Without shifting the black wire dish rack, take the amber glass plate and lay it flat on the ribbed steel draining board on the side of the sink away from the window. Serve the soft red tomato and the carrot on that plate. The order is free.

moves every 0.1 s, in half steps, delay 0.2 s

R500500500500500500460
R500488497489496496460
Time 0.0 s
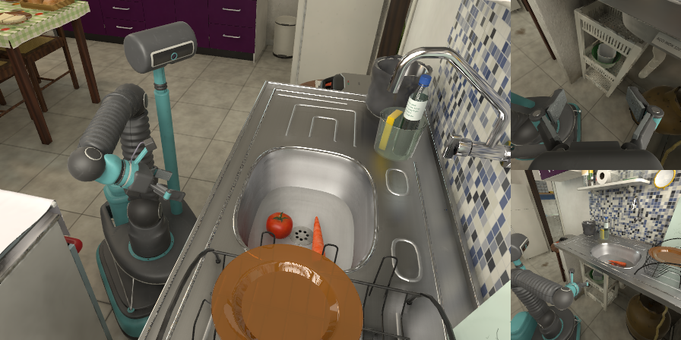C538 R458660439576555535548490413096e410638515

R504472492470492488460
R509452483447484481500
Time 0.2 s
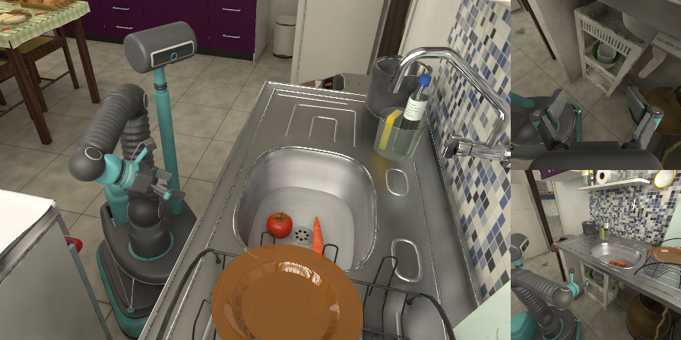C538 R458659439576556534548487413096e410638515

R516436472425478475500
R522432460411474478460
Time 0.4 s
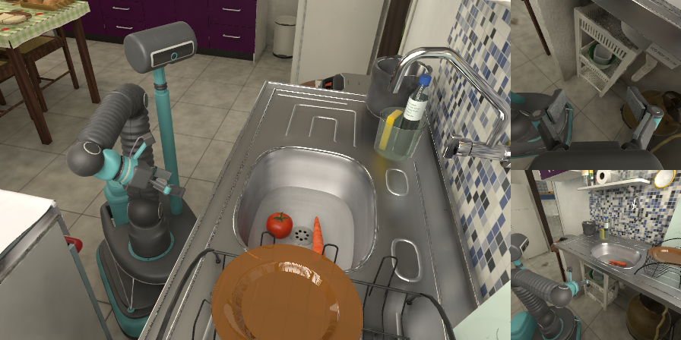C538 R458654437578556528551469420092e410638516

R527438448407474479460
R532448437406474485471
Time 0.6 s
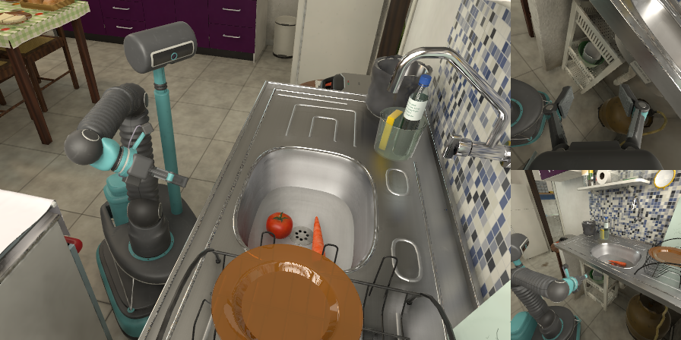C538 R461646432581557515555436446046e410638516

R534456433406476490500
R535462429405476496500
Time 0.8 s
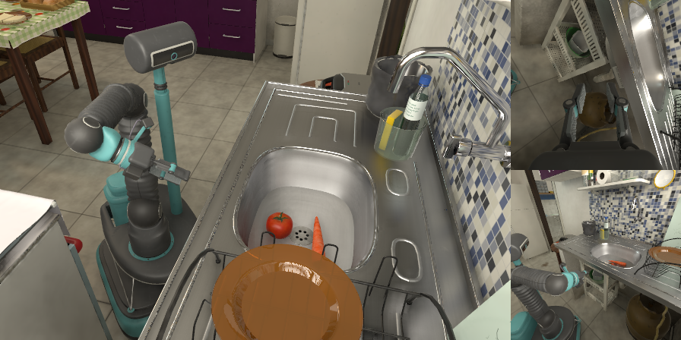C538 R464642427583556507555423468027e410638515

R537466427403476500500
R536466426403476506500
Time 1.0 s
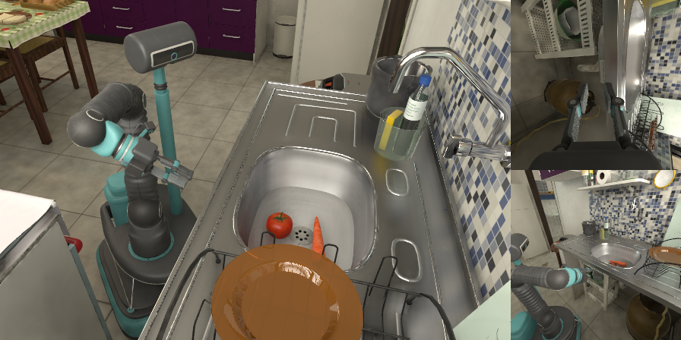C538 R468637420583555495555417501028e409638513

R536466426405478512500
R537468425406480516500
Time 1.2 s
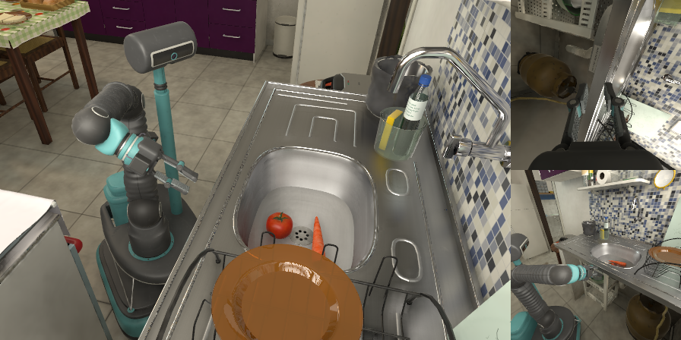C538 R471634412583553484555424534028e409638510

R536468426405480522500
R535468424405482529500
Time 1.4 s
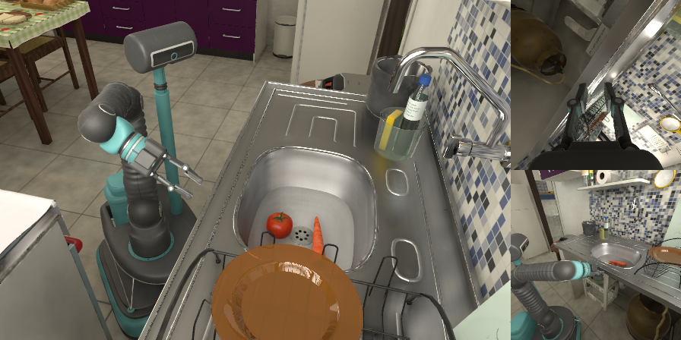C538 R475630404582550473555443561028e409637507

R536468426406484533500
R536468426409486536500
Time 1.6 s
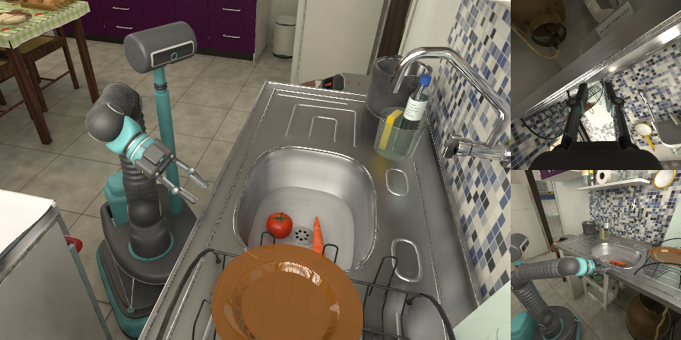C538 R479627396580547462554473580028e409637504

R536468426411488542500
R536468426414490545500
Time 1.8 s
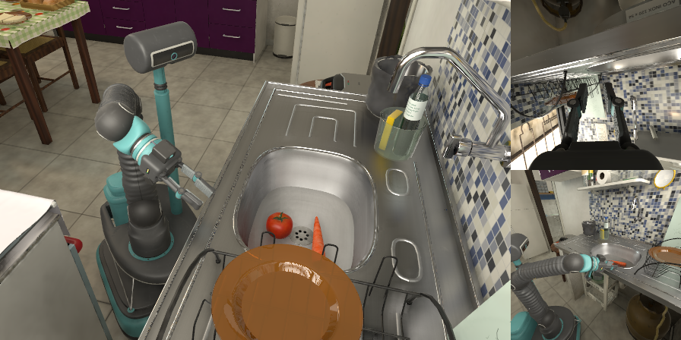C538 R483623389576543452550507586028e410637501

R536468426414492550500
R535468424417496556500
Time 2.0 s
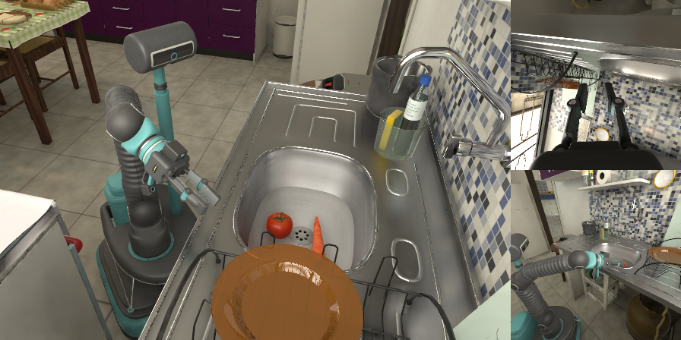C538 R487619379571537440540549577028e411637496

R536470426420498560500
R535476429427498560500
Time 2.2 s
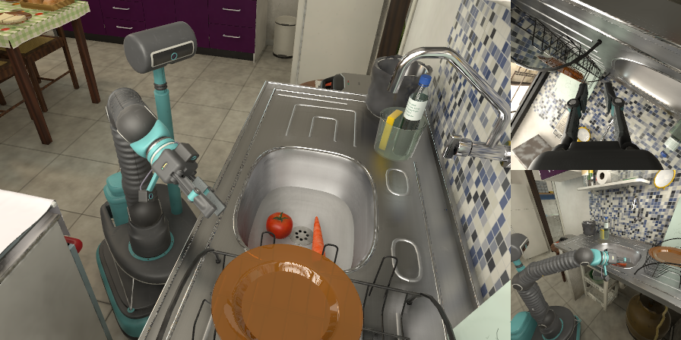C538 R490616373566533433530571564028e413637492

R534484433435500556500
R529492446449502548500
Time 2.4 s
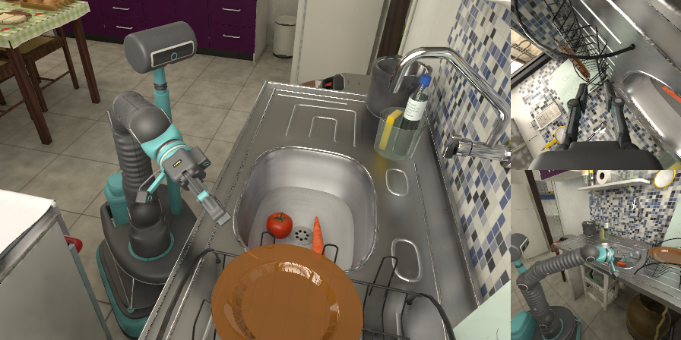C538 R494613366560528425511590543028e417637486

R521500463465504533500
R512502480481502518500
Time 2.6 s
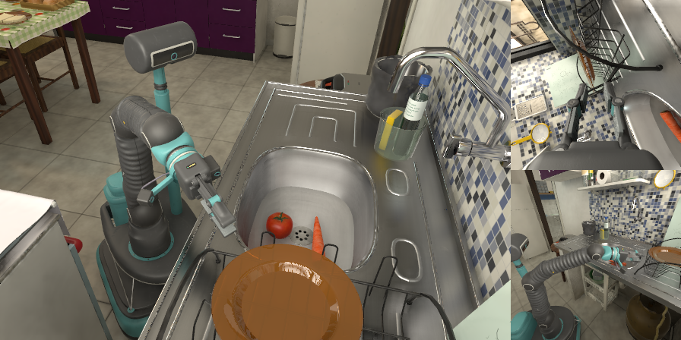C538 R498612359554523419491597521028e420638482

R505502491
hold
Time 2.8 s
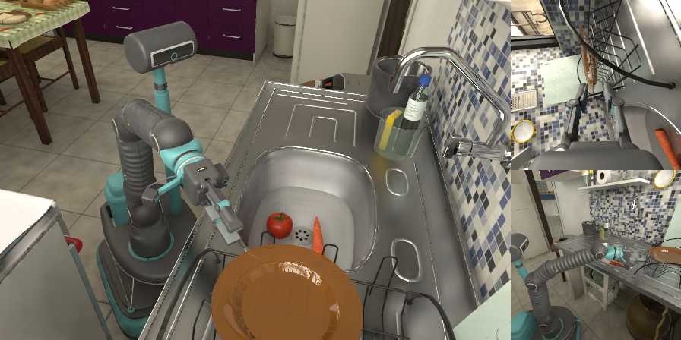C538 R499612358553521418487598517028e421638481

hold
R500500497
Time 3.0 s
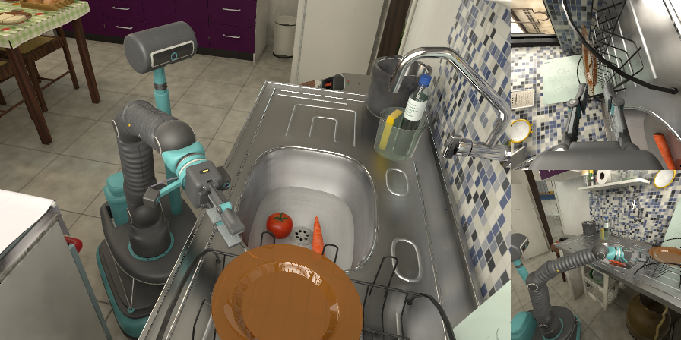C538 R499612357553521418486598516028e421639480

R508496484
R518494468
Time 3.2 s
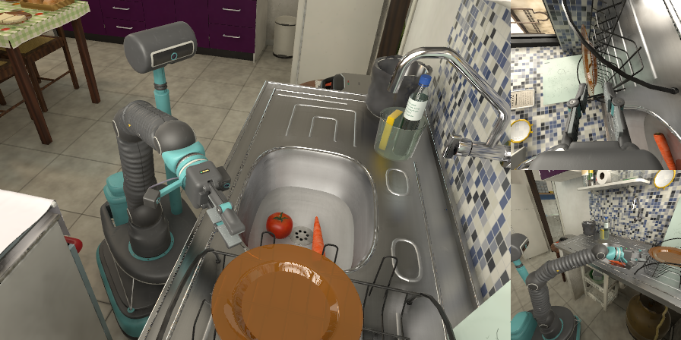C538 R499612357553521418487598516028e421639480

R525498460
R523502461
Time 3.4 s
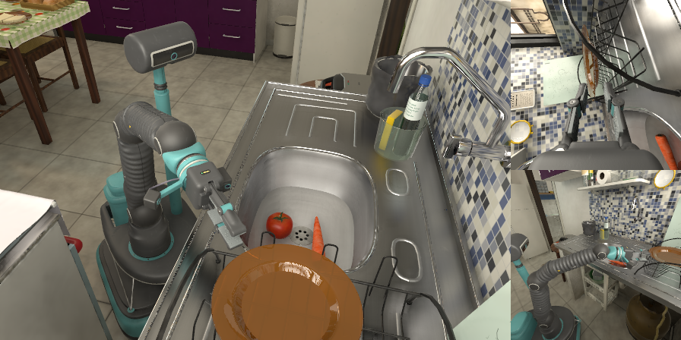C538 R501611354553521418487598516028e424639476

R520504467
R516506472
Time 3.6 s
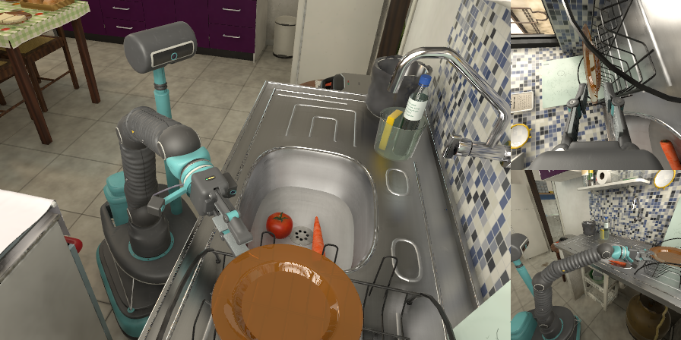C538 R503612350553521418487598517028e427641472

R510504484
hold
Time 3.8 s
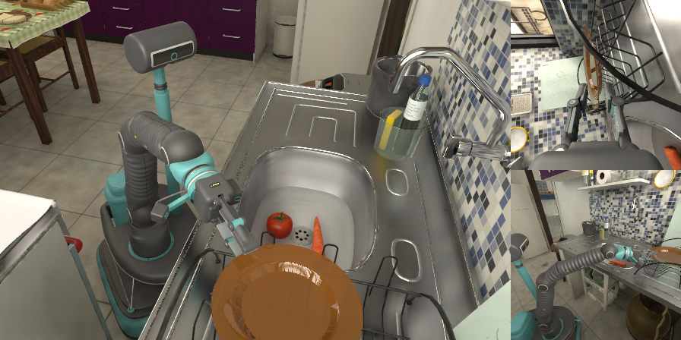C538 R505612347553521418487598517028e429642469

hold
hold
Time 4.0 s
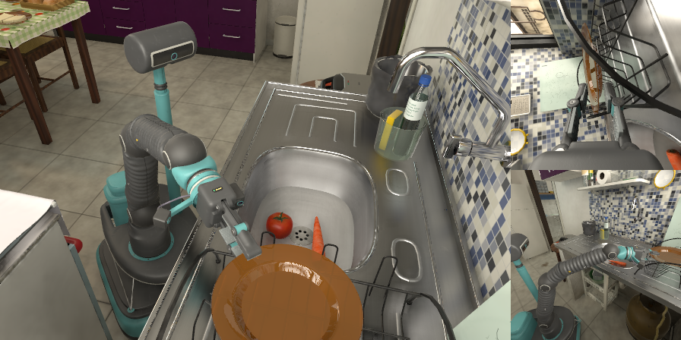C538 R505612346553521418487598516028e429642468

R500500500499502498472
hold
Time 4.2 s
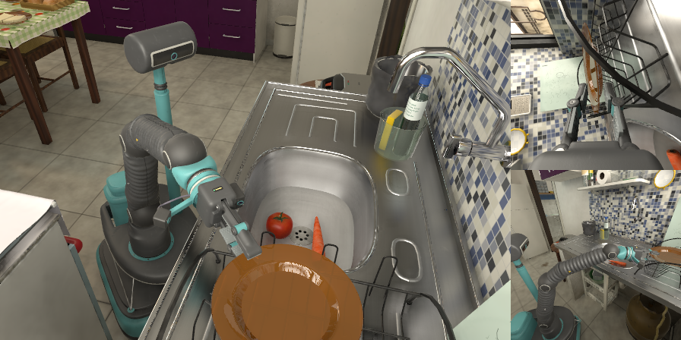C538 R505612346553521418487598516028e429642468

R500500500500500500500
hold
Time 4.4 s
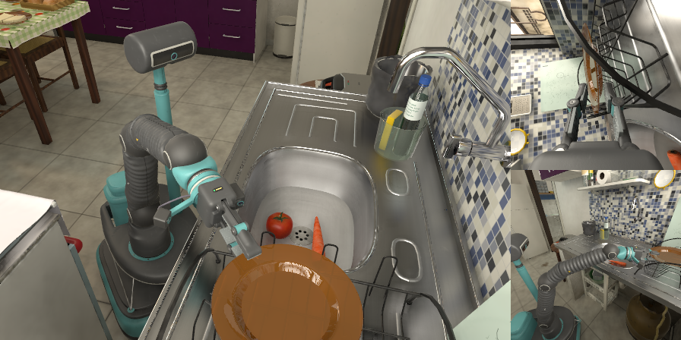C538 R505613346552520417488598516028e429642468

hold
hold
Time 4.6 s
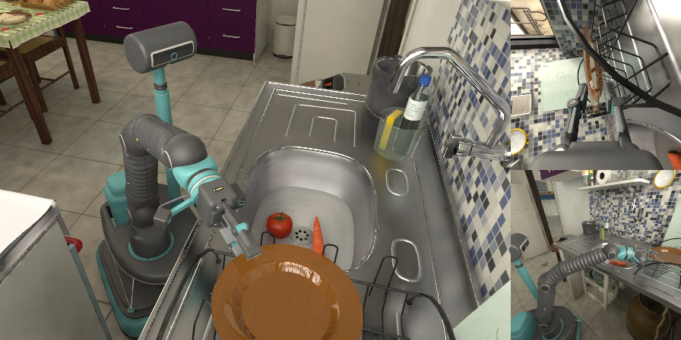C538 R505613346553521417487598516024e429642468

hold
hold
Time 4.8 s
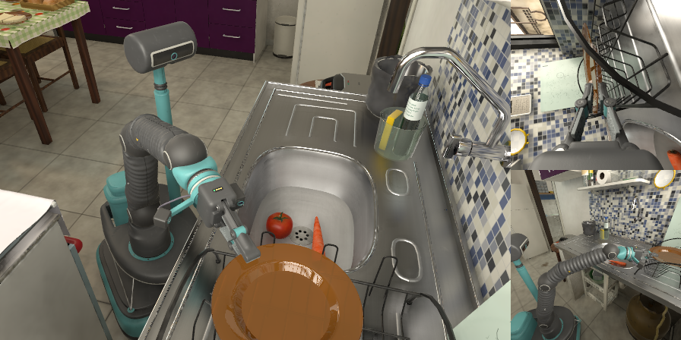C538 R505613346552521418487598517004e429642468

R498492501
R500478500502500499500
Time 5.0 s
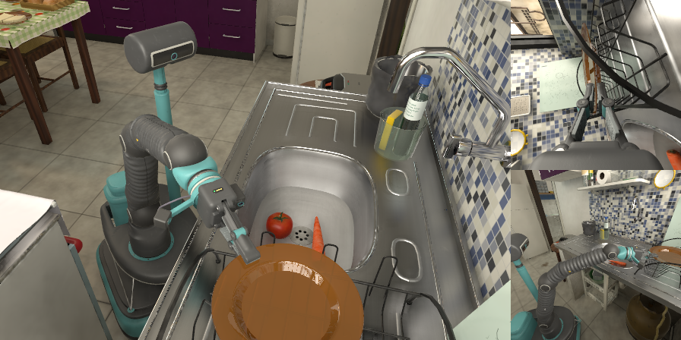C538 R505613346552521418487598517004e429642468

R500458500
R500440500502500499500
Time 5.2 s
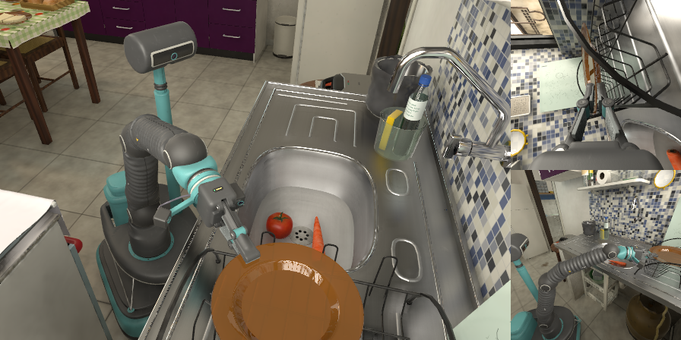C538 R505611346552522418487597518004e430643467

R500432500502500499500
R500444500502500499500
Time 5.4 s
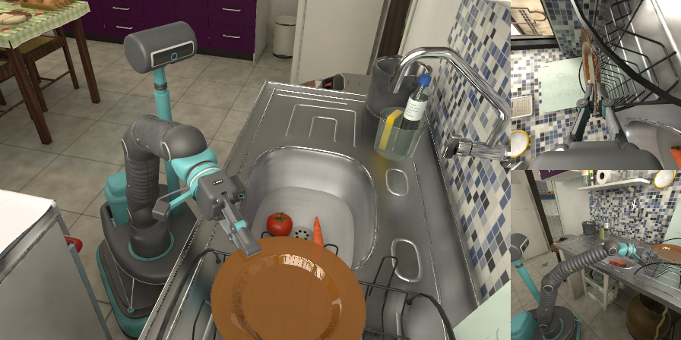C538 R505606346552524418486597520004e433645462

R500460500
R500476500498500497500
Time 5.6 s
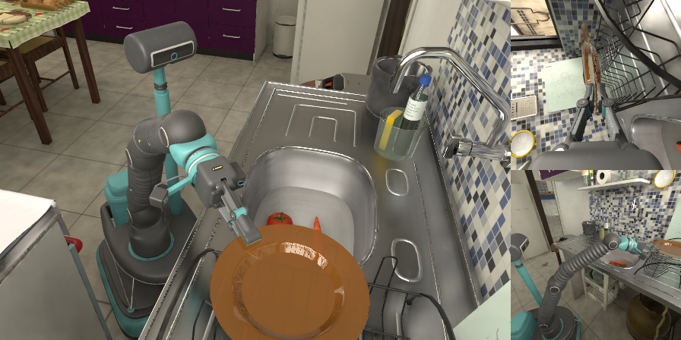C538 R505600346552526419486597522004e437649455

hold
hold
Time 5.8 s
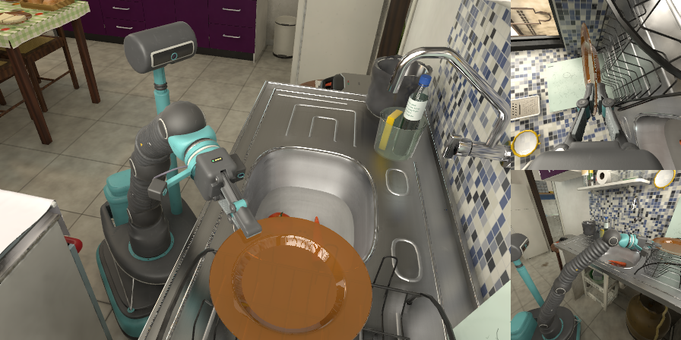C538 R505597346552526419486597521004e439651451

R500494500
hold
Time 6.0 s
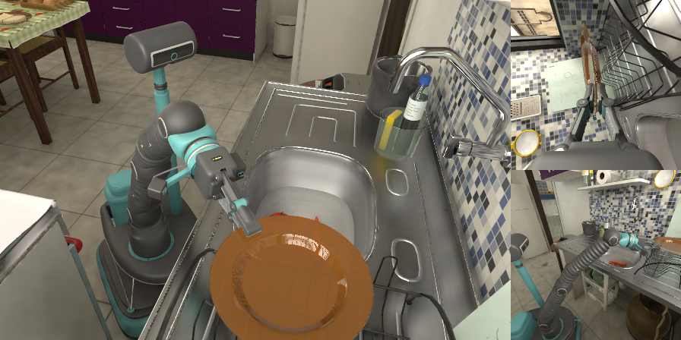C538 R505597346552525419487597521004e439652451

hold
R507496522499496498500
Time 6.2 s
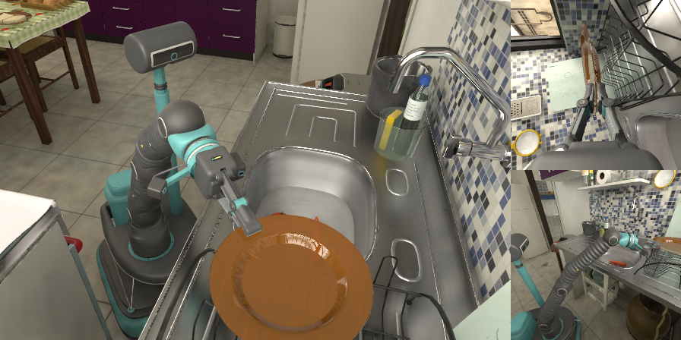C538 R505597346552525419487597521004e440652451

R516498549499490498500
R523496581497482500500
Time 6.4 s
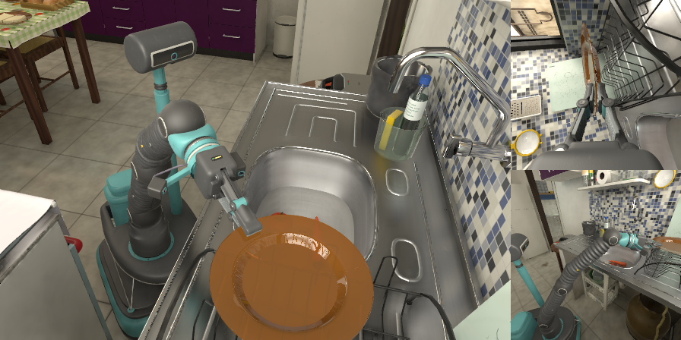C538 R506598347553525419486597522004e439651453

R528502597497478500500
R531502610499478498500
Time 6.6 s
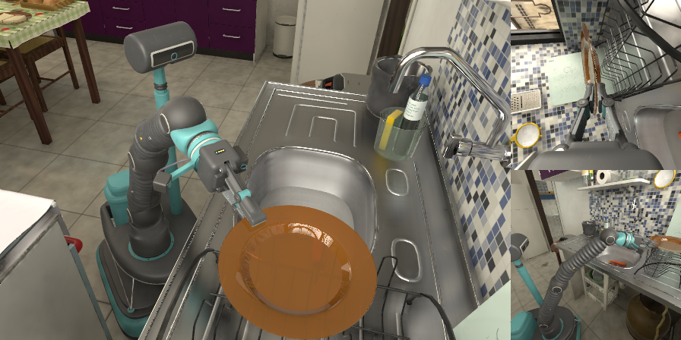C538 R509597358560525424484597520004e434646461

R531502613499476498500
R528504613499476498500
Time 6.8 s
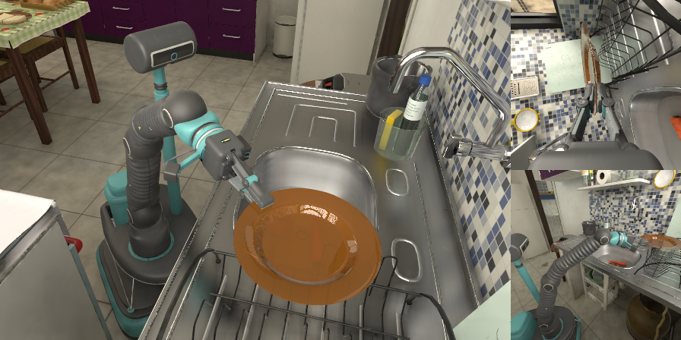C538 R512598367564525427484597518004e429641471

R524504611499476498500
R525506613497476500500
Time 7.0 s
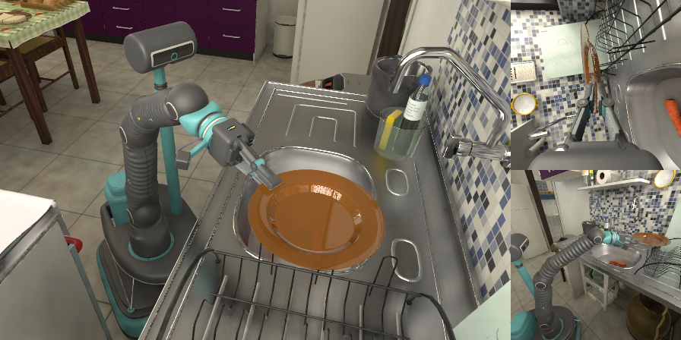C538 R515598378570524433482597517004e425639480

R524508611497476500500
R521510614499476498500
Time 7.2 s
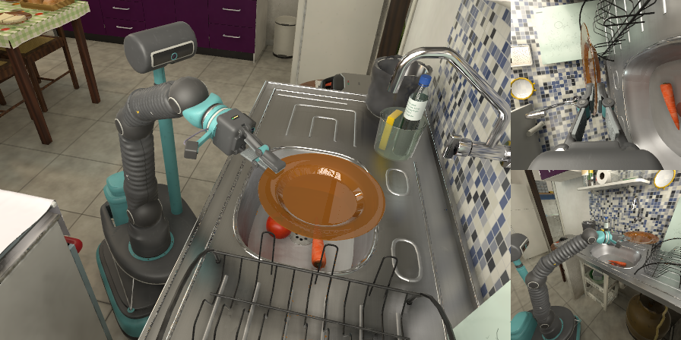C538 R518600393577524441480597514004e420638486

R518510613500476500500
R516512614500476500500
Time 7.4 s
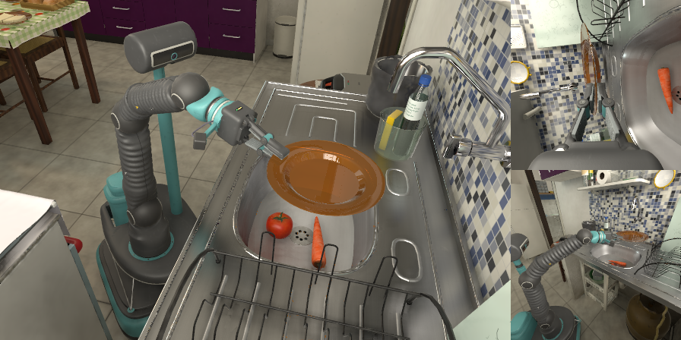C538 R520600402581524446480597512004e415637492

R515514613499476498500
R512514613499476498500
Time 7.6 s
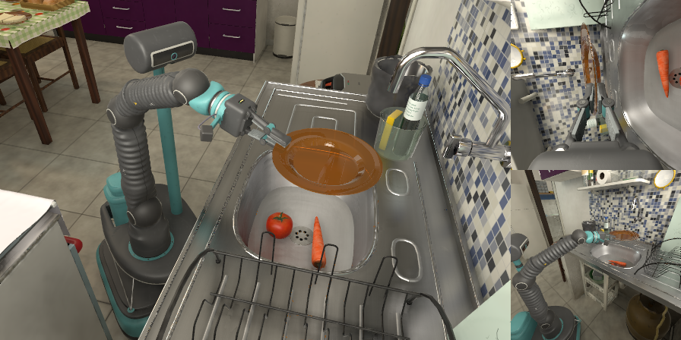C538 R522602417586524455478597510004e411637497

R512514613499476498500
R511516614499474498500
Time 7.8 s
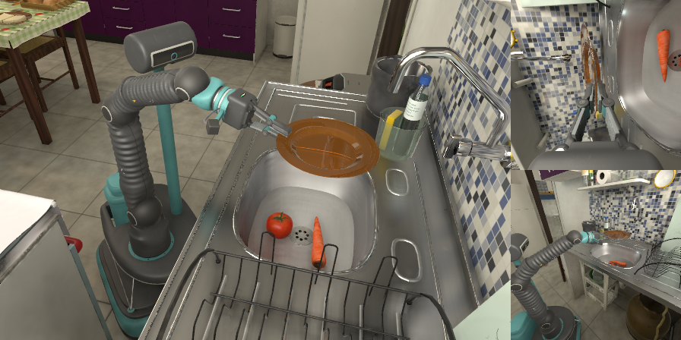C538 R523604426589524460478597509004e405637501

R508520613499474498500
R505520613499476498500
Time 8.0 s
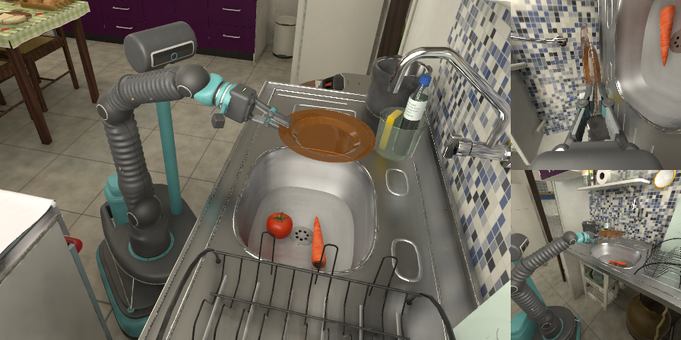C538 R524606440592524470477597506004e400637504

R502520613499476498500
R501520614500476500500
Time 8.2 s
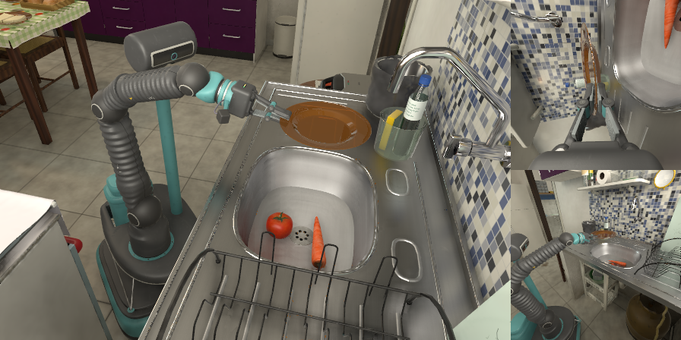C538 R524608449594524476476597504004e395638506

R501522614500476500500
R502522613500476497500
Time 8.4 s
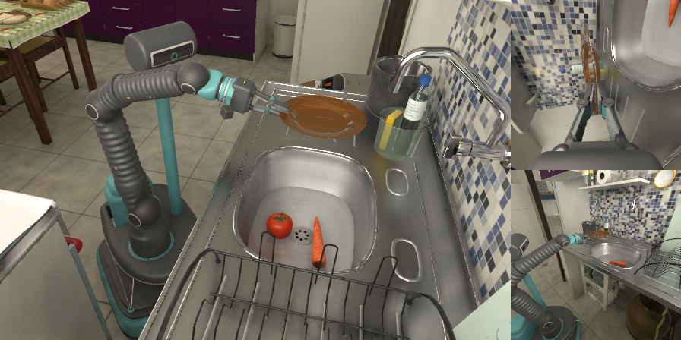C538 R524611461596524484476597502004e390639506

R502522613500478497500
R501524614499482498500
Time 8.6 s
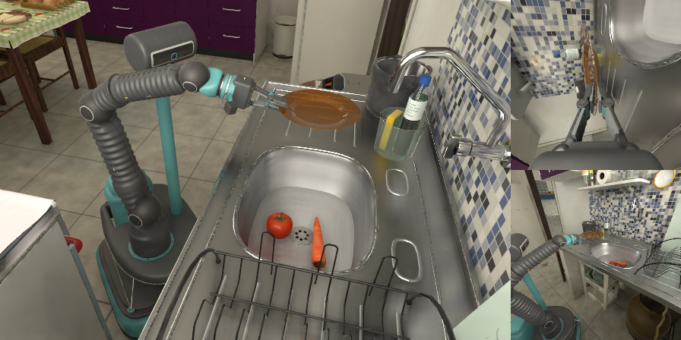C538 R525614476597524494476597499004e385640505

R502530608499486498500
R501548591502490499500
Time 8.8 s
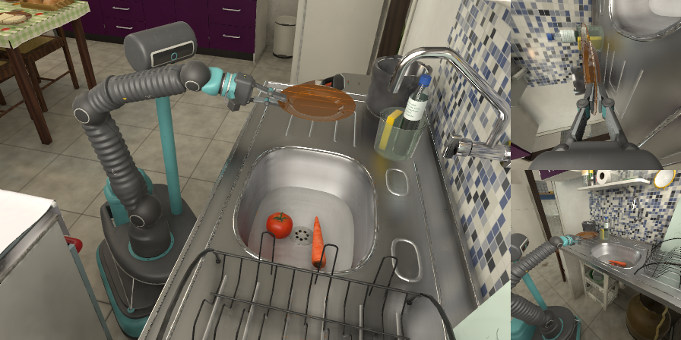C538 R525616484597524498476597498004e381641502

R502566567502494499500
R501566540
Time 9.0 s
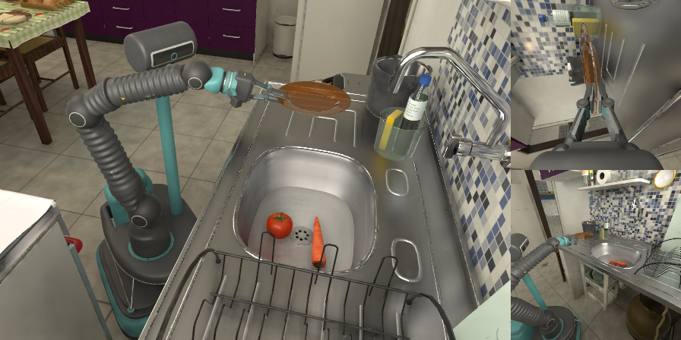C538 R525621494597524501476597497004e378642499

R501554517
R501538504
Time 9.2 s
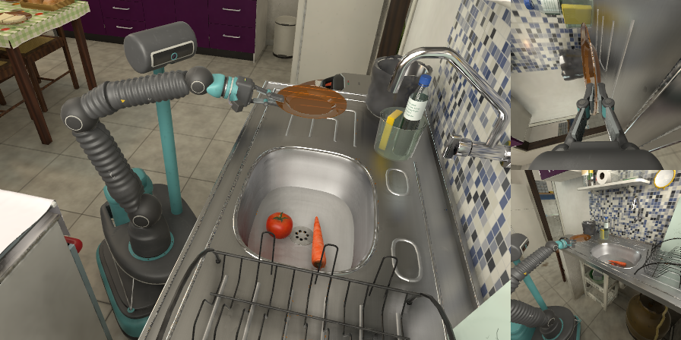C538 R525628499597524502477597497004e376643496

R500526500
hold
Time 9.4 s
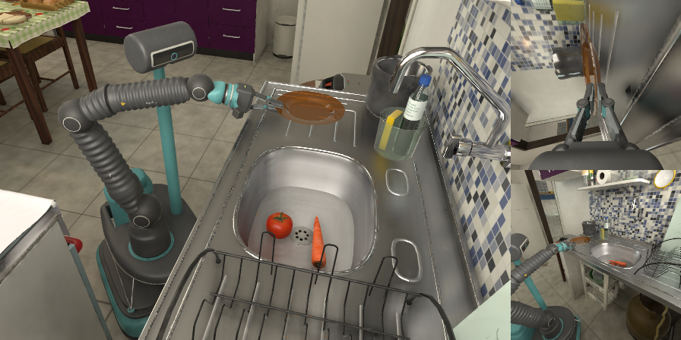C538 R525633499597524502476597497004e375643496

hold
R500500500
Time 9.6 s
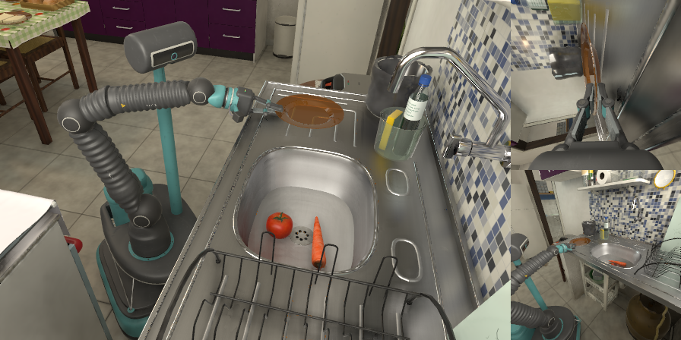C538 R525634499597524503476597497004e375643496

hold
hold
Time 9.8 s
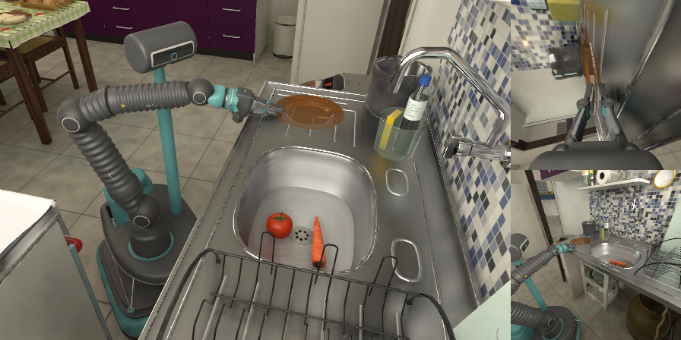C538 R525634499597524502476597497004e375643496

R500500500499500498510
R500498500499500498507
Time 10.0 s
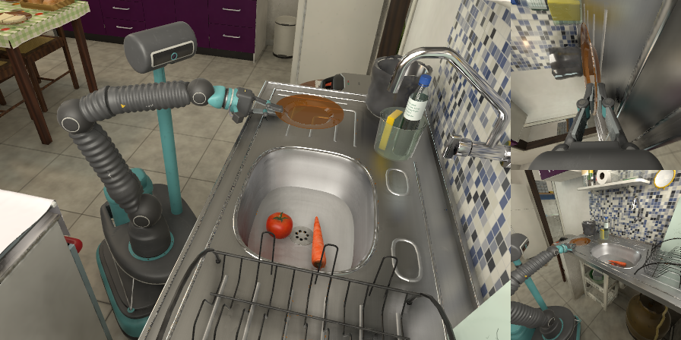C538 R525634499597524502476597497004e375643496

hold
hold
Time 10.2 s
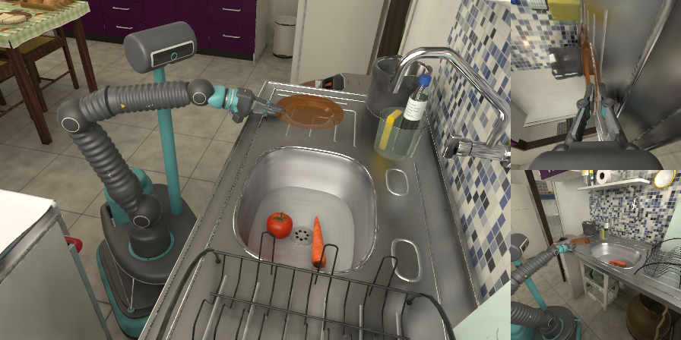C538 R525634499597523502477597497006e374643496

hold
hold
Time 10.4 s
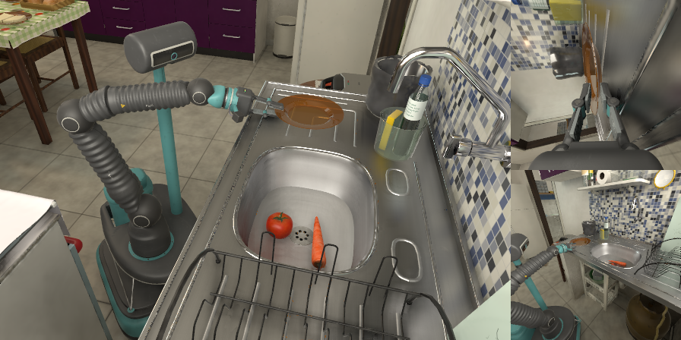C538 R525634499597523502477597497013e374643496

hold
hold
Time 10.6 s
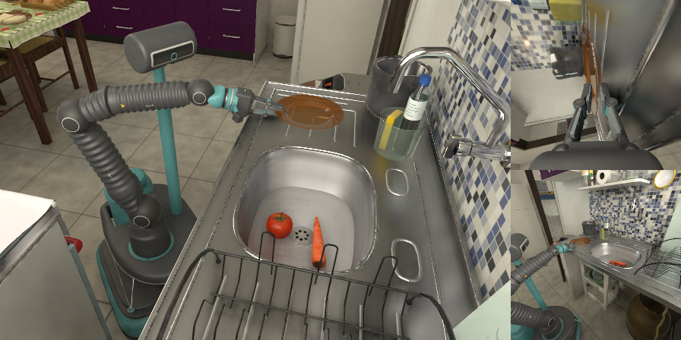C538 R525634499597523502477597497013e374643496

R490498500
R474494500
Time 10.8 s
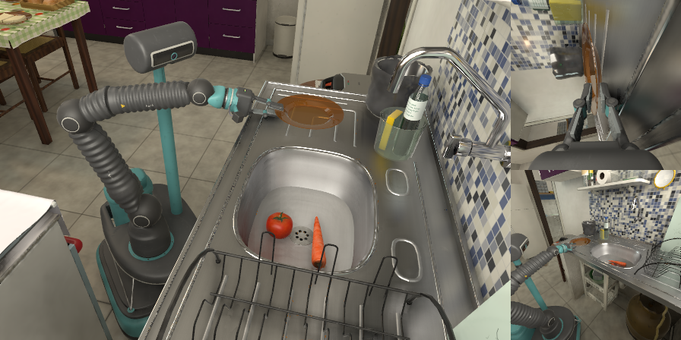C538 R525634499597523502477597497013e374643496

R458488498
R448482498
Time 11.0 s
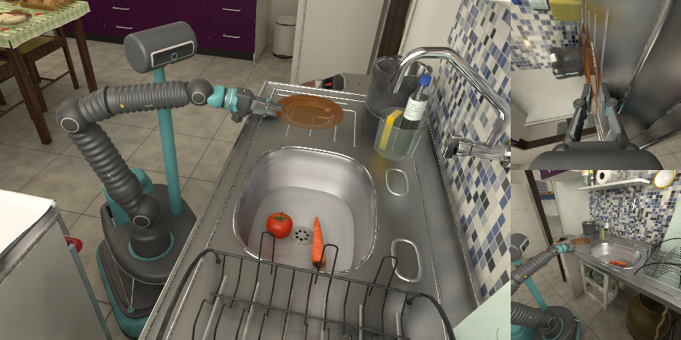C538 R522634499597523502477597497013e372644496

R452478500
R464480500
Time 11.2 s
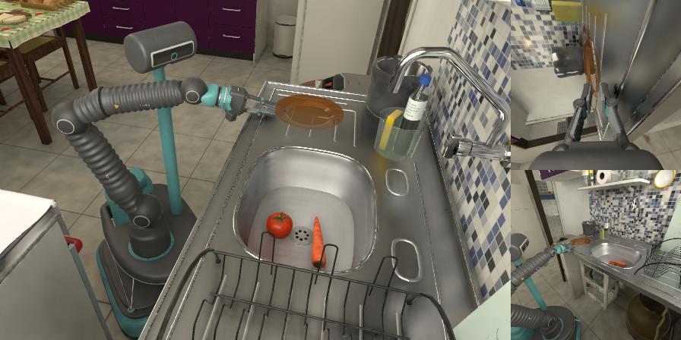C538 R517632499597523502477597497013e368646496

R480488501
R492494499
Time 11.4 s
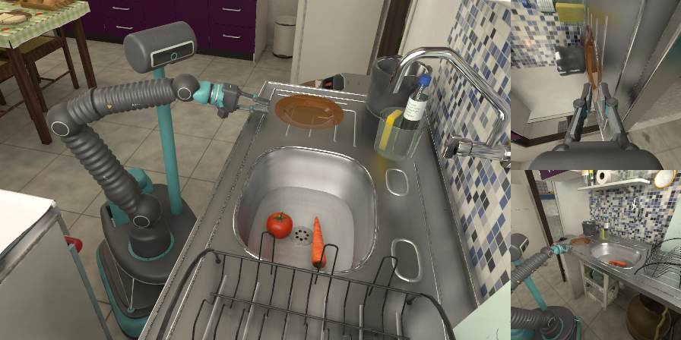C538 R513630499597523502477597497013e365647496

hold
hold
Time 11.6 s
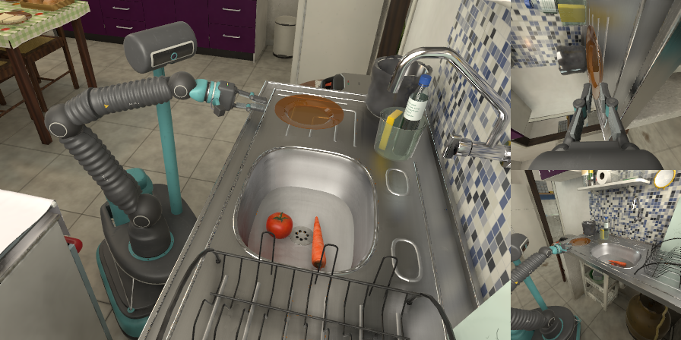C538 R512629499597523502477597497013e364648495

hold
R500496500
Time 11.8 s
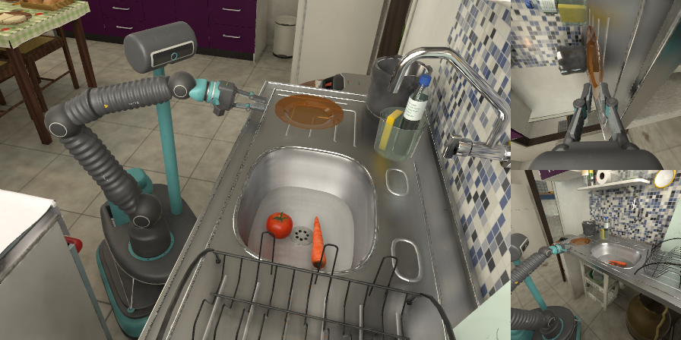C538 R512629499597523502477597497013e364648496

R500486500e500484500
R500470500e500466500
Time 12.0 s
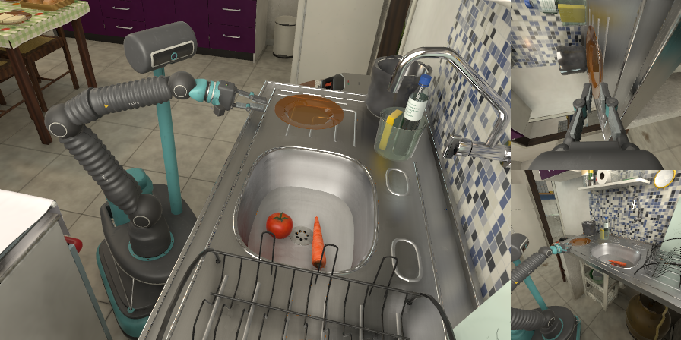C538 R512629499597523502477597497013e364648496

R500454500e500454500
R500446500e503452500
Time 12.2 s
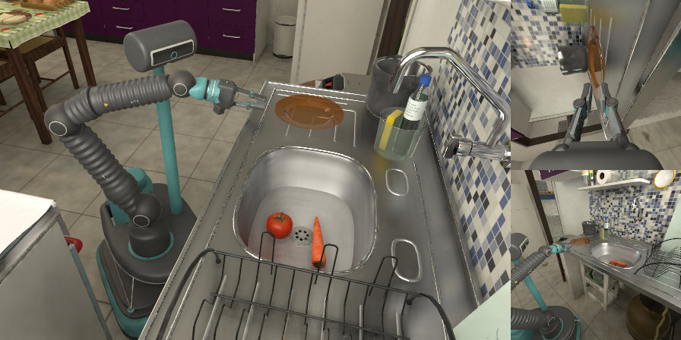C538 R512626499597523502477597497013e364644496

R500444500e504452499
R500450500e503454500
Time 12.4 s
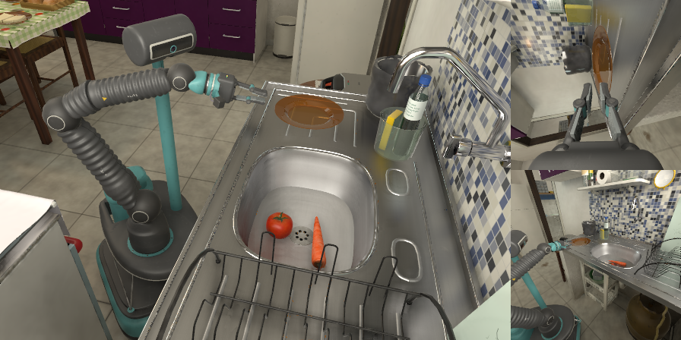C538 R512620499597523502477597497013e365639496

R500456500e500456500
R500458500e500456500
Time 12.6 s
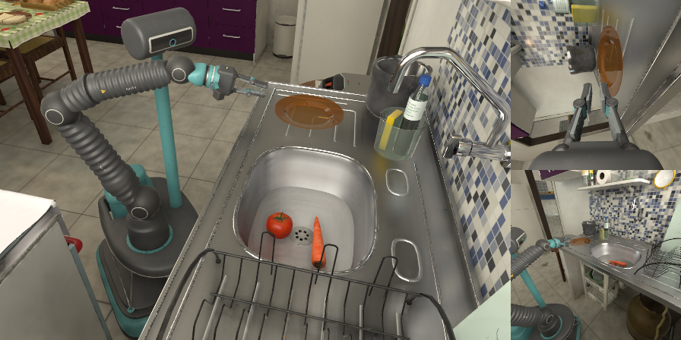C538 R512615499597523502477597497013e365635496

R500456500e500456500
R500462500e498458501
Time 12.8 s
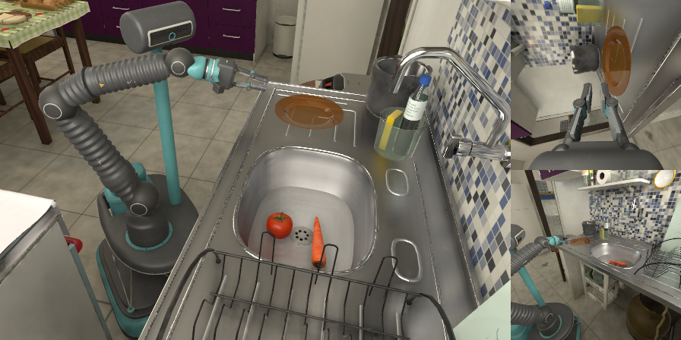C538 R512610499597523502477597497013e365630496

R500476500e497466500
hold
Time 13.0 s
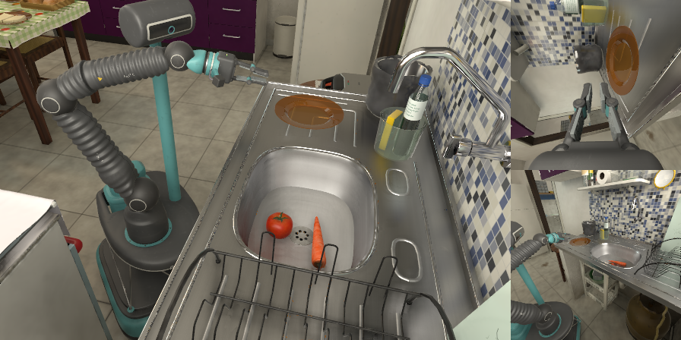C538 R512606499597523502477597497013e365625496

hold
hold
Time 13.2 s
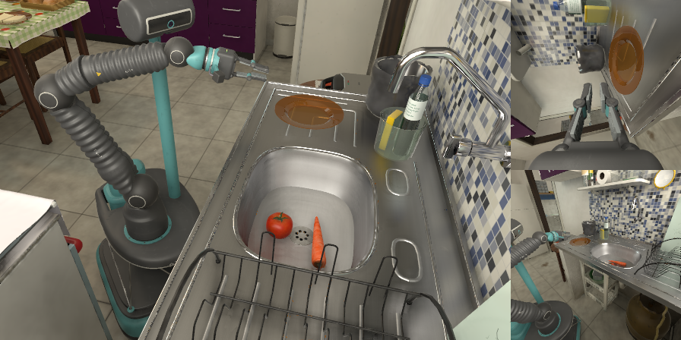C538 R512605499597523502477597497013e364623496

hold
hold
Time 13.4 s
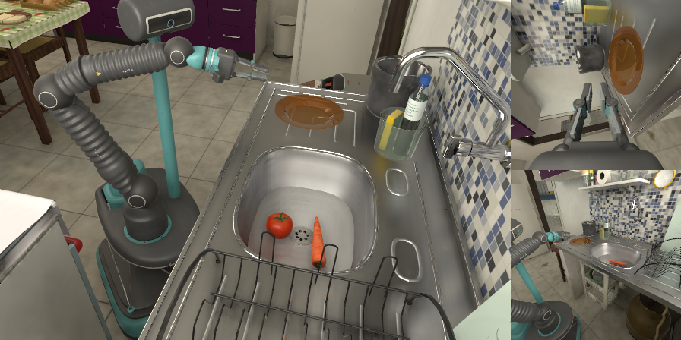C538 R512605499597523502477597497013e364623496

R504508479496504511540
R508518455490508523540
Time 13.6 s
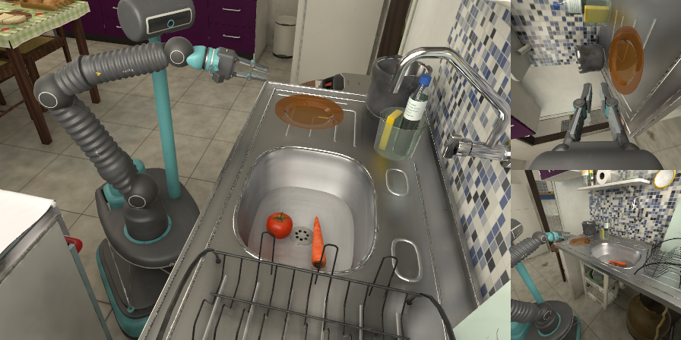C538 R512605499597524502476597496013e364623496

R513528429484514535540
R513534410481518543540
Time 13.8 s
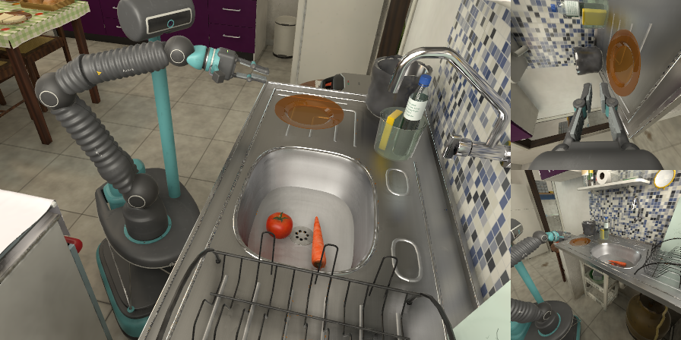C538 R513607493594533498467594493024e367622498

R516540398478522550540
R517540395477522551535
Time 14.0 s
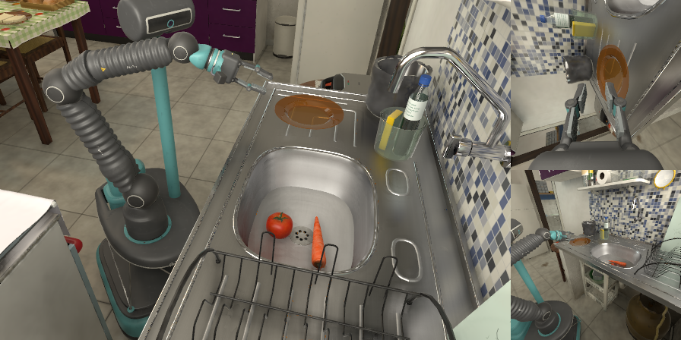C538 R514610486589544491455589490052e373620501

R515540394477522551500
R514538395477522551500
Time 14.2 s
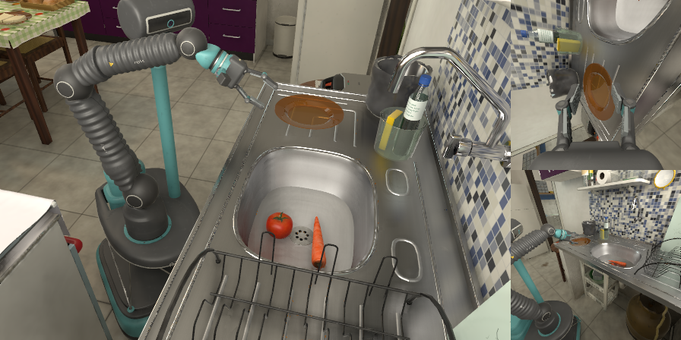C538 R516614475579558481439578487053e382617502

R514538395477524551500
R515538396477524551500
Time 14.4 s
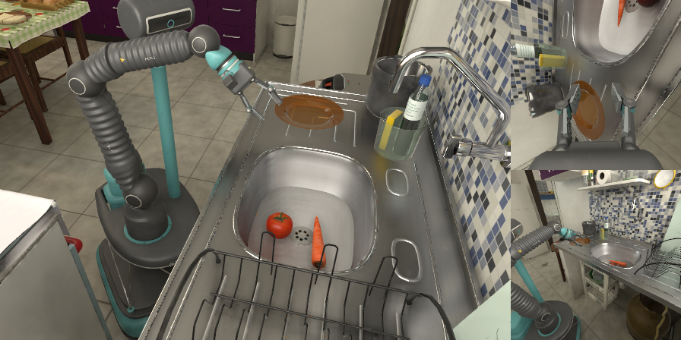C538 R517618465565570471425565487053e392614501

R515538396477522551500
R515538396477522551500
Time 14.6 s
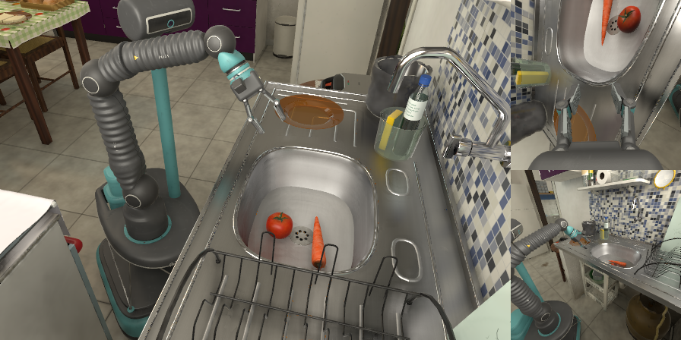C538 R519623451545579458411545489070e403613499

R513538398476522550500
R513542400476520550500
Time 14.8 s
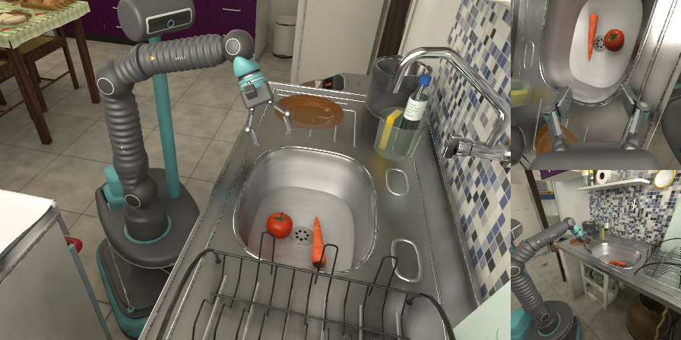C538 R520626443531581451405532492086e415613496

R511550404479516542500
R512560412485512530500
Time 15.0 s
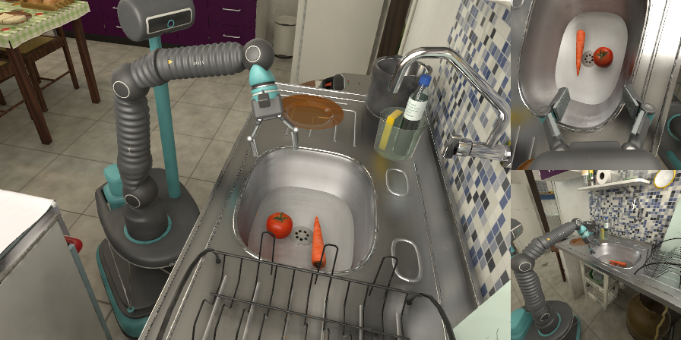C538 R521631433513581443401514497086e426614492

R507564428491508515500
R505564448
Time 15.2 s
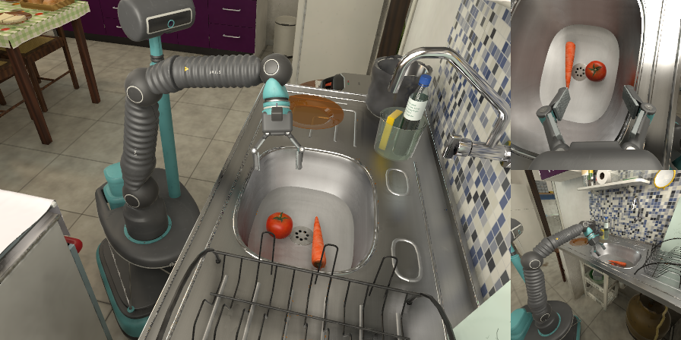C538 R523637424501579439400502501086e433615489

R502550468
R502536483
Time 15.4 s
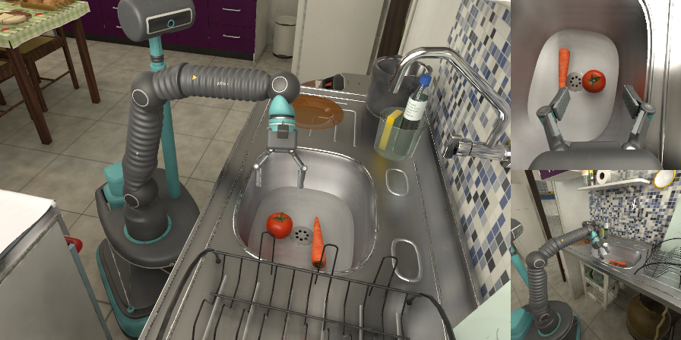C538 R523644418498578438400500503086e435616488

R499518493
hold
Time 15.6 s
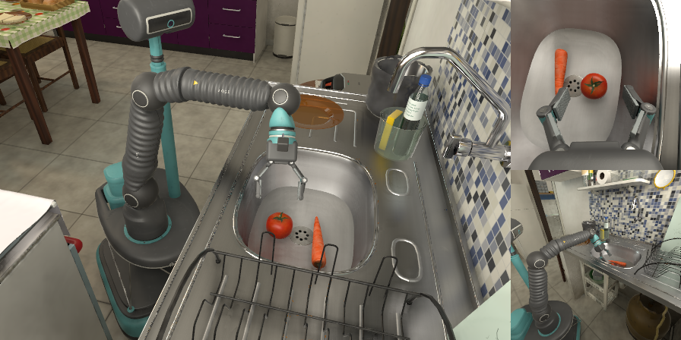C538 R523648416498578437400500503086e435616487

hold
hold
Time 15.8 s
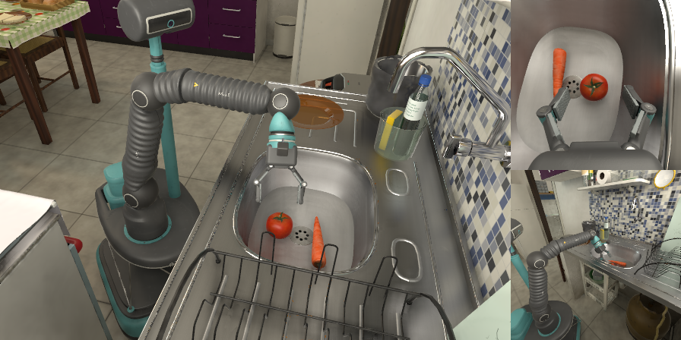C538 R523648415499578437400500503086e435616487

R505514493498500501500
R509530488
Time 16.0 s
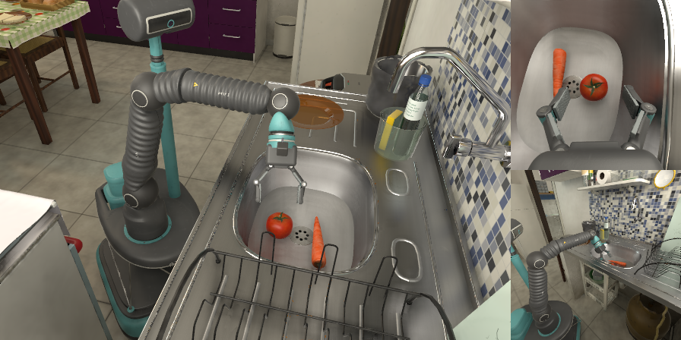C538 R523648415499578437400500503086e435616487

R509546483
R506550482
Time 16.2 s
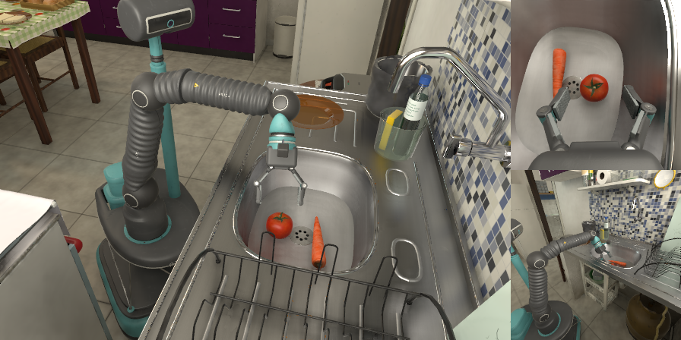C538 R524651414498577437400500503086e436616487

R505548483
R502540486
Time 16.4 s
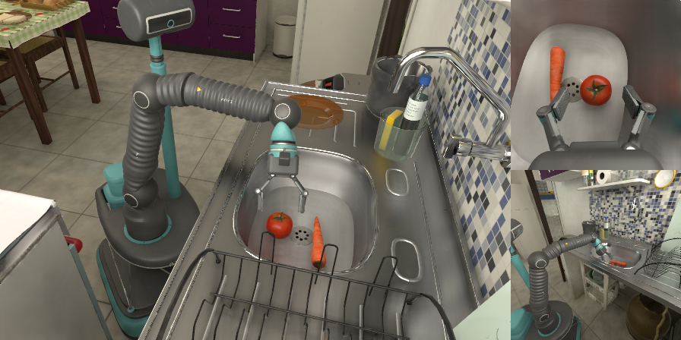C538 R525657412498577437400500503086e437616486

R499530488
R500522490
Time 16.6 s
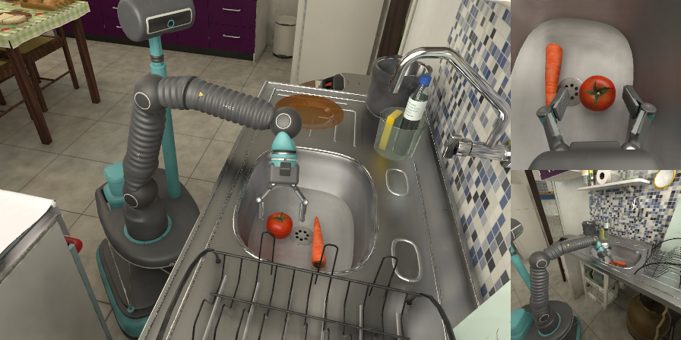C538 R525661411498577437400500503086e438617485

R499510496
R500504500
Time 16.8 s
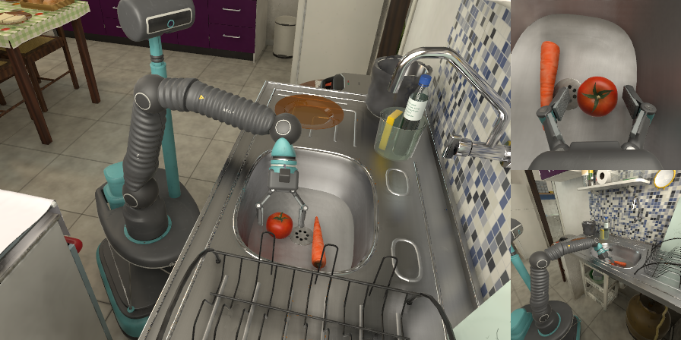C538 R525664410498577437400500503086e438617485

hold
hold
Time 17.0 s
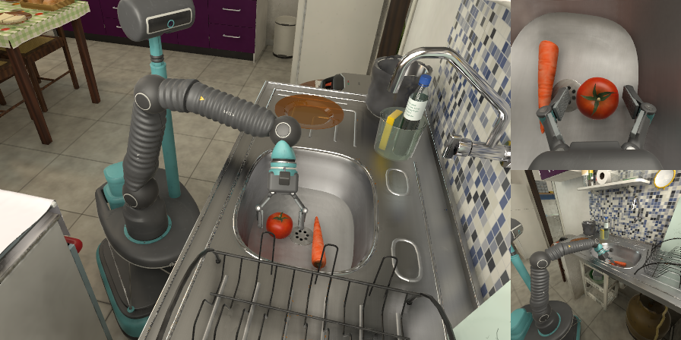C538 R525664409498577437400500503086e438617485

hold
R500500500500500500476
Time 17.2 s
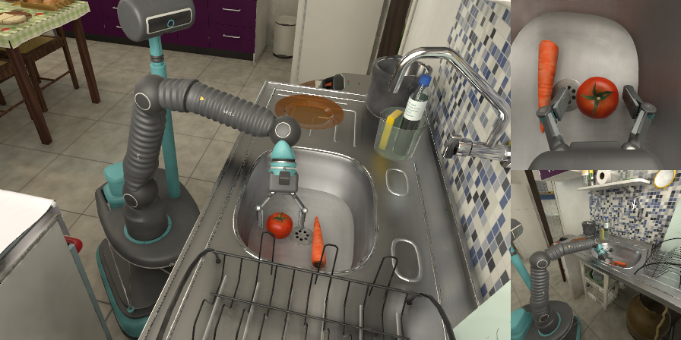C538 R525664410498577437400500503086e438617485

hold
hold
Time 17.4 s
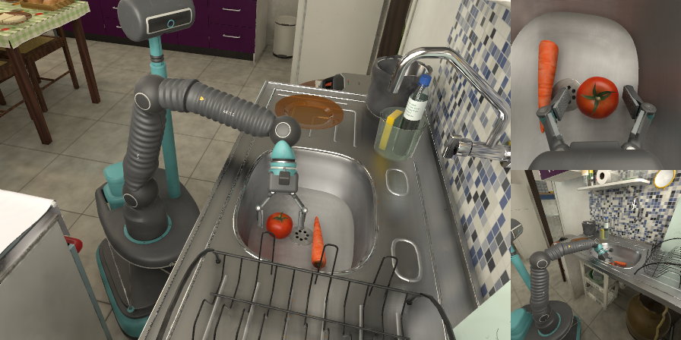C538 R525664410498577437400500503086e438617485

hold
hold
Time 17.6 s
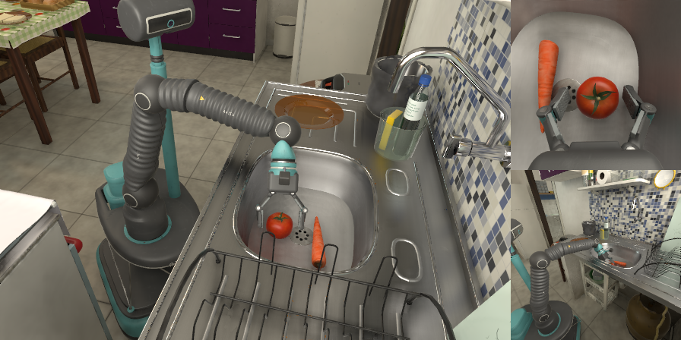C538 R525664410498577437400500503079e438617485

hold
R500492500500500500497
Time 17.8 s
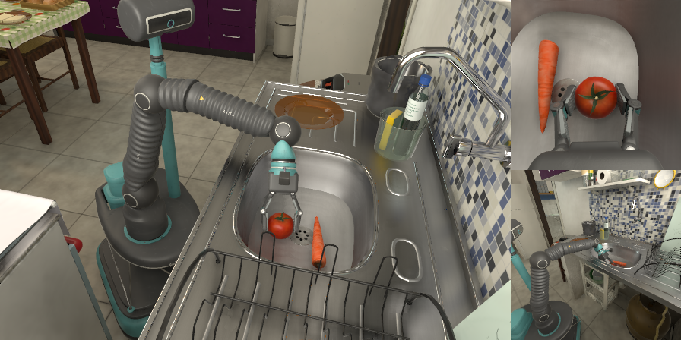C538 R525664410498577437400500503063e438617485

R500478503
R501462504500500500490
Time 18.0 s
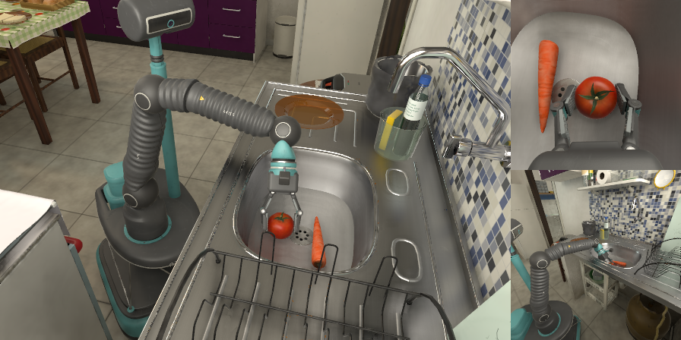C538 R525664410498577437400500503062e438617485

R499452506500500500490
R499456506500500500504
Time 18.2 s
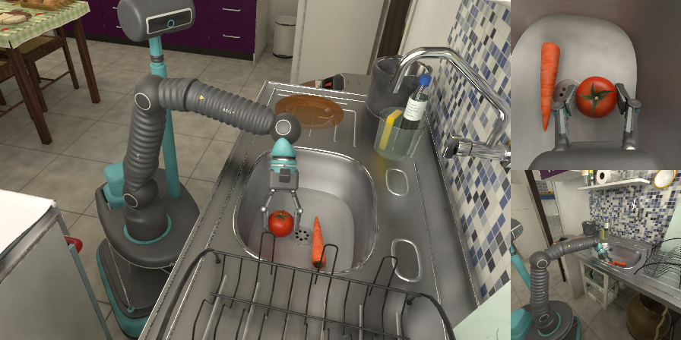C538 R525660410498577437400500503059e438617485

R499468506
R500480503
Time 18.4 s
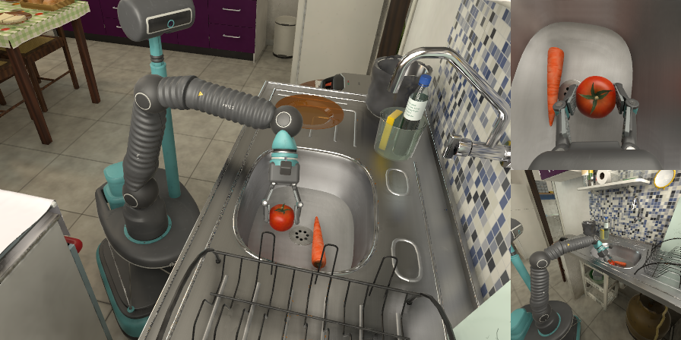C538 R525654411498577437400500503059e438617485

R500492500500500500497
hold
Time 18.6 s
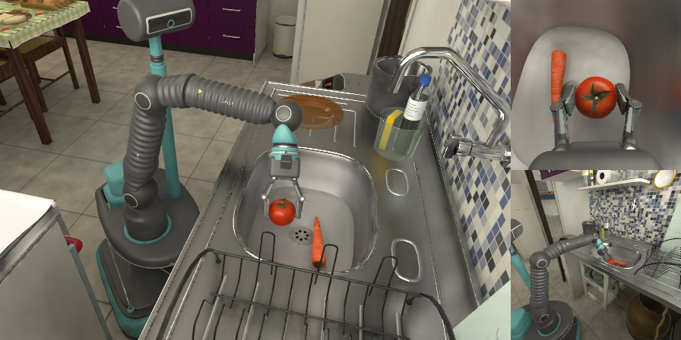C538 R525653411498577437400500502064e438617485

R500500500
R498498501500500500496
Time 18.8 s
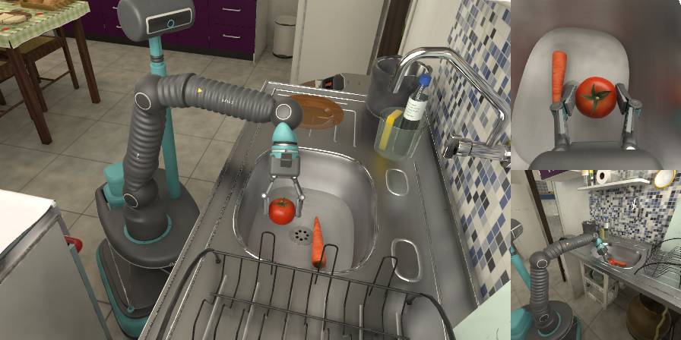C538 R525653411498578437400500502062e438617485

R498498501500500500490
R500500500500500500510
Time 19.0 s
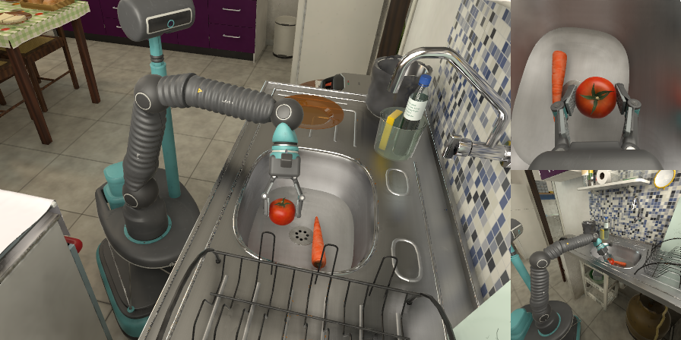C538 R525653411498578437400500502061e438617485

hold
hold
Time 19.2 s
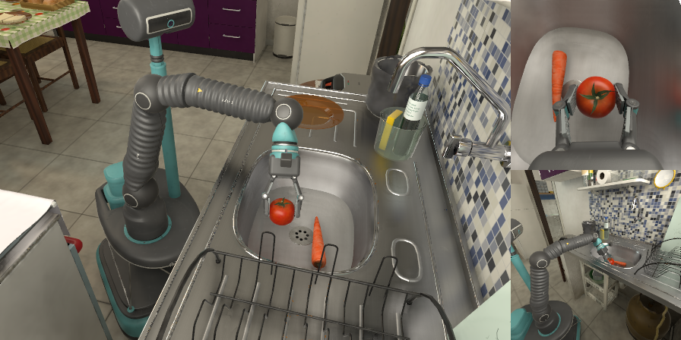C538 R525653411498578437400500502058e438617485

hold
R499500498500500500493
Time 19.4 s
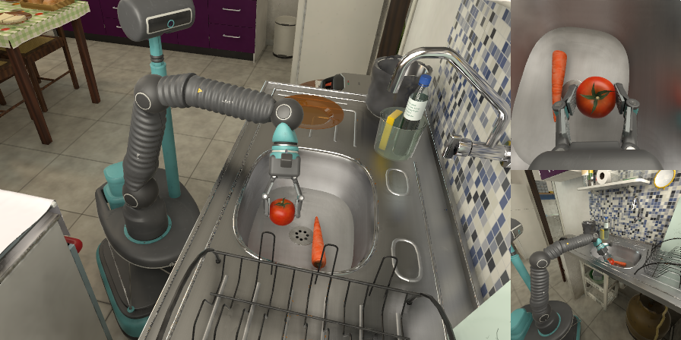C538 R525653411498577437400500502072e438617485

hold
hold
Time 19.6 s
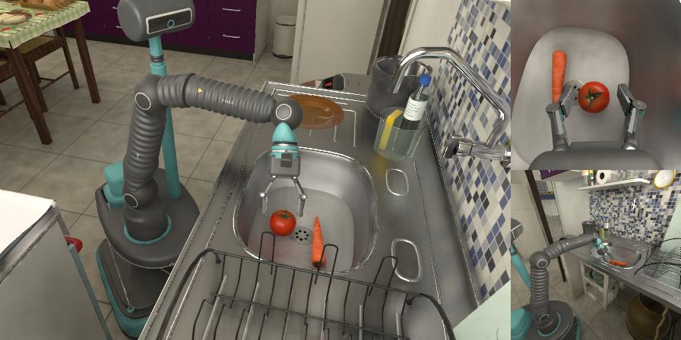C538 R525653411498577437400500502072e438617485

hold
hold
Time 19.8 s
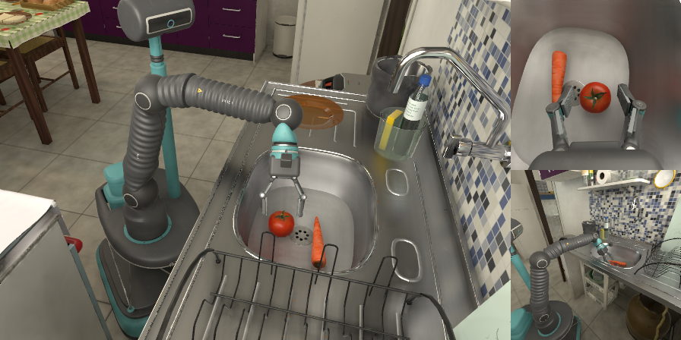C538 R525653411498577437400500502067e438617485

R499500498
hold
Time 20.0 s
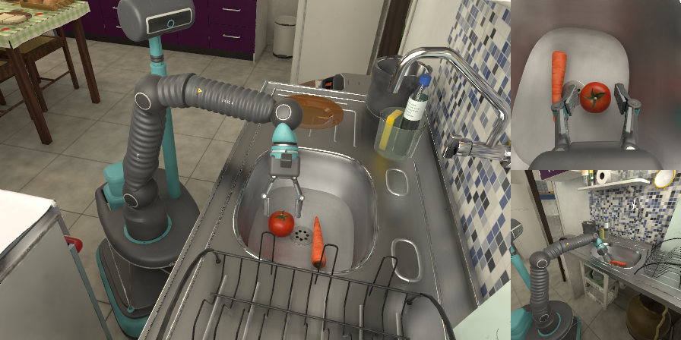C538 R525653411498577437400500502062e438617485

hold
hold
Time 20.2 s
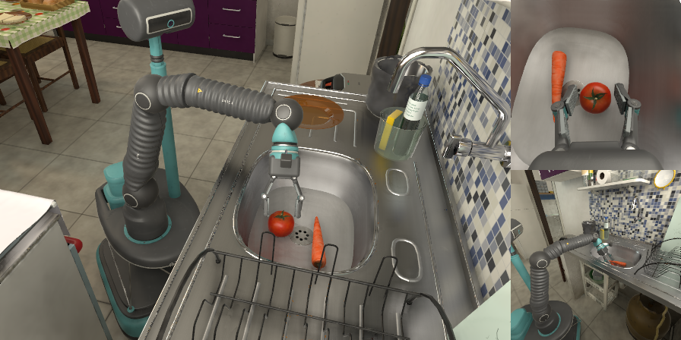C538 R525653411498577437400500502062e438617485

R500500500500500500524
hold
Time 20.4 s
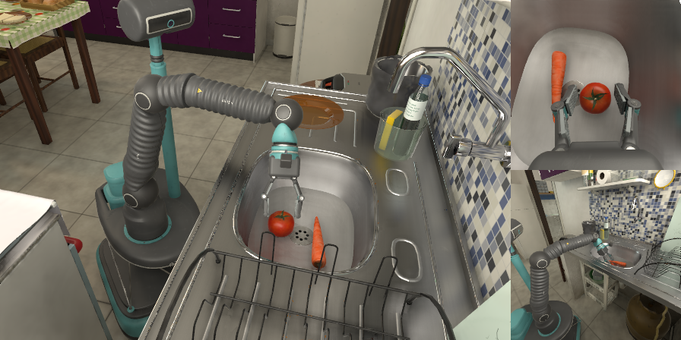C538 R525653411498577437400500502062e438617485

hold
hold
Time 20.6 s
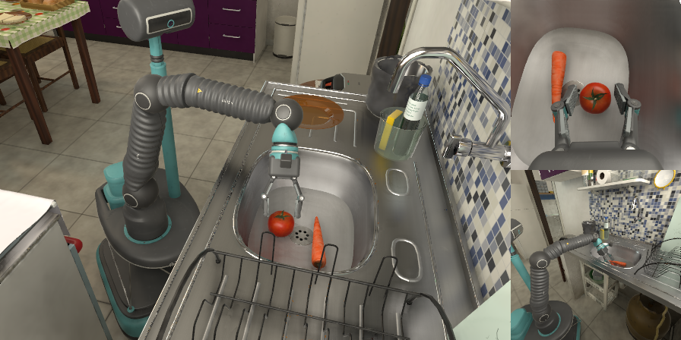C538 R525653411498577437400500502062e438617485

hold
hold
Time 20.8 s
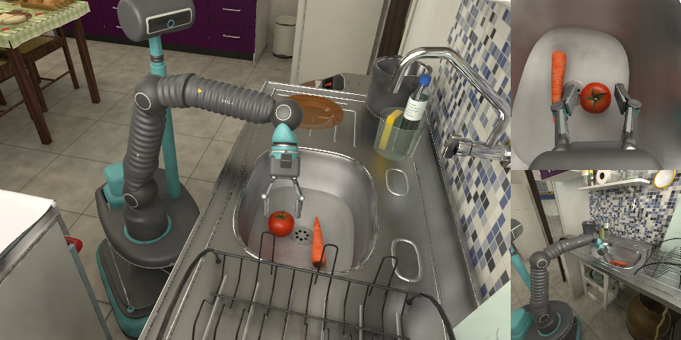C538 R525653411498577437400500502074e438617485

hold
R500512500
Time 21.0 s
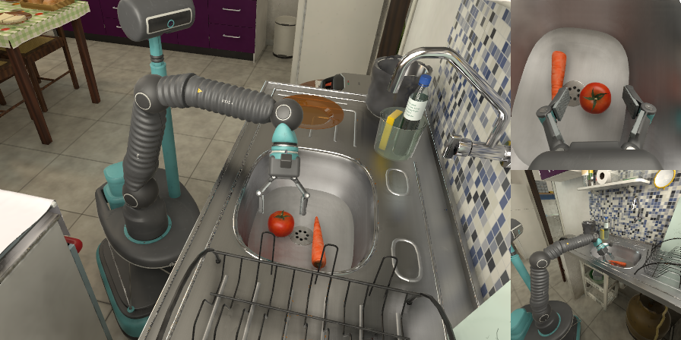C538 R525653411498577437400500502086e438617485

R501528502
R504538502
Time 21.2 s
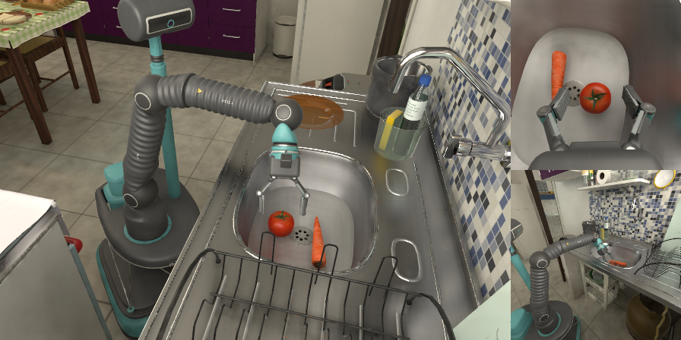C538 R525655411498577437400500502086e438617485

R504538502
R504532502
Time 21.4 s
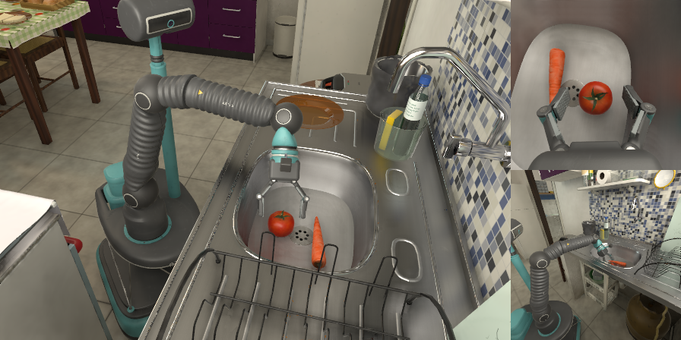C538 R526658411498577437400500502086e438617485

R501524502
R500516500
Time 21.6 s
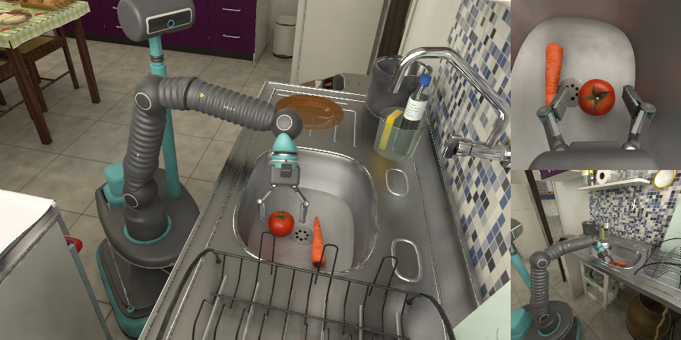C538 R526661411498577437400500503086e438617485

R500506500
hold
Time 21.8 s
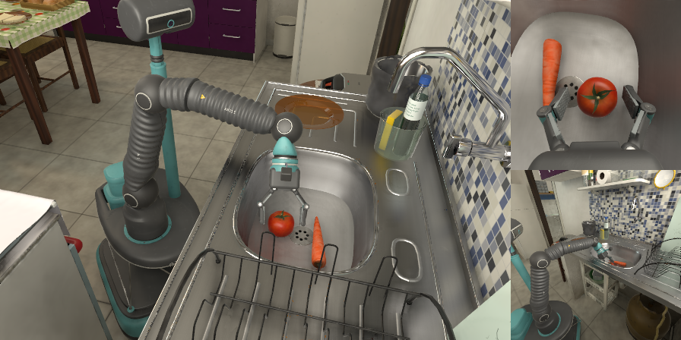C538 R526663411498577437400500502086e438617485

hold
hold
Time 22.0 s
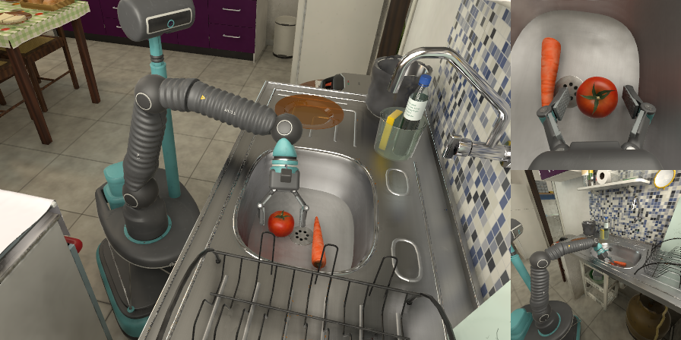C538 R526663411498577437400500502086e438617485

hold
hold
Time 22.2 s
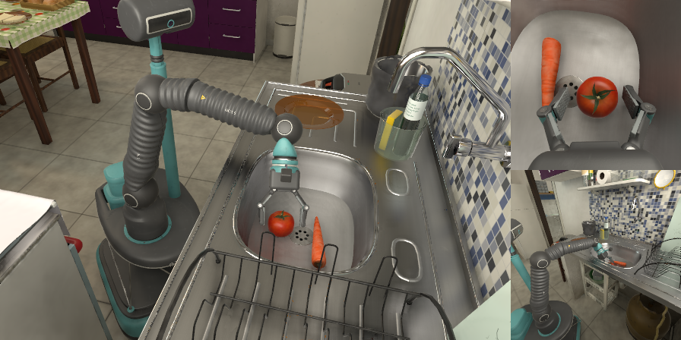C538 R526663411498577437400500502086e438617485

hold
hold
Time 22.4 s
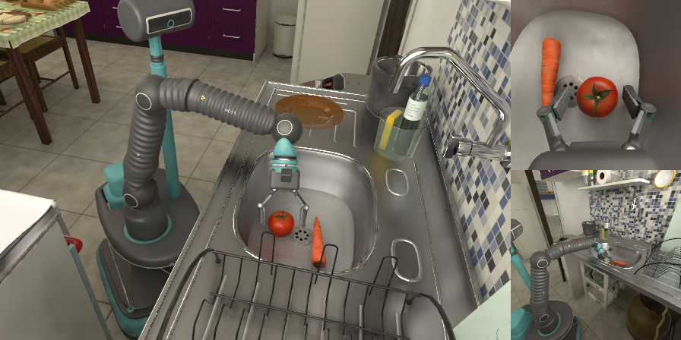C538 R526663411498577437400500502086e438617485

R500498500500500500477
hold
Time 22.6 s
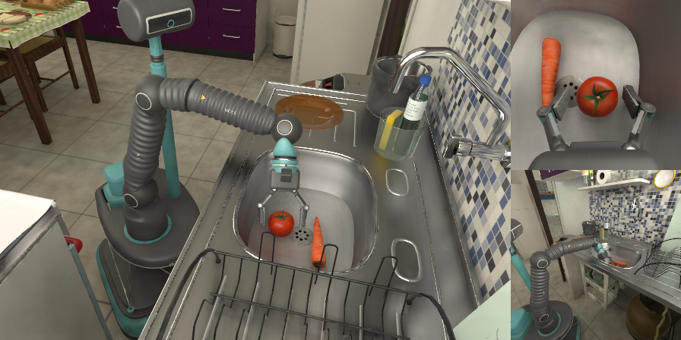C538 R526663411498577437400500502086e438617485

hold
hold
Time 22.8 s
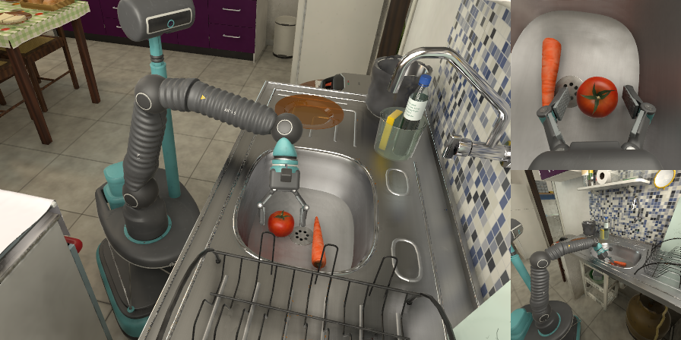C538 R526663411498577437400500502084e438617485

hold
R500500500500500500497
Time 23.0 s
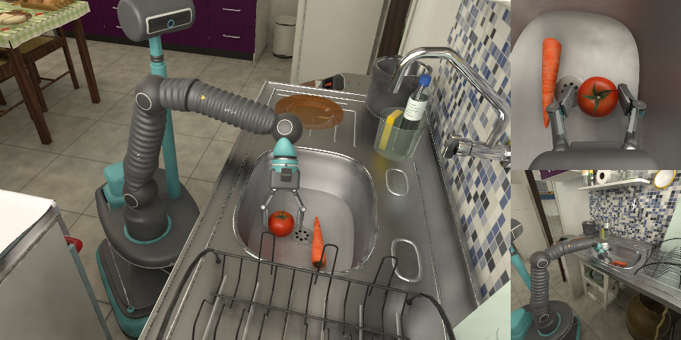C538 R526663411498577437400500502064e438617485

hold
hold
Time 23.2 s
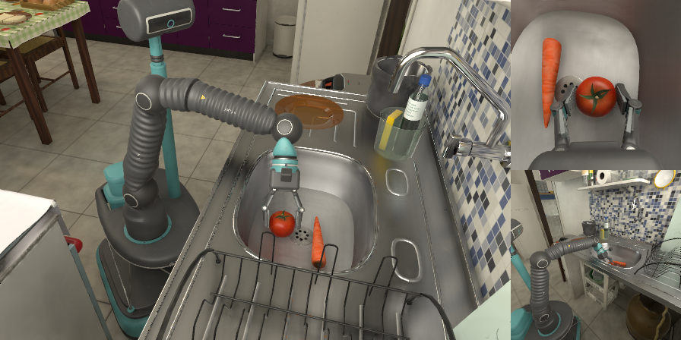C538 R526663411498577437400500502063e438617485

R498496501
R500482503
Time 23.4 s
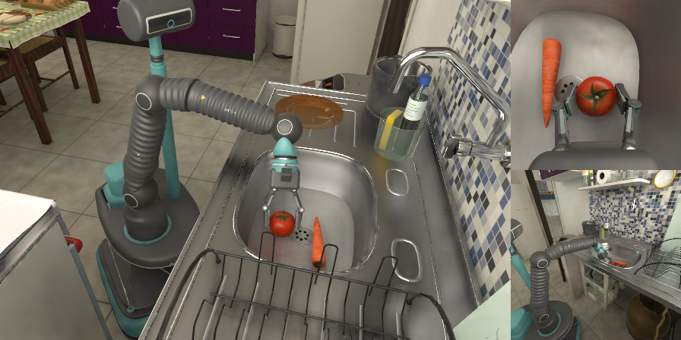C538 R526663411498577437400500502063e438617485

R499466506
R499456506
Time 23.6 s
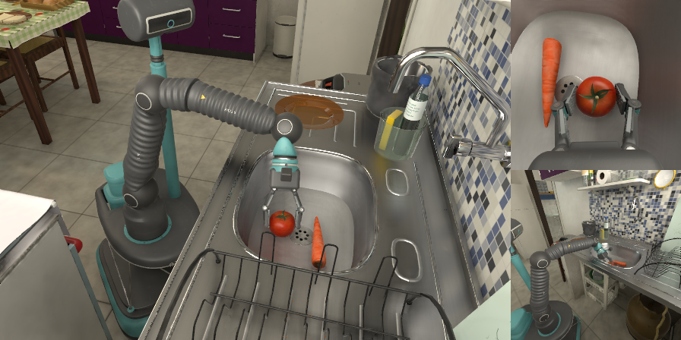C538 R526662412498578437400500502062e438617485

R499454506
R501464504
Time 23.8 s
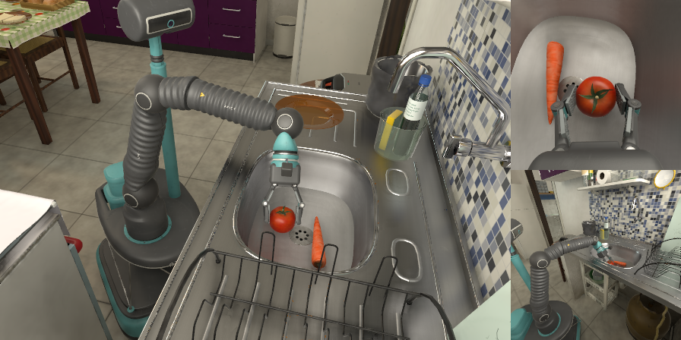C538 R526657412498577437400500502062e438617486

R501478504
R501490502
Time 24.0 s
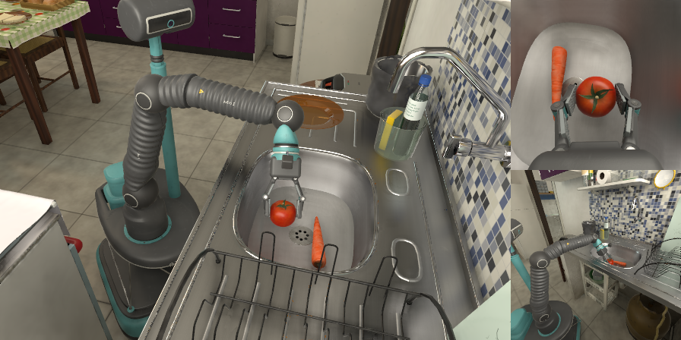C538 R526653413498578437400500502062e438617486

hold
hold
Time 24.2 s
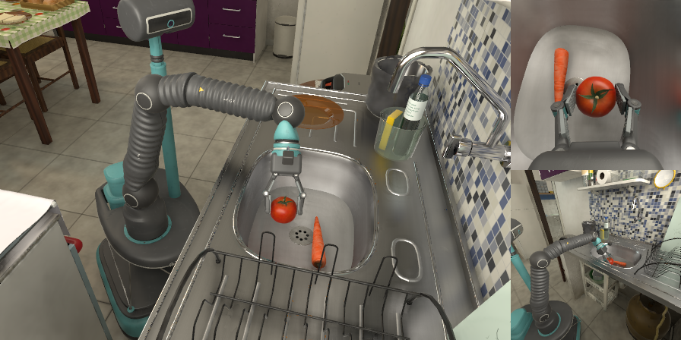C538 R526652413498578437400500502062e438617486

R503478513
R508456529
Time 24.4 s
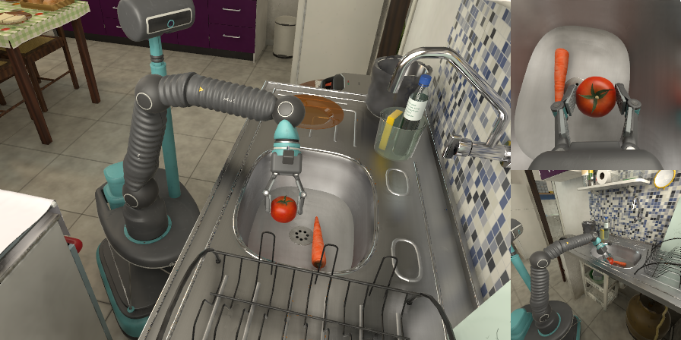C538 R526652413498578437400500502062e438617486

R514432550
R518424565500494500500
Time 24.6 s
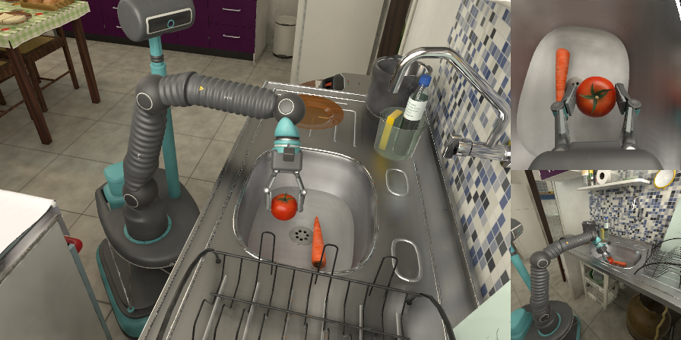C538 R527648416498577437400500502062e439617486

R522424579500484500500
R524432585500474500500
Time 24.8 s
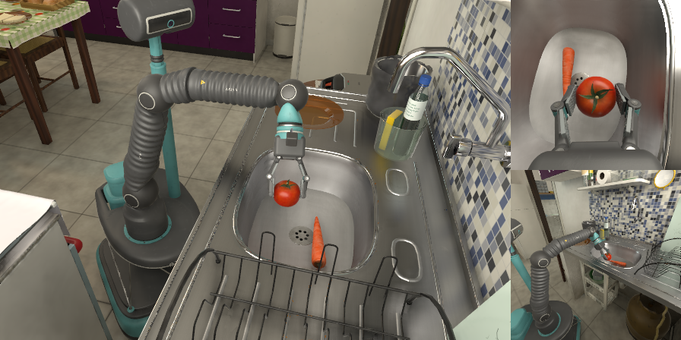C538 R529640422499577437400500501062e440617488

R527444589500466500500
R527454589500460500500
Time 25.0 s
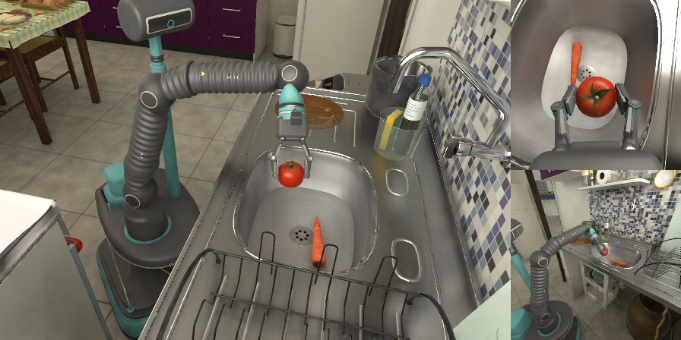C538 R532633431505577437400500492062e439617490

R529468592500460500500
R529476595502460499500
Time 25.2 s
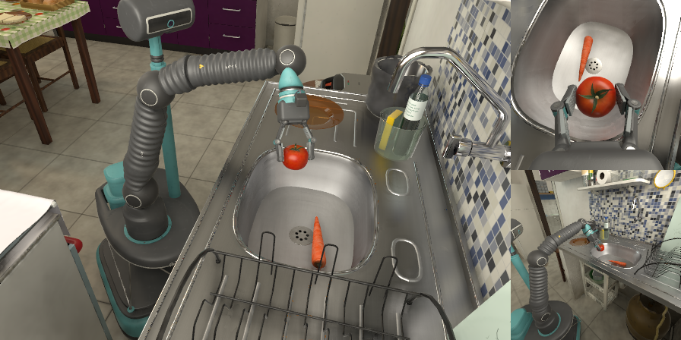C538 R534628441514577438402499478062e437616492

R528480597502460499500
R527482596500460500500
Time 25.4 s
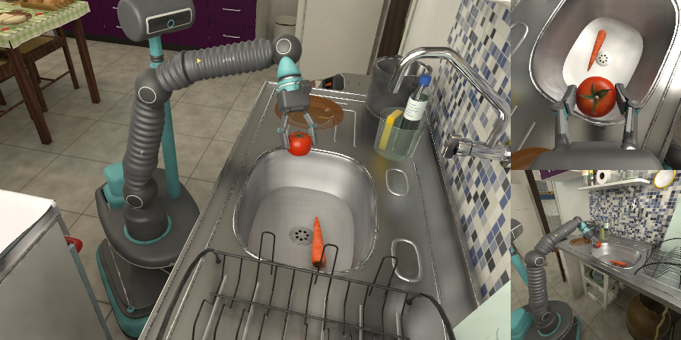C538 R538625451522577441407500464062e435615494

R530486596500460500500
R528486597502458499500
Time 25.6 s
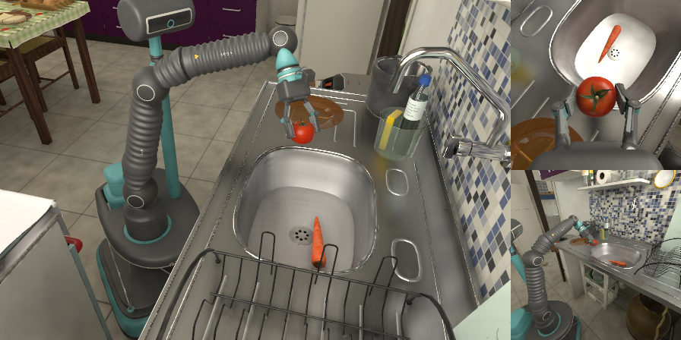C538 R540623461531577444413499451062e433615496

R528486597502458499500
R528484597500460500500
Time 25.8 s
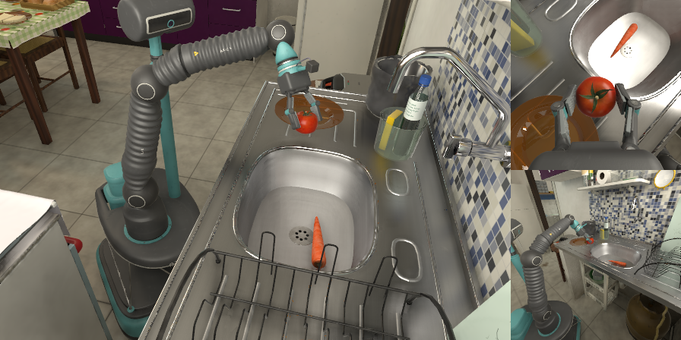C538 R543622471539577450421500439062e432615497

R531484600500462500500
R531488603502464499500
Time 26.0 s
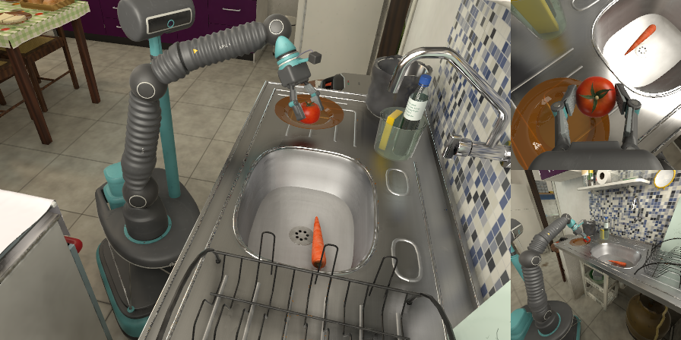C538 R547620484547577457433499426062e432615499

R529504602503474500500
R525522593501484502500
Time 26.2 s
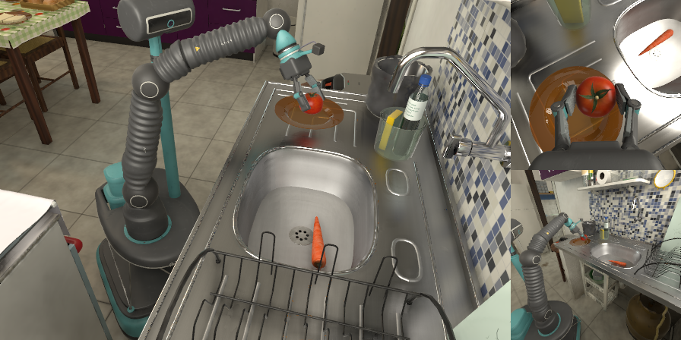C538 R550619492551577462441500420062e434615500

R518542565500492500500
R508548532
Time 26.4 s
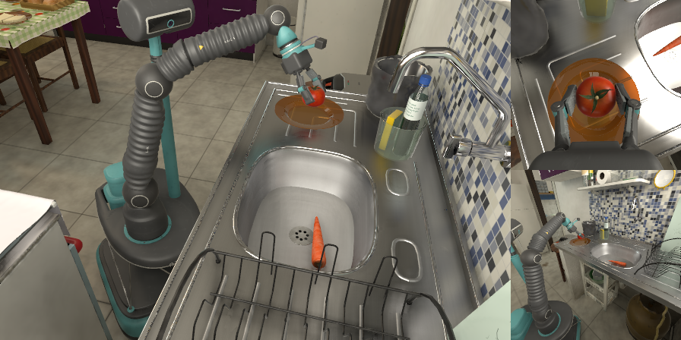C538 R553621502552578465446499416062e436616503

R502542509
R501530502
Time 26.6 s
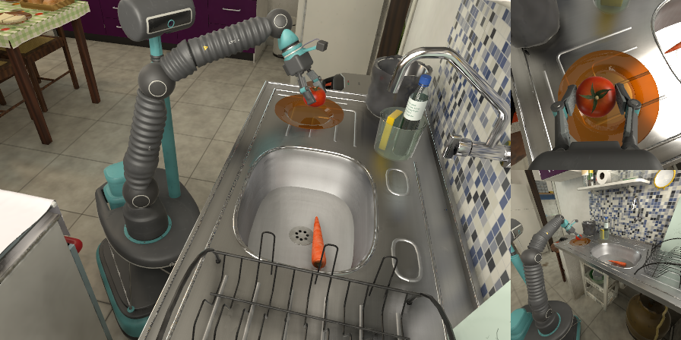C538 R553626506553577466447499415062e435616503

R499516498
hold
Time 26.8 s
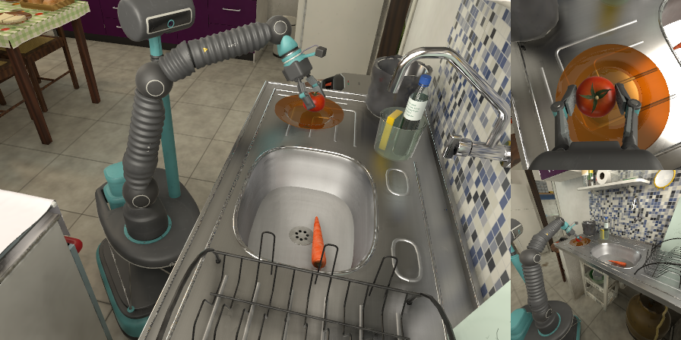C538 R554630507553577466447500415062e434615503

hold
hold
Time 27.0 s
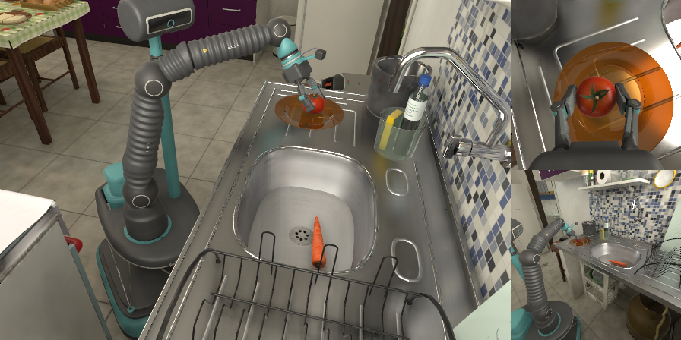C538 R554630507554577466447500415062e434615503

R500502500500500500511
hold
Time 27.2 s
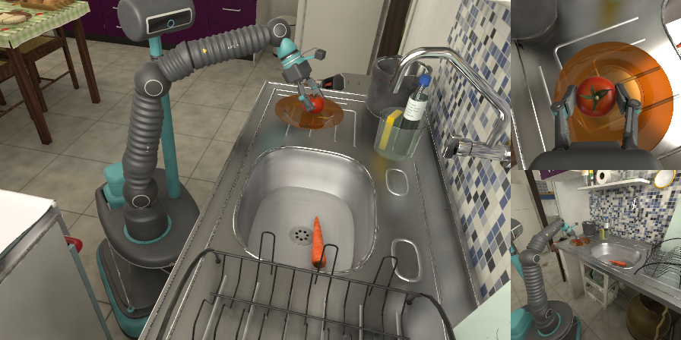C538 R554630507554577466447500415062e434615503

hold
hold
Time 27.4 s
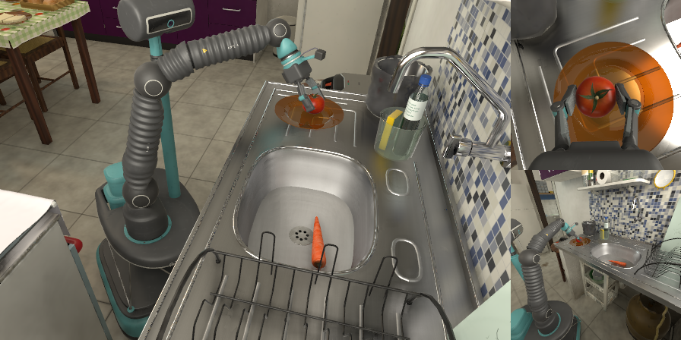C538 R554630507554577466447500415062e434615503

hold
hold
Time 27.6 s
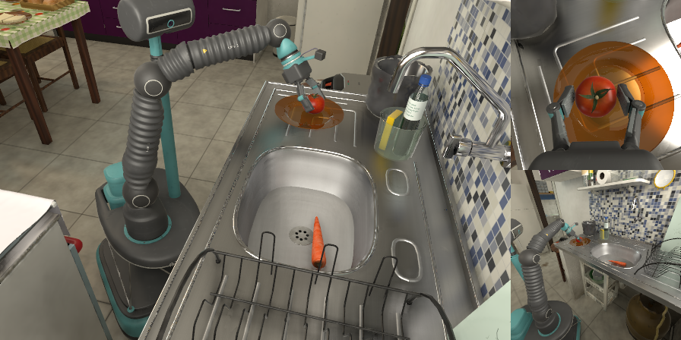C538 R554631507554577466447500415074e434615503

R499486498
R499464498
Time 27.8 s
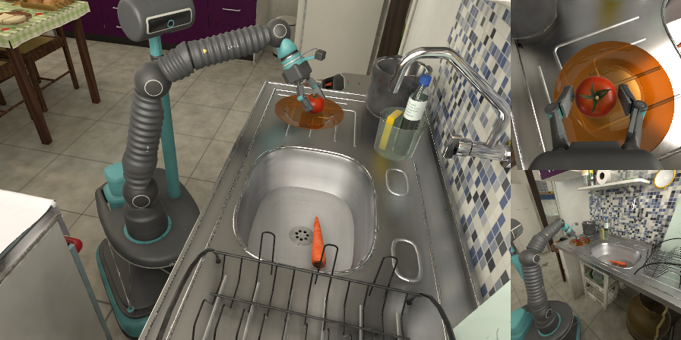C538 R554631507554577466447500415074e434615503

R506446485
R520438461500502500500
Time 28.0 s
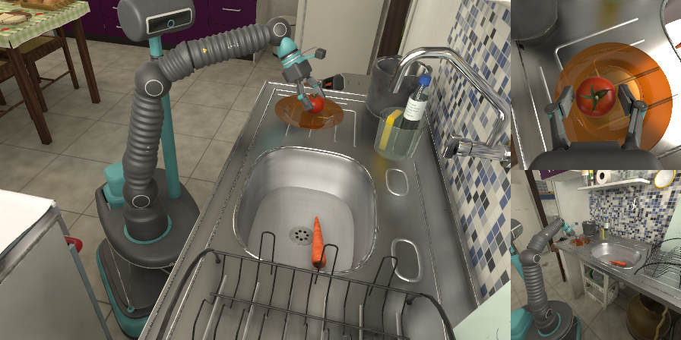C538 R553627506554577466447500415074e435615503

R531450432500508500500
R535476412499514498500
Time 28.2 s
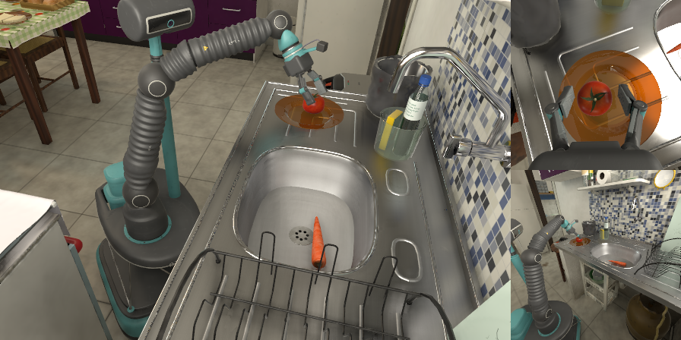C538 R555621503553577466446500416074e439616503

R532498396496520498500
R524508389496528498500
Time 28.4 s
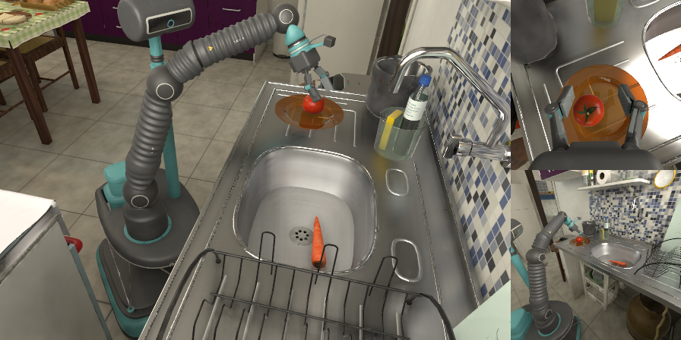C538 R559618494552577464443500418074e445618502

R517512390496532498500
R512514389495534497500
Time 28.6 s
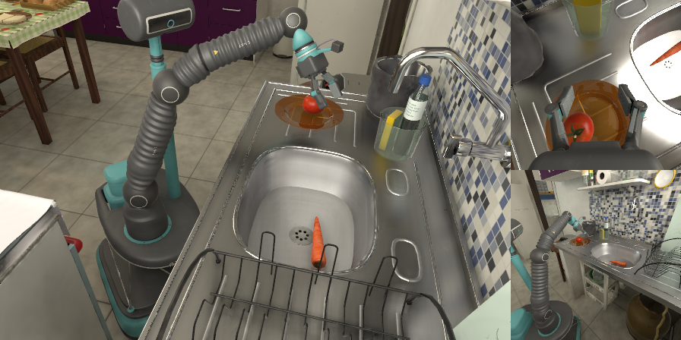C538 R562618483549577458435499424074e449620500

R502518389495534497500
R493522388493534498500
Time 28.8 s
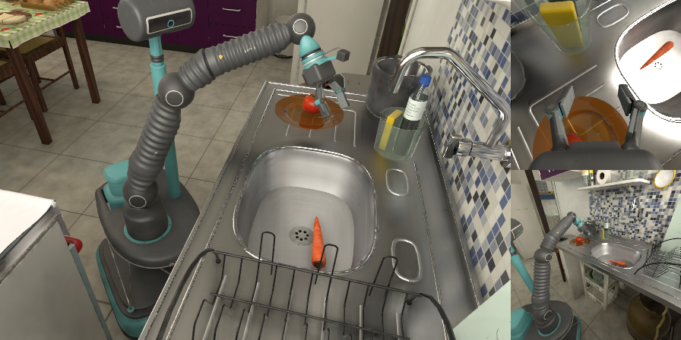C538 R563620468542575450425499434074e452621498

R487524390493532498500
R481526392496532498500
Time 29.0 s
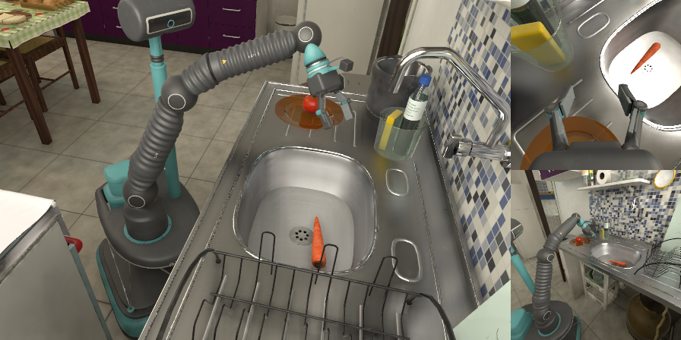C538 R562622459538574445419499442074e454622495

R475528395496534498500
R471530395495534497500
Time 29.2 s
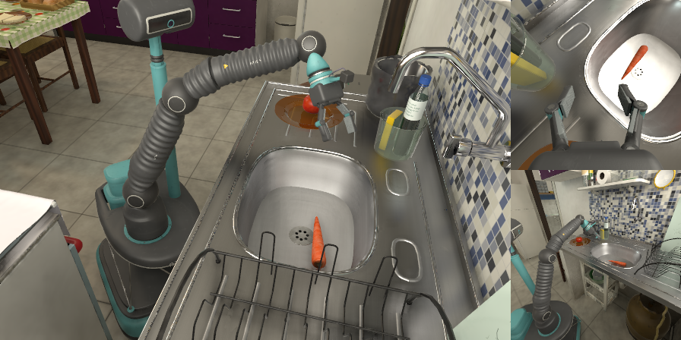C538 R561625448532573440413498451074e455622492

R468534398493534498500
R461534399494534499500
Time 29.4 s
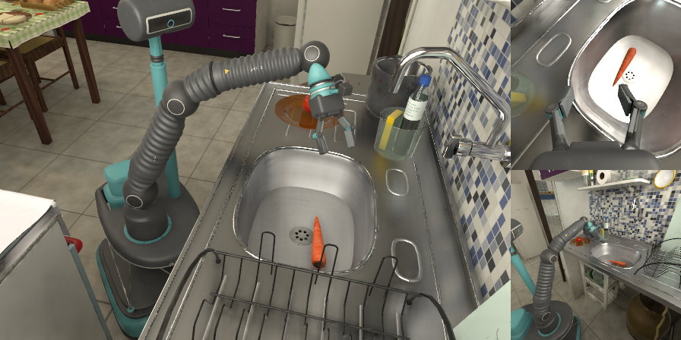C538 R558628437525572436407499462074e455623489

R463542405496532498500
R464550409496532498500
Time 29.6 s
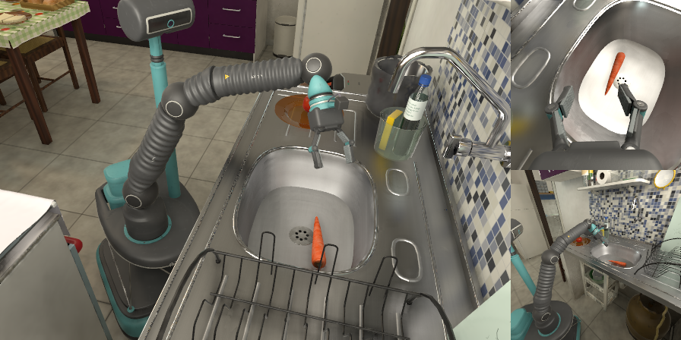C538 R553633424515571431403499477074e456623487

R471560421496532498500
R479568435496530498500
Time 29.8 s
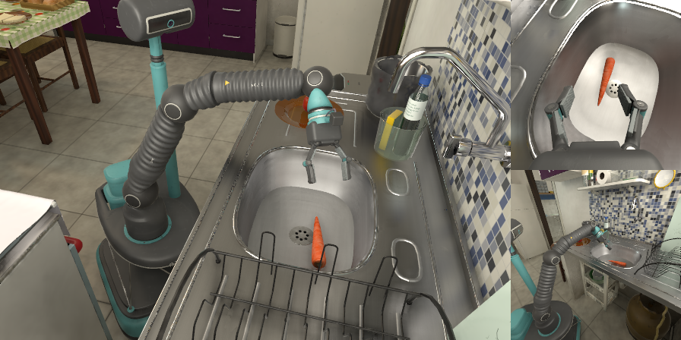C538 R550637417510570429401499485074e456623484

R488562453496524498500
R496546472497516500500
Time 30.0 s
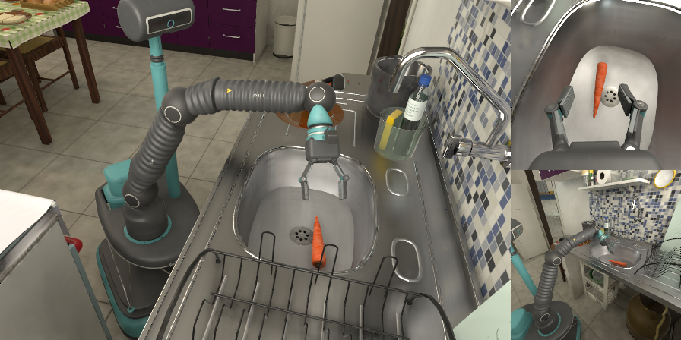C538 R548644409503569428400500496074e457625481

R497526487
R499510496
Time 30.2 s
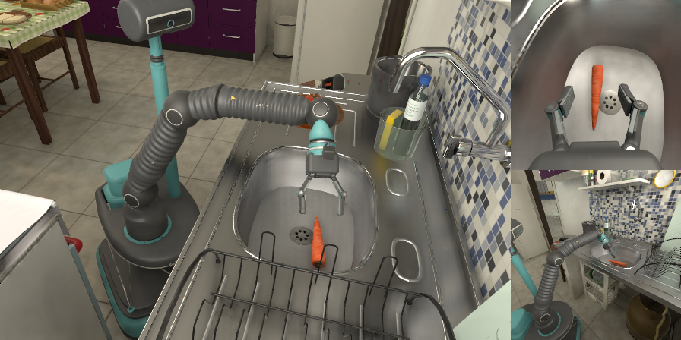C538 R548649406498568427400500503074e459626480

R499502498
hold
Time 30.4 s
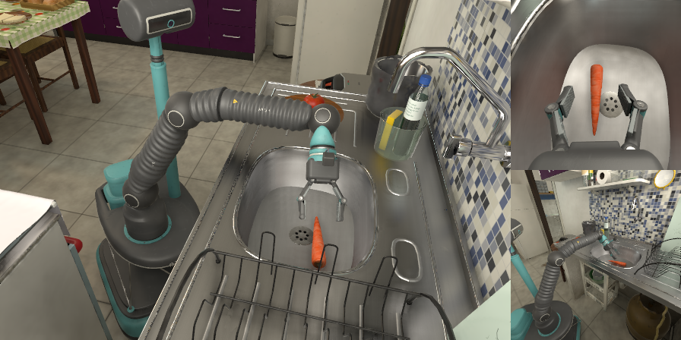C538 R547651405497568427400500504074e459626480

hold
R502520493500500500477
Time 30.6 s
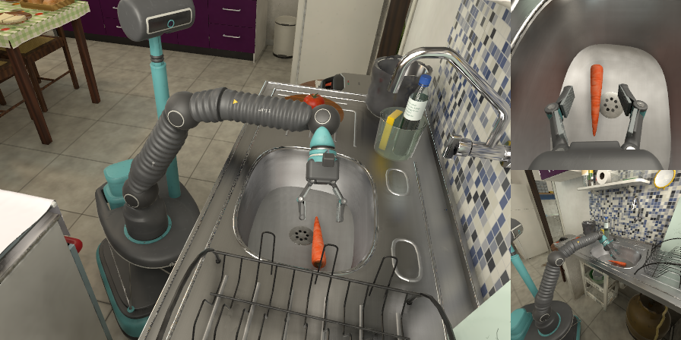C538 R547651405497568427400500503074e459626480

R503542485
R504554476
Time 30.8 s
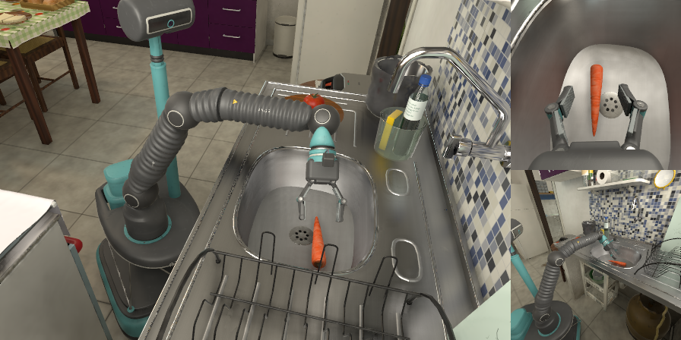C538 R548654404497568427400500503074e459626480

R501552476
R499544480
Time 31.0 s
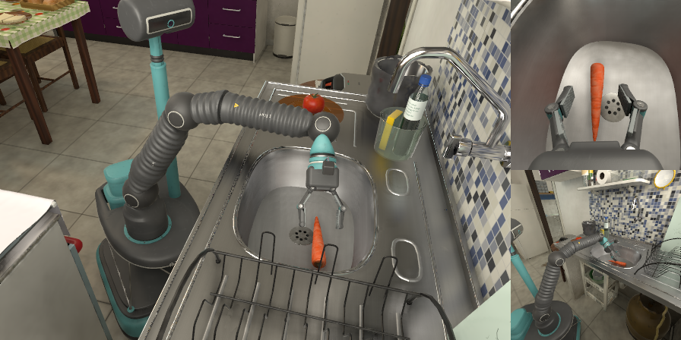C538 R548658403497568427400500504070e459626479

R497532487
R498516494
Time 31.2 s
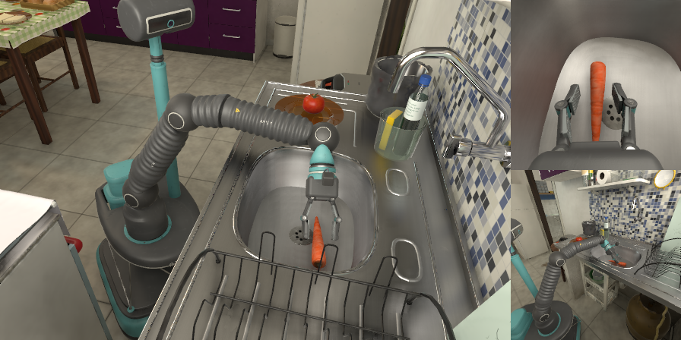C538 R548663400497568427400500504051e460626478

hold
hold
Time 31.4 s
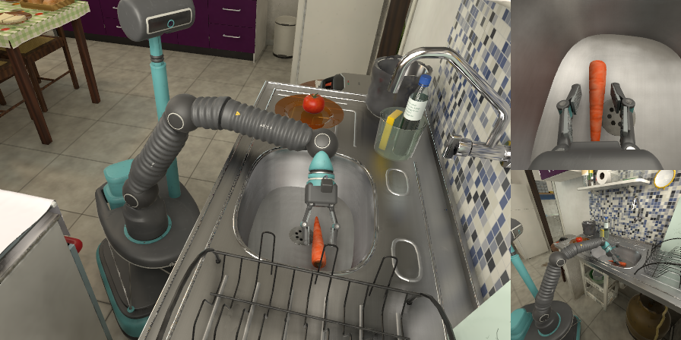C538 R548665399497568427400500503051e460626478

R500500500500500500471
hold
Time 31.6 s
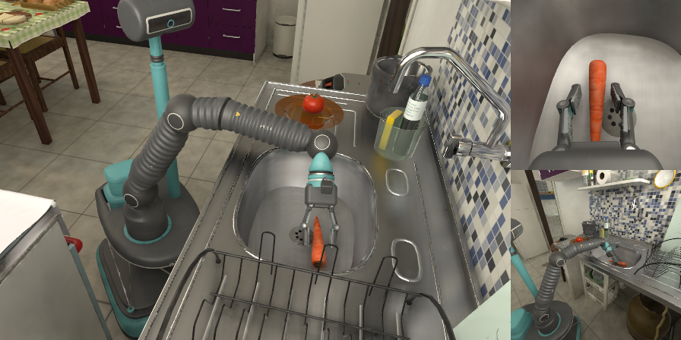C538 R548665399497568427400500503051e460626478

hold
hold
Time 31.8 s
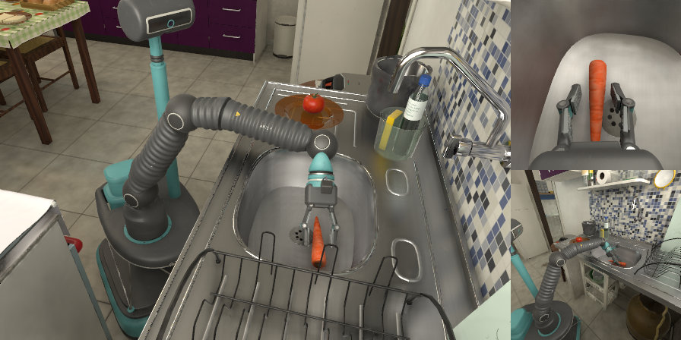C538 R548665399497568427400500503051e460627478

hold
hold
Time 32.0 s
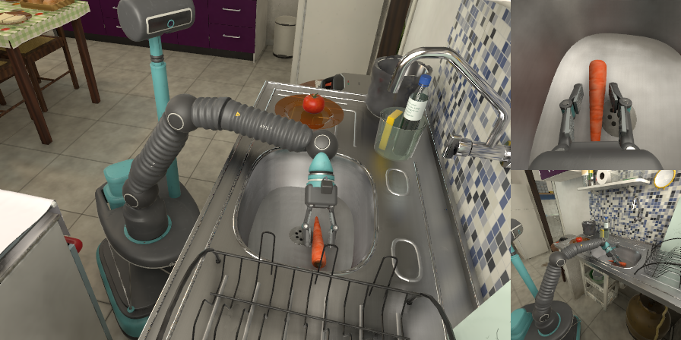C538 R548665399497568427400500503028e460627478

R500496500
R500484503
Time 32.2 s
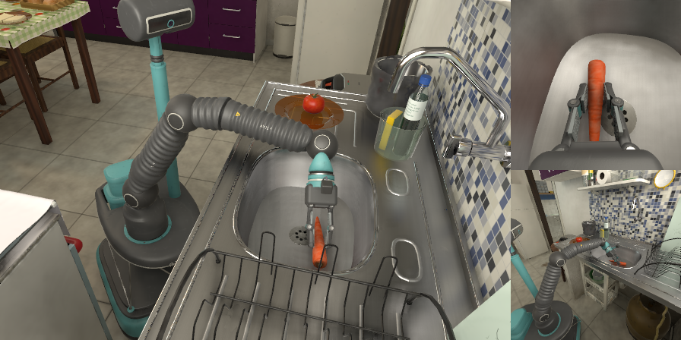C538 R548665399497568427400500503026e460627478

R499470506500500500494
R501458507
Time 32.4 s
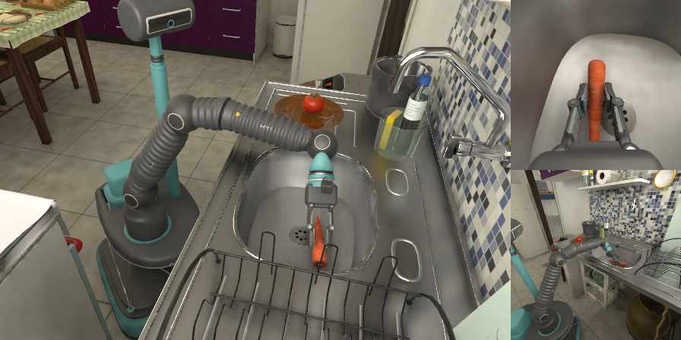C538 R548664400497568427400500504026e460627478

R501454507
R499462506
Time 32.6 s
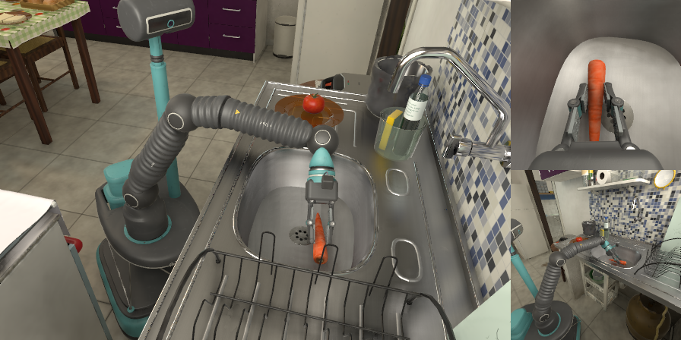C538 R548660400497568427400500503026e460626478

R498474504
hold
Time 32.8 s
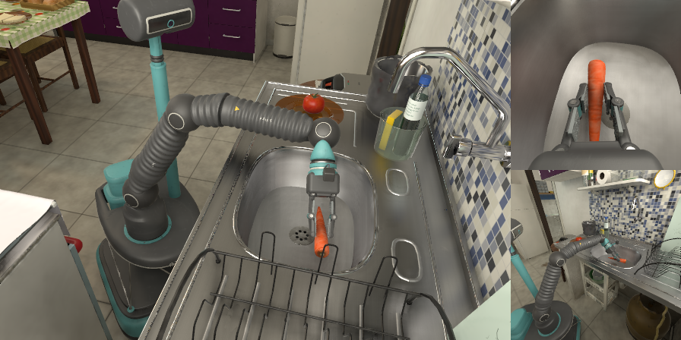C538 R548655401497568427400500503026e460627478

R500496500
hold
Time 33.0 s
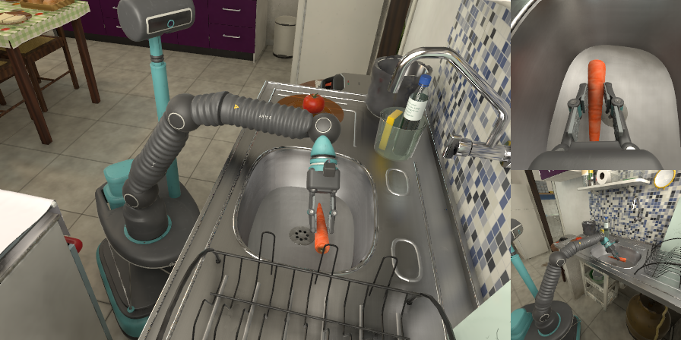C538 R548654401497568427400500503026e460627478

R500498500
hold
hold
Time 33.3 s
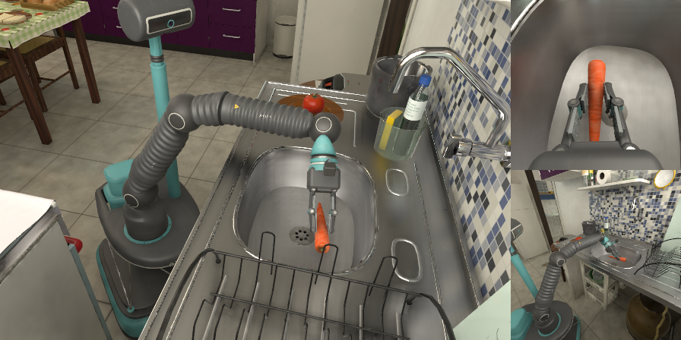C538 R548654401497568427400500503026e460627478

hold
R500480513500492500500
R500458528500484500500
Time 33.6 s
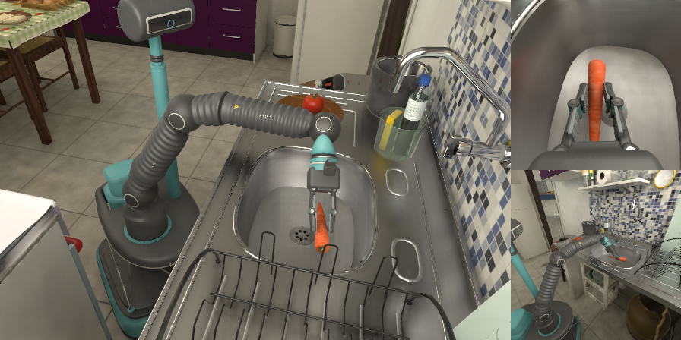C538 R548654401498568427400500503026e460627478

R498434550500474500500
R502424564500466500500
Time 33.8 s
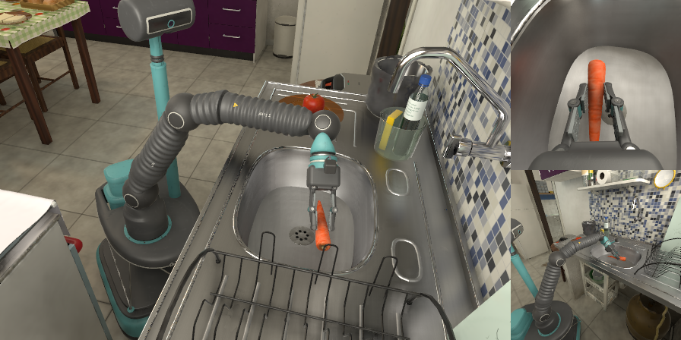C538 R548650404501568427400500498026e458625480

R502420580500462500500
R503428587502462499500
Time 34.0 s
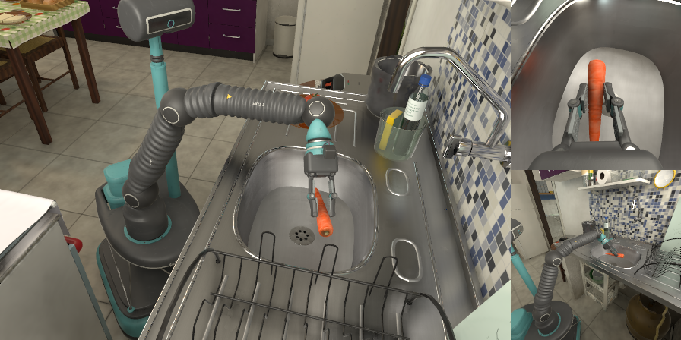C538 R548640413512568428401500483026e453622483

R500438594502462499500
R500448600500460500500
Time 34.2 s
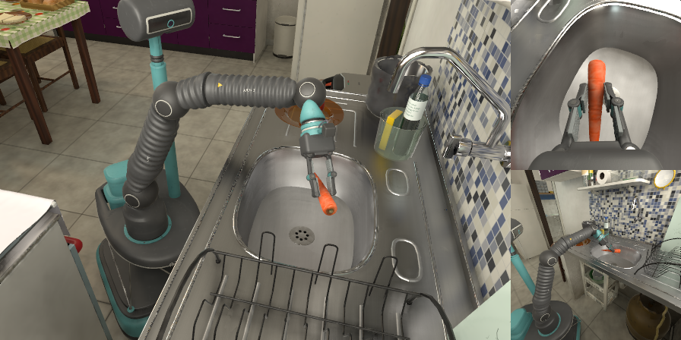C538 R548634420520568429404500473026e447620486

R501460604500460500500
R502468608502462499500
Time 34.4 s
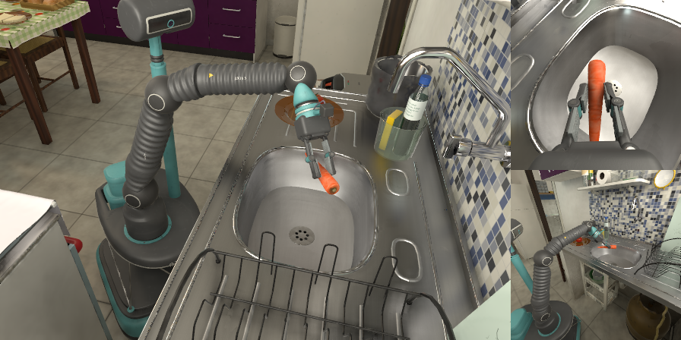C538 R548629430530568433409500459026e441617490

R501474611503462500500
R501476611501462502500
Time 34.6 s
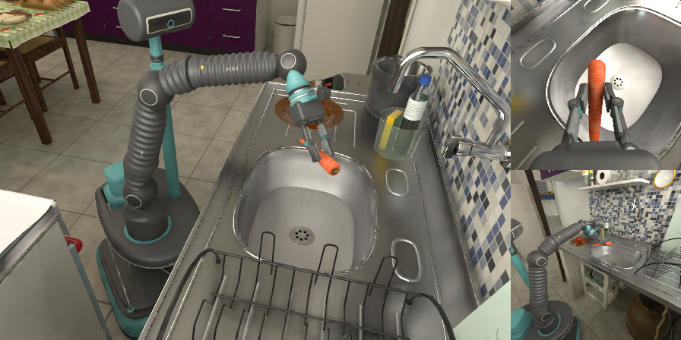C538 R549625444541568439417500444026e435615493

R500478610501462502500
R500478612502462499500
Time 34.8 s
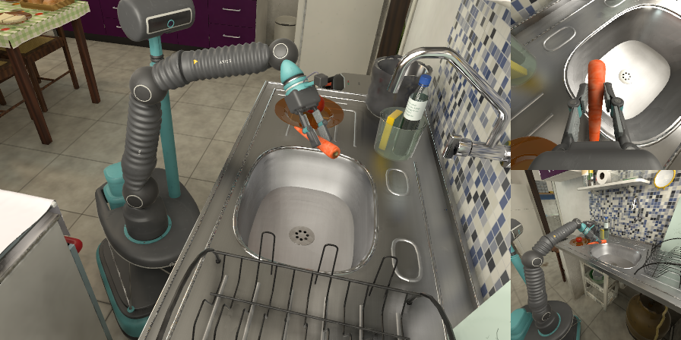C538 R549623453547568443423499436026e431614495

R500478612502464499500
R501482611501468502500
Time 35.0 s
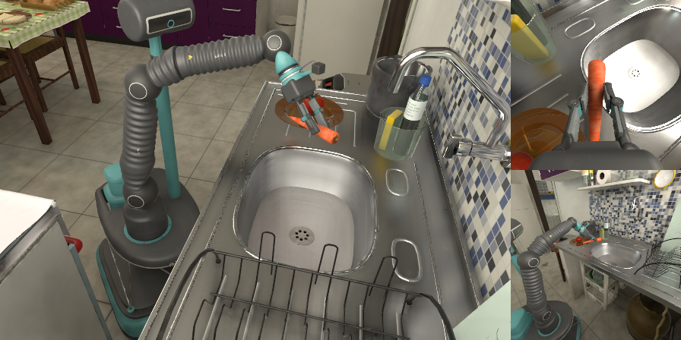C538 R549620465554568450433500426026e427614496

R502500606501478502500
R499518595502488499500
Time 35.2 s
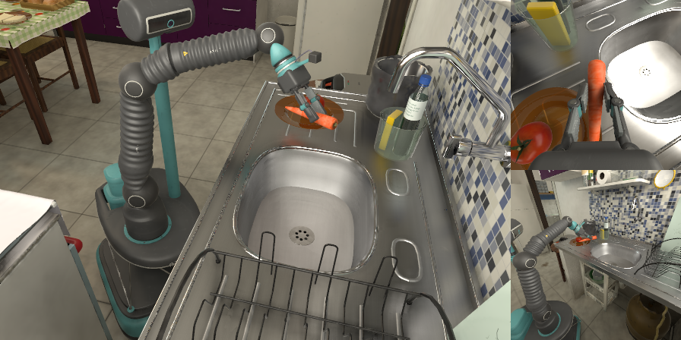C538 R549618476559568457442499419026e424613497

R500538564502494499500
R500548533
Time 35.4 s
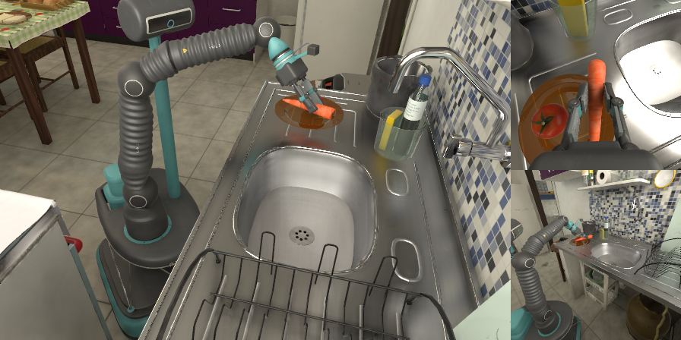C538 R549620487561568460446500416026e423613498

R502544509
R498530501
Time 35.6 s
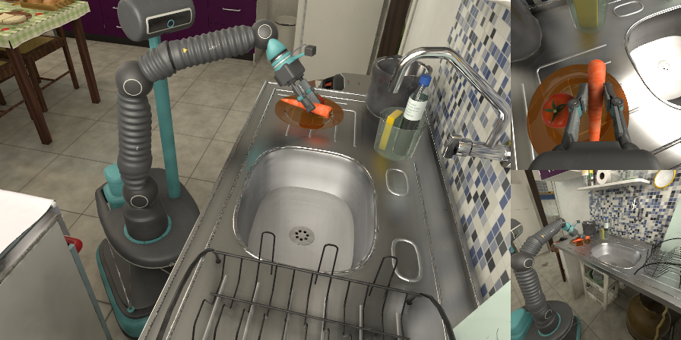C538 R549625491562568461447500415026e421613498

R499514498
hold
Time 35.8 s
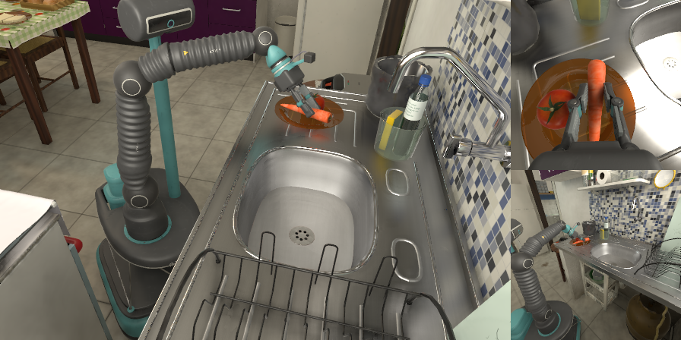C538 R549628491562568461447500415026e420613498

hold
R502506499500500503512
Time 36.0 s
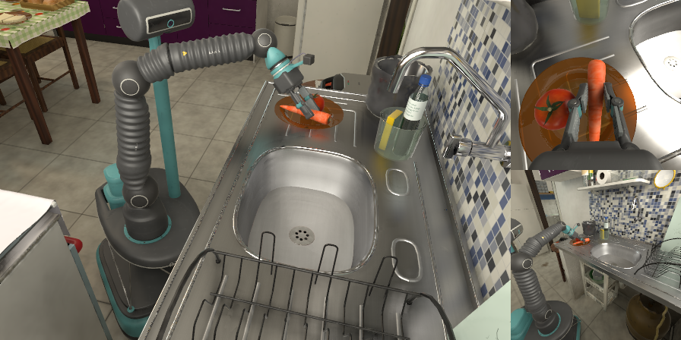C538 R548628491562568461447500415026e420613498

hold
hold
hold
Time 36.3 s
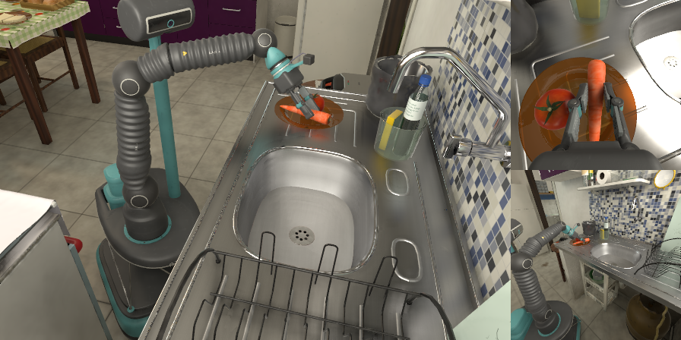C538 R548628491562568461447500415026e420613498

hold
hold
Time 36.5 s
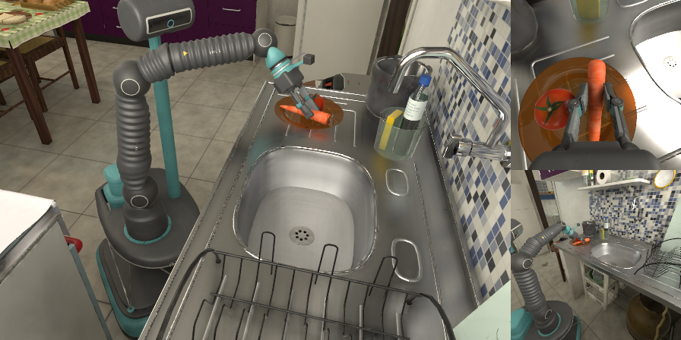C538 R548629491562568461447500415032e420613498

R498496501
R494482505
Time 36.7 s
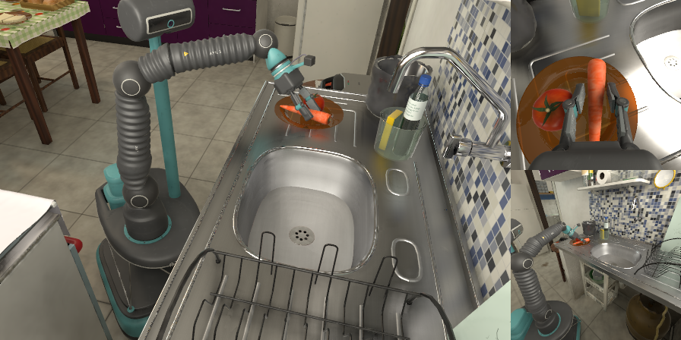C538 R549629491561568461447500415038e421613498

R486464508
R481448515
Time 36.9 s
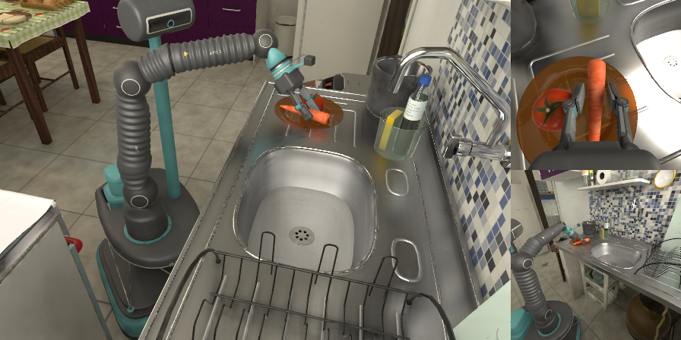C538 R548629491561569461447500415038e421613498

R480436523
R480428536
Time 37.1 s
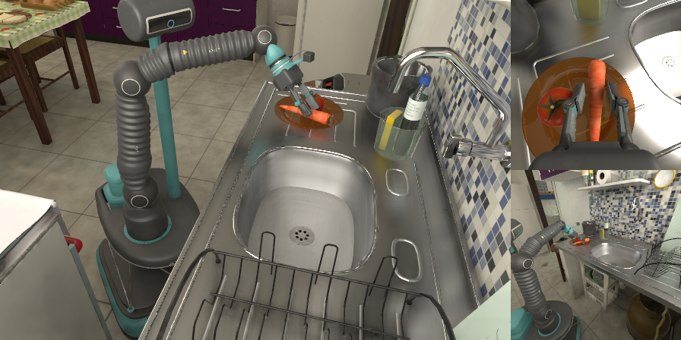C538 R547624492561569461447500415038e420613499

R482426542
R485434542
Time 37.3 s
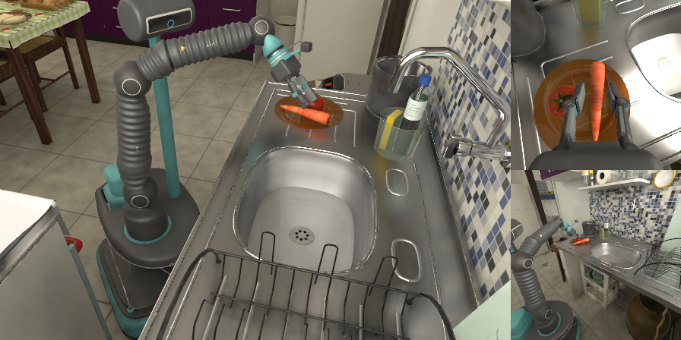C538 R544615496561569461447500415038e422613499

R489444537
R491458527
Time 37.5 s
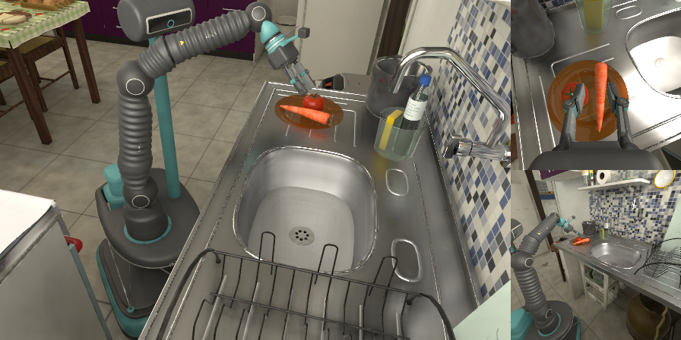C538 R543609500561569461447500415038e425613501

R494474518
R496486508
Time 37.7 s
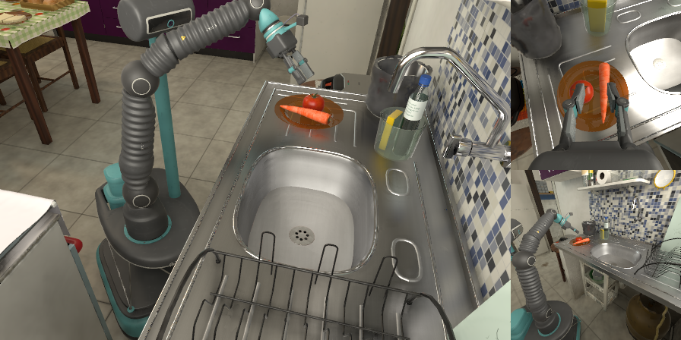C538 R542604503561569461447500415038e427614502

hold
hold
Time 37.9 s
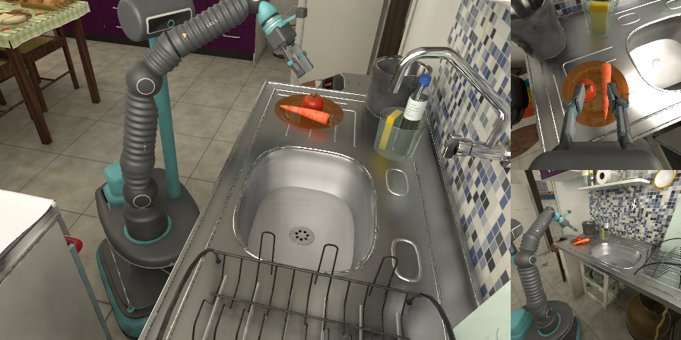C538 R541601505561569461447500415038e428614503

hold
hold
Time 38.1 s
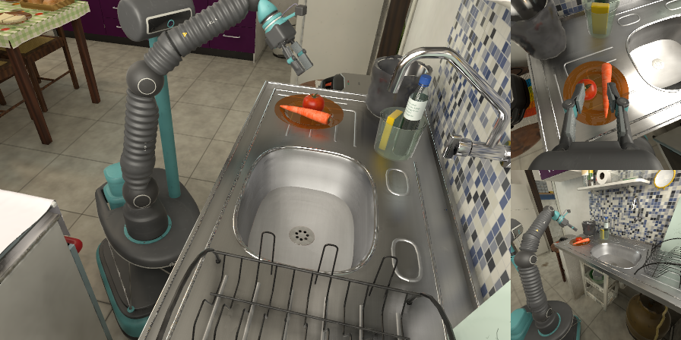C538 R541601505561569461447500415038e428614503

hold
hold
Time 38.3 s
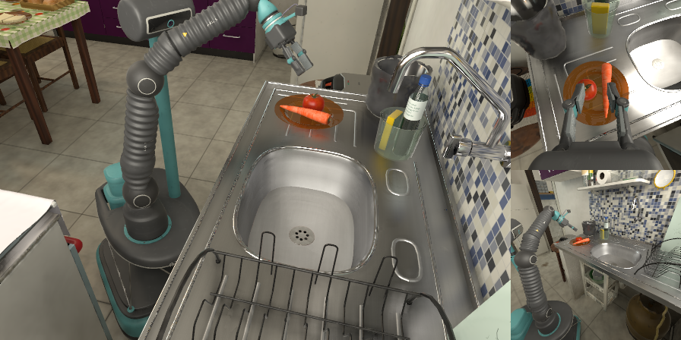C538 R541601505561569461447500415038e428614503

hold
hold
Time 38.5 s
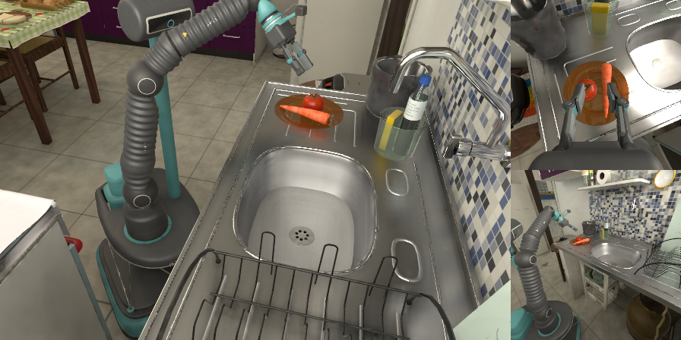C538 R541601505561569461447500415038e428614503

hold
hold
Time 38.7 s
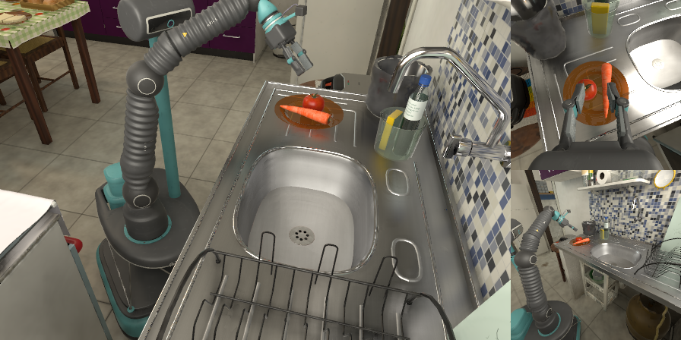C538 R541601505561569461447500415038e428614503

hold
hold
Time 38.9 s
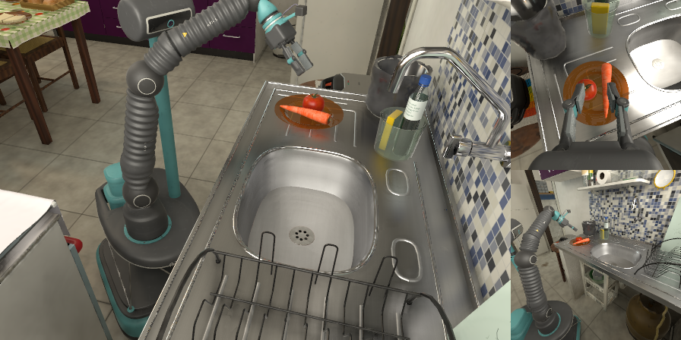C538 R541601505561569461447500415038e428614503

done
